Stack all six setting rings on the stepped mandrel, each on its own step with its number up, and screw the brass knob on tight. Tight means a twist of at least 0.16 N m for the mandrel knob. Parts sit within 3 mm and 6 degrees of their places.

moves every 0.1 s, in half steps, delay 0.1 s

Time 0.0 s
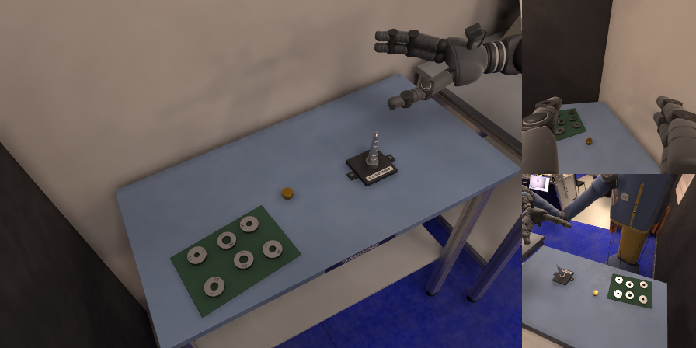C549 R552627423400506504503489599152t500408677i515590678m485590678e682694351

R498498497
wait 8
R496498495503500498500t500501500i500499500m500499500
R487502489516496495500t500509500i500491500m500491500
R478508484530494493500t500512500i500488500m500488500
R474512477540492491500t500511499i500489499m500489499
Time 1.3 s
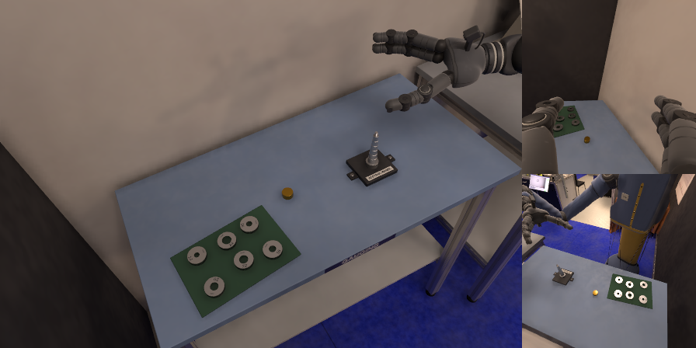C549 R550628421400509503501477597142t500417677i515581679m485581679e683692352

R471516474543490488500t500508499i500490499m500490499
R468518474548490487500t500506500i500489500m500489500
R468518474552488487500t500506500i500488500m500488500
R468520474555486484500t500506500i500489500m500489500
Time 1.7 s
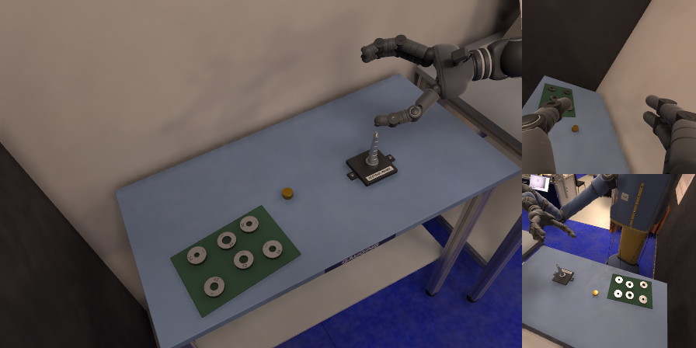C549 R544633416401517500490444582119t500426677i515568678m485568678e684688355

R467522472558484485500t500507500i500495500m500495500
R467522472561482485500t500508500i500497500m500497500
R468524474563480484500t500501500
R470526475567478483500t500502501i500493500m500493500
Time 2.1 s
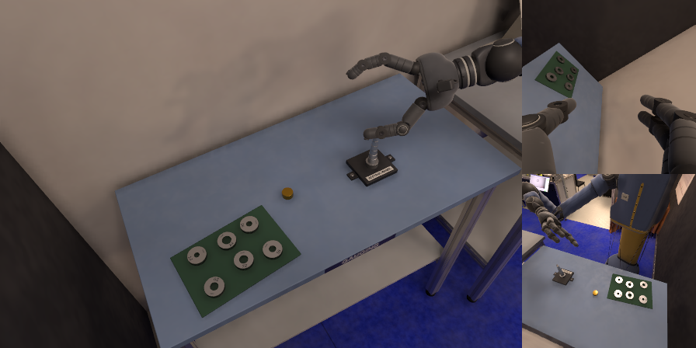C549 R537639410404529497473415545105t500434677i515562678m485562678e685681359

R469528478569478482500t500501500i500499500m500499500
R471526477569476482500t500505500i500497500m500497500
R471526477570472481500i500502500m500502500
R473528480572470480500
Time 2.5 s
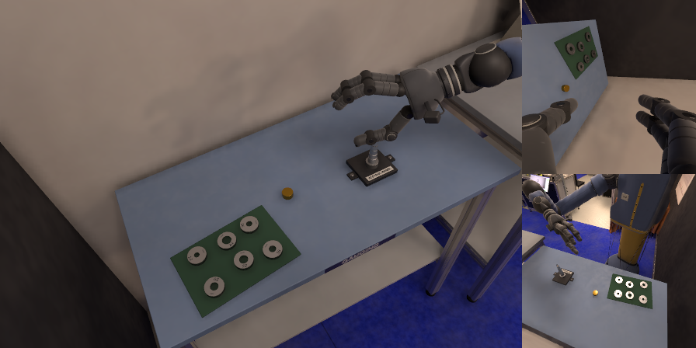C549 R530646405409542499458410490099t500437677i515559678m485559678e684674364

R475526483572470480500
R478524484571468478500
R479524485572466477500
R480522490571466475500
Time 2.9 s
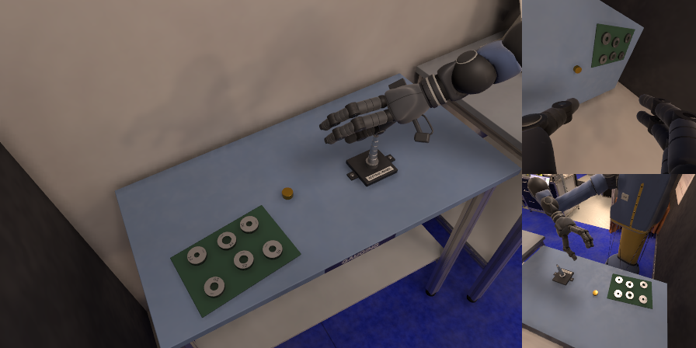C549 R526653403416555505456438435100t500438677i515560678m485560678e681666370

R483520490571464475500
R485518493568462475500
R488516494568462471500
R489514495566462469500
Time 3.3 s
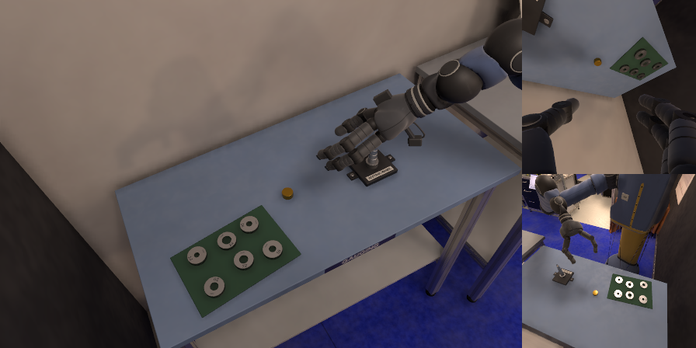C549 R523658402426565514473491404100t500438677i515560678m485560678e677657375

R490510497564462469500
R493508500562462467500
R496504501560462466500
R496502501557462466500
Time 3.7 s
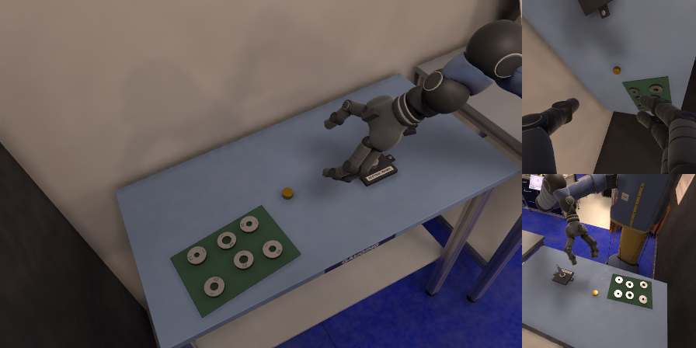C549 R522661403436572527506540409100t500438677i515560678m485560678e671648381

R496500501553464464500
R498498501550466464500
R501494502547466463500e484436519
R501492502543468464500e490416517
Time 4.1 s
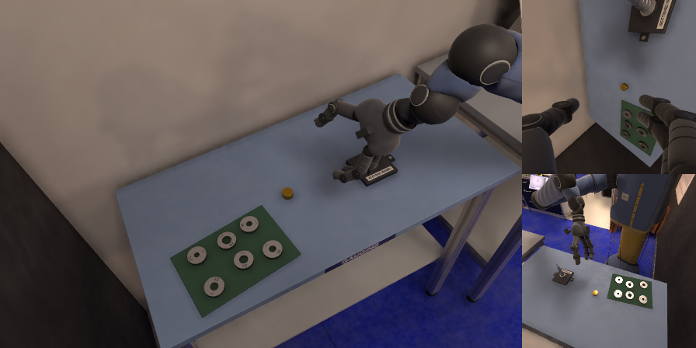C549 R522662404446574540543565438100t500438677i515560678m485560678e666636386

R503488500541470465500e492406513
R503488500540472466500e491402509
R503488500535474467500e493394508
R503488500529478469500e490390503
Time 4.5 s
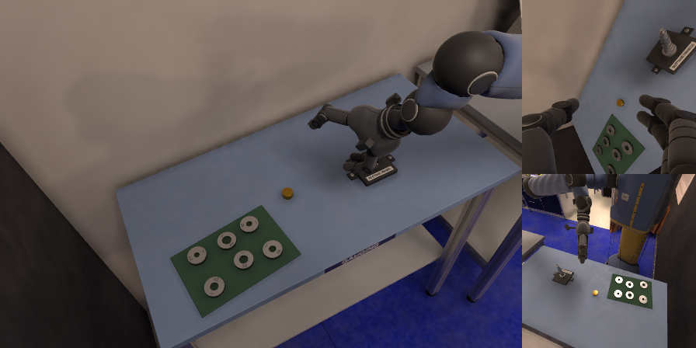C549 R523660405455573552571564471100t500438677i515560678m485560678e663614388

R503484500526480471500e490388497
R503486498524482472500e486400495
R503488498520484476500e485424493
R502490499509492486500e496458495
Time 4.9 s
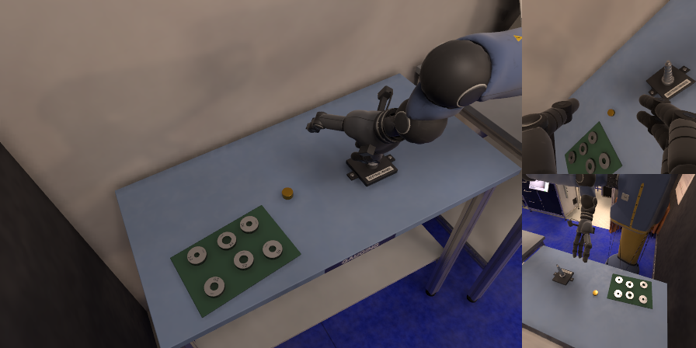C549 R525658406462571560585552494100t500438677i515560678m485560678e659591388

R499496498502498496500
R499498498
hold
hold
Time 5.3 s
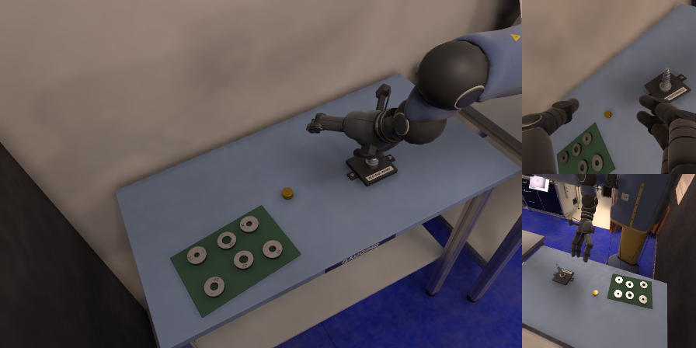C549 R525657406463571560586550495100t500438677i515560678m485560678e659589388

hold
R496496495
R495496494
R495496494
hold
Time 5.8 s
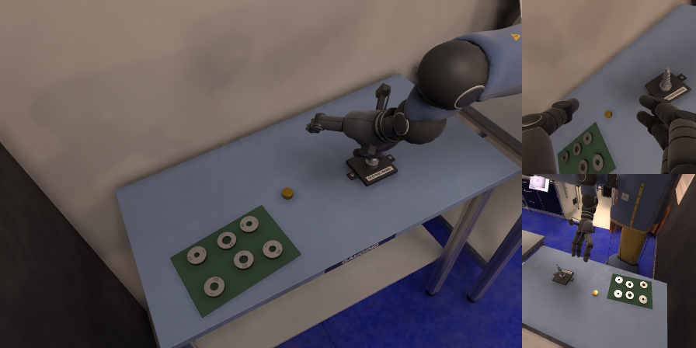C549 R525657405463571560586550495100t500438677i515560678m485560678e658589388

hold
hold
B500500506
B500500521
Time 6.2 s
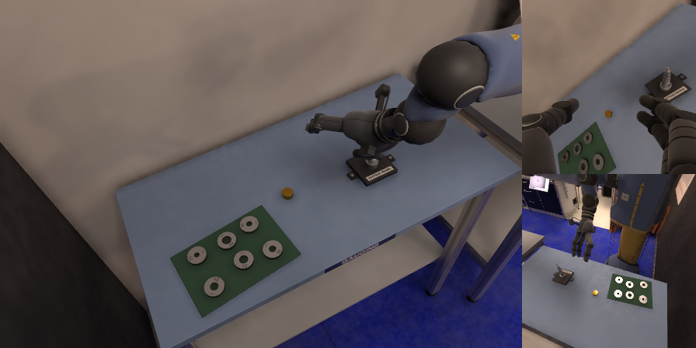C549 R523657405462571560586550495100t500438677i515560678m485560678e657589388

B500500538
B500500549
B500500552
B500500546
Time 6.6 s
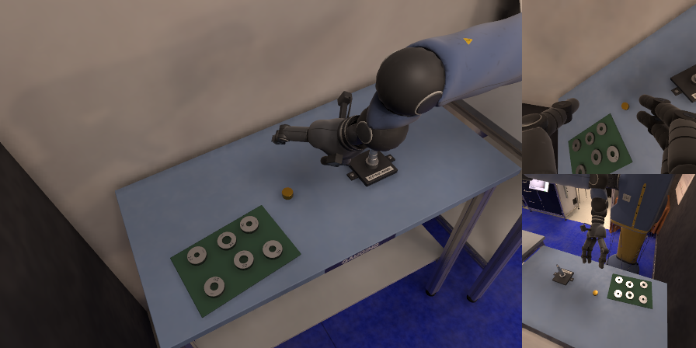C549 R499657398454571554586550507100t500438677i515560678m485560678e634589400

B500500532
B500500514
hold
hold
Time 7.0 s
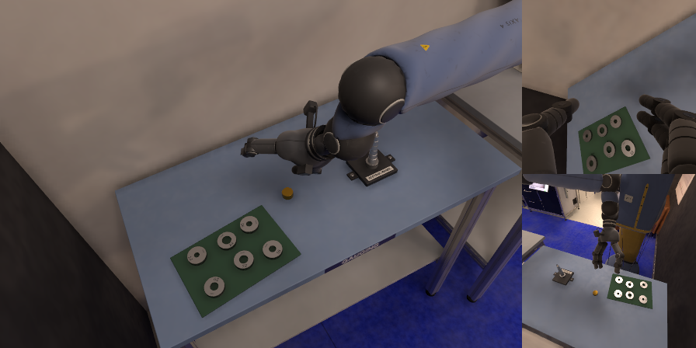C549 R490657394451571551586550512100t500438677i515560678m485560678e624588403

hold
R494500495i500499500m500499500
R476508488495500496500t500509500i500491500m500491500e479470495
R455518479489502491500t500512500i500488500m500488500e446428487
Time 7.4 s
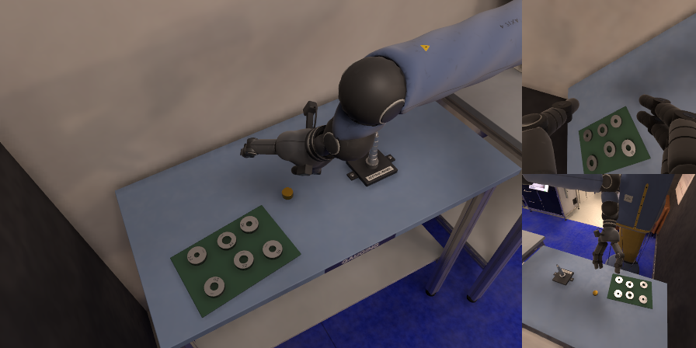C549 R488658393452572550586550511096t500440677i515558678m485558678e621586403

R431534466480502483500i500488499m500488499e406400477
R419550460471502474500t500506500i500488492m500488492e384426476
R416560462462504468500t500507494i500488486m500488486e375450475
R420570464458504466500t500510488i500495492m500495492e370488478
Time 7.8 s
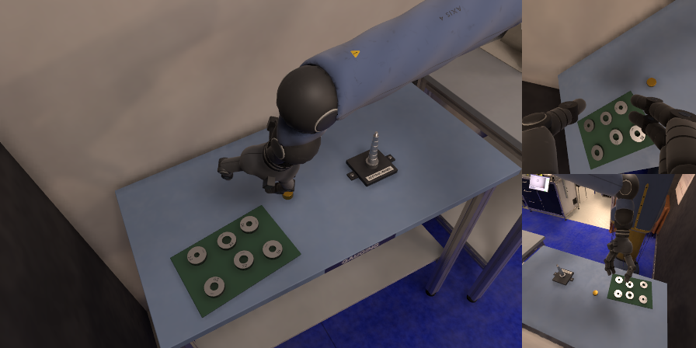C549 R472670385468588535594534500066t500452676i515540670m485540670e595568397

R426576470460504465500t500511485i500496493m500496493e369532486
R432590471459504463500t500508495i500498499m500499499e366558486
R440600475463504470500t500505504i500494498m500494498e372528470
R452602478472504476500t500497503i500499497m500499497e385508460
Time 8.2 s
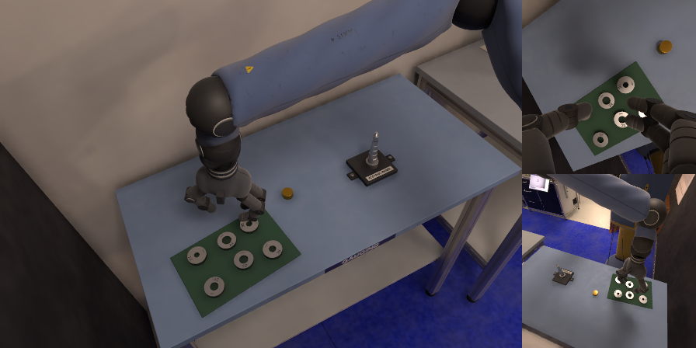C549 R458691379494600506599506490050t500463666i515536665m485536665e566574392

R472578486486502488500t500500495e426520477
R490558493t500503496i500499499m500499499
R502530499501500502500t500499498i500501499m500501499
R502510499t500500499i500500499m500500499
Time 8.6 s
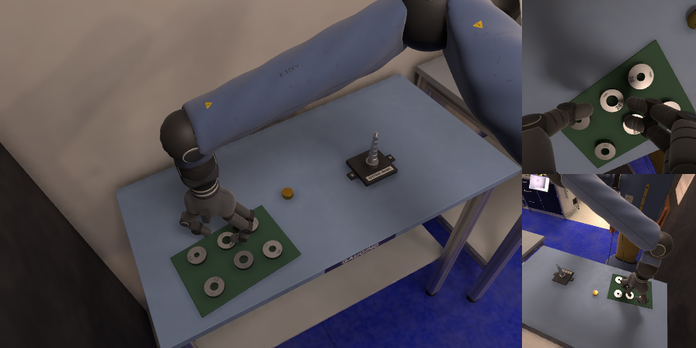C549 R454704377501600500599499489048t500464663i515534662m485535662e555578390

Rt500503498i500497498m500496498
Rt500500497i500501500m500501500
R499500498
R502518499
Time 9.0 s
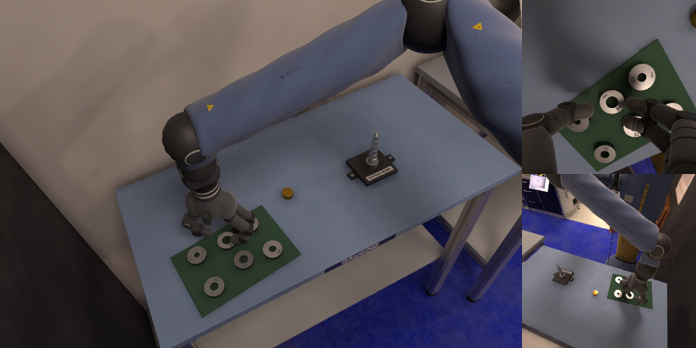C549 R454705377500600500599500489048t500464660i515535661m485535661e555578390

R506540498m500501500
R504544499
R502534499
R499518496
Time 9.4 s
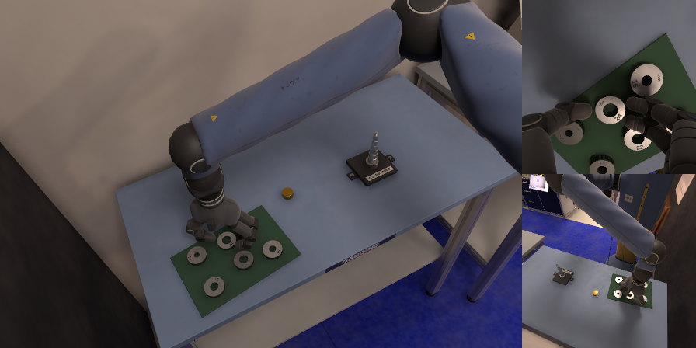C549 R455713377500600500599500489050t500463660i515535661m485535661e555584391

hold
hold
R498504497m500501502
R498502497t500505499i500496500m500496500
Rt500506499i500495499m500495499
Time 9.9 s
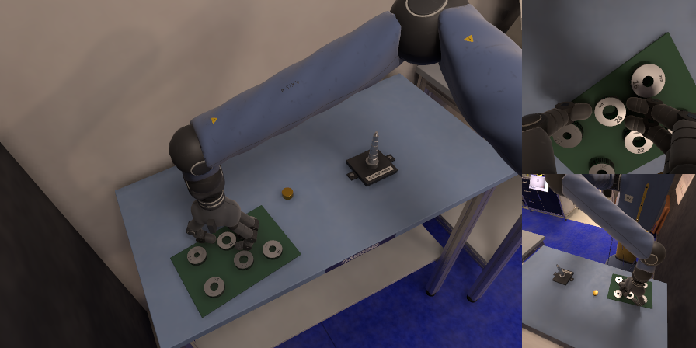C549 R455713377500600500599500489049t500464659i515535661m485535661e555584391

hold
R498500497t500504500i500495500m500495500
Rt500501500i500495500m500496500
Ri500500501m500500501
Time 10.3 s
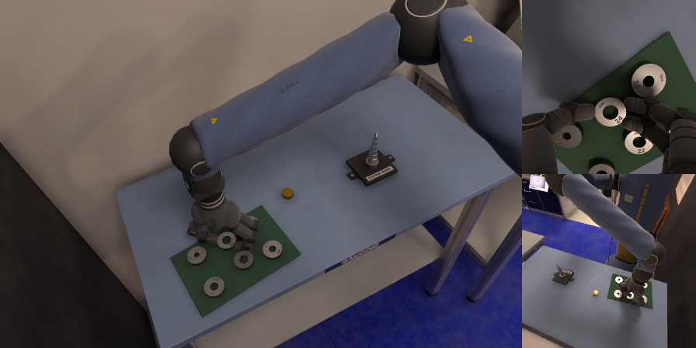C549 R455713377500600500599500489040t500468659i515530660m485531660e555584391

Rt500504498i500498499m500499499
Rt500507497i500496498m500496498
Rt500509497i500494498m500494498
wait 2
R500486497
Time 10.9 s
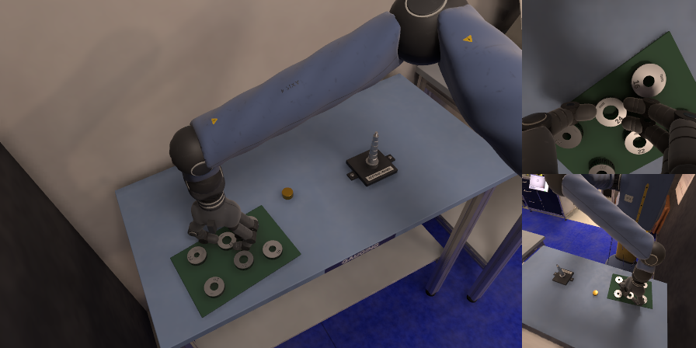C549 R455714377500600500599500489037t500470658i515530660m485530659e555584391

R502472499
R514454505502500503500m500494498
R532440514506500508500
R555434524516500518500e599454524
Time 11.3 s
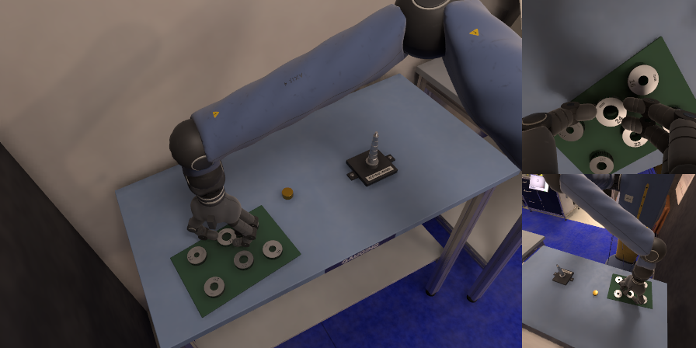C549 R457707378498600502599502489037t500471658i515530660m485530659e562578392

R570436531524500530500e632452528
R577442535530500535500
R581450537537500537500
R583458539540500535500
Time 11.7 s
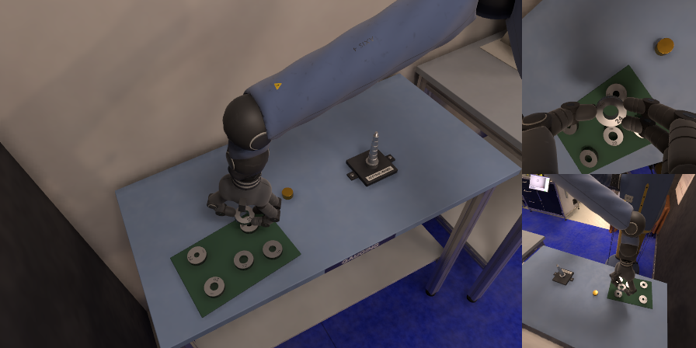C549 R472693387476595522596527492037t500471658i515530660m485530659e593569398

R585462539542502534500
R589464541542504527500e620502505
R595466545537504517500e610502499
R598466550525504504500e609498493
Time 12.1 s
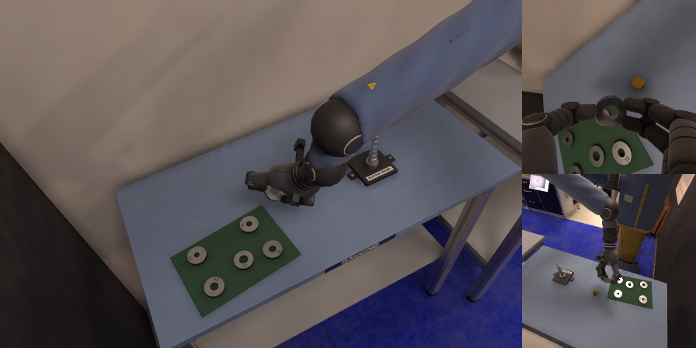C549 R492685397456575549587549503037t500471658i515530660m485530659e620568398

R600468553511506492500e603488485
R596472554493506480500e594472476
R596474557478506469500e580464471
R590474556466504463500e564468473
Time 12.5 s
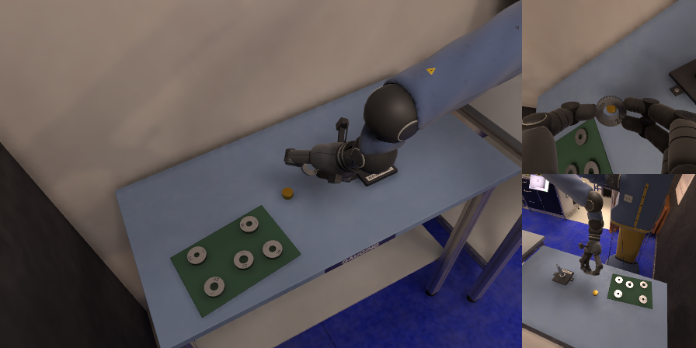C549 R514679410464577552591542502037t500471658i515530660m485530659e641562393

R583480553459502463500e544476478
R583484553453502465500e527482486
R583488553452502468500e508490494
R582492552456502473500
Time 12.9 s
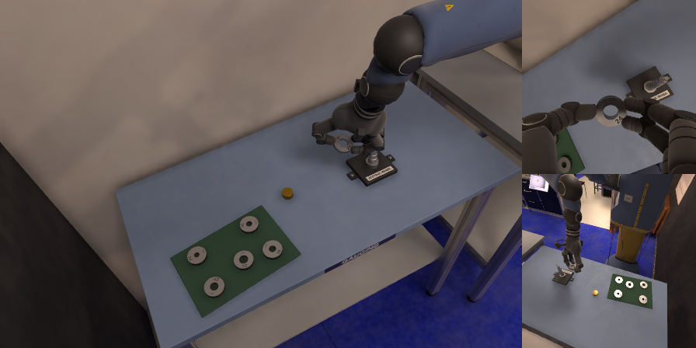C549 R534676422487596526598516492037t500471658i515530660m485530659e648558390

R582498549460502479500
R565506539472500486500
R546510526485500493500
R523506511495500496500
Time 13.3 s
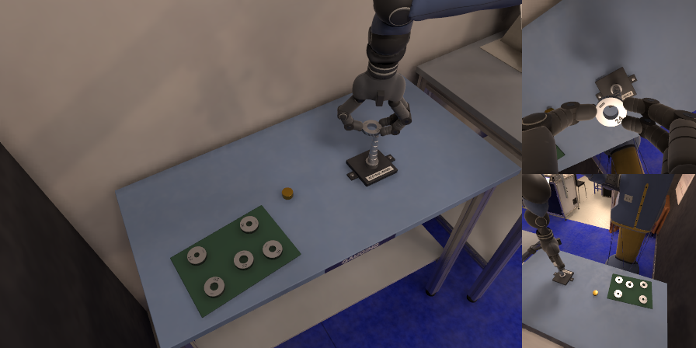C549 R551677431499600501599501490037t500471658i515530660m485530659e650561390

hold
hold
hold
hold
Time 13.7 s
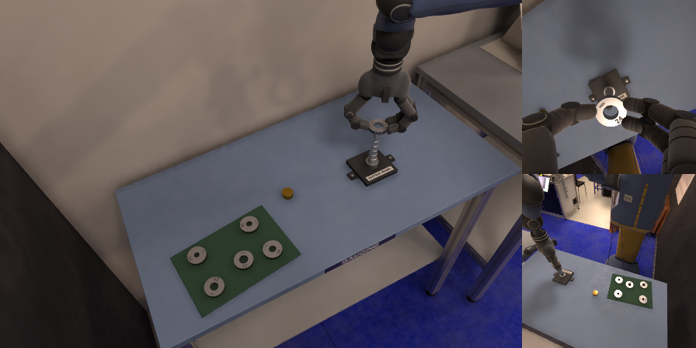C549 R552678432500600500599500490037t500471658i515530660m485530659e650561390

hold
hold
R499496498
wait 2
R495504494e494502502
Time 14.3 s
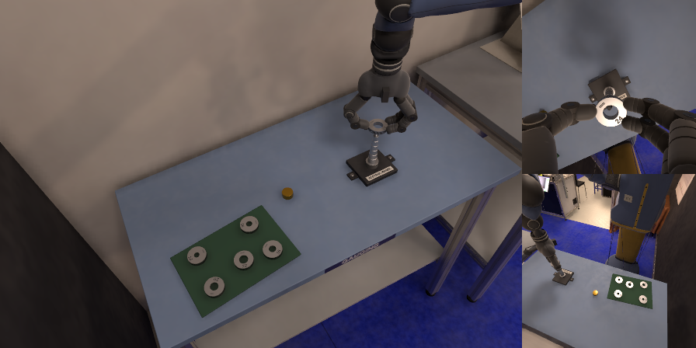C549 R553678432500600500599500490037t500471658i515530660m485530659e649561390

R496514491
R497530492
R499546496
R500556497
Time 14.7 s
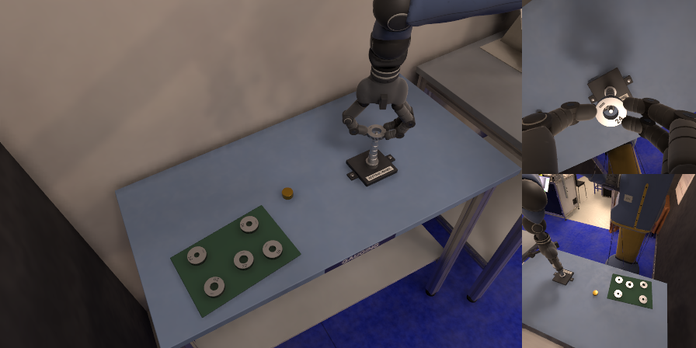C549 R552685431500600500599500490037t500471658i515530660m485530659e648564392

R499560498500502500500
R499562498e489536515
R499558496
R499548496
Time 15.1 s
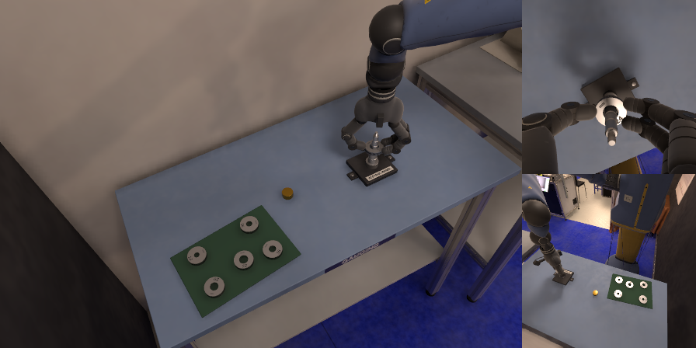C549 R552700431500600500599500489037t500471658i515530660m485530659e646571395

R500538497
R500530497
R499520498
R499508498
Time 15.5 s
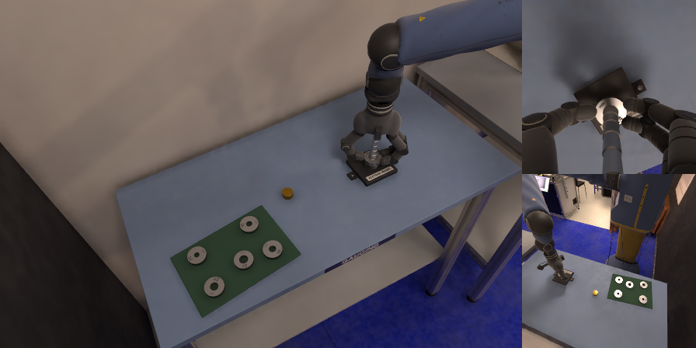C549 R552707431500600500599500489037t500471658i515530660m485530659e646576397

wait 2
Rt500505498i500495498m500495499
Rt500502500i500498500m500498500
Rt500499500i500501500m500501500
R499496498t500498500i500502500m500502500
R499480498t500497500i500503500m500503501
R500456497t500496501i500504502m500504503
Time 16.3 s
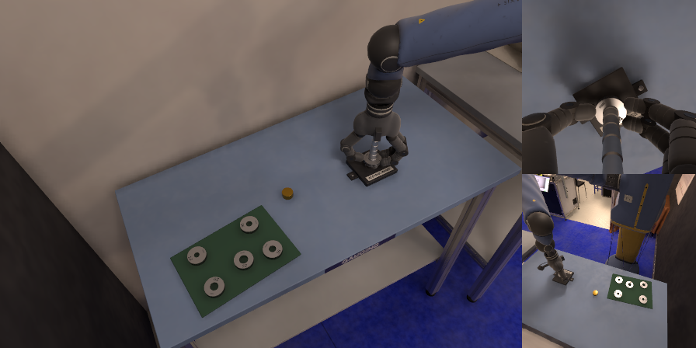C549 R552707431500600500599500489041t500468659i515531660m485532660e646575396

R499424496500502500500t500496501i500503501m500503502e505460486
R496400495500504500500t500497501i500502501m500502500
R492394493500506500500
R485408486503506500500
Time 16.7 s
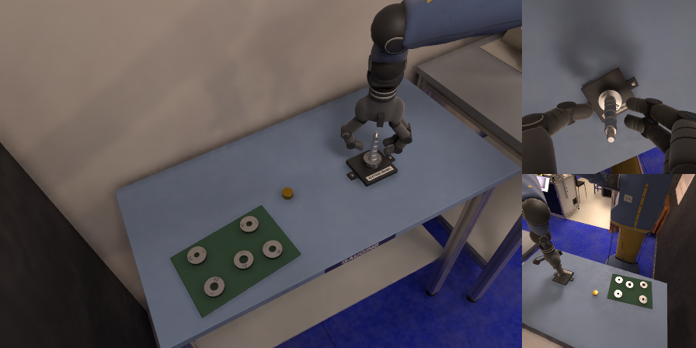C549 R552690431499600500599501487048t500464660i515535661m485535661e649565392

R460432465516506505500t500499500i500501500
R432458443529506513500e502476489
R422480430539508519500
R420490427544508527500
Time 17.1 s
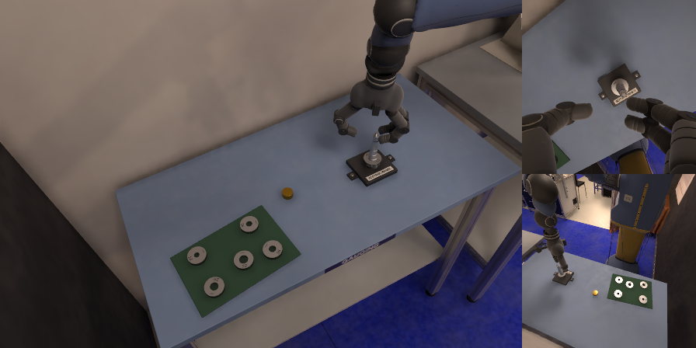C549 R541677423493598516598510482050t500463660i515535661m485536661e649559390

R422500430544506533500
R423506432541504537500e481520514
R417512427539504541500e459528522
R411516421531504542500e435540530
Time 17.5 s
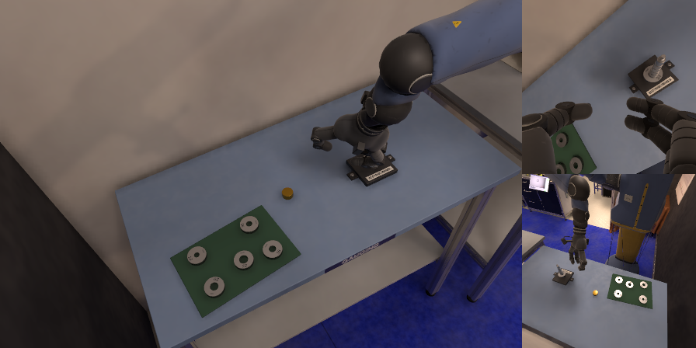C549 R524677409472584547591539485050t500463660i515536661m485536661e642561393

R407520419513502535500e420538529
R403522417496502525500e410530526
R401524421480502510500e403516516
R403524427464502494500e406504507
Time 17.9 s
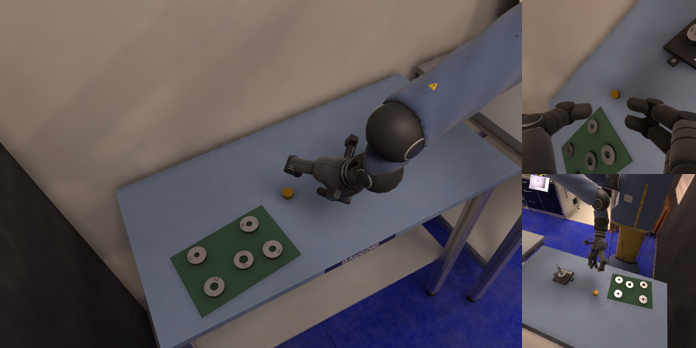C549 R503682392456573552580559485050t500463660i515536661m485536661e619565397

R409524433456502480500e407500501
R419524440456502473500e402504497
R422528443456504467500e393512496
R421532446457504465500e376520489
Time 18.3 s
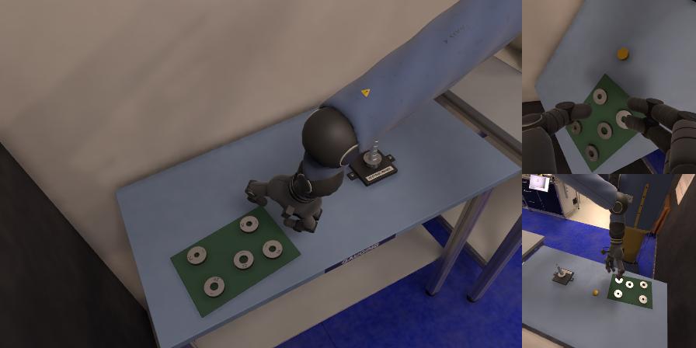C549 R484688377471592528586538467050t500463660i515536661m485536661e594565396

R421544446462504461500
R428554449469502464500
R448554459481502477500
R472544476490500490500
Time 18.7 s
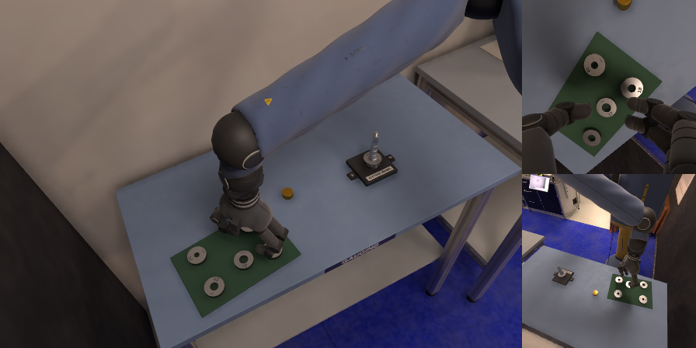C549 R468700365498600502591503459050t500463660i515536661m485536661e566573392

R491524491
R499506498500500500500
hold
hold
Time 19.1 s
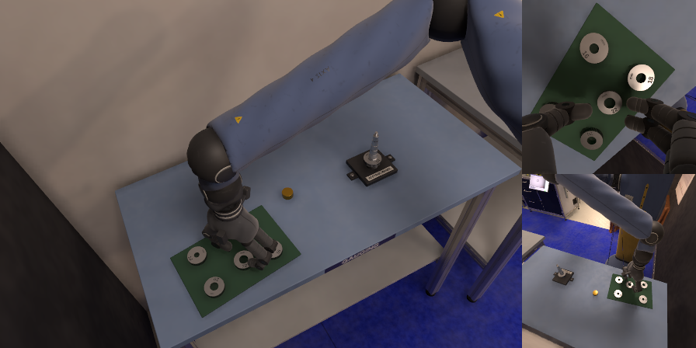C549 R467704364500600500591499459050t500463660i515536661m485536661e563576392

R498520497
R498542497
R499544498
R499532498
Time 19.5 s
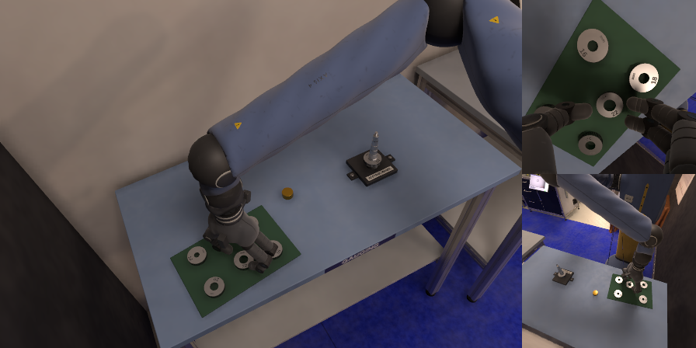C549 R466710363500600499591499459050t500463660i515536661m485536661e561581393

R500514497
R500502497m500500501
Rt500505499i500495499m500495499
hold
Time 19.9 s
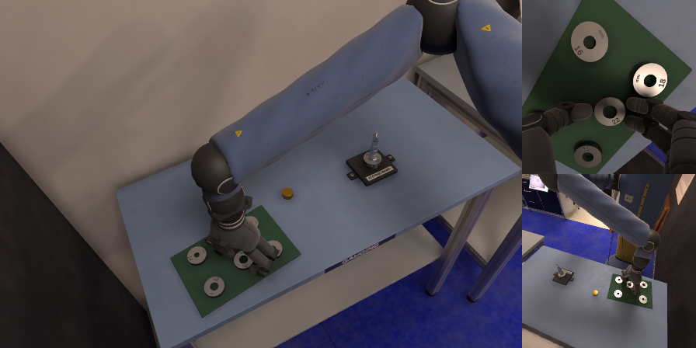C549 R466713364500600500591500459049t500463660i515535661m485535661e561582393

hold
Ri500495500m500495500
hold
Ri500499500m500501500
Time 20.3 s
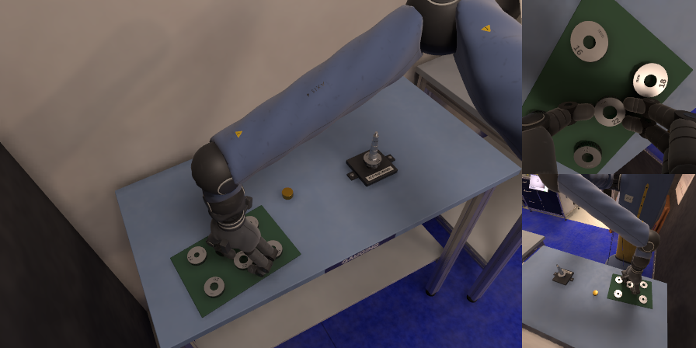C549 R466713363500600500591500459040t500467659i515529660m485530660e561582393

Rt500504499i500499500m500499500
Rt500507498i500497499m500496499
Rt500509497i500494498m500494498
hold
Rt500508497i500493498m500493498
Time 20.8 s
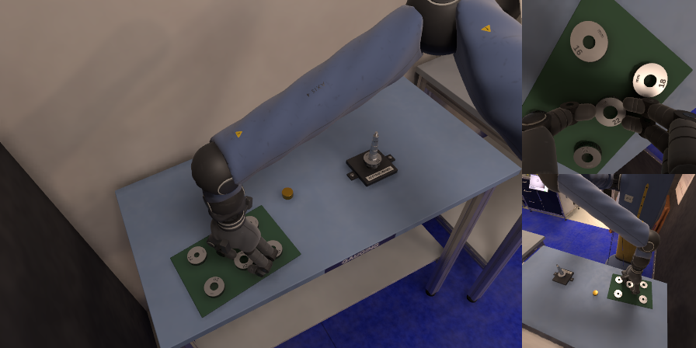C549 R466713364500600500591500459038t500470658i515529660m485530659e561582393

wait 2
R499488498e500490497
R500474500501500502500
R513456508504500505500
R531440519508500507500
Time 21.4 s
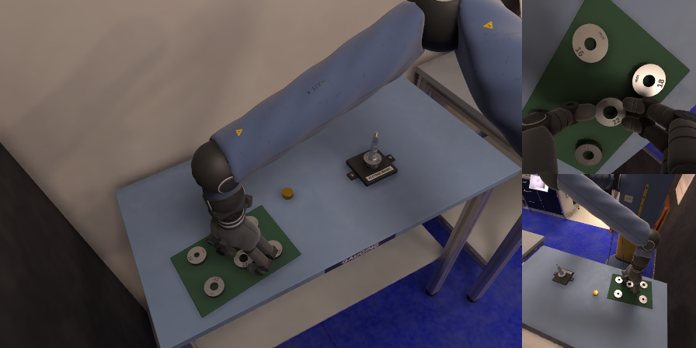C549 R467710364499600500591501459037t500470659i515529660m485530660e564578393

R552434534517500520500
R567436545526500533500
R574444547534500537500e641470521
R573452546539500536500e631476514
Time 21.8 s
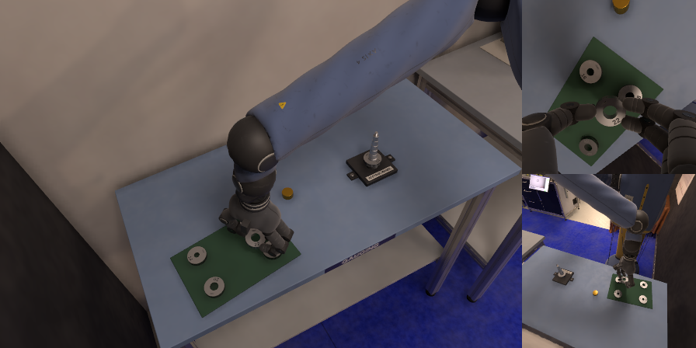C549 R479697373481597516589524461037t500470659i515529660m485530660e591568397

R570460545540500535500e624492511
R574464550541502532500e616504507
R582466554540504525500e610510504
R588466560536504516500e606512500
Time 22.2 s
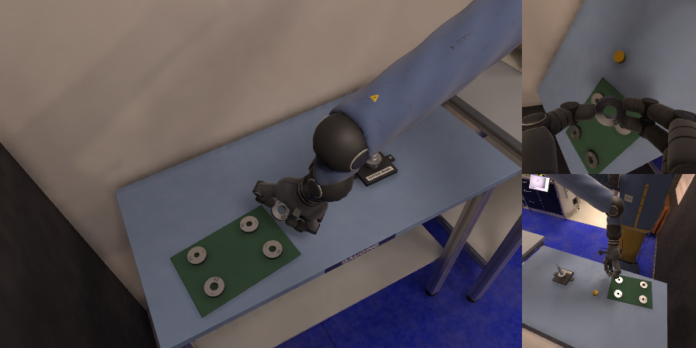C549 R495688385458580543578556472037t500470658i515529660m485530660e616567398

R590466566525504504500e605504491
R585468566510506490500e601488483
R585472569492506476500e596474475
R581472570475506466500e585466470
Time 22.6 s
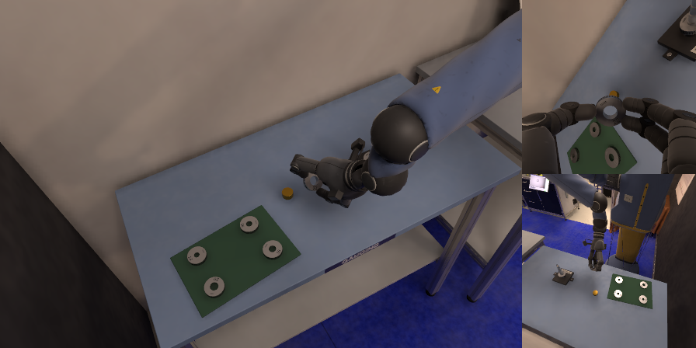C549 R515681401460573555578559478037t500470658i515529660m485530660e638564395

R577474568463504463500e566470472
R573478563456502463500e544478478
R570480563454502467500e523486488
R570484563452502471500e505494496
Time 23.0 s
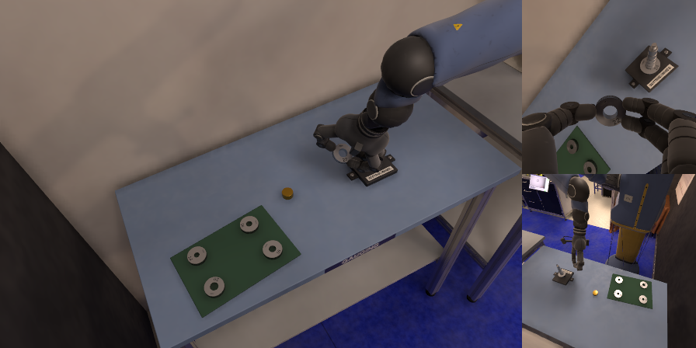C549 R533677415483593532589529465037t500470658i515529660m485530660e649559389

R569490561455502476500e492502503
R568498559461502481500e488508507
R555504544476500488500e490510507
R536506526490500493500e499510506
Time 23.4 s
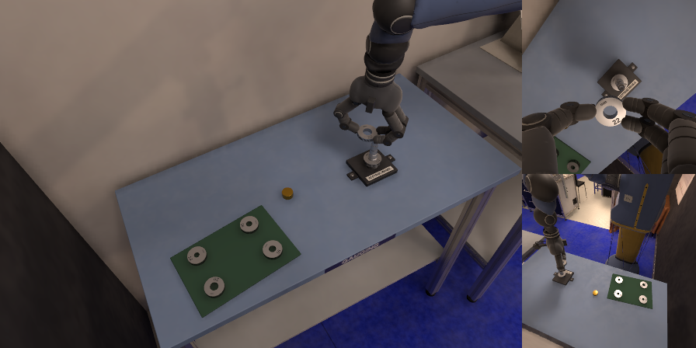C549 R549677429498600503591503459037t500470658i515529660m485530660e649560390

R517502510e498508504
Re497504502
R496496498500500500500
hold
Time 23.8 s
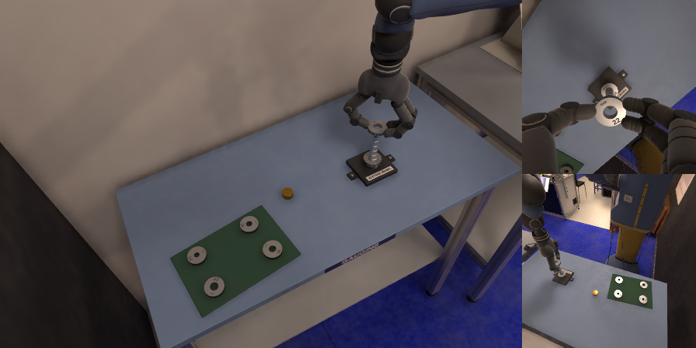C549 R552678431500600500591500459037t500470658i515529660m485530660e649560390

R499498498
R499506498
R498518497
R498538497
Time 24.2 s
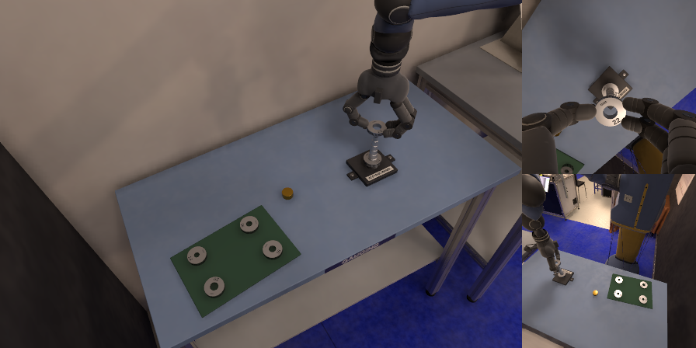C549 R552680431500600500591500459037t500470658i515529660m485530660e649561391

R499554498
R500564497e492536516
R500564497e493534515
R499556496
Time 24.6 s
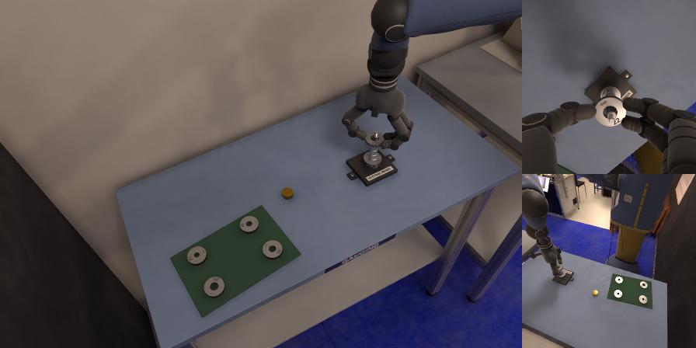C549 R552693431500600500591500459037t500470658i515529660m485530660e647568394

R498544497
R500534497
R499524498
R499512498
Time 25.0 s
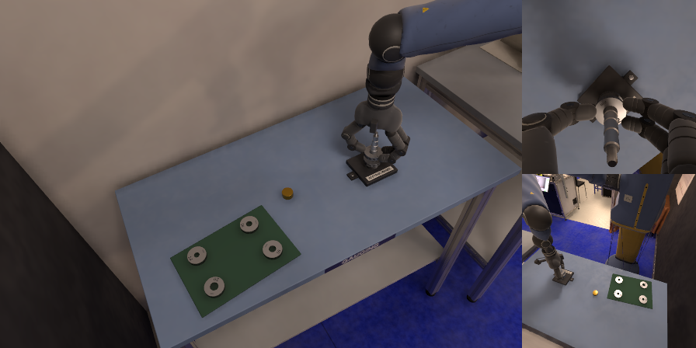C549 R552703431500600500591500459037t500470658i515529660m485530660e646574396

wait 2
Rt500505498i500495498m500495498
Rt500502500i500498500m500498500
Rt500499500i500501500m500501500
R498496497500502500500t500498500i500502500m500502500
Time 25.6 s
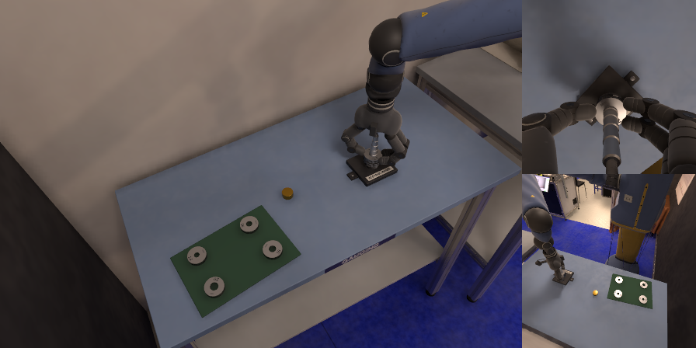C549 R552703431500600500591500459039t500469658i515530660m485531660e647574396

R498478497t500497500i500503500m500503500
R498454497500498500500t500496501i500504501m500504502
R498420497t500496502e504460485
R495402494i500503501e501450482
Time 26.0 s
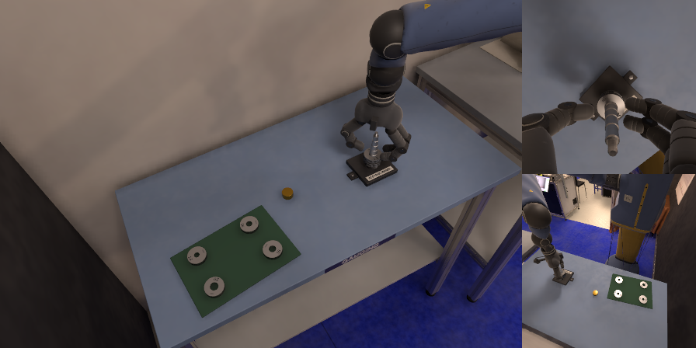C549 R552694431500600500591500459047t500465659i515534661m485534661e648568394

R481412481503500500500
R464434467508500501500t500499500
R437460444521500509500
R412478423535500517500e495488496
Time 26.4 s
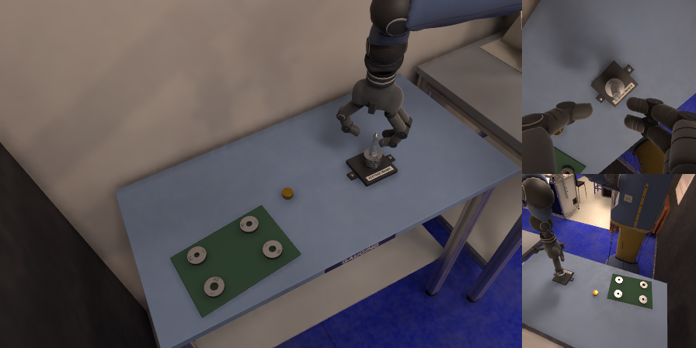C549 R544679425496600509591507460049t500463660i515535661m485535662e648560391

R408494414542500524500e491496501
R406500412545500531500e483506507
R409508415546498536500e469518515
R407512417543496538500e450528524
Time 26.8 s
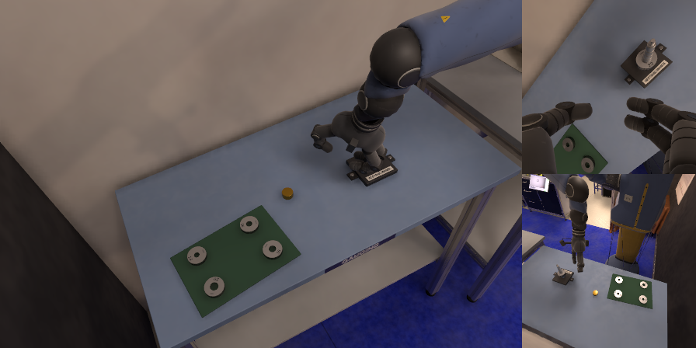C549 R523679407476588541586539467050t500463660i515536661m485535662e641560392

R405516413533496538500e431540531
R401518411523494538500e412544529
R400520414508494529500
R399520413495494516500
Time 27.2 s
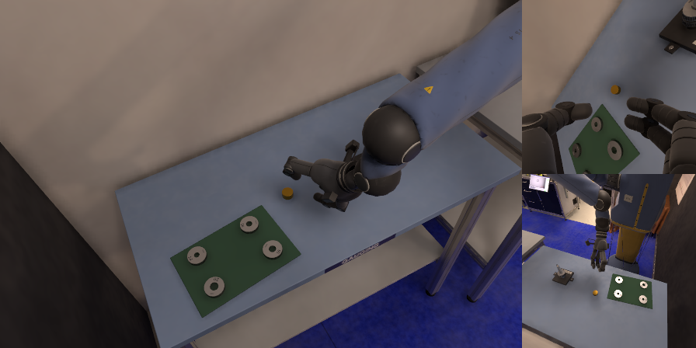C549 R502683389454571553574564478050t500463660i515536661m485535662e620565397

R398520414478494501500e400512506
R398520418467494485500e404498498
R400520424461494474500e399494490
R403522427458496466500
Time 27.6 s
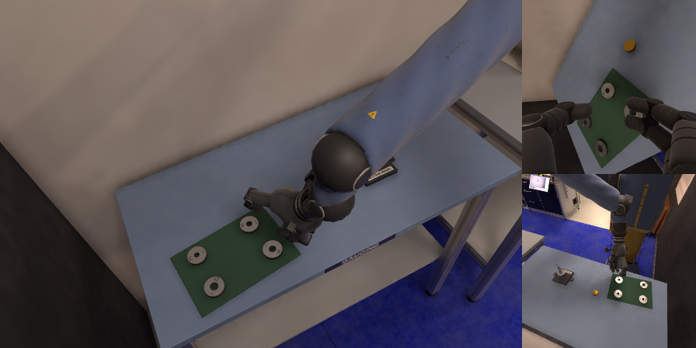C549 R479688371459585534580551468050t500463660i515536661m485535662e594565396

R407524429459498461500
R408528431462498458500
R412532433470500462500e357528463
R417536437475500466500e358532455
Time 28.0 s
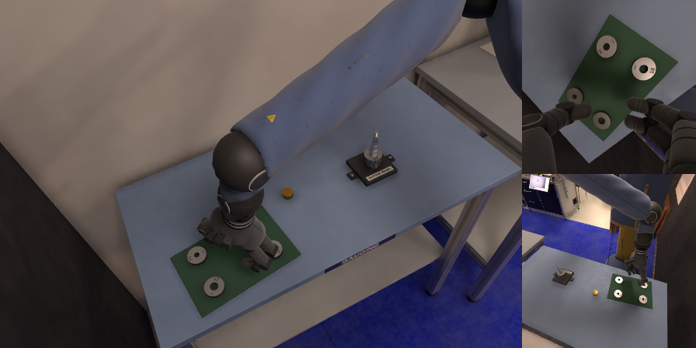C549 R460695356487599509590515459050t500463660i515536661m485535662e563568389

R435540448482500476500e385540460
R457542465492500486500
R479530481
R494512492500500500500
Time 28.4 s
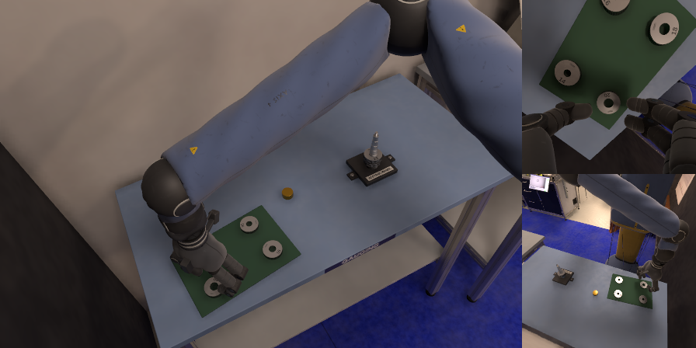C549 R450704347501600500591500459050t500463660i515536661m485535662e544575383

hold
hold
R499502498
R499520498
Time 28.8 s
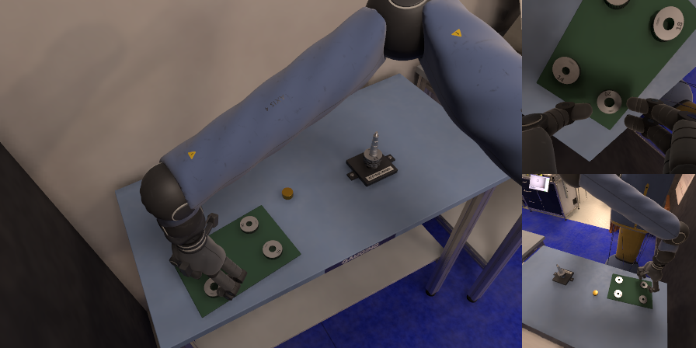C549 R450705347500600500591500459050t500463660i515536661m485535662e544576383

R499540498
R499542498
R502532499
R502516499
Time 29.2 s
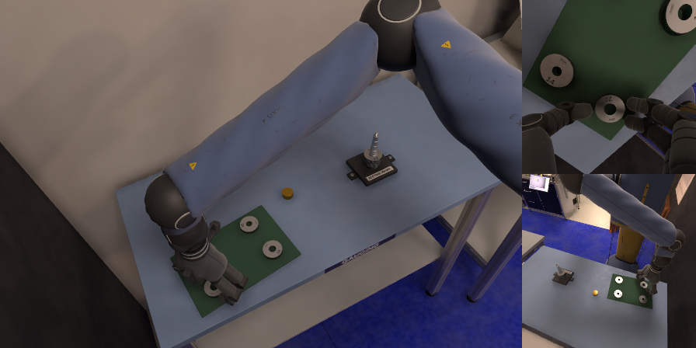C549 R450713347500600500591500459050t500463660i515536661m485535661e542581384

hold
Rt500505498i500495499m500495499
hold
Rt500504499
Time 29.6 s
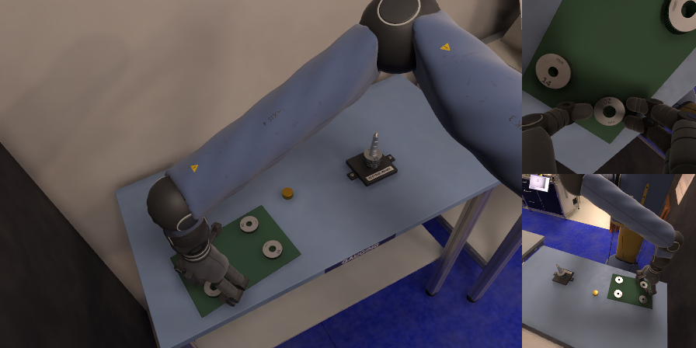C549 R450713347500600500591500459044t500466659i515533660m485532660e542582384

Ri500495500m500495500
hold
R499500498i500495500m500496500
Rt500502500i500499500m500499500
Rt500505498i500498499m500498499
Rt500508497i500496498m500495498
Rt500508497i500494498m500494498
hold
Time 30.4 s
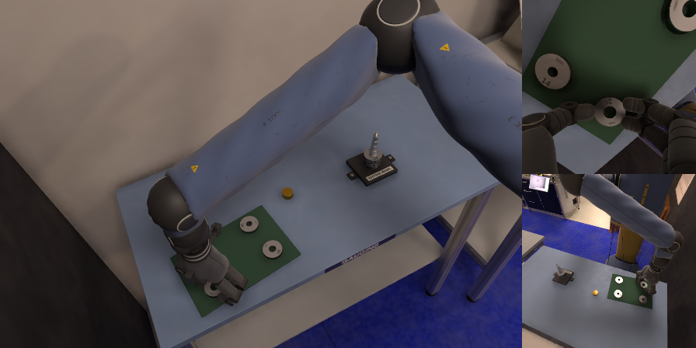C549 R450713347500600500591500459037t500469658i515529659m485529659e542582384

Ri500494498m500493498
hold
Rt500507497
hold
R499492498
R499482498
R508468504501500502500
R525452517504500505500
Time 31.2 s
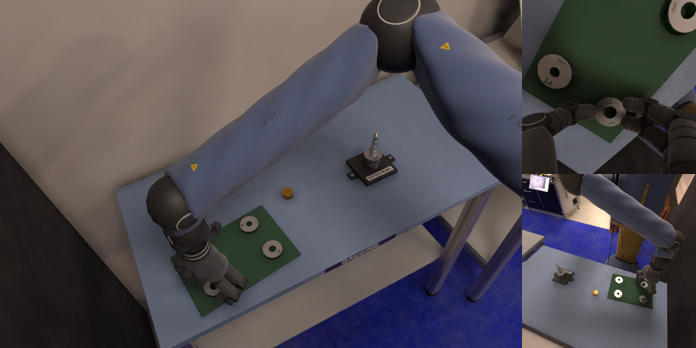C549 R450711347500600500591500459037t500470658i515529659m485529659e544580384

R546442533507500512500e580456528
R567440548515500524500e618452540
R581442557524500532500e645460546
R585450559528498539500e654470541
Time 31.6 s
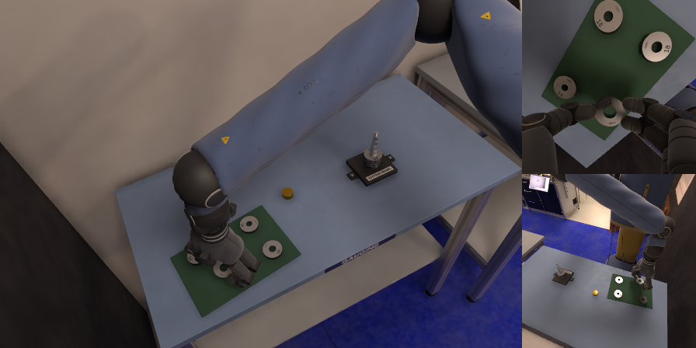C549 R461699357486599509590516460037t500470658i515529659m485529659e568569392

R586456561534500540500
R588462560538502539500
R586466561539502533500
R589470564539504526500e615510515
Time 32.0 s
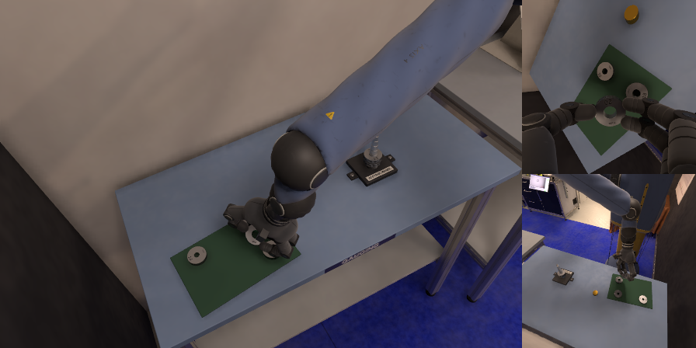C549 R480690371458584534580552469037t500470658i515529659m485529659e599567398

R588472567532504516500e605506505
R587472568524506505500e603498499
R587472568514506492500e600488491
R585474569504506482500e598480485
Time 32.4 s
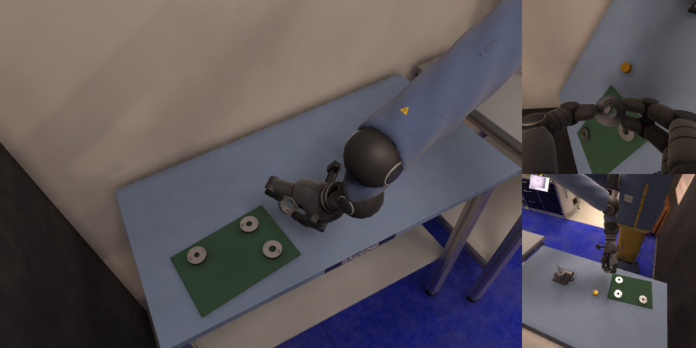C549 R500684387452571551573565479037t500470658i515529659m485529659e622565397

R585474572491506474500e601474479
R584474575479506468500e592470473
R584476575469504464500e579472472
R580480573460504462500e556480479
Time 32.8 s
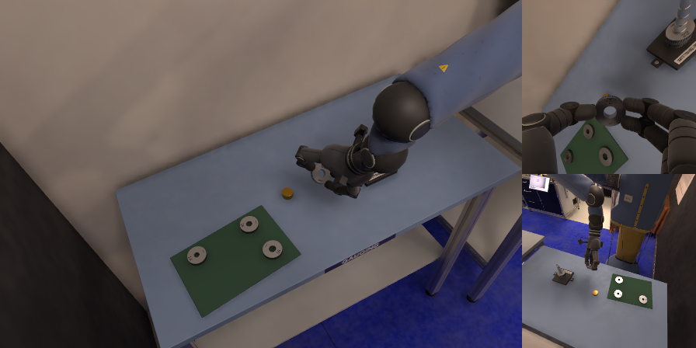C549 R519679404469584546584547471037t500470658i515529659m485529659e642559392

R581480574455502466500e538488485
R583484576455502469500e521494492
R583488573458502473500e504502499
R575496566463500480500e498508504
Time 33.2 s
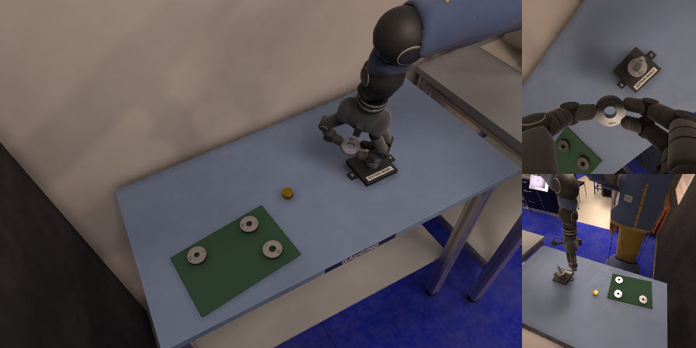C549 R539677420492598516591514461037t500470658i515529659m485529659e648557389

R562500554475500486500e498510507
R544506537487502492500e499510506
R527504520
R509500506
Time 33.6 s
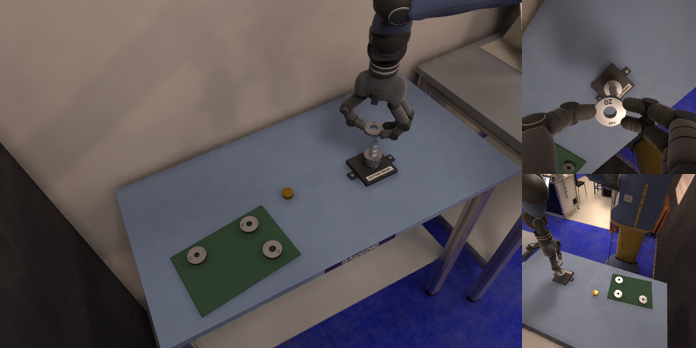C549 R552678431499600500591500459037t500470658i515529659m485529659e649559389

hold
hold
hold
R500506497
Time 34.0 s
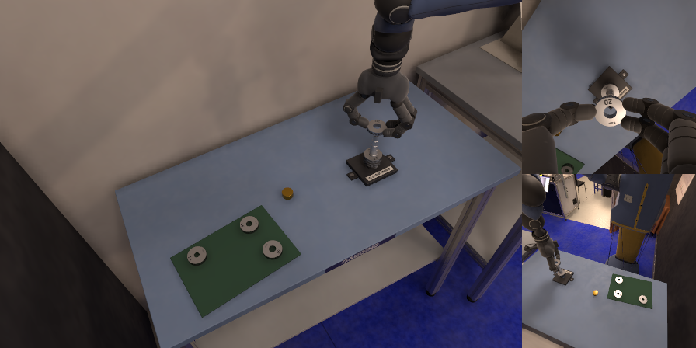C549 R552678431500600500591500459037t500470658i515529659m485529659e648559390

R500516497
R499532498
R496544498
R498552497
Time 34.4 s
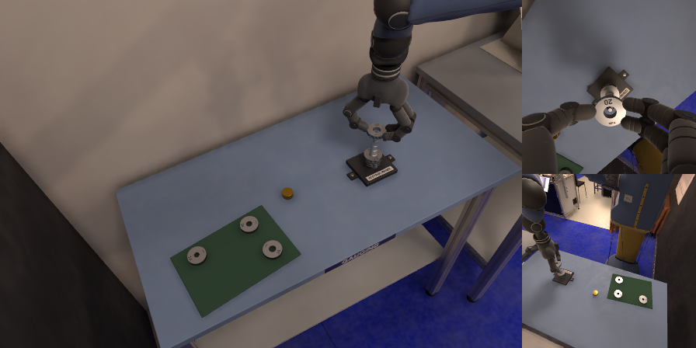C549 R552684432500600500591500459037t500470658i515529659m485529659e648563392

R500554497
R500546497e494526512
R500536497
R499526496
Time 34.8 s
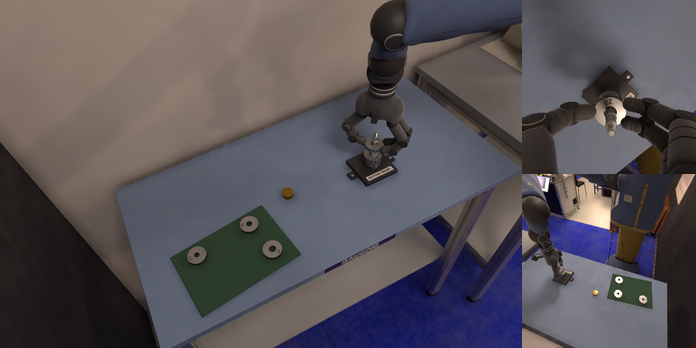C549 R552696431500600500591500459037t500470658i515529659m485529659e647568394

R498522497
R499510498
hold
Rt500506499
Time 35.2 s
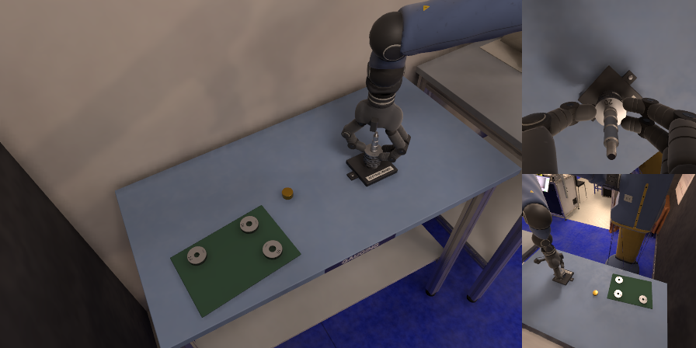C549 R552700431500600500591500459036t500470658i515529659m485529659e646570395

hold
Rt500505499i500495499m500495498
Rt500502500i500498500m500498500
Rt500499499i500501500m500501500
Rt500498499i500502500m500502500
R499496498t500497500i500503500m500503500
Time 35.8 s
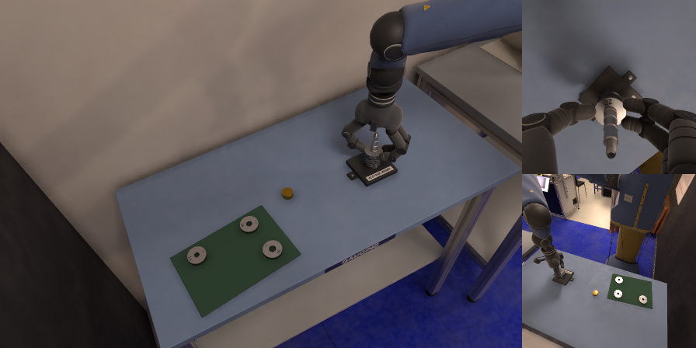C549 R552699431500600500591500459039t500468658i515530659m485530659e646570395

R499478498t500496501i500504501m500504501
R498454497t500496502i500504502m500505502
R496428495500498500500m500503502
R492416489502498499500e503458483
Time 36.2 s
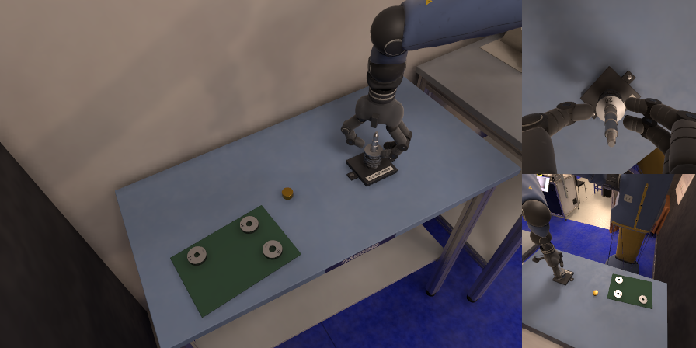C549 R552693431500600500591500459048t500464659i515534661m485535661e648566393

R469430468510500503500e501462484
R443454445520500507500e500476490
R432478433533500515500i500501500e510490493
R432494431544500523500e514500495
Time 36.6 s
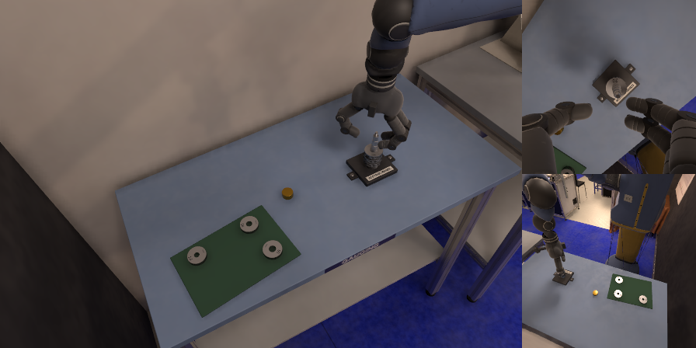C549 R543680424495599512591509460049t500463660i515535661m485535661e648559390

R433502428548500529500
R433508428548498532500
R427514424543496535500
R418520418536496536500e442536530
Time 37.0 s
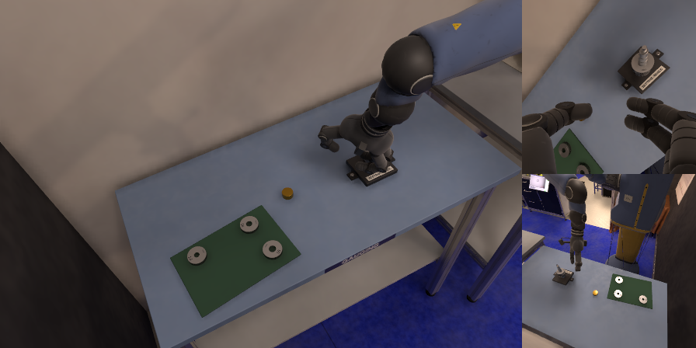C549 R528681409475586545586541469050t500463660i515536661m485535661e644562392

R410526414513496525500e415526530
R406526415490494510500e408518523
R411526421473496493500e406506514
R421528432459496478500e408496505
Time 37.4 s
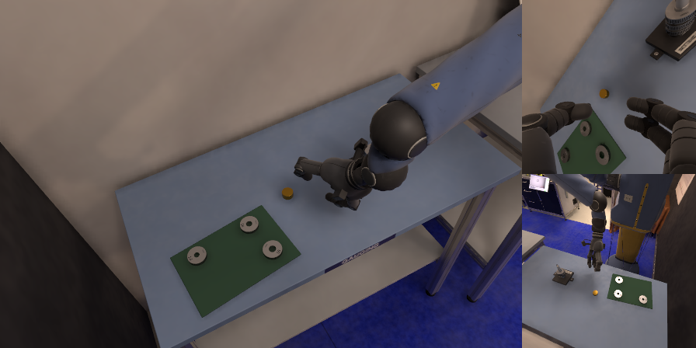C549 R509687391462580547580553473050t500463660i515536661m485535661e621563397

R426526440453498470500e408498503
R430526445454498467500e396508499
R432536448457500465500e380520498
R434542447461500464500
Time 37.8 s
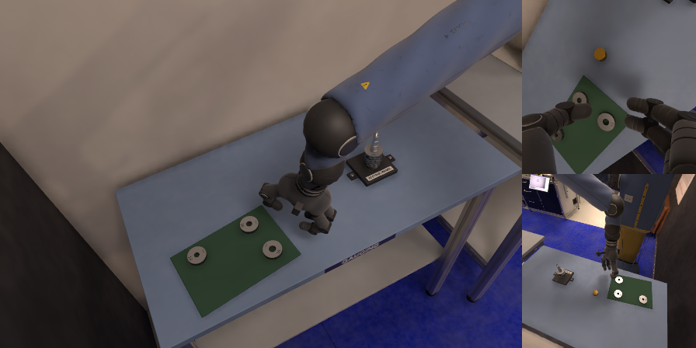C549 R493694378483597517589523461050t500463660i515536661m485535661e595564396

R449546458473500473500
R468542474487500485500
R489522488
R498504494
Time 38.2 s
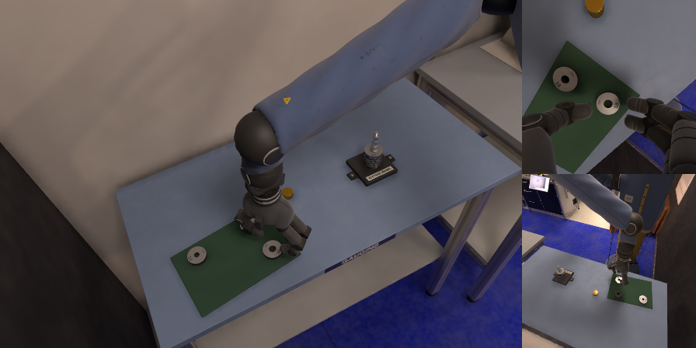C549 R484704370501600500591500459050t500463660i515536661m485535661e579570395

hold
hold
hold
hold
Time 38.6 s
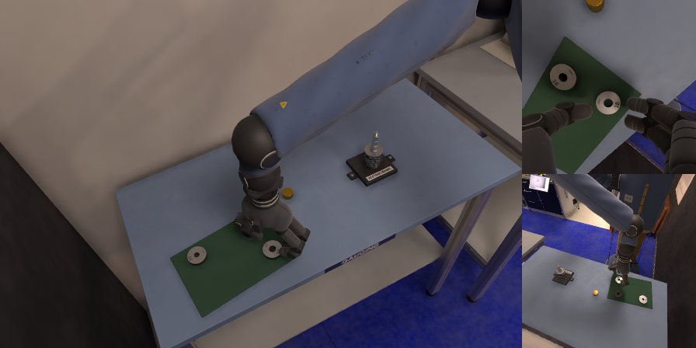C549 R484704370500600501591500459050t500463660i515536661m485535661e579570395

R498522497
R495544496498500501500
R496544498
R497532500500500500500
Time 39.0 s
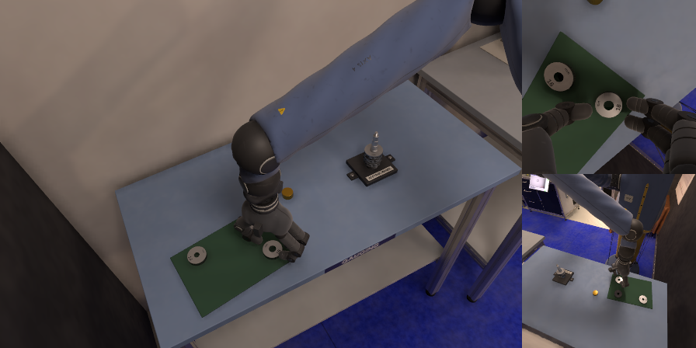C549 R484710369500600499591500459050t500463660i515536661m485535661e577576397

R499514498
R499504496i500500501
Rt500505499i500494499m500495499
hold
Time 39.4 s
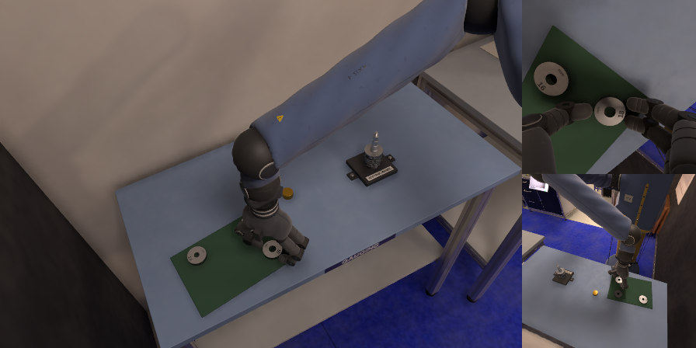C549 R484713369500600499591500459049t500463660i515535661m485535661e577577397

hold
Ri500495500m500495500
Ri500495501
Ri500500501m500495501
Rm500500501
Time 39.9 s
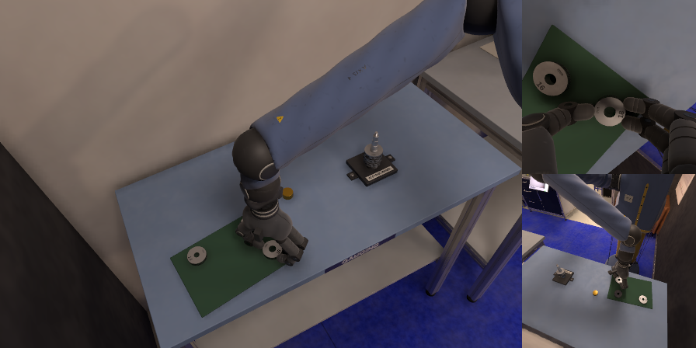C549 R484713369500600500591500459040t500467659i515530660m485529660e577577397

Rt500504498i500498499m500499499
Rt500507497i500495498m500496498
Rt500509497i500493498m500494498
hold
hold
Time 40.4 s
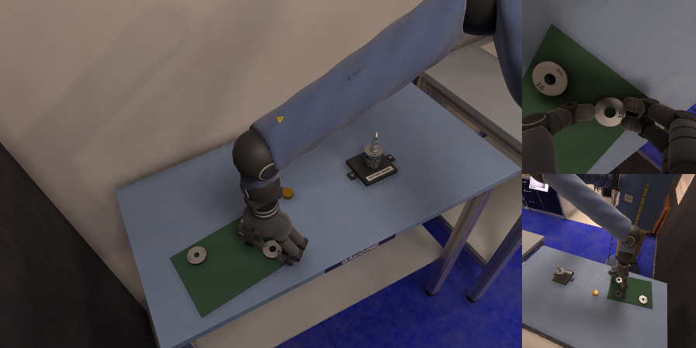C549 R484714369500600500591500459038t500469658i515530659m485529659e577577397

R499488498
R502474499e508482497
R512454506502500503500i500493498m500494498e526466496
R525436517509500509500
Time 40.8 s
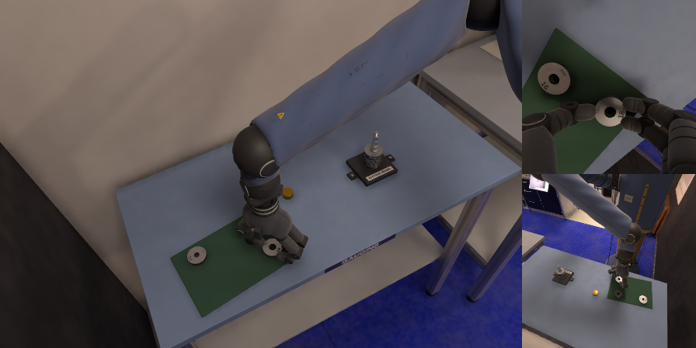C549 R485709370499600500591501459037t500469658i515529660m485529659e579573396

R544430533520500520500
R556432543531500532500
R563442546539500536500
R562452544542500534500
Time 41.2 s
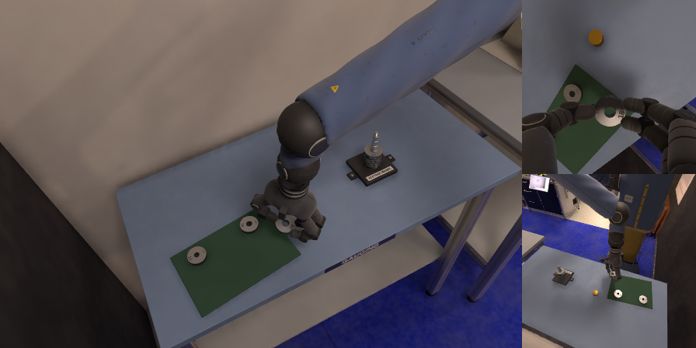C549 R496695380478595521588529462037t500469658i515529660m485529659e605564397

R561458547545502531500e608492498
R568460552544502527500e606502497
R575458559536502516500e607506494
R581462567525504504500e605502488
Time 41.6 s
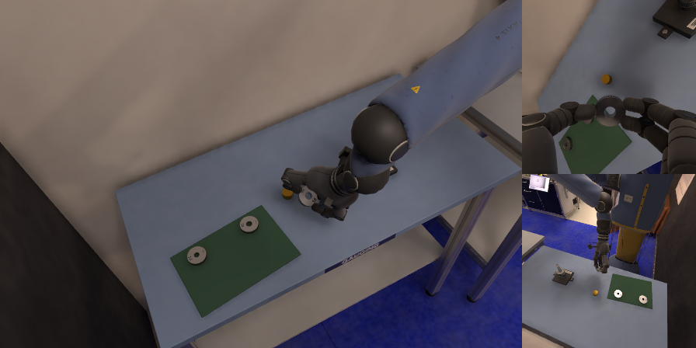C549 R510685393461578548580555475037t500469658i515529660m485529659e628563396

R583464573507506490500e602490477
R580468573489506478500e593482472
R572470571473504470500e572476473
R565474569461502467500e545476477
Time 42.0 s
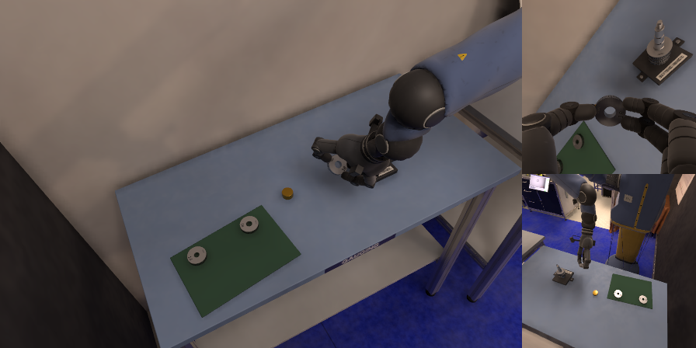C549 R529679410473585545585543470037t500469658i515529660m485529659e648559390

R561480564454502467500e521484487
R563484563452502471500e502494496
R564488565454502474500e488500504
R562496561460500479500e477506509
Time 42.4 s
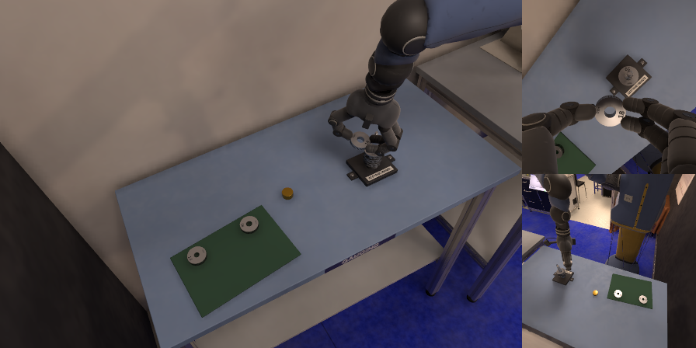C549 R544677424494599513591511460037t500469658i515529660m485529659e650557388

R549502546473500487500e481508509
R534506530487500492500
R517502513495500496500
hold
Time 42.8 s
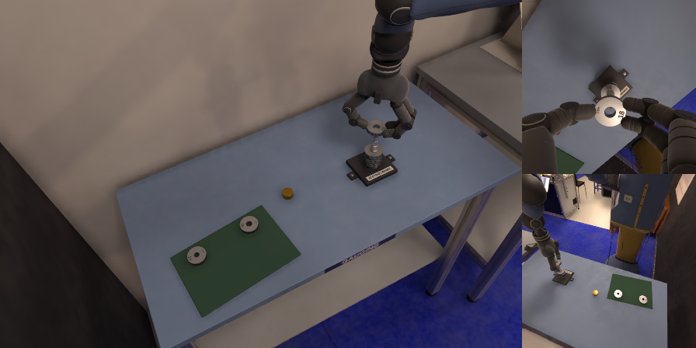C549 R552678431500600499592500460037t500469658i515529660m485529659e649558389

hold
R498498497
hold
hold
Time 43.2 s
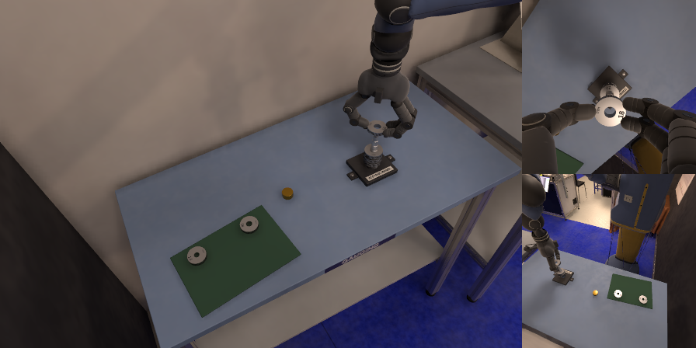C549 R552678431500600499591500460037t500469658i515529660m485529659e648558389

R499506498
R499520498
R499538498502502499500
R499552498
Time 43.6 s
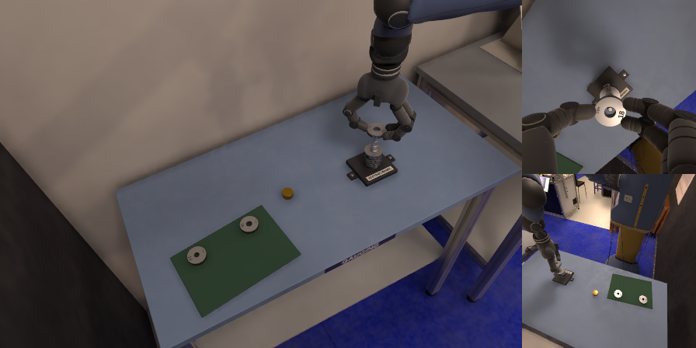C549 R552683431500600500591500459037t500469658i515529660m485529659e647561391

R499552498
R499544498
R499532498e497520510
R498524497e498514507
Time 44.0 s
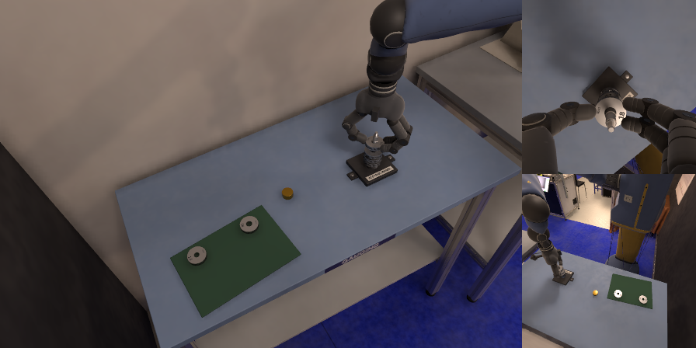C549 R552694432500600500591499459037t500470658i515529660m485529659e646566393

R498510497
R499500498
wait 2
R499500498t500503499i500497499m500497499
Rt500499500i500499500m500499500
Rt500498500i500501500m500501500
R499496498t500497500i500503500m500503500
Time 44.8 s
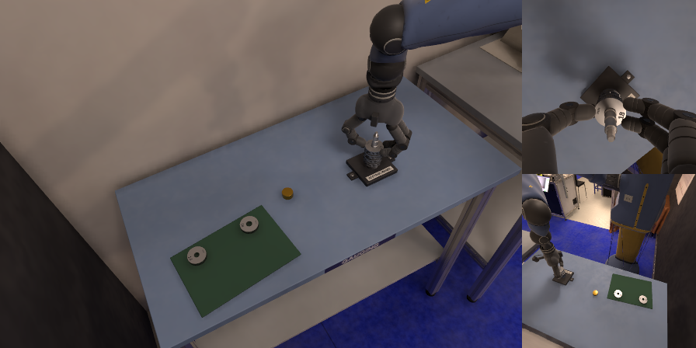C549 R552696431500600500591500459039t500468658i515529660m485530659e646567394

R499478498t500497500i500504500m500504500
R498452497t500496502i500505502m500505503
R494428495m500503502
R486418488503500500500
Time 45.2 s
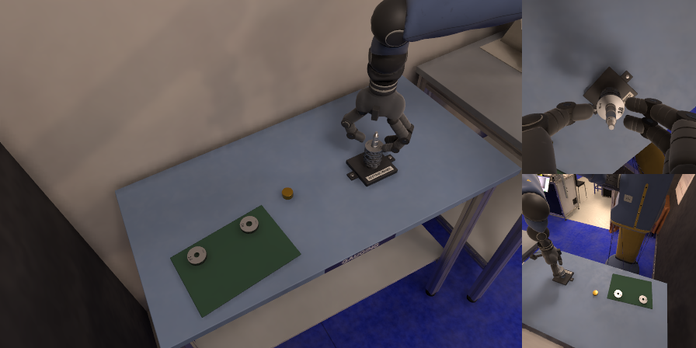C549 R552687431500600500591500459048t500464660i515534661m485535662e647563392

R456432473517500507500e505466484
R428456456532500514500e505474486
R416478450542498521500e505490494
R416492450549498526500
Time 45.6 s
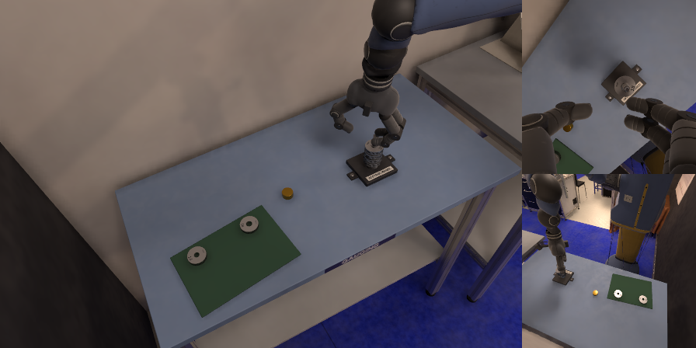C549 R538677424490597522590518461049t500463660i515535662m485535662e648556389

R415500448550500531500
R414508446545498534500
R403514442538496535500e457534526
R394520439528496532500e432538532
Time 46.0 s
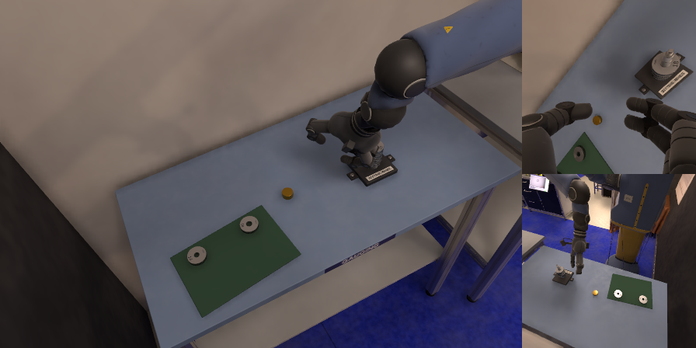C549 R518678414468580551582550473049t500463660i515535662m485535662e640560392

R388524438507494520500e411530528
R384528439485494506500e402522522
R392530447467496489500e395510512
R403530455458496476500e390506506
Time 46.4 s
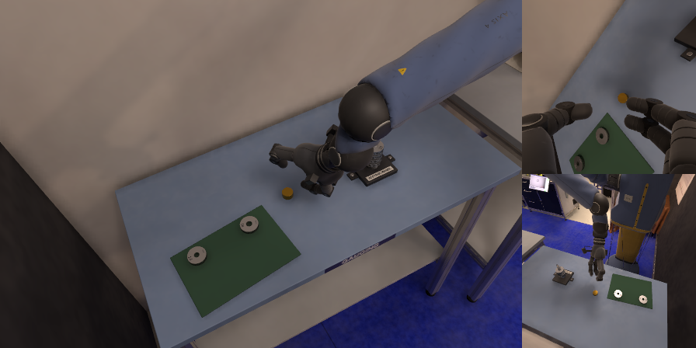C549 R494684401464582544581551471049t500463660i515535662m485535662e616562397

R413530459455498469500e385510502
R417534461455500466500e373520499
R423546465459500463500e358532492
R426554467462500465500e355558491
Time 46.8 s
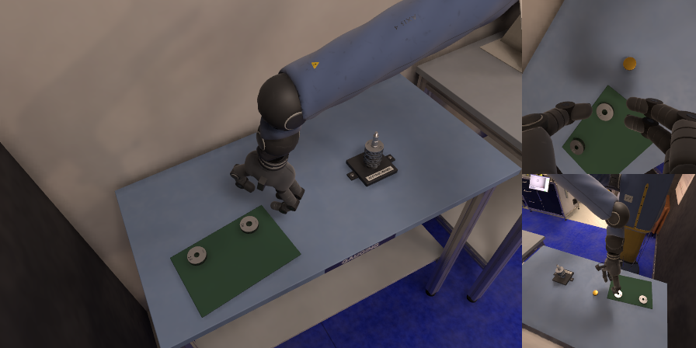C549 R477694392487598513590517460049t500463660i515535662m485535662e587566395

R444554474475500476500e393566496
R470550482488500487500
R491530491496500495500
hold
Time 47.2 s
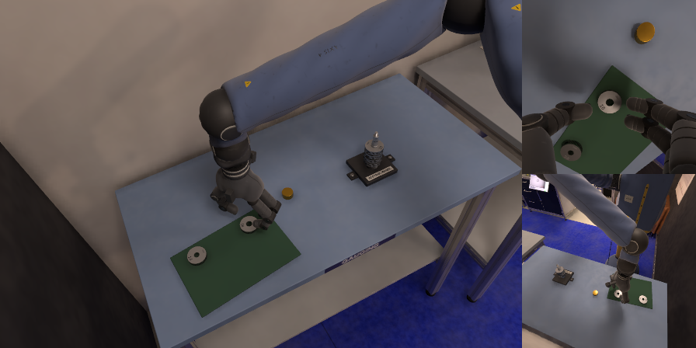C549 R469704388500600500591500459049t500463660i515535662m485535662e570576395

R499498498500500500500
hold
R497498500
hold
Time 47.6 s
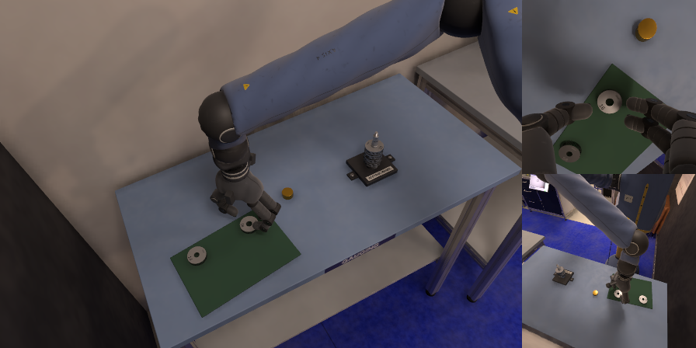C549 R469704388500600500591500459049t500463660i515535662m485535662e570576395

hold
hold
R500498497
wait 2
R500520500
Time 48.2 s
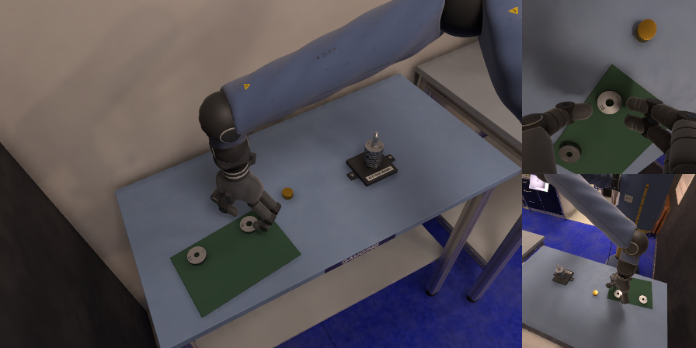C549 R469704388500600500591500459049t500463660i515535662m485535662e570576395

R500540500
R500544497
R500532497
R500514497
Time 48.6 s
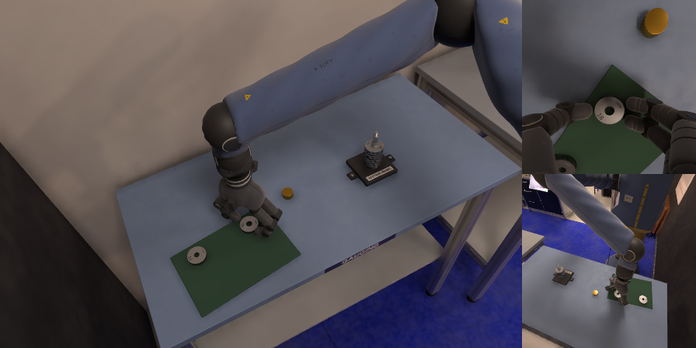C549 R469713389500600500591500459049t500463660i515535661m485535661e569582396

hold
Rt500505499i500495499m500495499
R498502497
R498502497
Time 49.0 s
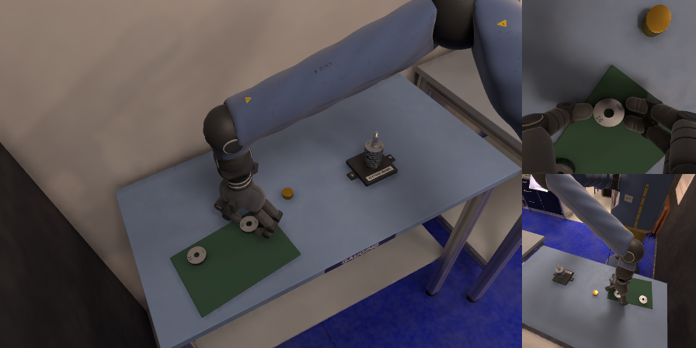C549 R469713389500600500591500459043t500467659i515532660m485532660e569582396

Ri500495500m500495500
Ri500495500m500499500
Ri500495500
Rt500502499i500499500m500499500
Rt500505498i500497499m500496499
Rt500508497i500495498m500494498
Rt500509497i500494498m500493498
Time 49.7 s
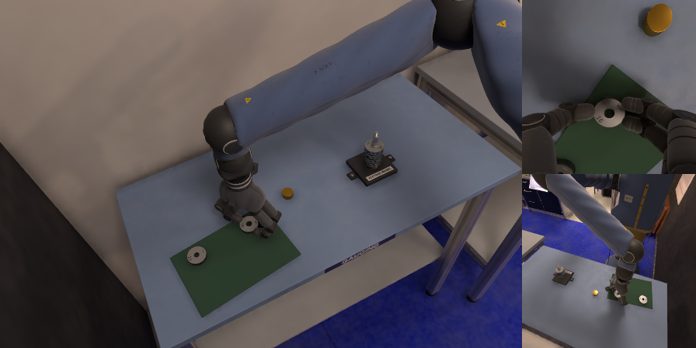C549 R469713389500600500591500459038t500469658i515528660m485530660e569582396

Ri500494498m500493498
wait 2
R499488498
R502472499501500502500
R515452504505500504500
R531436512509500509500
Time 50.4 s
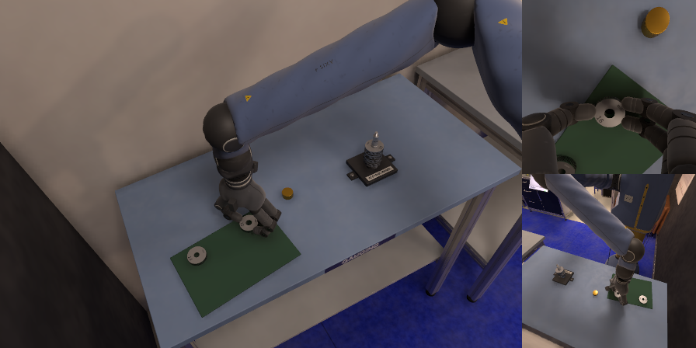C549 R470710389499600501591501459037t500469659i515528660m485530660e572579396

R551432520520500520500e600452511
R567436528531500529500
R573442529538500535500
R573452529541500537500
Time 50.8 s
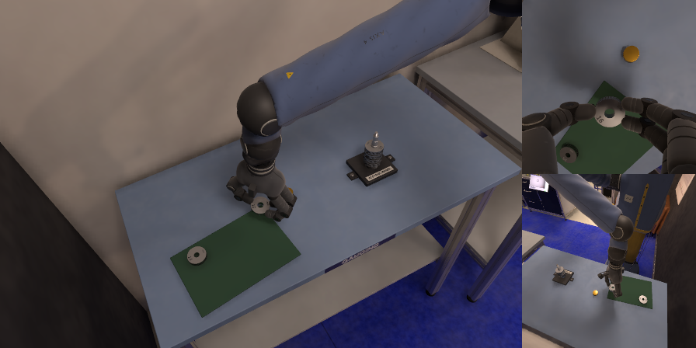C549 R482696395482597519589524461037t500469659i515528660m485530660e599569398

R576458529545500534500
R581460533546502529500e620502499
R590460539537504517500e611500493
R596460544526504506500e609496487
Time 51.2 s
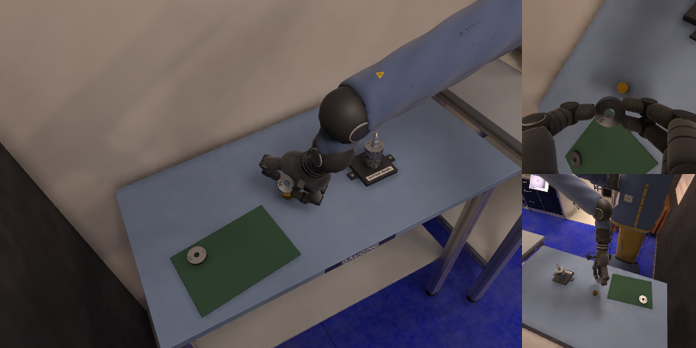C549 R499687403461579548579555474037t500469659i515528660m485530660e626568398

R600464549509504491500e602482477
R599468551489504478500e589470470
R588470550472504468500e569468472
R579474547460504465500e541470478
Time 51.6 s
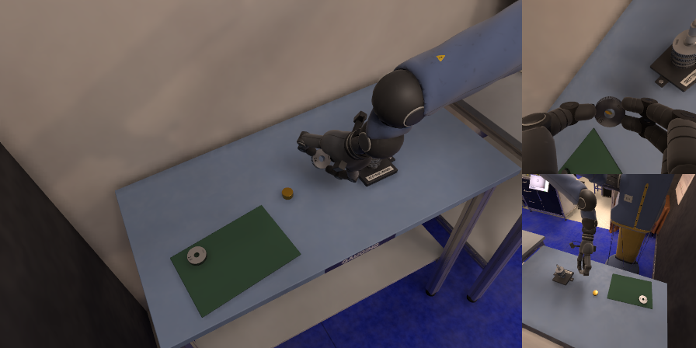C549 R522679415469581550583548473037t500469659i515528660m485530660e645562392

R575480545454502467500e523478484
R575484545450502469500e507488492
R577488545453502473500e497496500
R577494545456500477500e489502505
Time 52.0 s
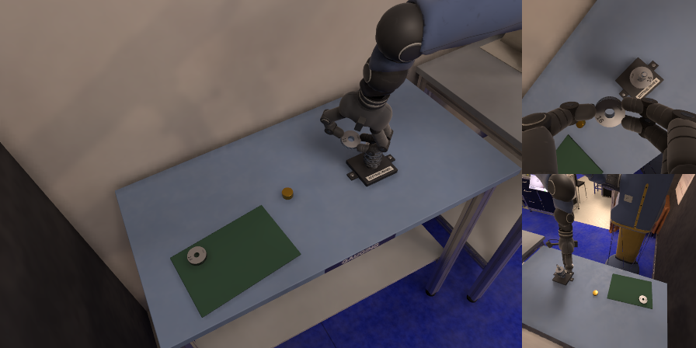C549 R540677425491598519591516461037t500469659i515528660m485530660e649558389

R562502534469500485500e492508506
R542506521484502492500e496510505
R521504509
hold
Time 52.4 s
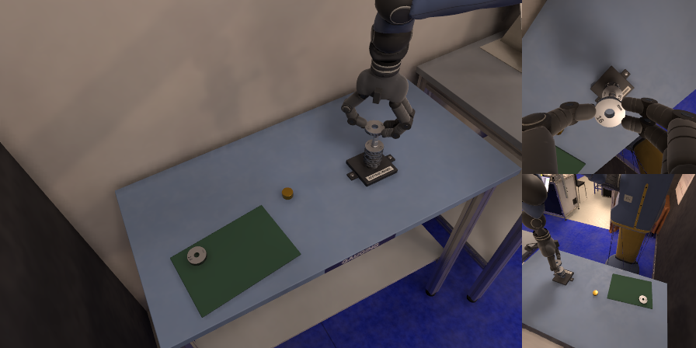C549 R552678432499600500591501459037t500469659i515528660m485530660e650559390

hold
hold
hold
hold
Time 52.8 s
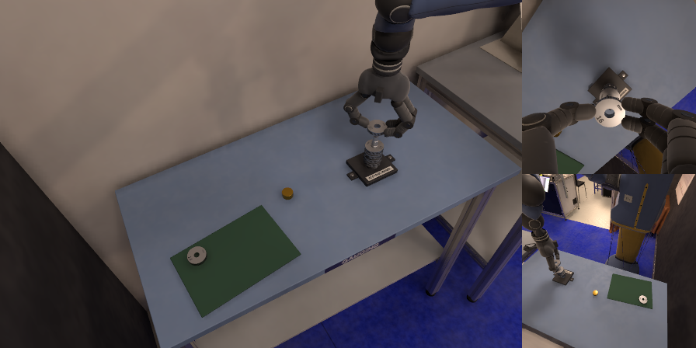C549 R552678432500600500591500459037t500469659i515528660m485530660e649559390

R498496497
hold
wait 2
R499504496
R499510496
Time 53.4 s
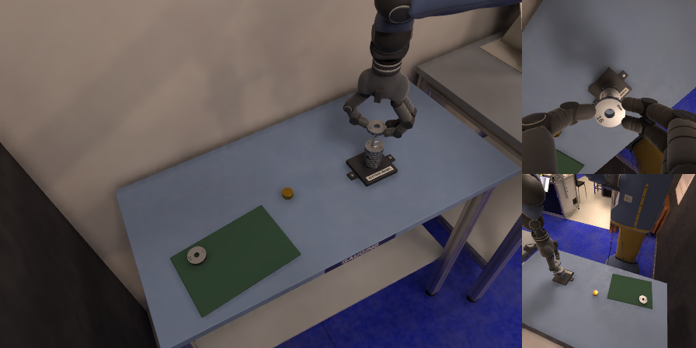C549 R552678432500600500591500459037t500469659i515528660m485530660e649560390

R500514497
R499516498
R499520498
R498524497
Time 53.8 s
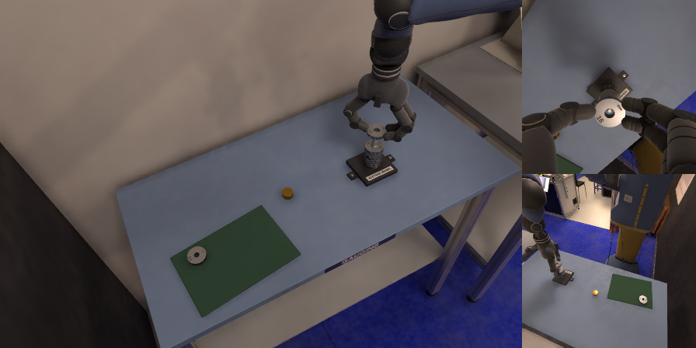C549 R552682432500600500591500459037t500469659i515528660m485530660e648562391

R498528497
R499528498
R499524498
R498522497
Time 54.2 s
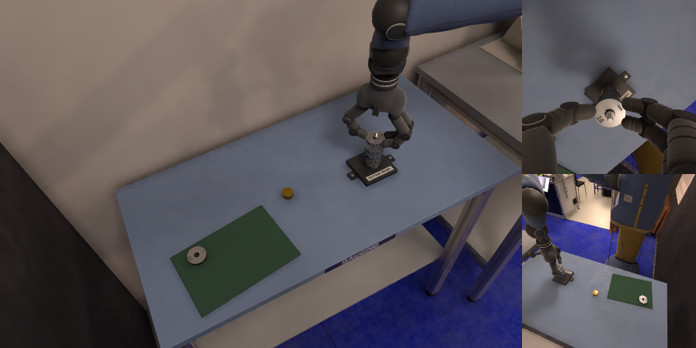C549 R552689432500600500591500459037t500469659i515528660m485530660e648566393

R498510497
hold
hold
R499500498t500506498i500495499m500495499
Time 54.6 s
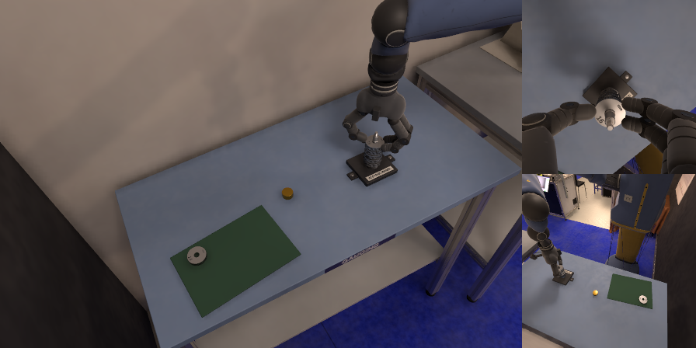C549 R552691432500600500591500459037t500469658i515528660m485530660e648567393

Rt500502500i500498500m500498500
Rt500499500i500501500m500501500
R498496497t500498500i500502500m500502500
R498478497t500497500i500503500m500503500e498488497
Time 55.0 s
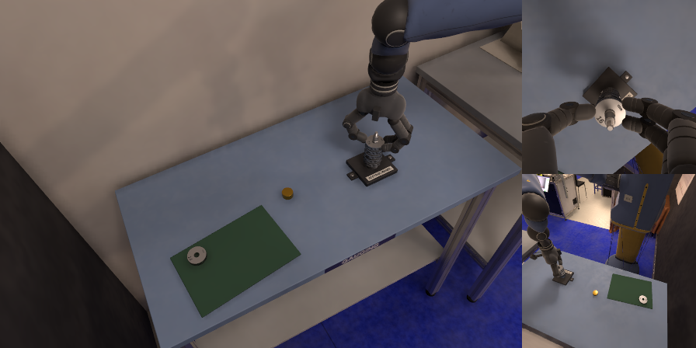C549 R552691432500600500591500459040t500468659i515529660m485531660e648567393

R496456495t500496501i500504500m500504503
R483438487503500500500t500496501i500506501m500504503
R466438478507500502500i500504501m500502501
R433452459521500509500
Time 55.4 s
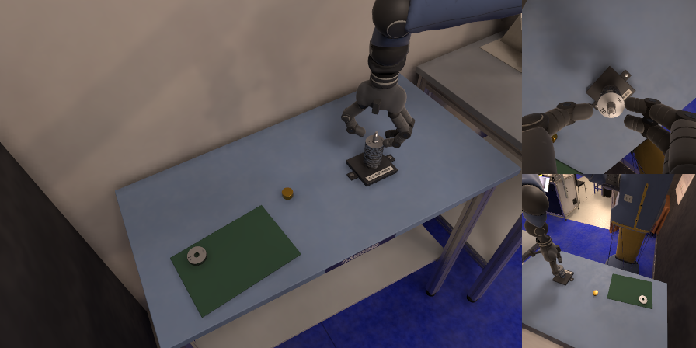C549 R550682430499600502591502459048t500464660i515534661m485536662e648560391

R405472441535498517500i500501501e489484495
R393486432543498525500e484492499
R393496432547500530500e479506508
R395506430546498536500e470522517
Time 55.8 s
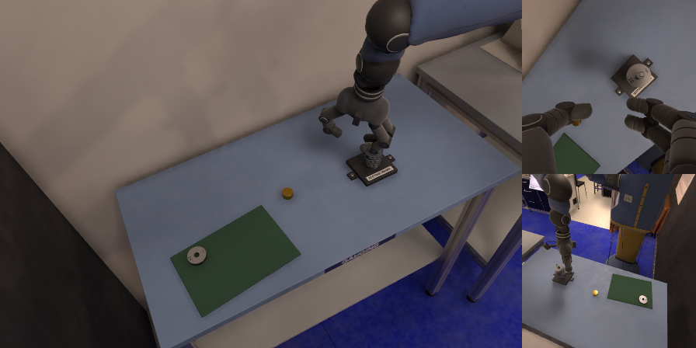C549 R529677419485595529589525463050t500463660i515536662m485536662e643558391

R395510433541496539500e458532523
R389514430534496540500e440542529
R387516429526496536500e422548532
R386520432512494526500e411548528
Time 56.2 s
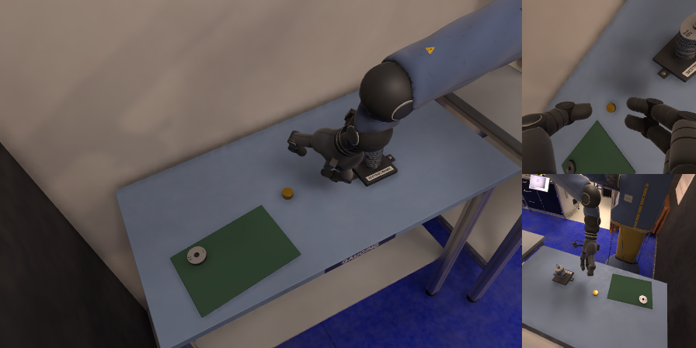C549 R506679405461576552579557476050t500463660i515536662m485536662e627564396

R385520433496494515500e411534520
R384520436480494503500e401518507
R381522435469494488500e391506500
R385522440462494475500e380502491
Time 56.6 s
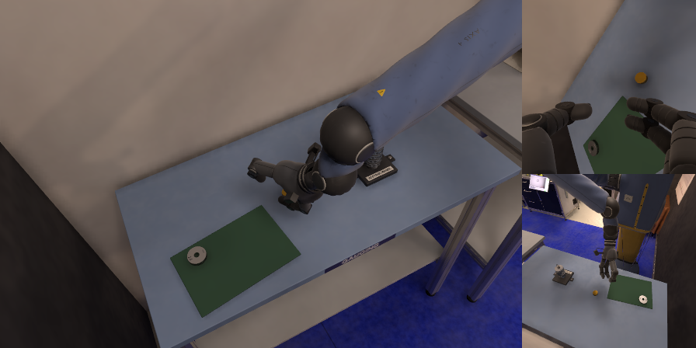C549 R480684391454577545576560474050t500463660i515536662m485536662e601566398

R390524444458496466500e372514487
R401526449461498464500e368536485
R409526453464500464500
R413530455471500467500
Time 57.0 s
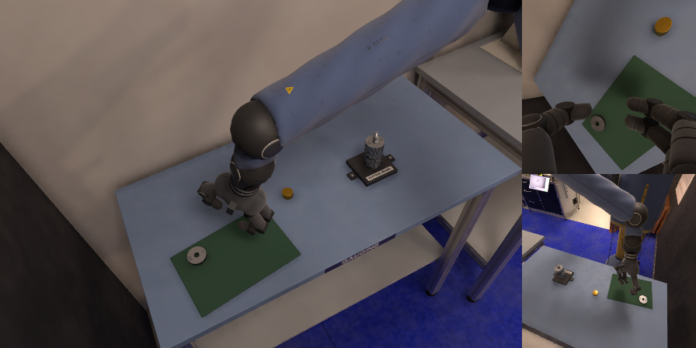C549 R457691379476595518588530462050t500463660i515536662m485536662e571571393

R415536455478500469500
R424542456481500474500
R445544468487500482500
R467542482496500491500
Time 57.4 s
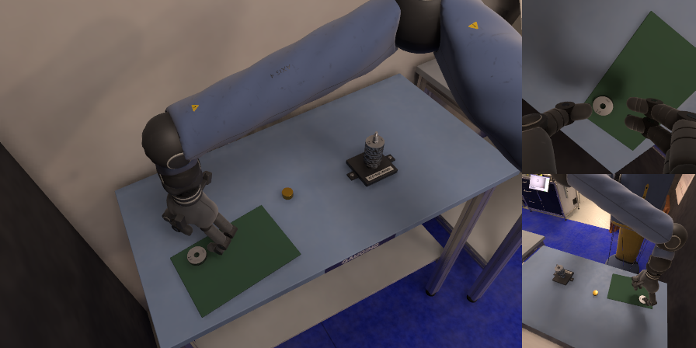C549 R440699369497600501591503459050t500463660i515536662m485536662e544579384

R486524491500500497500
hold
hold
hold
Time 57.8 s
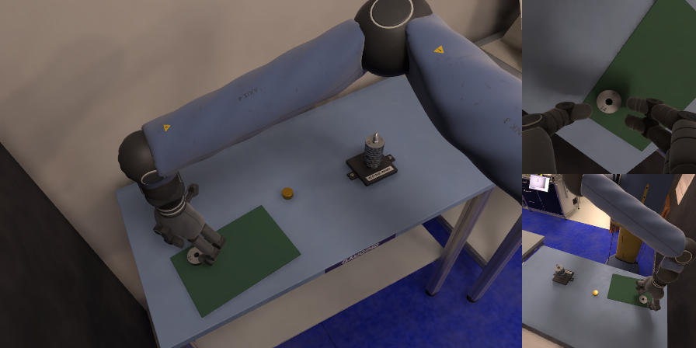C549 R438704368500600500591500459050t500463660i515536662m485536662e540582382

hold
hold
R502498499
hold
R500498497
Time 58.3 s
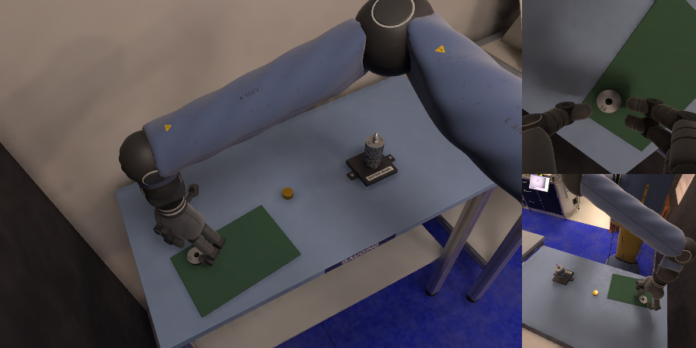C549 R438704368500600500591500459050t500463660i515536662m485536662e540582383

hold
hold
R500512500
R500534500
R500544500
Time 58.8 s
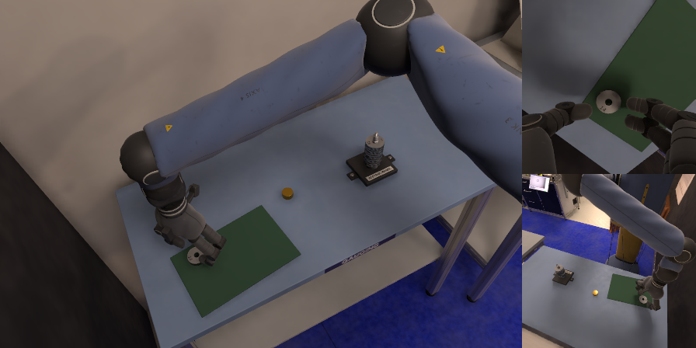C549 R438706368500600500591500459050t500463660i515536662m485536662e540584383

R500538500
R499522498e492514499
hold
Rt500505499i500495499m500495499
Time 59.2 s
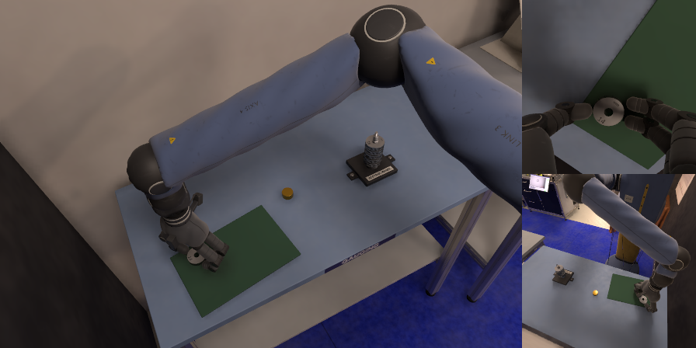C549 R438713368500600500591500459050t500463660i515535661m485535661e539587383

hold
hold
Rt500498500i500495500m500495500
Rt500497500i500495500m500495500
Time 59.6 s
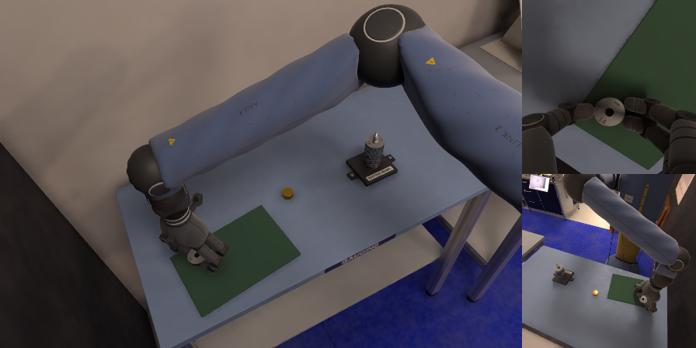C549 R438713368500600500591500459042t500465659i515529660m485529660e538587383

Ri500495500m500495500
R499500498i500499500m500499500
Rt500503499i500498499m500499499
Rt500506498i500496498m500497498
Rt500508498i500495498m500495498
Ri500495498
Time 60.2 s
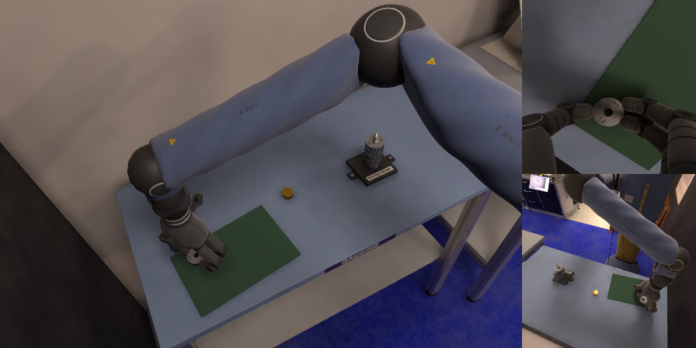C549 R438714368500600500591500459038t500467658i515528659m485527659e539587383

Rt500508497i500492498m500493498
hold
Rm500493498
Rt500508498
R500496497
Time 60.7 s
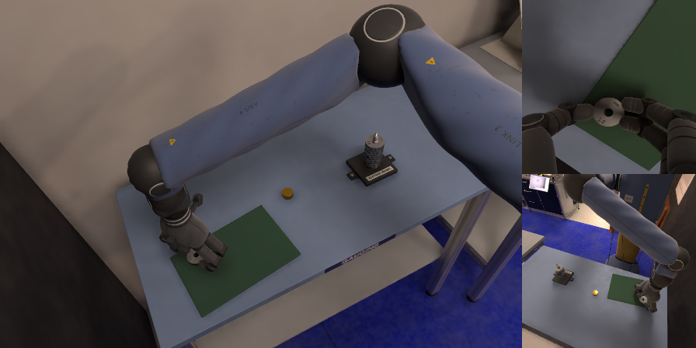C549 R438714368500600500591500459038t500467658i515527660m485527659e539587383

R500486497
R503474500
R519458509502500503500
R540444518506500508500e558456522
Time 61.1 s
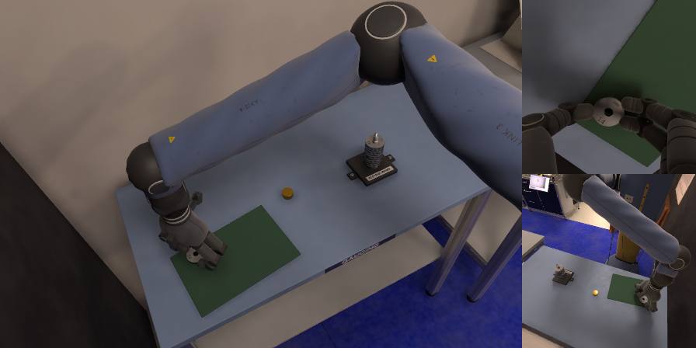C549 R438710368500600500591500459038t500467659i515527660m485527659e542584384

R563440529510500517500e596440534
R577444535517500527500e629448545
R587450541524500532500e646462547
R588456540529500533500
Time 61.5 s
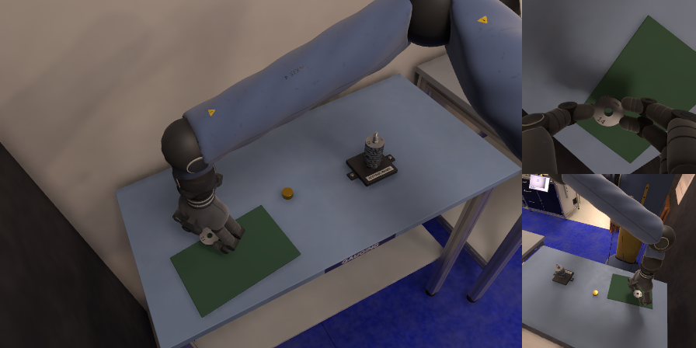C549 R452698376484598512590520460038t500467659i515527660m485527660e568571393

R591462540533500535500
R595464542537502537500
R600466546539502533500e635500518
R599468547538502525500e620502512
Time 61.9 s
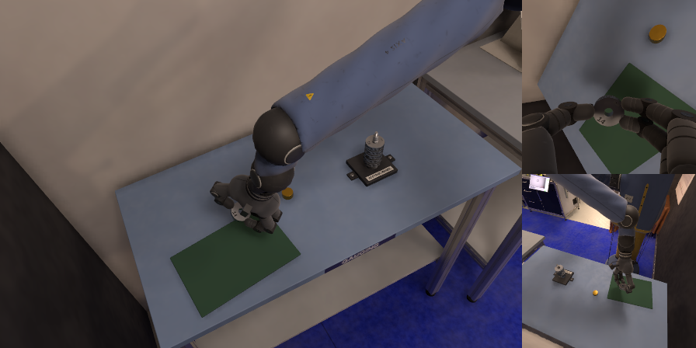C549 R473690386458583536579553469038t500467659i515527660m485527660e600568398

R597470548529504513500e607500504
R598474550521506502500e602494497
R596474551509506491500e596486489
R598472553500506483500e594474483
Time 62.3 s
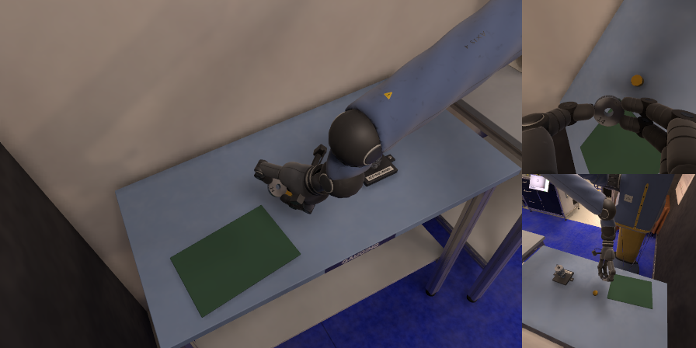C549 R495684398454571552574564479038t500467659i515527660m485527660e623566397

R596474554488504474500e587466476
R594476555475504466500e574464473
R594476558466504463500e564468473
R594478558459504463500e549478479
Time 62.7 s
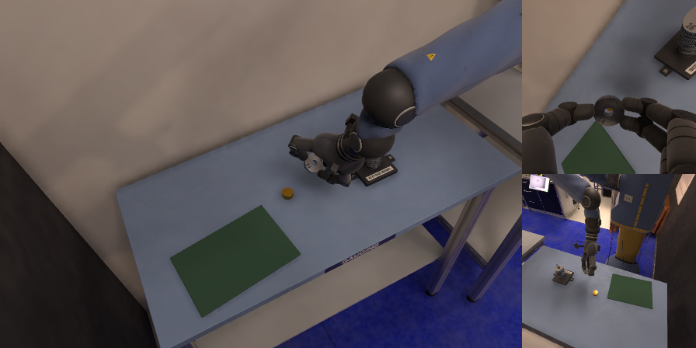C549 R517679411470585544584545471038t500467659i515527660m485527660e640558392

R594482558455504466500e532488486
R594484558455502469500e517492493
R590490553458500473500e509500499
R585494549464500481500e506506501
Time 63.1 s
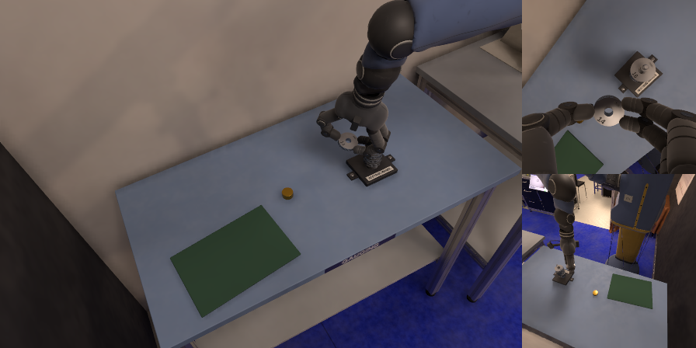C549 R539677423493599515591513460038t500467659i515527660m485527660e647557389

R567502538476502488500
R546504526488502494500
R524502512
R508498501
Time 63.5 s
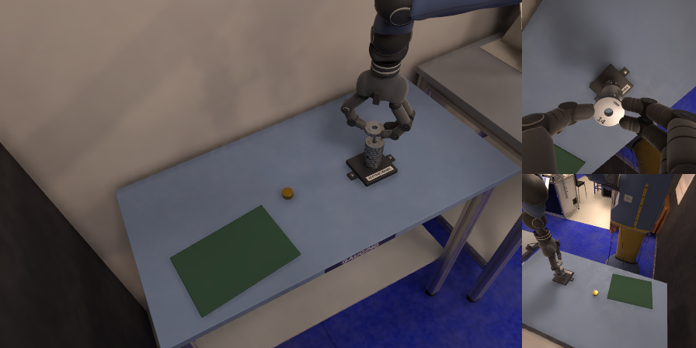C549 R552678431499600500591501459038t500467659i515527660m485527660e650558389

hold
hold
hold
hold
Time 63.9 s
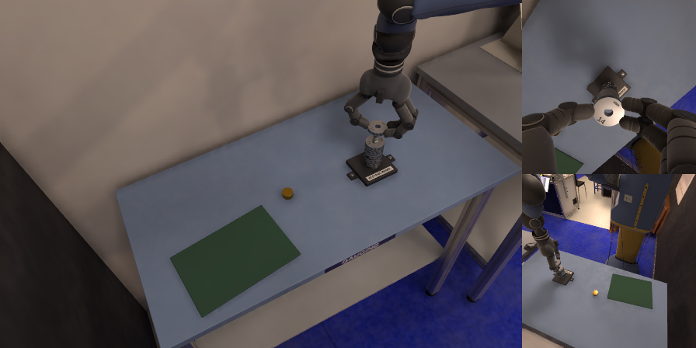C549 R553678431500600500591500459038t500467659i515527660m485527660e649558389

R499496498
hold
R496496498
hold
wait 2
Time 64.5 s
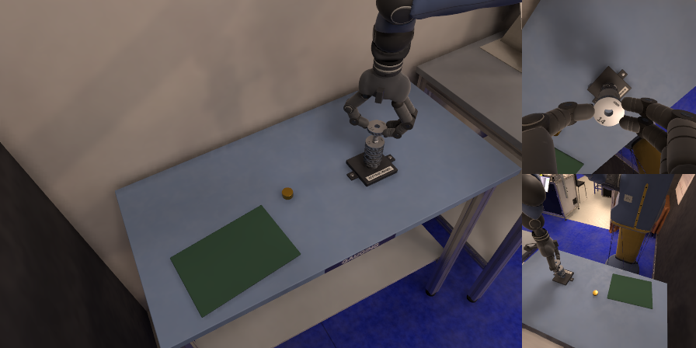C549 R553678431500600500591500459038t500467659i515527660m485527660e649558389

R500502497
R500508497
R500514497
R498516497
R498520497
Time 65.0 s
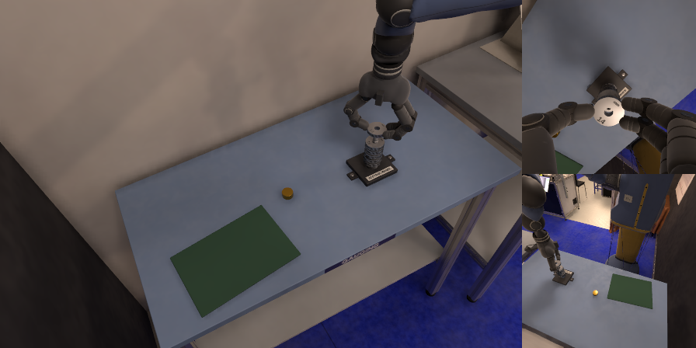C549 R553681431500600500591500459038t500467659i515527660m485527660e649560390

R499522498
R500522497
R500520497
R500510497
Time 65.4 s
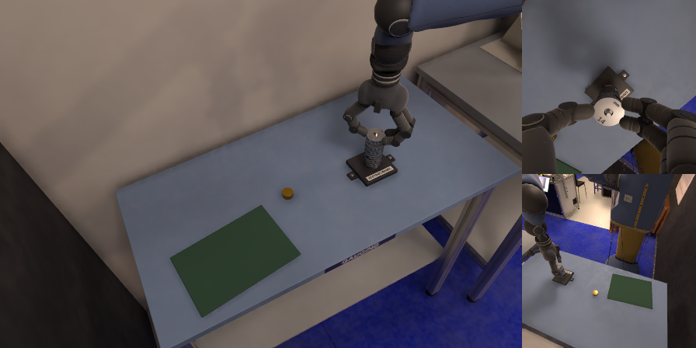C549 R553686431500600500591500459037t500467659i515527660m485527660e649563392

hold
hold
R499500498t500506498i500494498m500495499
Rt500502499i500498499m500498499
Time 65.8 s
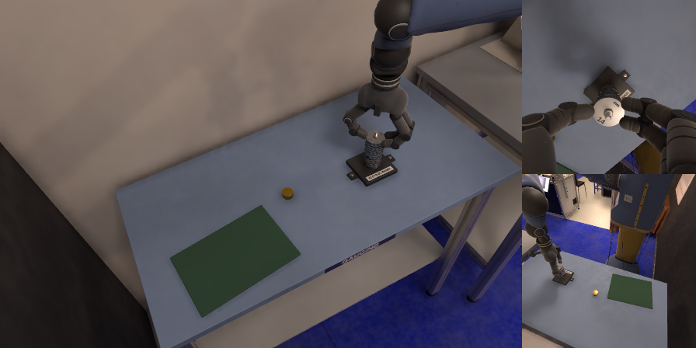C549 R553687431500600500591500459037t500467659i515527660m485527659e649564392

Rt500499500i500501500m500501500
R498496497t500498500i500502500m500502500e493496500
R498478497t500497500i500503500m500504500
R491458494502500499500t500496502i500504500m500504500
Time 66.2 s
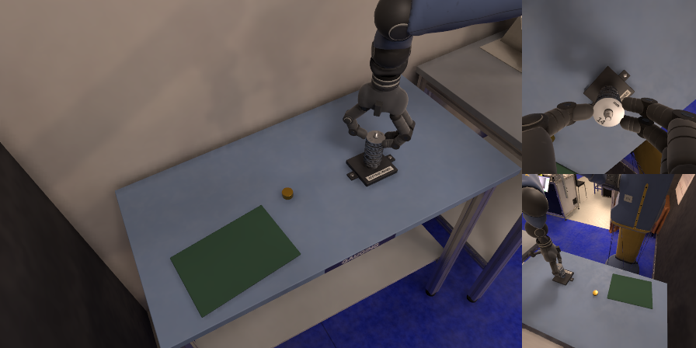C549 R553687431500600500591500459041t500465659i515528660m485529660e648562391

R463450483508498501500i500507502m500506502
R429454470517498507500t500499501
R402474460528500514500t500501500e474490502
R387498454533500518500i500501500e463500510
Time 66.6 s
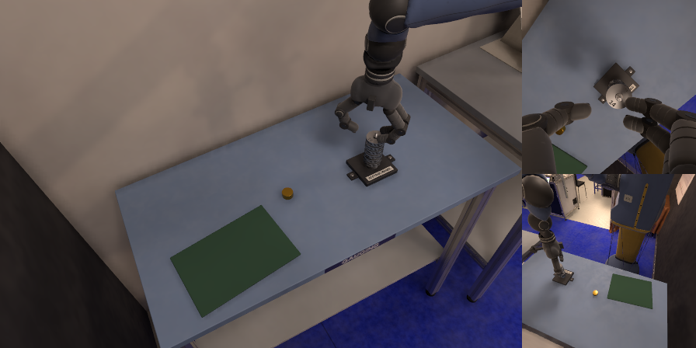C549 R542678427496599509591507460050t500462660i515535662m485534661e644557390

R381518453527500517500e444512518
R381530455515500514500e423520524
R382540460495500504500e396528526
R384552463478498494500e371536527
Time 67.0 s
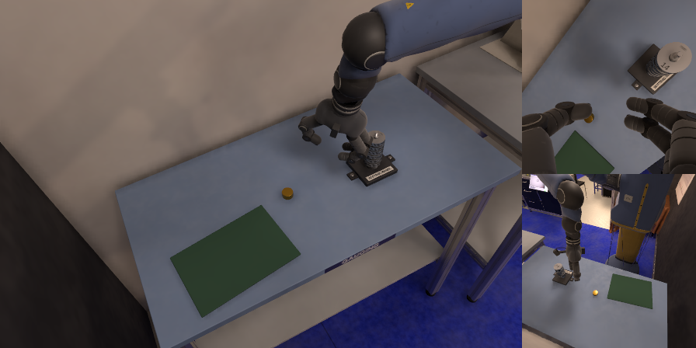C549 R516683418486596524590522462050t500463660i515535662m485535661e625559395

R396566466469498485500
R413570472470500482500t500505499i500496499m500496499
R443566480479500485500
R475550489490500493500t500504499i500496499m500496499
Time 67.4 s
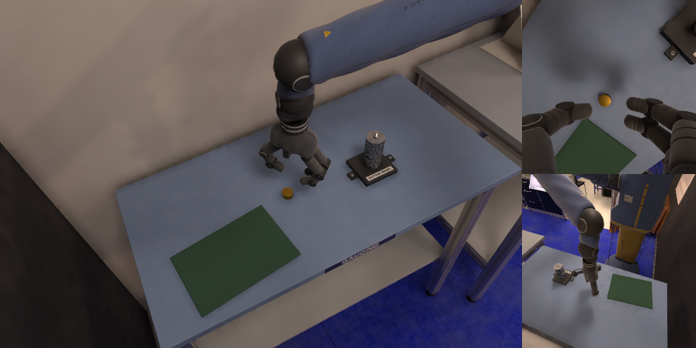C549 R495698412498600503591503459045t500465659i515533661m485533661e596570398

R494526495t500503499i500497499m500497499
R500506497500500500500
Rt500501500
hold
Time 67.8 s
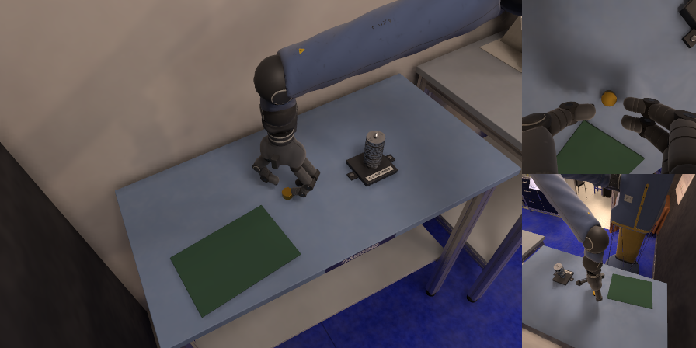C549 R494703411500600500591500459039t500469658i515530660m485530660e594573399

R497500500
R500514503
R502530503
R502538503
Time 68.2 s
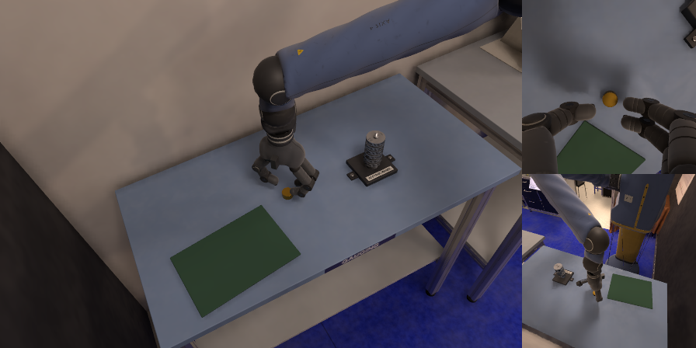C549 R494706411500600500591500459038t500469659i515530660m485530660e593575400

R500538500e492524506
R499530498
R499518498
R499508498
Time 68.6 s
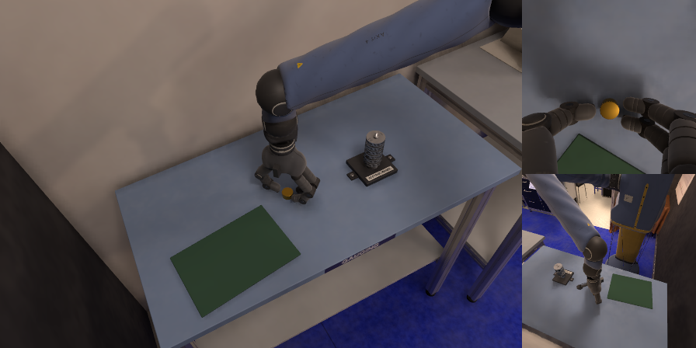C549 R494714412500600500591499459038t500469659i515530660m485530660e592579400

hold
hold
Rt500504500i500495500m500495500
hold
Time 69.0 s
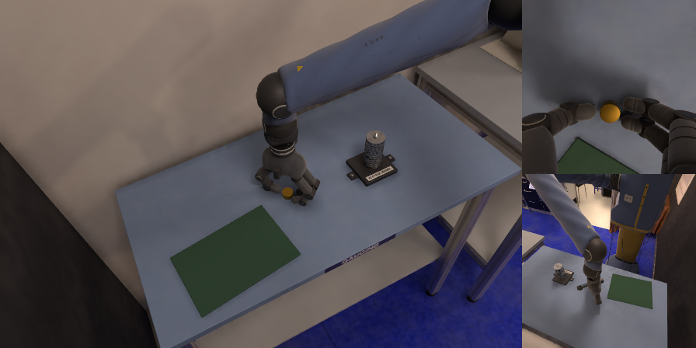C549 R494714412500600500591500459036t500470659i515529660m485529660e592579401

Rt500504500i500495500m500495500
Rt500503500i500495500m500495500
Rt500503500i500495500m500495500
Rt500503500i500495500m500495500
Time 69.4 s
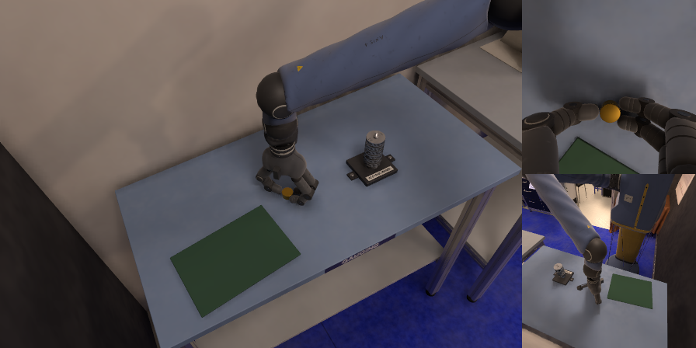C549 R494714412500600500591500459025t500474659i515522660m485522660e592579401

Rt500503500i500495500m500495500
Rt500499500i500495500m500501500
Rt500500499i500500499m500499500
Rt500502498i500499499m500498499
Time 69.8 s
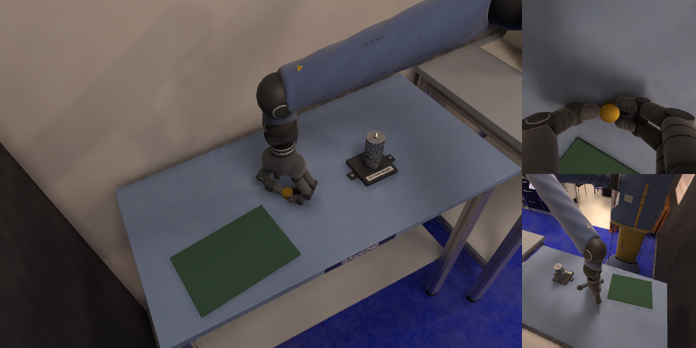C549 R494714412500600500591500459023t500475659i515519660m485521660e592579401

Rt500504498
Rt500502499i500499499m500499499
Rm500499499
Rt500502499m500498499
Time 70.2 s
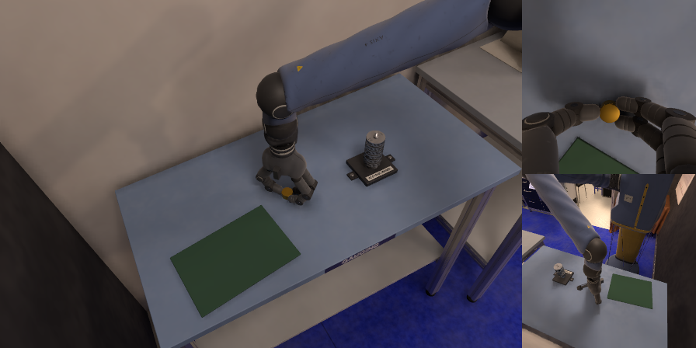C549 R494714412500600500591500459022t500476658i515520660m485520660e592579401

Ri500498499
Rt500504499i500497499m500497499
hold
R500490497m500496499
R500478497
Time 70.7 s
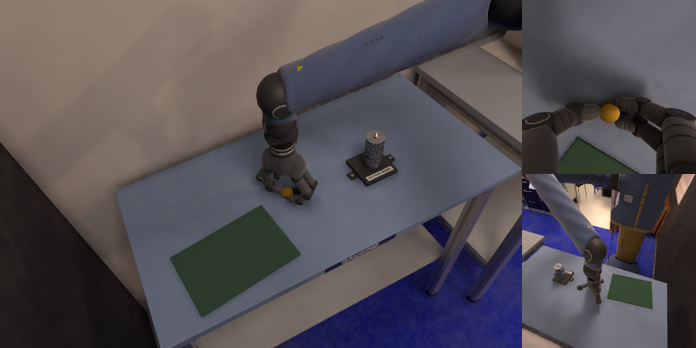C549 R494714412500600500591500459021t500476658i515519660m485520660e592579401

R502458499500494500500i500496499
R507434500500486500500
R522414504500470500500t500504498
R544404510500446500500t500505498i500496498m500495498e544424478
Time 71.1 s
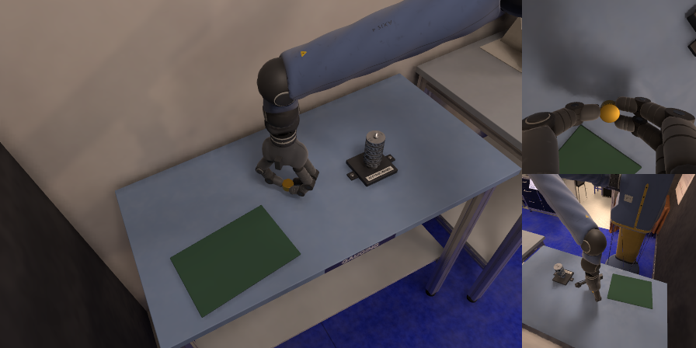C549 R497701413500600500596500471021t500476658i515519660m485519660e597570398

R563406519499428498500
R579416524500420497500
R586434526499416498500
R590446529499416498500
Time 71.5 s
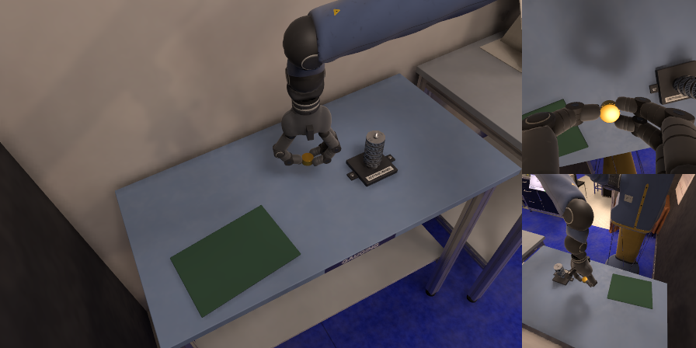C549 R513683418500600500595500530020t500476658i515519660m485519660e612553392

R593456529499418498500e567452473
R600464531500420497500e569456472
R605472532500424497500e578474478
R603488529499440498500e589518497
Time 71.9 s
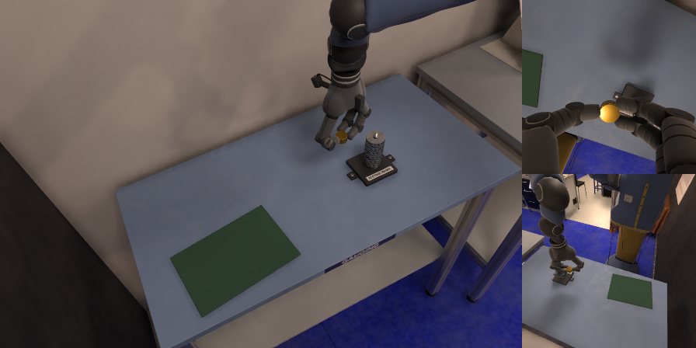C549 R535676426500600500561500579020t500476658i515519660m485519660e629543386

R596500529499458498500e594552511
R571514523500478497500e565548512
R542516514e531526505
R514508502e508512504
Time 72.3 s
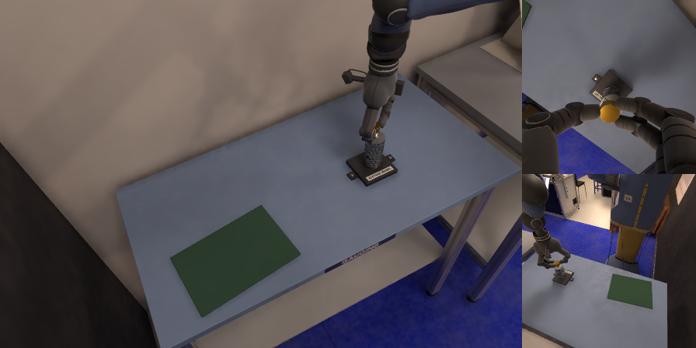C549 R552678431500600500544500590020t500477658i515519660m485519660e645551387

Re500506503
hold
hold
R500500497
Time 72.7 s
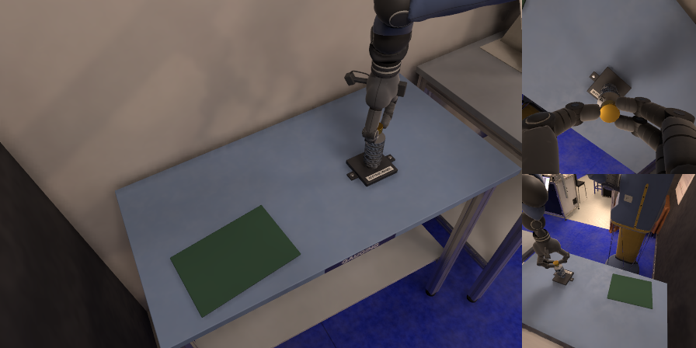C549 R552679431501600500544500590020t500477658i515519660m485519660e645551387

R502504496
R501504494
R499504496
R499502498
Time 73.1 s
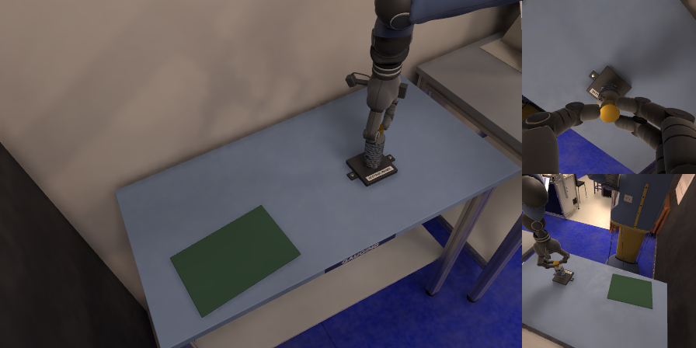C549 R553680431501600500544500590020t500477658i515519660m485519660e645552387

hold
R496498498
hold
R498496494
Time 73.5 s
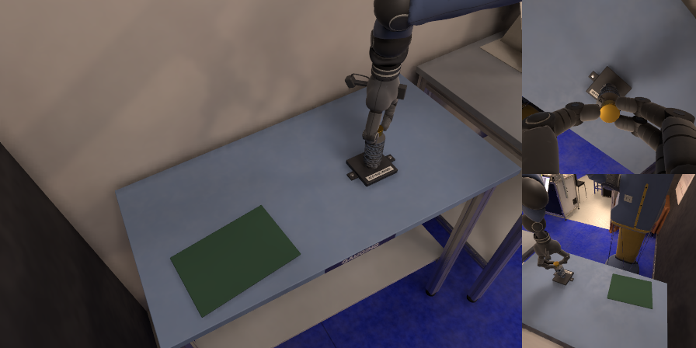C549 R552681431501600500544500590020t500477658i515519660m485519660e645552388

hold
R501496494
R502498496
hold
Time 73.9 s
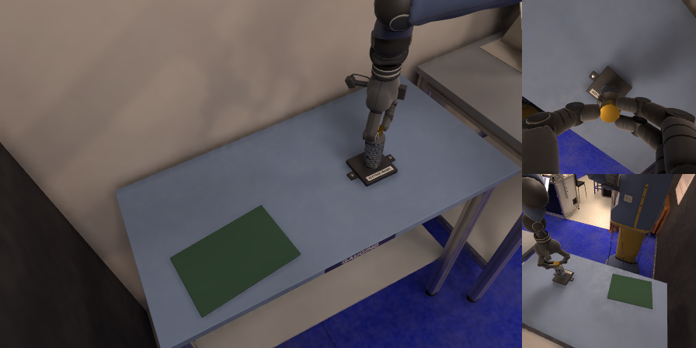C549 R553681431501600500544500590020t500477658i515519660m485519660e645552388

R502498499
R499498498
R498500497
hold
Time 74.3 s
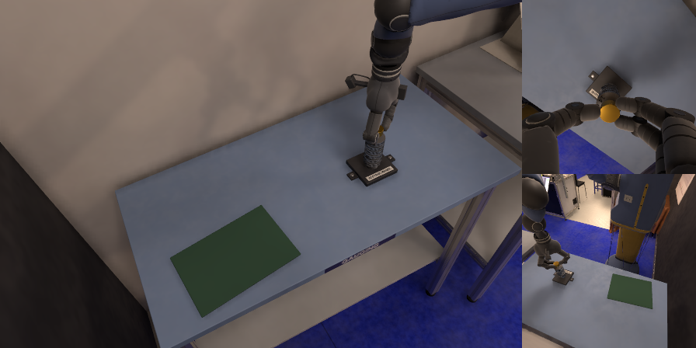C549 R553681431501600500544500590020t500477658i515519660m485519660e645553388

hold
hold
R499498498t500505498i500494497m500494496
R499502498501506502500t500506498m500493496
R499500498501542502500
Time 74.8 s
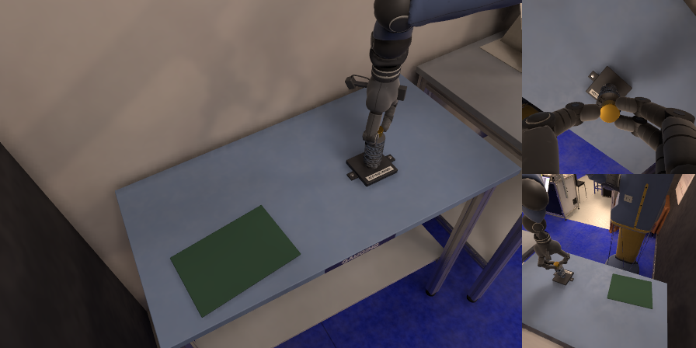C549 R553682431500600500546500589020t500477659i515519660m485519660e645553388

R500498497498580501500i500494497e509522509
R500498497498594501500
R500500497500598500500
R499498496500598500500
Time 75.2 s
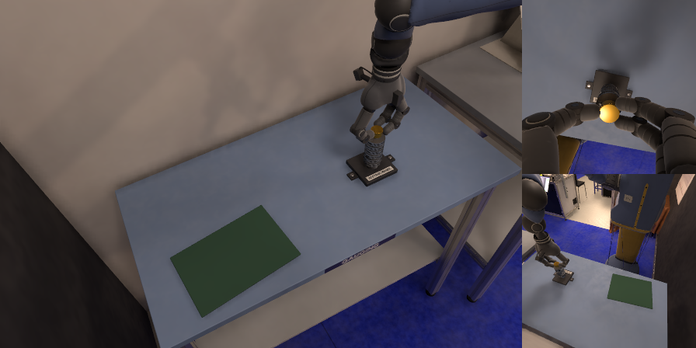C549 R553682431500600500591500541020t500476659i515519660m485519660e648558390

R499498496500596500500e507526510
R500498497500596500500
R499498496501596502500
R500498497501598502500e510526507
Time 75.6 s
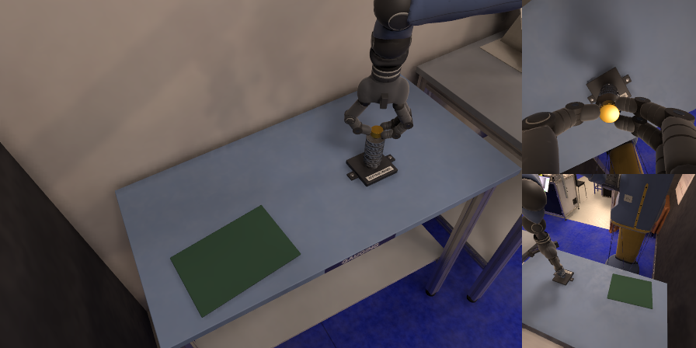C549 R553682431500600500595500469020t500476659i515518660m485519660e650564391

R500498497500598500500
R499498496500594500500
R499498496500592500500e503524508
R500498497498592501500
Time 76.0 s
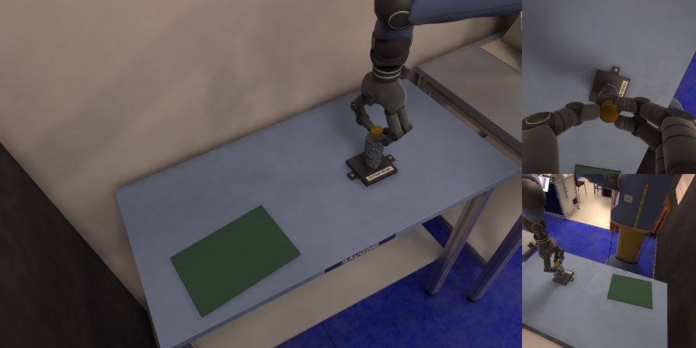C549 R553682431500600500549500413020t500476659i515518659m485519660e651568392

R500498497500592500500e506522505
R500498497500594500500
R499498496500592500500e506520505
R500498497500592500500
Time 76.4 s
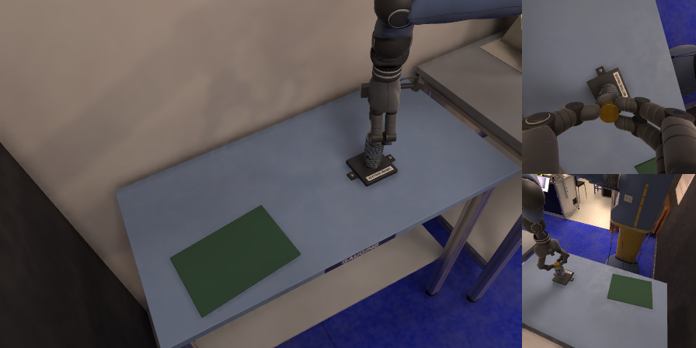C549 R553682431500600500480500402020t500476659i515518659m485519660e652572393

R500498497500592500500e502520506
R499498496500592500500
R499498496500592500500e504518505
R499498496500590500500
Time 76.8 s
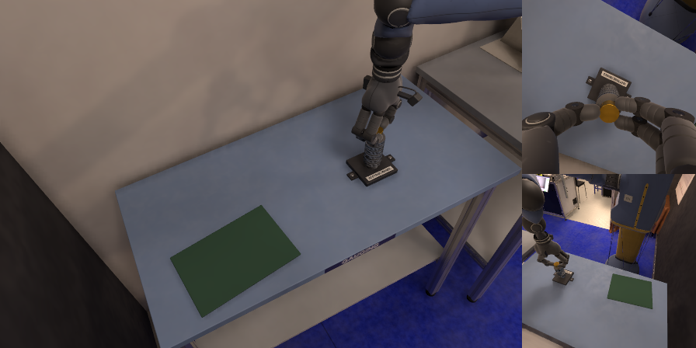C549 R553682431500600500421500439020t500476659i515518660m485519660e653575394

R499498496500588500500e499494498
R500498497500586500500e496482495
R499498496500586500500
R499498496500590500500
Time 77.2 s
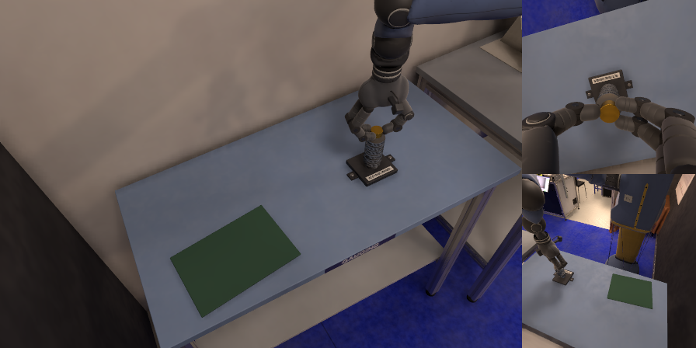C549 R553682431500600500400500502020t500476659i515519660m485519660e653574394

R500498497500590500500e504518505
R499498496500588500500e496498501
R498498497500588500500e493486498
R499498498500588500500e499496498
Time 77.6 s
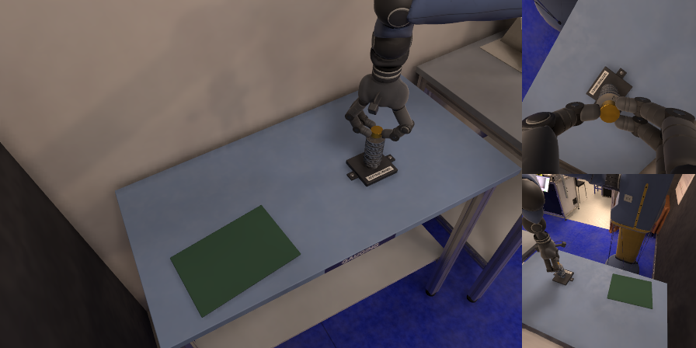C549 R553682431500600500424500565020t500477659i515519660m485519660e653574394

R500498497500590500500
R500498497500590500500e504520505
R500498497500566500500
R500498497500530500500
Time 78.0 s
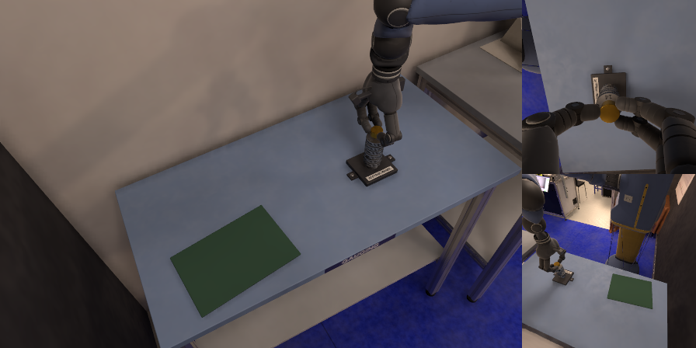C549 R552682431500600500476500597020t500477659i515519660m485519660e653576395

hold
hold
Rt500505498i500496498m500495498e499492498
Rt500501499i500499499m500499499e498484497
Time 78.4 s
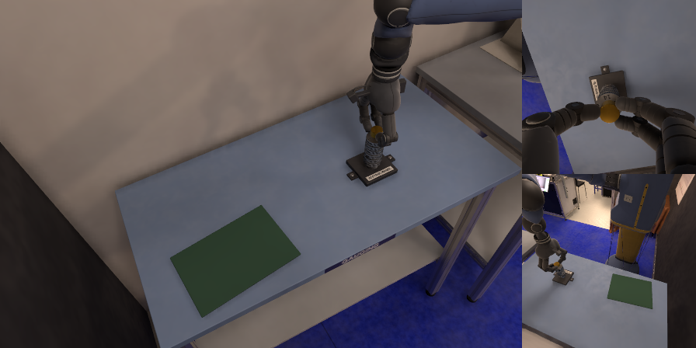C549 R552682431500600500479500598020t500477659i515519660m485519660e653575394

Rt500499500i500501500m500501500e498486497
R500498497500494500500t500498500i500502500m500502500e495486496
R499498498502460499500t500496500i500504500m500504500e495484496
R499498498502424499500t500495501i500506500m500505500
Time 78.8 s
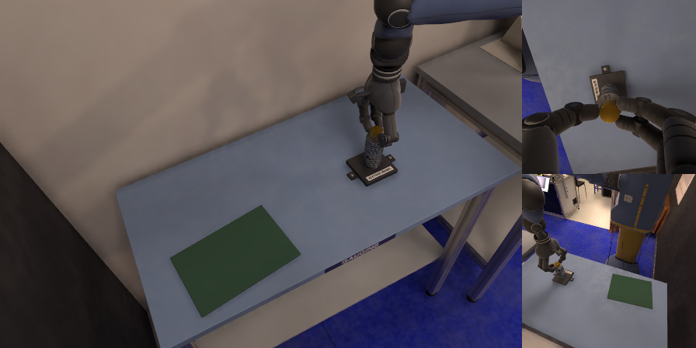C549 R553682431500600500467500594025t500474659i515521660m485522660e652571393

R498496497500408500500t500496500e498486497
R499496496500408500500t500499500m500503500
R498496497500408500500t500501499e496484495
R499498498500408500500
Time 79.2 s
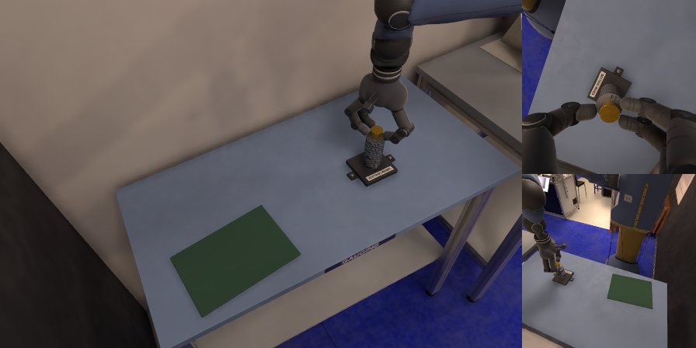C549 R553682431500600500414500550032t500471659i515526660m485526660e651567392

R500496500502408499500t500501500e495484496
R500496497502408499500
R498496497500406500500e494484495
R499496498500406500500
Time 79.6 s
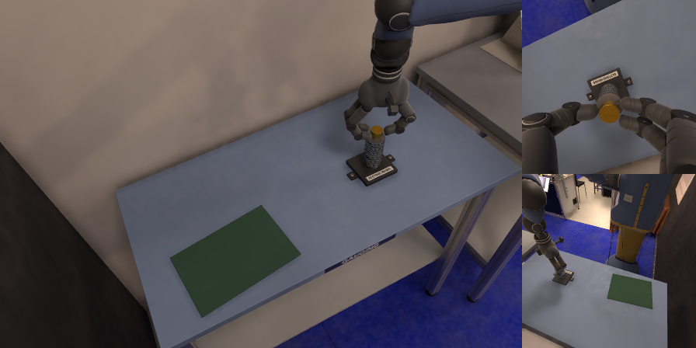C549 R553682431500600500402500481032t500472659i515526660m485526660e650563391

R499494498500406500500
R499498498502412499500
R497498500502414499500
R499496498500410500500
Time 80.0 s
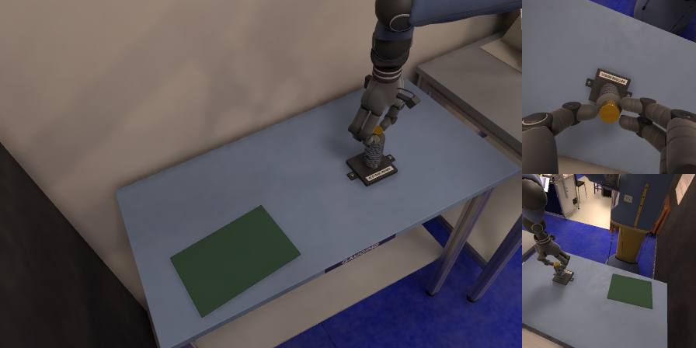C549 R553682431500600500437500422032t500472659i515526660m485526660e648560390

R499496498500406500500
R498496497502404499500e489482495
R498496497502402499500
R498496497500402500500e488478494
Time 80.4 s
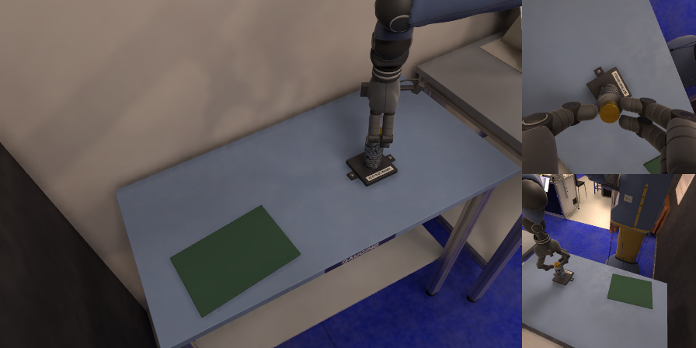C549 R553682431500600500506500400032t500472659i515526660m485526660e646555389

R498498497500402500500
R498496497502404499500
R498496497502404499500e484478492
R498498497500404500500
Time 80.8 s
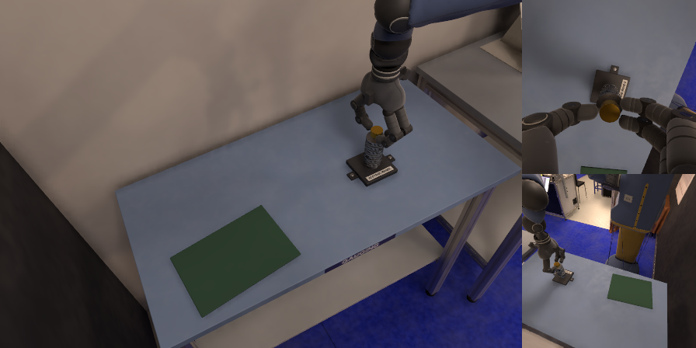C549 R552682431500600500572500431032t500472659i515526660m485526660e643550387

R498496497500402500500e484476492
R500496497500404500500
R499496496502404499500
R499496496503404500500e483478490
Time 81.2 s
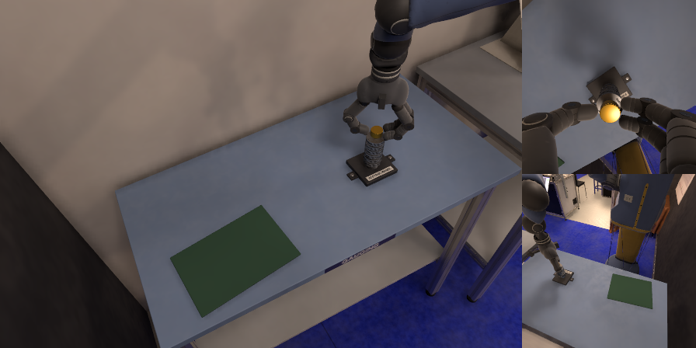C549 R552682431500600500600500499032t500472659i515526660m485526660e639544384

R498496497500404500500
R499496498500402500500
R499496498500402500500t500505500i500495500m500495500e477476489
R499498496500404500500
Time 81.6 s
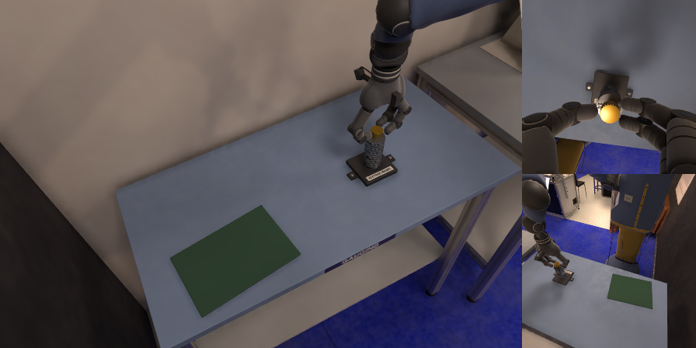C549 R552682431500600500574500567030t500473659i515525660m485525660e635537381

R498496497502420499500m500495500
R500496497502458499500t500499500i500495500m500495500e498502501
Rt500498500m500500499e514518509
Ri500495501m500501500e517524513
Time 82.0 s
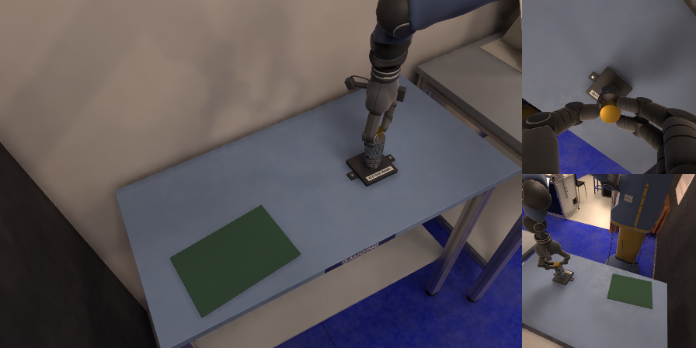C549 R553682431500600500544500590023t500475659i515520660m485521660e634536381

R499498498500518500500t500502499i500499499m500498499e528542522
R498498497500554500500t500505498i500498499m500495499e546570533
R499498496500584500500t500508497i500497497m500493498
R500498497498596501500i500496497
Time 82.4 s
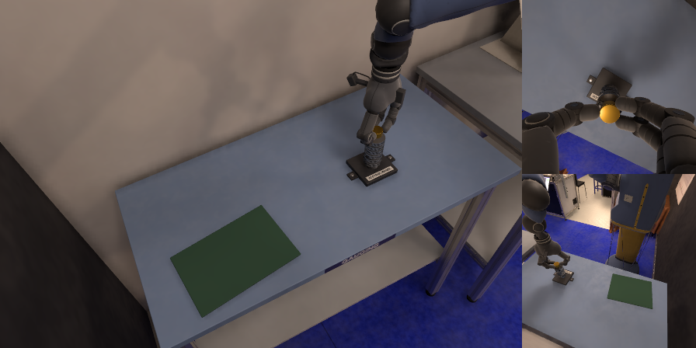C549 R552682431500600500573500568020t500476658i515518660m485520660e642547385

R498498497500598500500t500507497i500495498m500494498
R499498496500598500500m500493497
R499498496500598500500e511528512
R499500496500598500500
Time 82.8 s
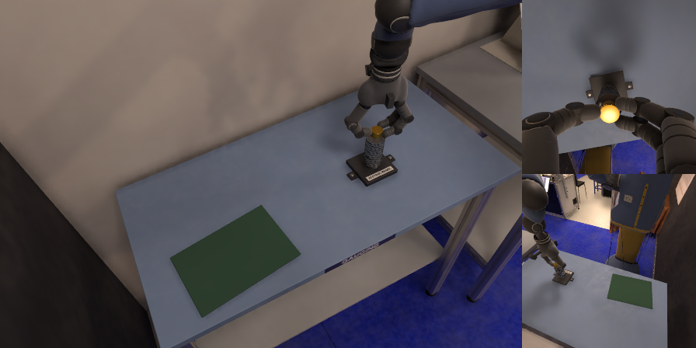C549 R553682431500600500600500500020t500477658i515518660m485520660e645553388

R499498496500598500500
R499498496498596501500e513530511
R498500497501596502500
R498498497500596500500
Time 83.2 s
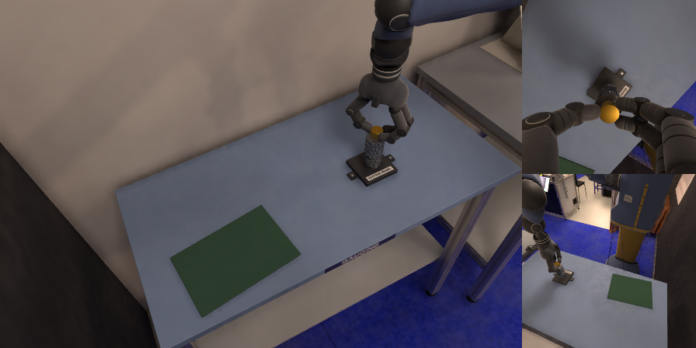C549 R553682431500600500573500431020t500477658i515518660m485520660e648559390

R498498497500596500500e507526510
R498500497500598500500
R498500497501596502500e508524507
R498500497501596502500
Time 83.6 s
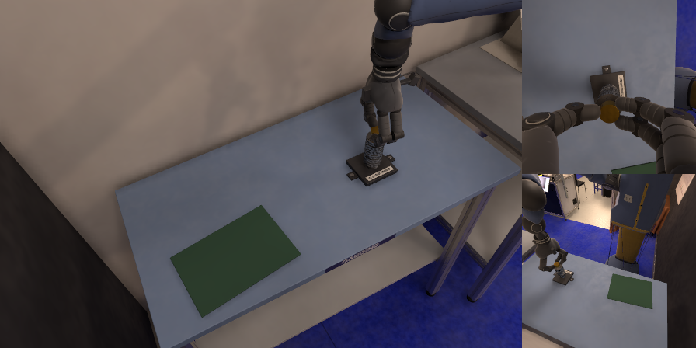C549 R553682431500600500507500400020t500477658i515518659m485520660e650563391

R498500497500596500500
R498500497500594500500e503524508
R498500497500592500500
R499498498500594500500e505522506
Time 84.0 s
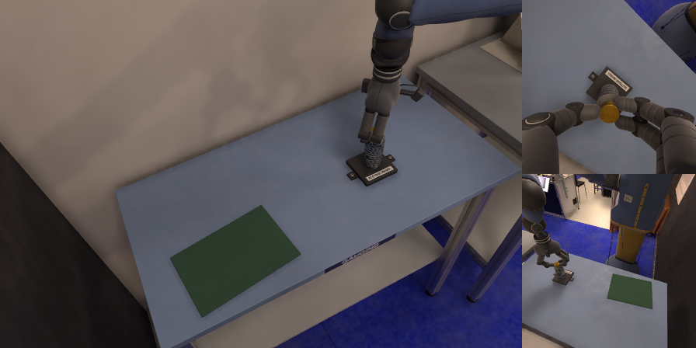C549 R553682431500600500439500421020t500477658i515518659m485520660e651568392

R499498498500592500500
R499500498500592500500e500520507
R499500498500592500500
R499500498500590500500
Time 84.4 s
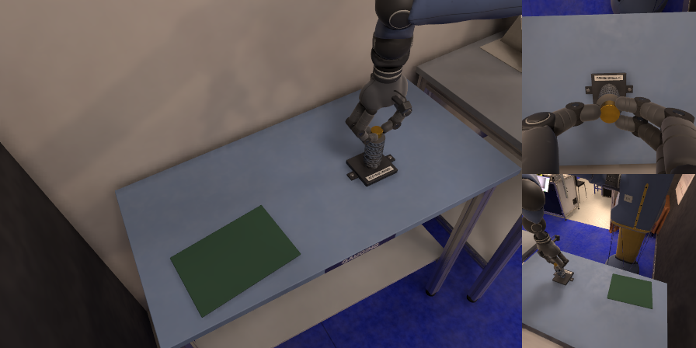C549 R553682431500600500402500481020t500477658i515518660m485520660e653572393

R499500498500592500500e502520506
R499500498500592500500
R499500498500592500500e501518504
R499500498500590500500
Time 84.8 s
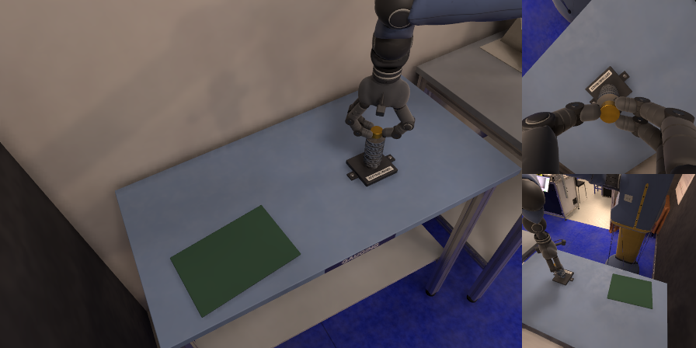C549 R553682431500600500413499549020t500477658i515518660m485520660e653575394

R499500498500588500500e494492499
R500500497500586500500e495482496
R500498497500590500500
R500498497498574501500
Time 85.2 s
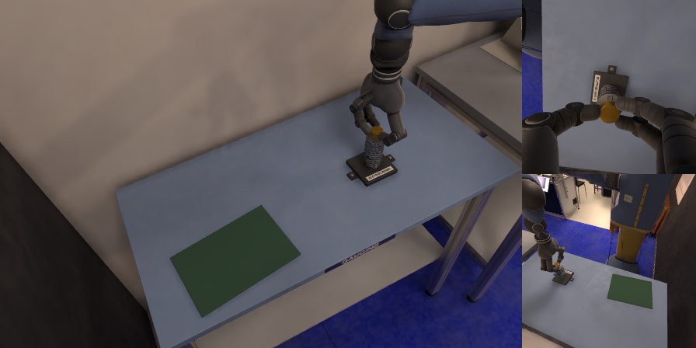C549 R552682431500600501463499593020t500477658i515518660m485520660e653575394

R502500499498536501500
R500500497500508500500
hold
hold
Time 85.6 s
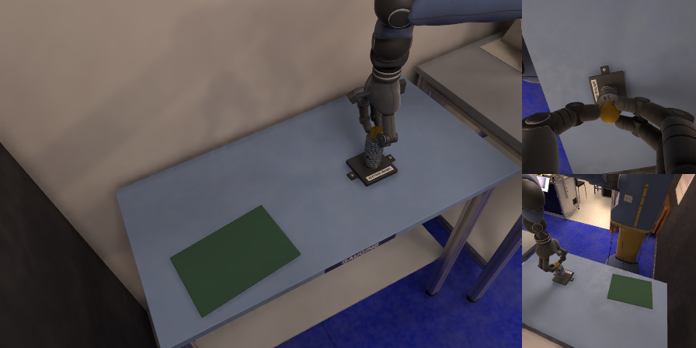C549 R552682431500600500479499598020t500477658i515518660m485520660e653576394

Rt500503499i500497499m500496498e496488498
Rt500501500i500499500m500499500
R502498496499500498500t500499500i500501500m500501500e495482496
R500498497499494498500t500497500i500503500m500503500e492480496
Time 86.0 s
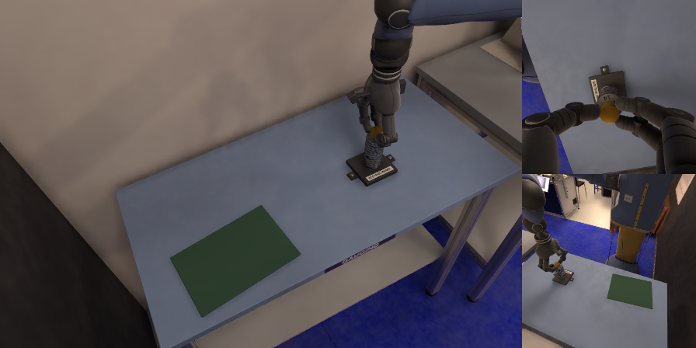C549 R552682431500600500480500598021t500476658i515519660m485521660e652572394

R500500497500458500500t500496500i500504500m500504500e495484496
R500498497500422500500t500496500i500504500m500504500
R500496497500408500500t500498500i500503500m500503500e495484496
R499496498500404500500
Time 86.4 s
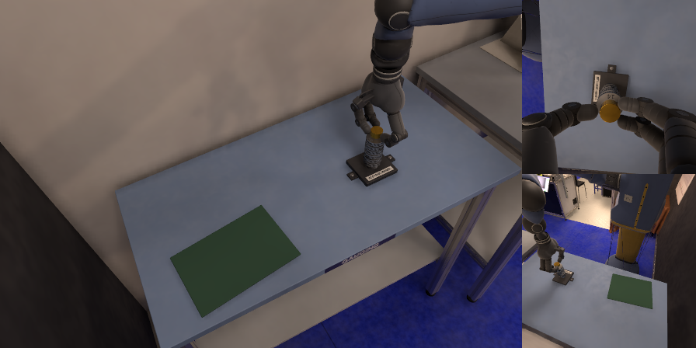C549 R553682431500600500436500577030t500472658i515523660m485525660e651568393

R499496498502406499500i500503500m500501500e495486496
R497496500502408499500m500501500e494482495
R499496498500408500500
R499496498500406500500e495486496
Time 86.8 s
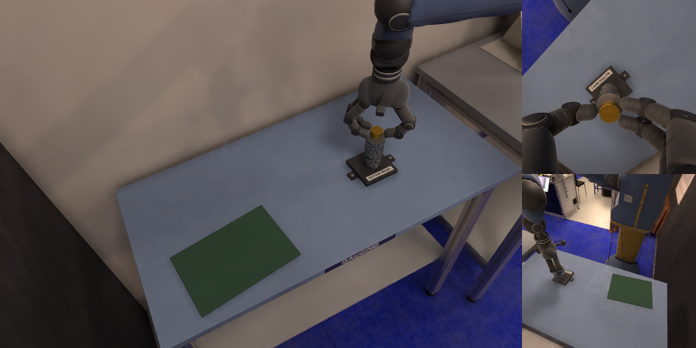C549 R553682431500600500401500515032t500472658i515526660m485526660e650564391

R499496498500408500500
R498496497502412499500
R498498497502414499500
R499496498500410500500
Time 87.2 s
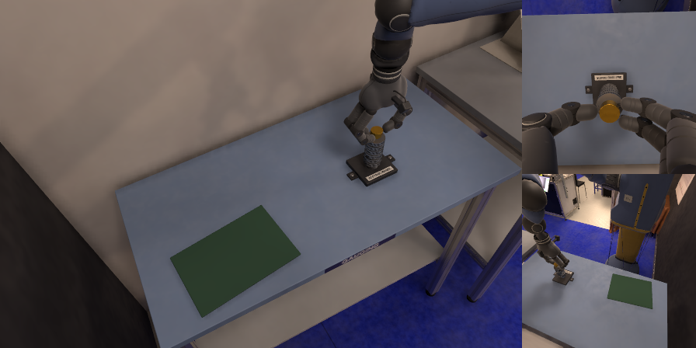C549 R553682431500600500414500448032t500472658i515526660m485526660e649561390

R499496498500408500500
R499498498502406499500e492484496
R498498497502408499500
R498496497500408500500e488480494
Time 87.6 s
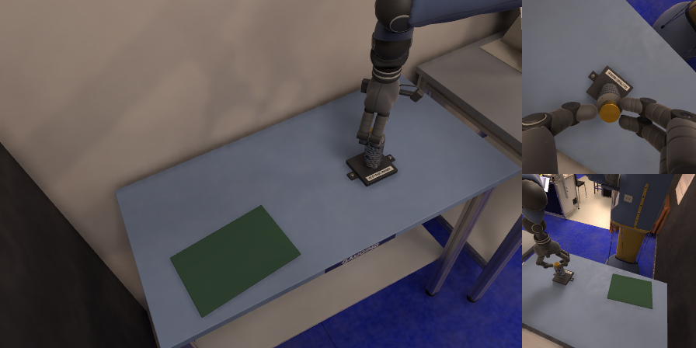C549 R553683431500600500470500405032t500472658i515526660m485526660e647557389

R498496497500406500500
R499496498502406499500
R499496498502406499500e485480493
R498496497500406500500
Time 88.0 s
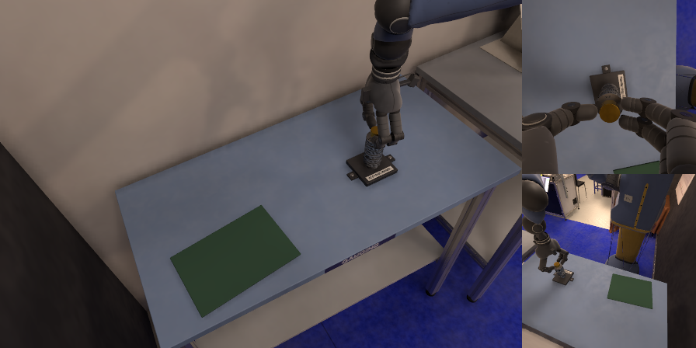C549 R553682432500600500540500408032t500472658i515526660m485526660e644551387

R496496495500402500500e484478492
R498496497502402499500
R498496497502402499500e484476492
R499498496500402500500
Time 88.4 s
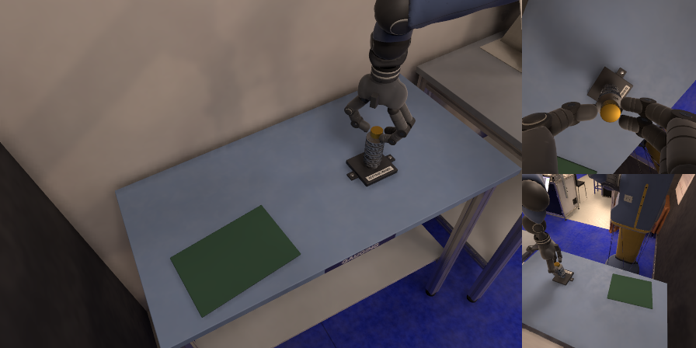C549 R552682431500600500592500461032t500472658i515526660m485526660e640545385

R500496497500402500500e483476490
R500498497500402500500
R498496497502402499500t500504500i500497500m500497500
R498496497502402499500t500506500i500495500m500495500e476474488
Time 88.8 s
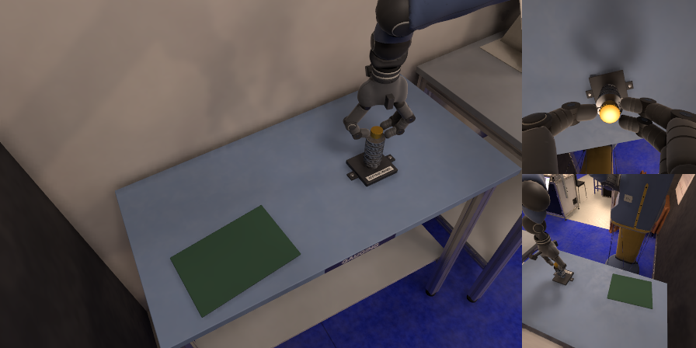C549 R552682431500600500593500536031t500472658i515526660m485526660e636539382

R499496496500408500500i500495500m500495500
R499496498500440500500t500503500i500495500m500495500
Rt500497500i500495500m500499500e508512507
Ri500495500m500501500e517522513
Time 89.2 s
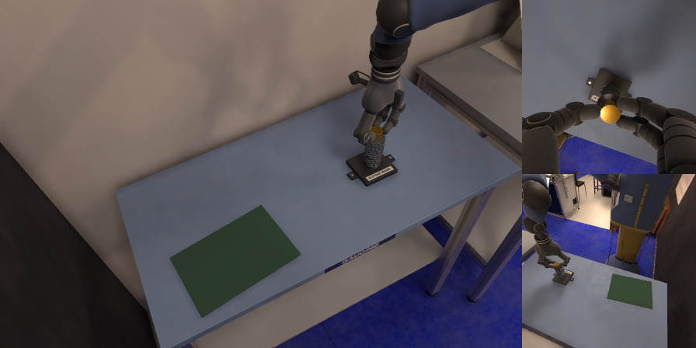C549 R552682431500600500568500573022t500476659i515520660m485521660e633536381

R500498497500506500500t500500499i500500499m500498499e522530516
R498498497500538500500t500504499i500499499m500496499e528542522
R498498497500576500500
R499498496500594500500t500504499i500498499m500496499
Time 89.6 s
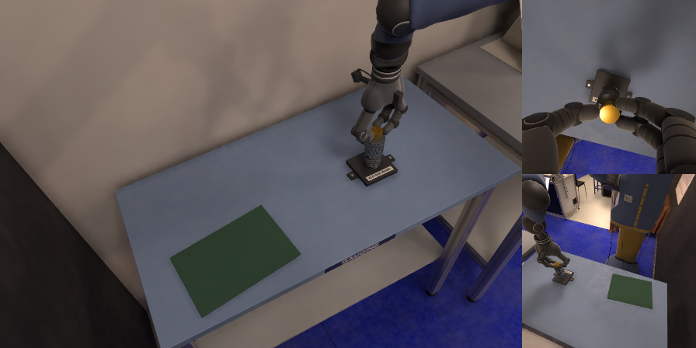C549 R552682431500600500587500549021t500476658i515519660m485520660e639543384

R498496497500598500500i500497499e516532515
R498498497500598500500t500504498m500495497
R498498497500598500500t500505498i500496498e515532514
R498498497500598500500t500506498i500495498m500494497
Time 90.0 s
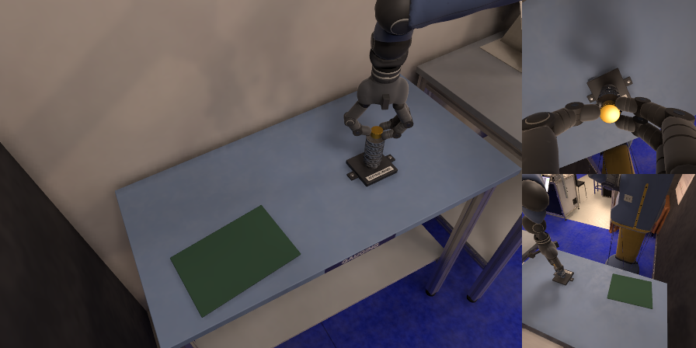C549 R553682431500600500597500477021t500476658i515519660m485520660e643549387

R498498497500596500500e514530512
R498498497500594500500
R498498497500594500500e513528511
R498498497501592502500
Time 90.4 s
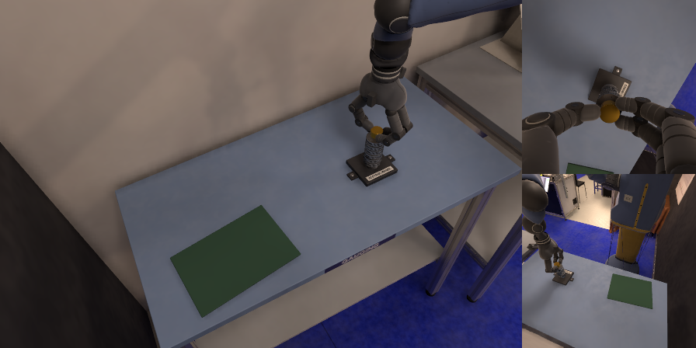C549 R553682431500600500556500417020t500477658i515519660m485520660e646555389

R498498497501592502500e511526509
R498498497500594500500
R498498497500594500500
R498498497498594501500e509526509
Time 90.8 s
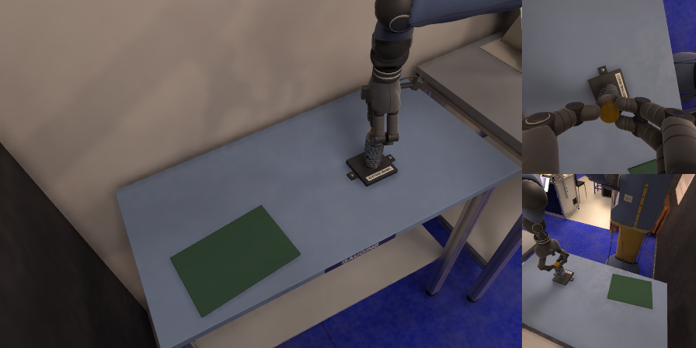C549 R553682431500600500488500401020t500477658i515519660m485520660e648560390

R499498498500594500500
R498498497500594500500
R498498497500592500500e508524507
R499498498500594500500
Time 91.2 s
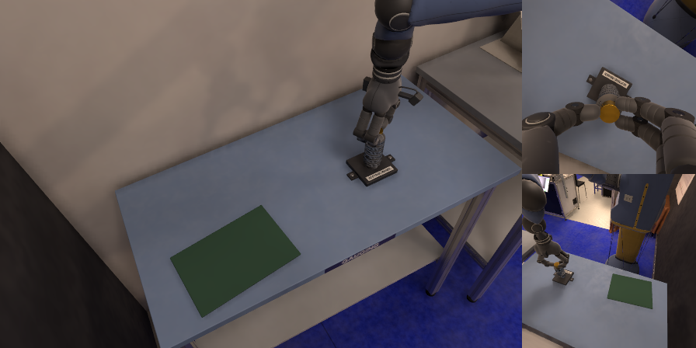C549 R553682431500600500425500433020t500477658i515519660m485520660e650565392

R499498498500594500500e505522506
R499498498500592500500
R499498498500594500500
R499498498500594500500e505522506
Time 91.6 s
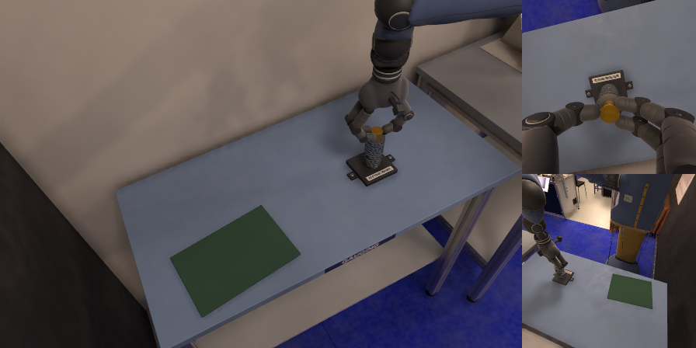C549 R553682431500600500400500499020t500477658i515519660m485520660e652570393

R499498498500594500500
R499498498500594500500e502520506
R499498498500594500500
R499498498500594500500e504520505
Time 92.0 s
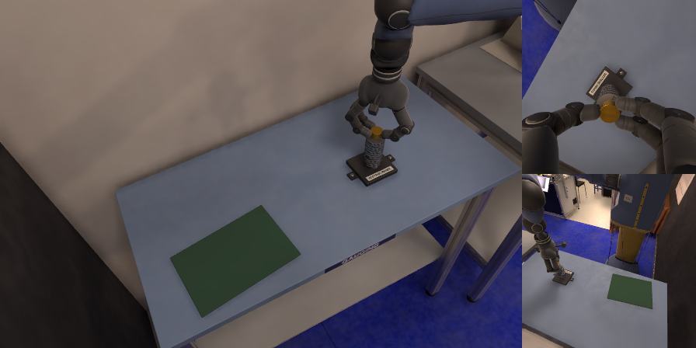C549 R553682431500600500425500566020t500477658i515518660m485520660e653573394

R500498497500594500500
R500498497500590500500e504518505
R500498497500562500500
hold
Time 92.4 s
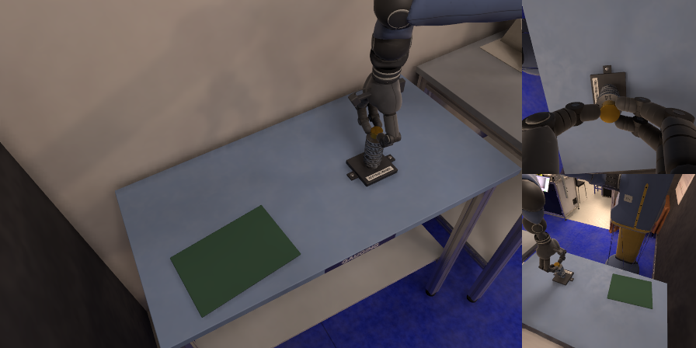C549 R552682431500600500477500597020t500477658i515519660m485520660e653576395

hold
R500498497500500500500
hold
Rt500505497i500496498
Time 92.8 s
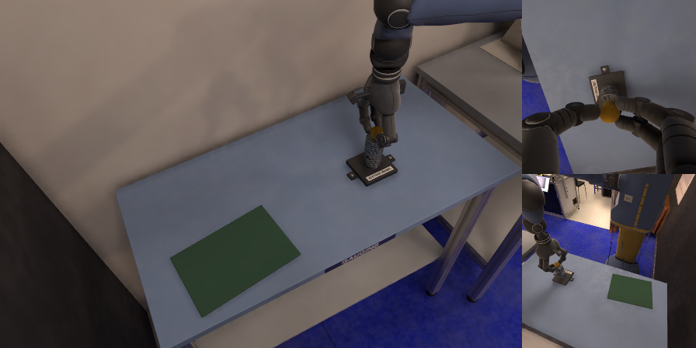C549 R552682431500600500479500598020t500477658i515519660m485520660e653576395

Rt500502499i500498499m500498499e499496498
Rt500499500i500501500m500501500e496490498
Rt500498500i500502500m500502500e498486497
R500498497500498500500t500497500i500503500m500503500e495484496
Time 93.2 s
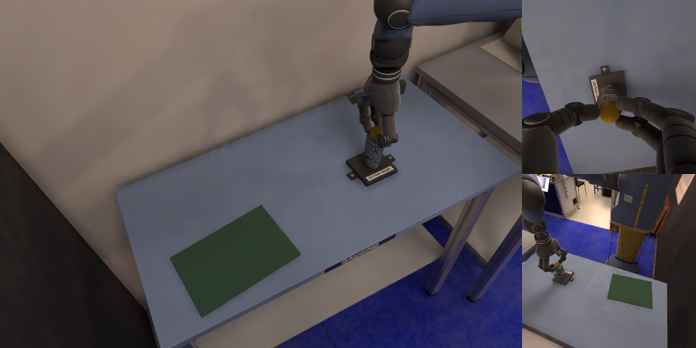C549 R553683431500600500479500598023t500475658i515520660m485521660e653573394

R500498497500468500500t500496500i500504500m500504500e495484496
R499498498500428500500i500504500m500504500
R499496498502408499500t500499500i500505500m500503500e493486498
R499496498502404499500i500503500m500502500
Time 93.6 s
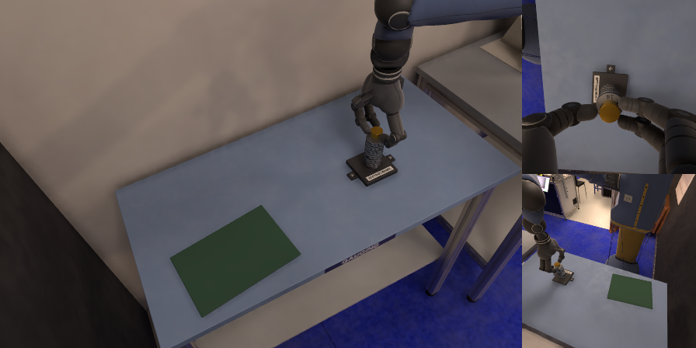C549 R553683431500600500438500579031t500472658i515524660m485525660e652569393

R498494497500406500500e495484496
R500498497500408500500
R499496498500406500500e492484496
R499498498500408500500
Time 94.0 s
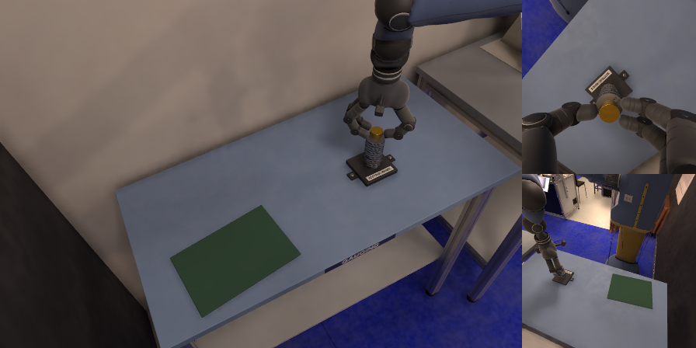C549 R553683431500600500402500518032t500472658i515526660m485526660e650565392

R499496498502408499500e492484496
R499496498502412499500
R498494497500412500500
R498498497500410500500
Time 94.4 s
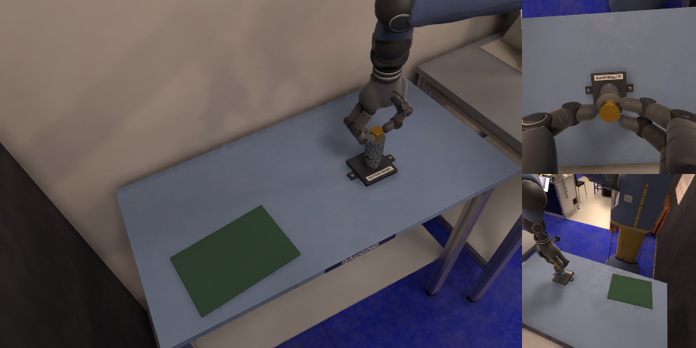C549 R553683431500600500413500451032t500472658i515526660m485526660e649561391

R499498498502410499500
R499496498502408499500
R499496498500406500500
R498496497500406500500e489482495
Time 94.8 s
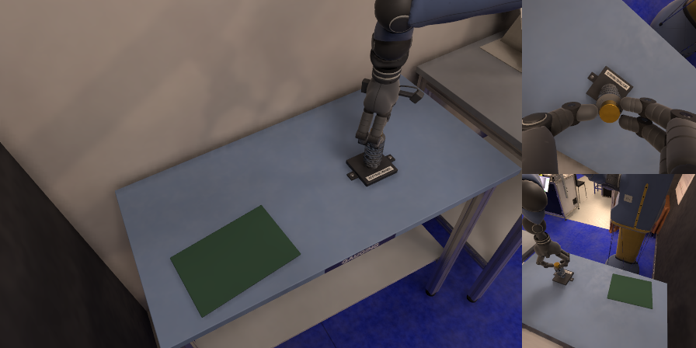C549 R553683431500600500467500406032t500472658i515526660m485526660e648558390

R498498497502408499500
R496496498502406499500e485478493
R499496498500408500500
R498496497500406500500e488480494
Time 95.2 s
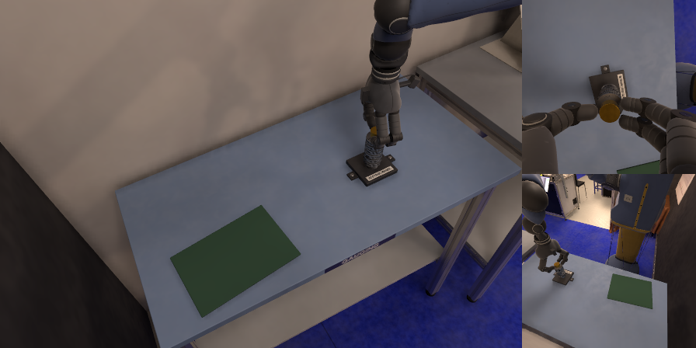C549 R552683431500600500537500407032t500472658i515526660m485526660e645553388

R498496497502402499500
R498496497502400499500e484476492
R499496496500402500500
R499496496500402500500e486478491
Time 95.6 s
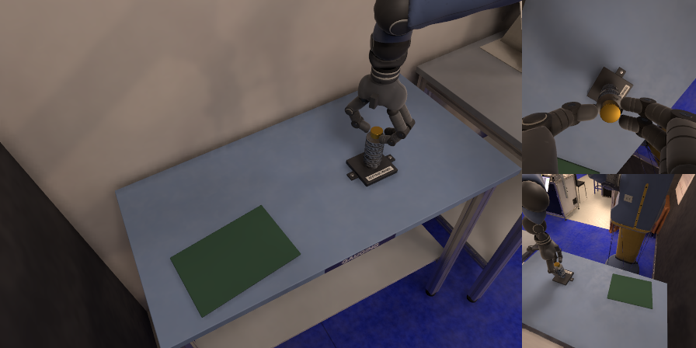C549 R552682431500600500591500458032t500472658i515526660m485526660e641547386

R499498496500402500500
R498496497500402500500e480476490
R499496498502404499500t500503501i500498500m500498500
R499496498503402500500t500506501i500495500m500495500
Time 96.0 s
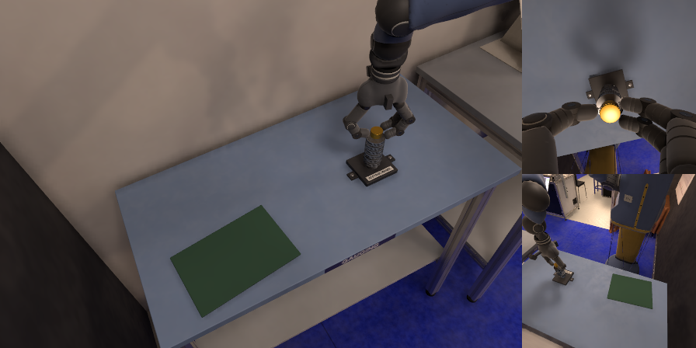C549 R552683431500600500595500532031t500473658i515526660m485526660e637540383

R499496496500404500500m500495500e480476490
R500498497500432500500t500504500i500495500m500495500
R499496498500474500500t500498499i500495500m500495500e504508505
Ri500495500m500500499e517524513
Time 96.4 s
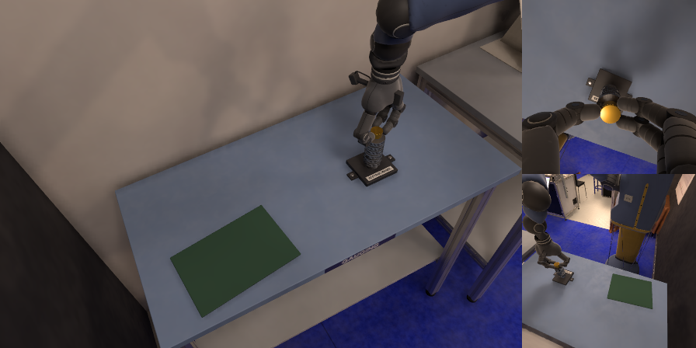C549 R552683431500600500568500573022t500476659i515520660m485521661e634537381

R500498497500502500500t500500499i500500499m500499499e518526514
R498498497500530500500t500505498i500499499m500498499e537560527
R498498497500570500500t500507498m500496499e553590538
R500498497500592500500t500505498
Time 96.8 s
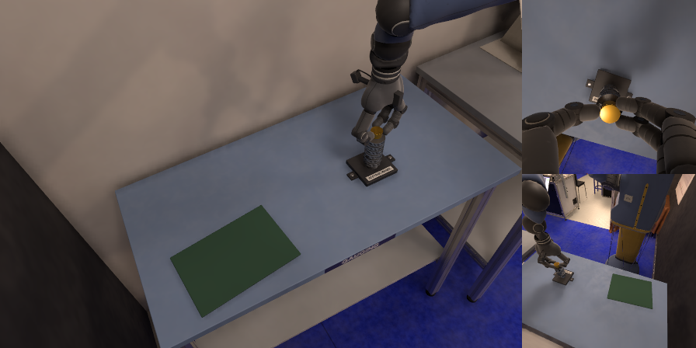C549 R552683431500600500585500553021t500477658i515519660m485521660e643549386

R500498497500596500500i500497498m500495498
R498498497500596500500t500505497i500497498m500495497
R498498497500594500500t500506497i500496498m500494497
R499498496500592500500e507526510
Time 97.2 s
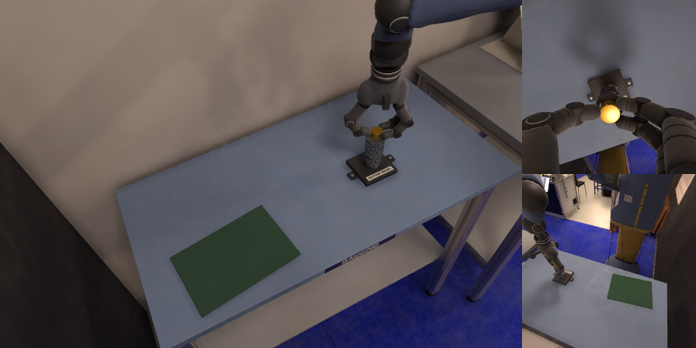C549 R552683431500600500599500484020t500477658i515519660m485521660e647556389

R499498496500594500500t500506498
R498498497500596500500
R499498496500596500500e507526510
R499498496500592500500e505516506
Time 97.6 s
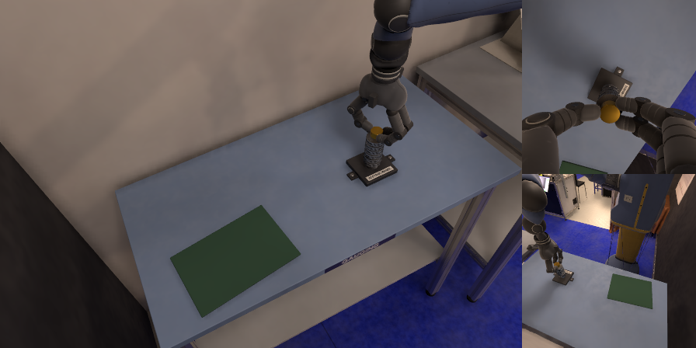C549 R553683431500600500562500422020t500477658i515519659m485520660e649561391

R498498497500588500500e502508503
R498498497501586502500
R498498497500590500500e509520506
R498498497500594500500
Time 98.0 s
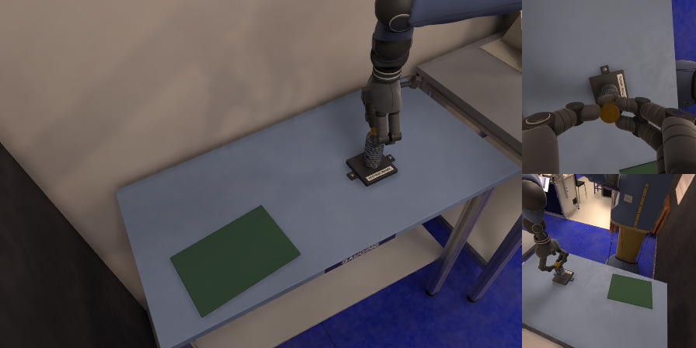C549 R553683431500600500498500400020t500477658i515519659m485520660e650564391

R498498497500592500500e505520506
R498498497500592500500
R498498497500594500500
R498498497500594500500e503524508
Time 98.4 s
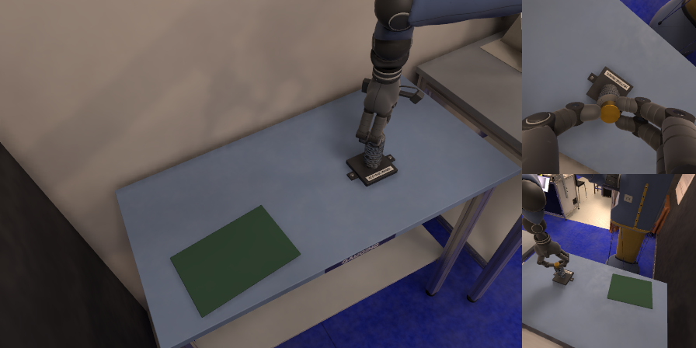C549 R553683431500600500433500426020t500477658i515519660m485520660e651568393

R498498497500594500500
R498498497500594500500e506520505
R499498498500592500500
R499498498500594500500
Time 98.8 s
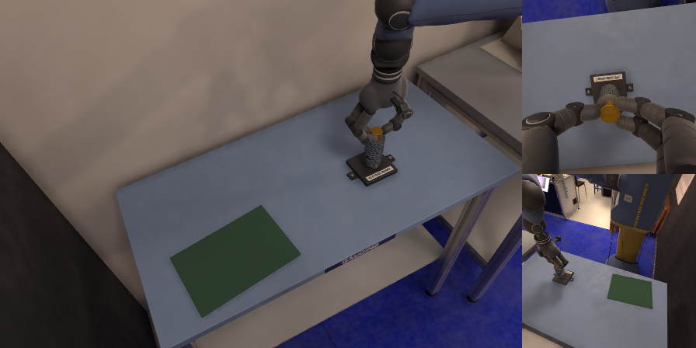C549 R553683431500600500401500489020t500477658i515519660m485520660e652572394

R499498498500594500500e504520505
R499498498500594500500
R499498498500594500500t500505498i500495498m500493497e499518506
R499498498500594500500
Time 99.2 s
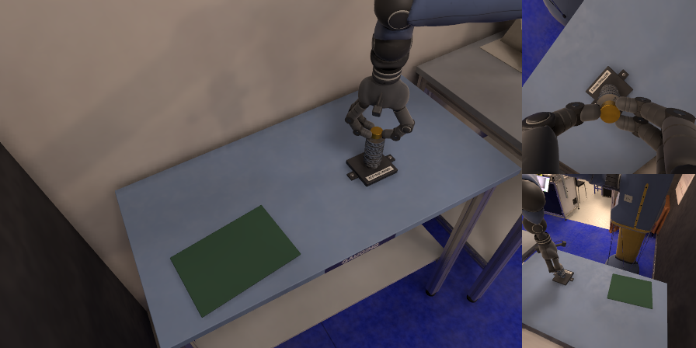C549 R553683431500600500418500557020t500477658i515519660m485520660e653576395

R499498498500592500500e504518505
R499498498500588500500e499494498
R499498498500580500500e499484496
R500498497500550500500
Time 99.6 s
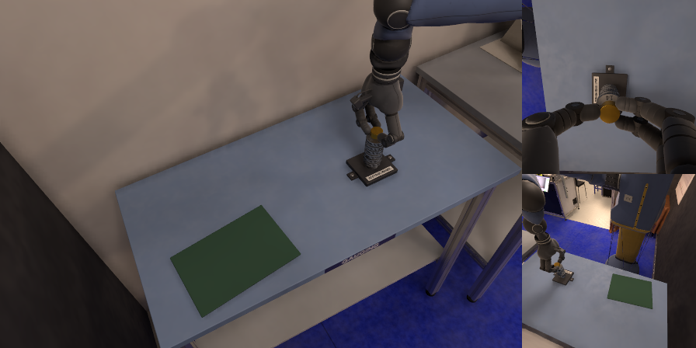C549 R552683431500600500472500596020t500477658i515519660m485520660e653575394

hold
hold
hold
Rt500503499i500498499m500496498e499492498
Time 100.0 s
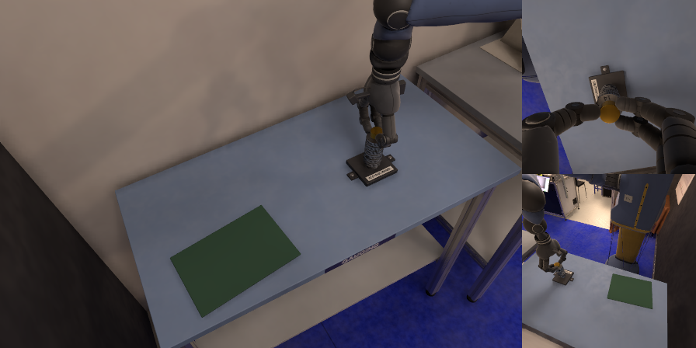C549 R552683431500600500479500598020t500477658i515519660m485520660e653575394

R500498497500500500500t500499500i500499500m500499500e499484496
Rt500498500i500502500m500502500e495484496
R500498497500492500500t500497500i500503500m500503500e495484496
R500498497500458500500t500496500i500504500m500504500e495484496
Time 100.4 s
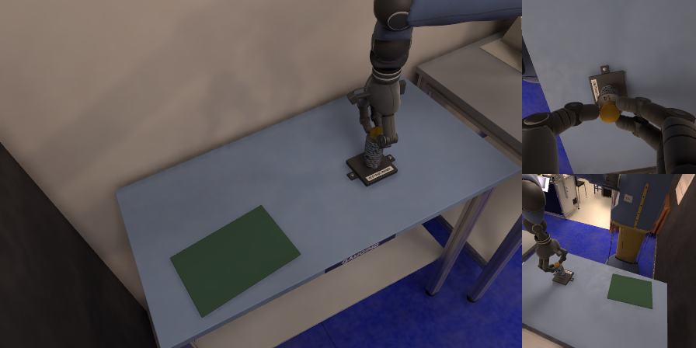C549 R553683431500600500477500597024t500474658i515520660m485522660e652571393

R499496498500424500500i500504500m500504500
R499496498500408500500t500499500i500503500e495486496
R500498497502404499500i500503500m500502500
R499496498502406499500e495484496
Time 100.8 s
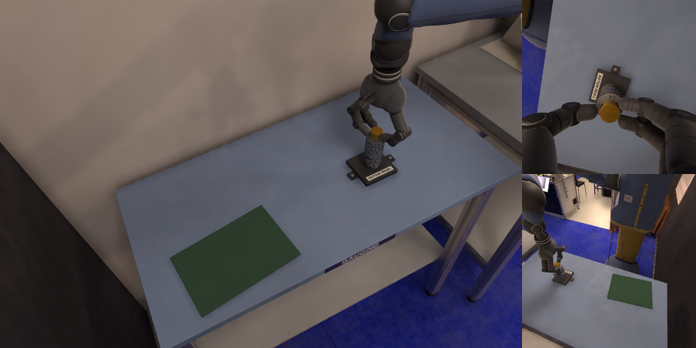C549 R553683431500600500423500563031t500472658i515525660m485525660e651567392

R499496498500406500500
R499496498500406500500i500501500e492484496
R499498498500408500500
R496494498502410499500
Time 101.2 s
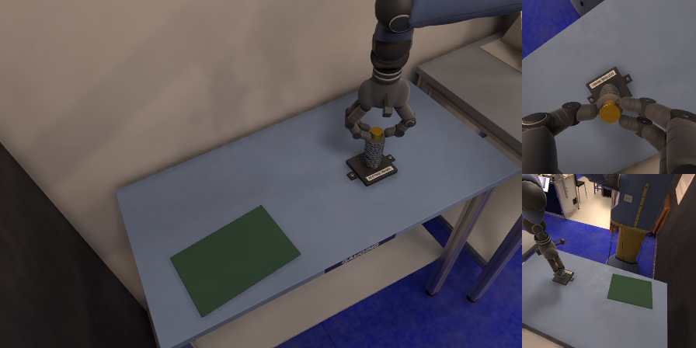C549 R553683431500600500400500496032t500472658i515526660m485526660e649562391

R498496497502414499500
R499496498500410500500
R499498498500408500500
R499498498502406499500
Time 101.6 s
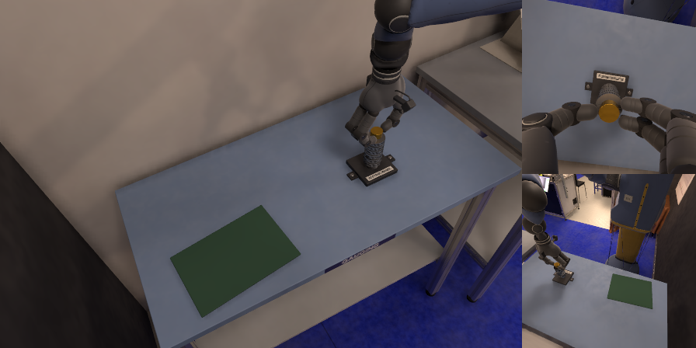C549 R553683431500600500426500433032t500472658i515526660m485526660e648560390

R498496497502406499500e488480494
R498496497500408500500
R498496497500408500500e488480494
R499496498502406499500
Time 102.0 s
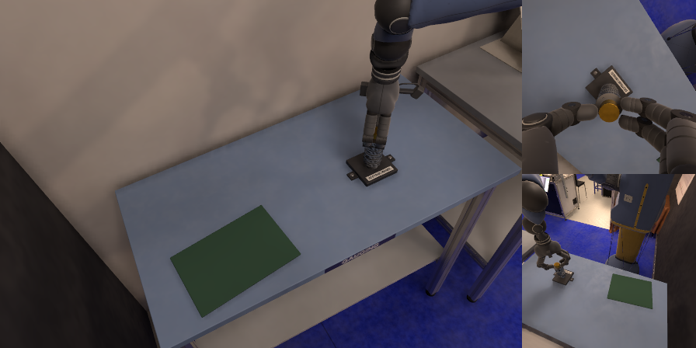C549 R553683431500600500489500401032t500472658i515526660m485526660e645554388

R499496498502406499500
R498496497500408500500e485480493
R498496497500406500500
R498496497502406499500
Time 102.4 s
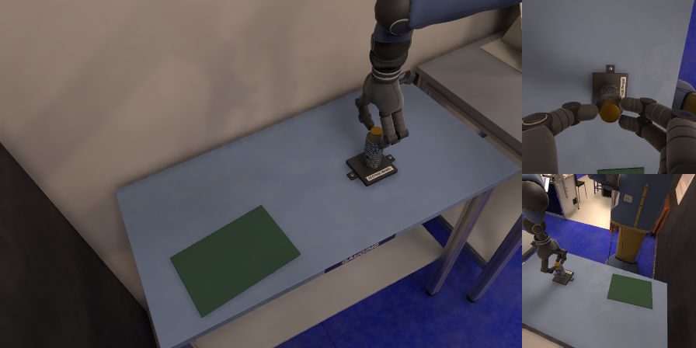C549 R552683431500600500558500418032t500472658i515526660m485526660e642549386

R498496497502406499500e484478492
R499498496500406500500
R499496496500408500500e481478491
R499496498500406500500
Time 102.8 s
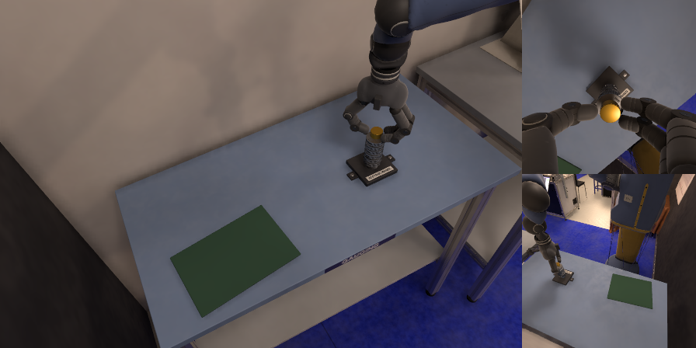C549 R552683431500600500597500477032t500472658i515526660m485526660e638543384

R498496497500406500500t500503500i500498500m500498500
R498496497502406499500t500505500i500495500m500495500e477476489
R500496497502410499500t500505500
R499496496500440500500i500495500m500495500
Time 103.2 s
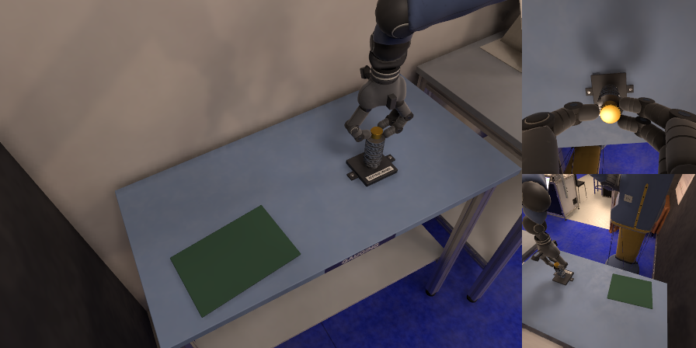C549 R552683431501600500588500547024t500476658i515522660m485522660e633537381

Rt500498500i500495500m500495500e508510507
Ri500499500m500500499e517522513
R499498498500504500500t500503498i500497498m500497498e518528514
R498498497500532500500t500510496i500494497m500494497e524540520
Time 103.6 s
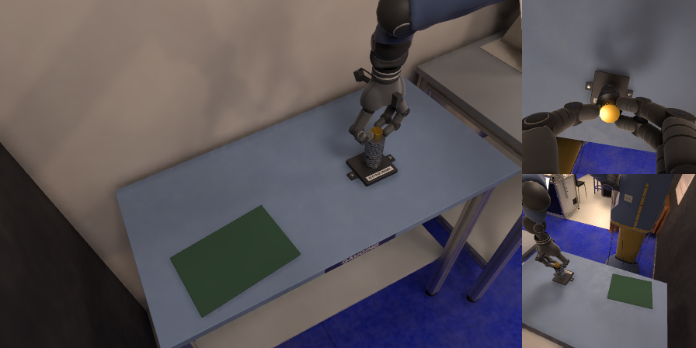C549 R553683431500600500584500555023t500475658i515520660m485520660e636539382

R498498497500570500500t500514493i500491495m500490495
R499498498500590500500t500512494
R499498498500594500500t500513494i500489495m500488495
R499498498500594500500e515532514
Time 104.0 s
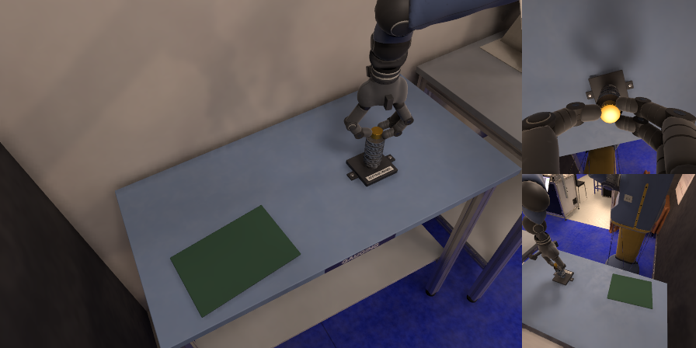C549 R552683431500600500600500496020t500478657i515519659m485520660e641547386

R498498497500594500500t500512494
R499498496501594502500e515530511
R499498496501594502500
R499498496498594501500
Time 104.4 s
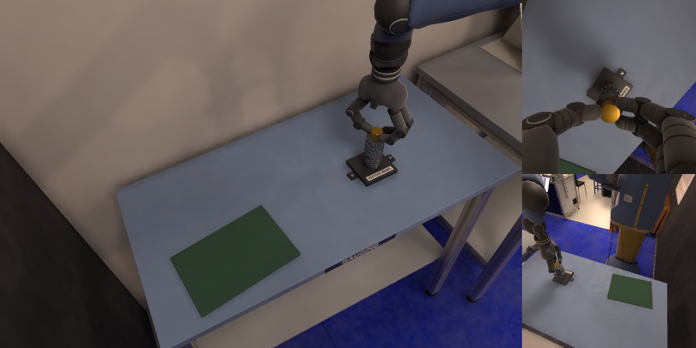C549 R553683431500600500572500431019t500478658i515519660m485520660e644553388

R498498497498594501500e511530512
R498498497501594502500
R498498497503594500500e511528509
R498498497500594500500
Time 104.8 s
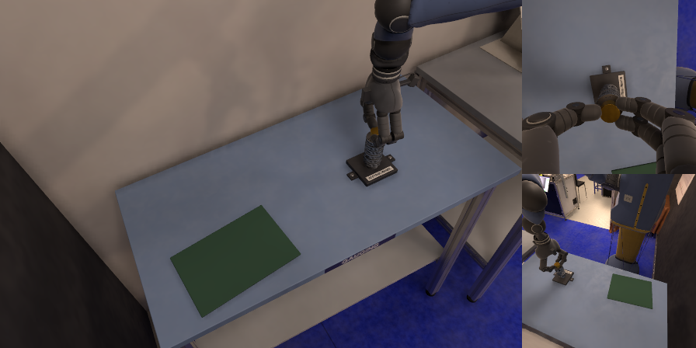C549 R553683431500600500508500400019t500478658i515519660m485520660e647558390

R498500497500594500500e511526509
R498498497501594502500
R498498497500594500500e509524509
R498500497500594500500
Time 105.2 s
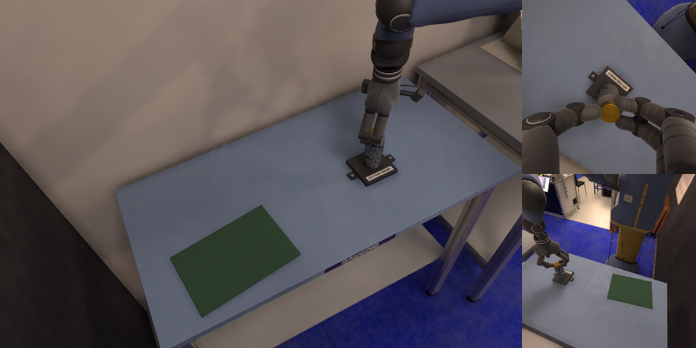C549 R553683431499600499439499420019t500478658i515519660m485520660e650563391

R498498497502594499500
R498498497502594499500e505522506
R498500497500592500500
R496498498500594500500e500522507
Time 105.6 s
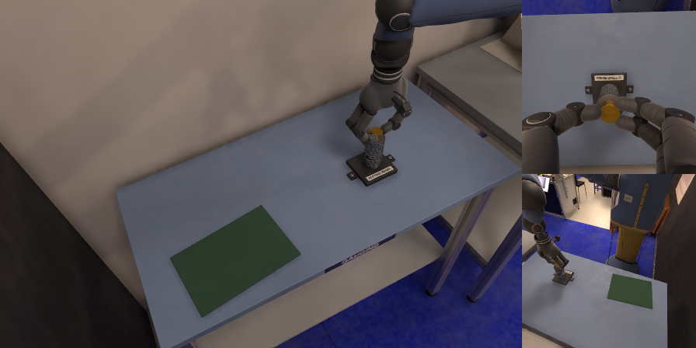C549 R553683431500600500402500481019t500478658i515518660m485521660e652568392

R497498500500594500500
R498498501500596500500e502520506
R500498503500596500500t500512495i500493496m500486494
R499498506500596500500
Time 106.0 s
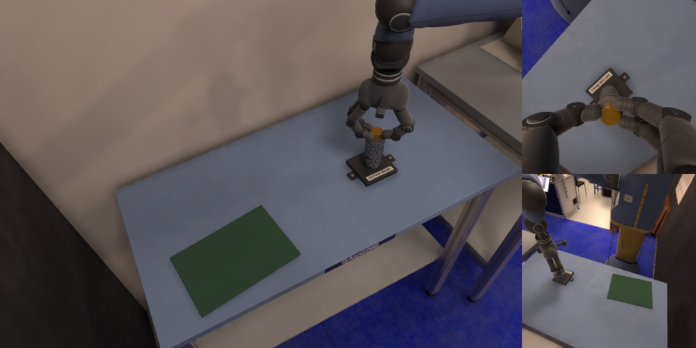C549 R552683430499600500414499550017t500478657i515513658m485522661e652572393

R502498506500596500500i500498498m500484492e499518506
R502496506500596500500t500513494i500496497m500484493
R505496506500594500500
R506496505498564501500e507512502
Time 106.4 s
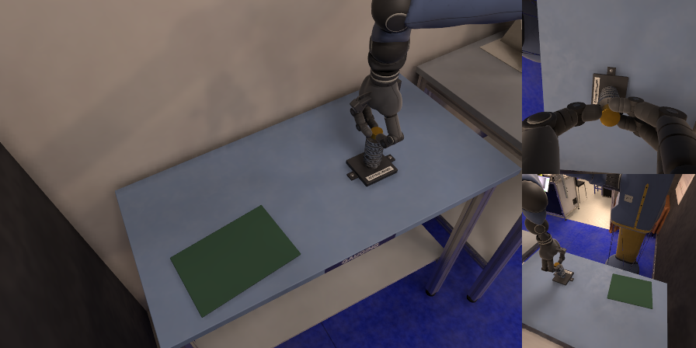C549 R551683430500600501467500594014t500479658i515508654m485522661e652576395

R508498504498526501500
R508498501
hold
Rt500511494i500500501m500486494
Rt500505498m500494498
R510498503500502500500t500499500i500501500m500501500e504488495
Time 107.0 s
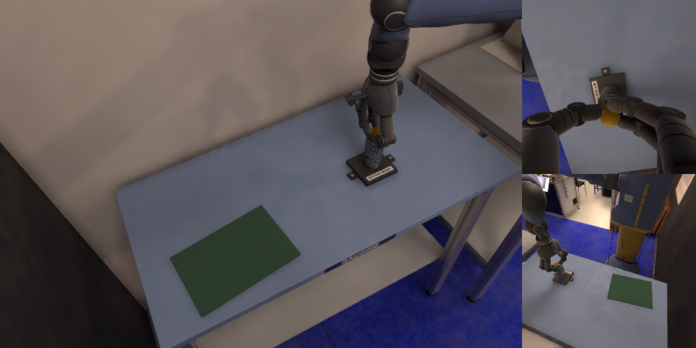C549 R551683430500600500478500597014t500479658i515507655m485523662e652575395

Rt500498500i500502500m500502500e502482493
R510496500501502502500t500497500i500504500m500503500e502484493
R510476500t500497500i500505501m500504500e501456484
R510450500502500503500t500490501i500513502m500509499e504442478
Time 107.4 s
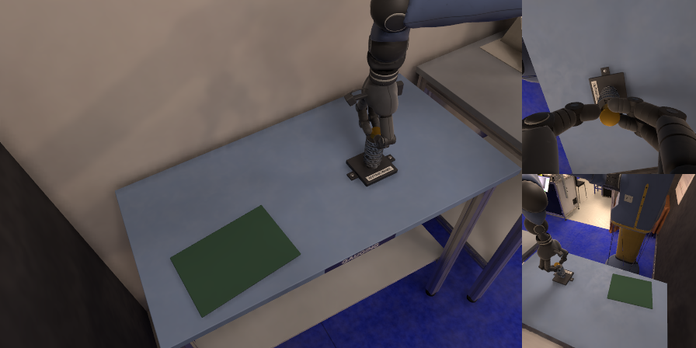C549 R551682430500600500479500598020t500475659i515510656m485526662e651569393

R511430495519490506500t500486504i500527508m500515508e539450469
R508424487541476512500t500484513i500536522m500516515e577466459
R504432478551470512500t500481516i500528519m500514512e583478457
R503444473554470510500t500486512m500506506e578490461
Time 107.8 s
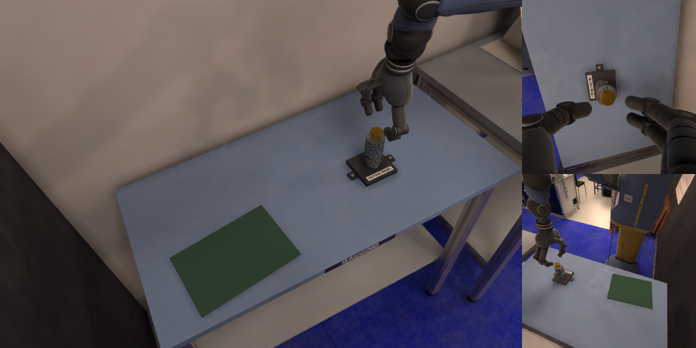C549 R554667429491596525466473590067t500456671i515546675m485545675e664559384

R505454469556472506500i500505503m500506504e567498466
R510456463558472505500t500496502e562504467
R513466456551476502500t500500499e553506474
R514476451542482499500t500501499
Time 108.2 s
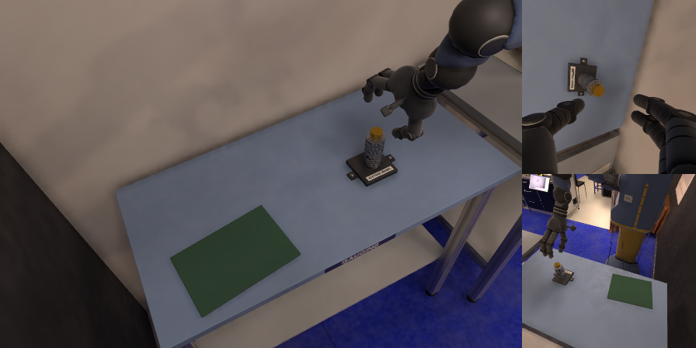C549 R556657423479578559452439563081t500447677i515551678m485551678e676558377

R509486464524490500500
hold
R499500498502500499500
hold
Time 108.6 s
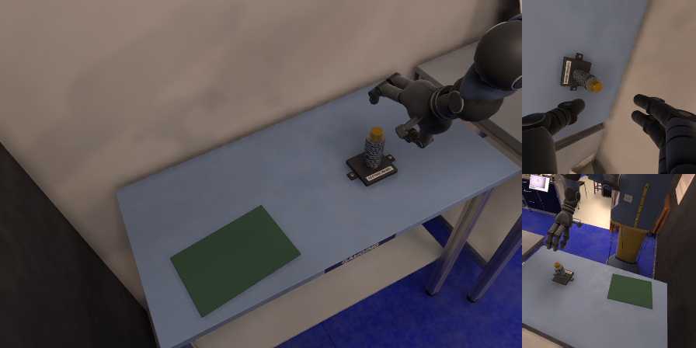C549 R557656419476571567449432553080t500448676i515551678m485551679e678558376

R499496496
hold
hold
hold
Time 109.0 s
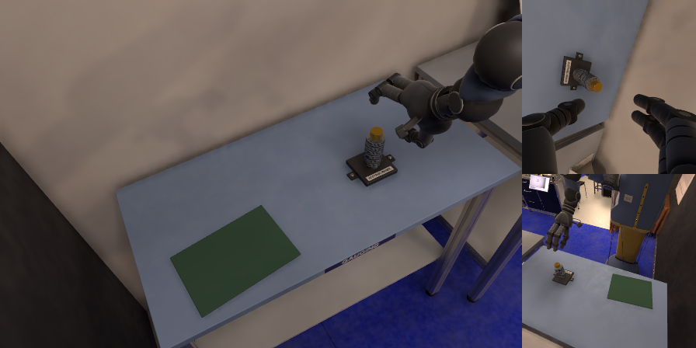C549 R557656418476571567449433553080t500448676i515551678m485551679e678558376

hold
hold
hold
hold
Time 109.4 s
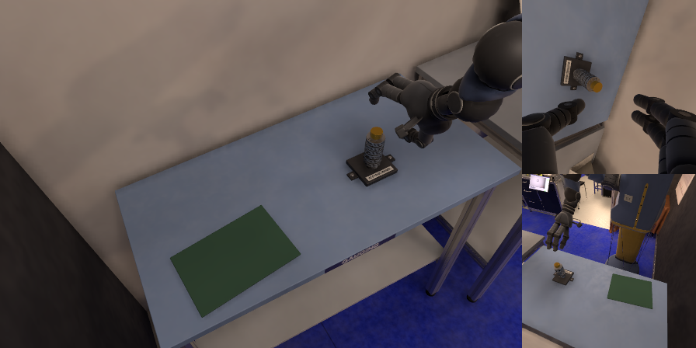C549 R557656419476571567449433553080t500448676i515551678m485551679e678558376

hold
hold
hold
hold
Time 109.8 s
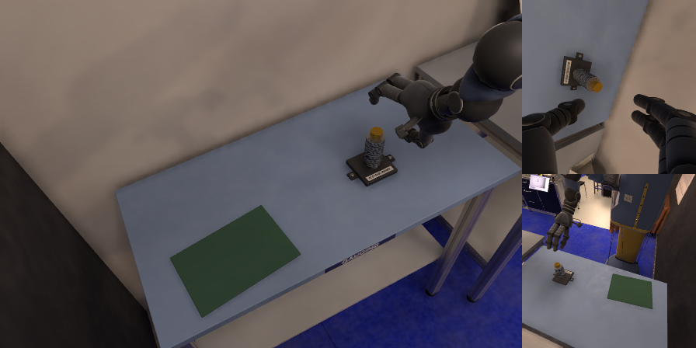C549 R557656419476571567449433553080t500448676i515551678m485551679e678558376

done
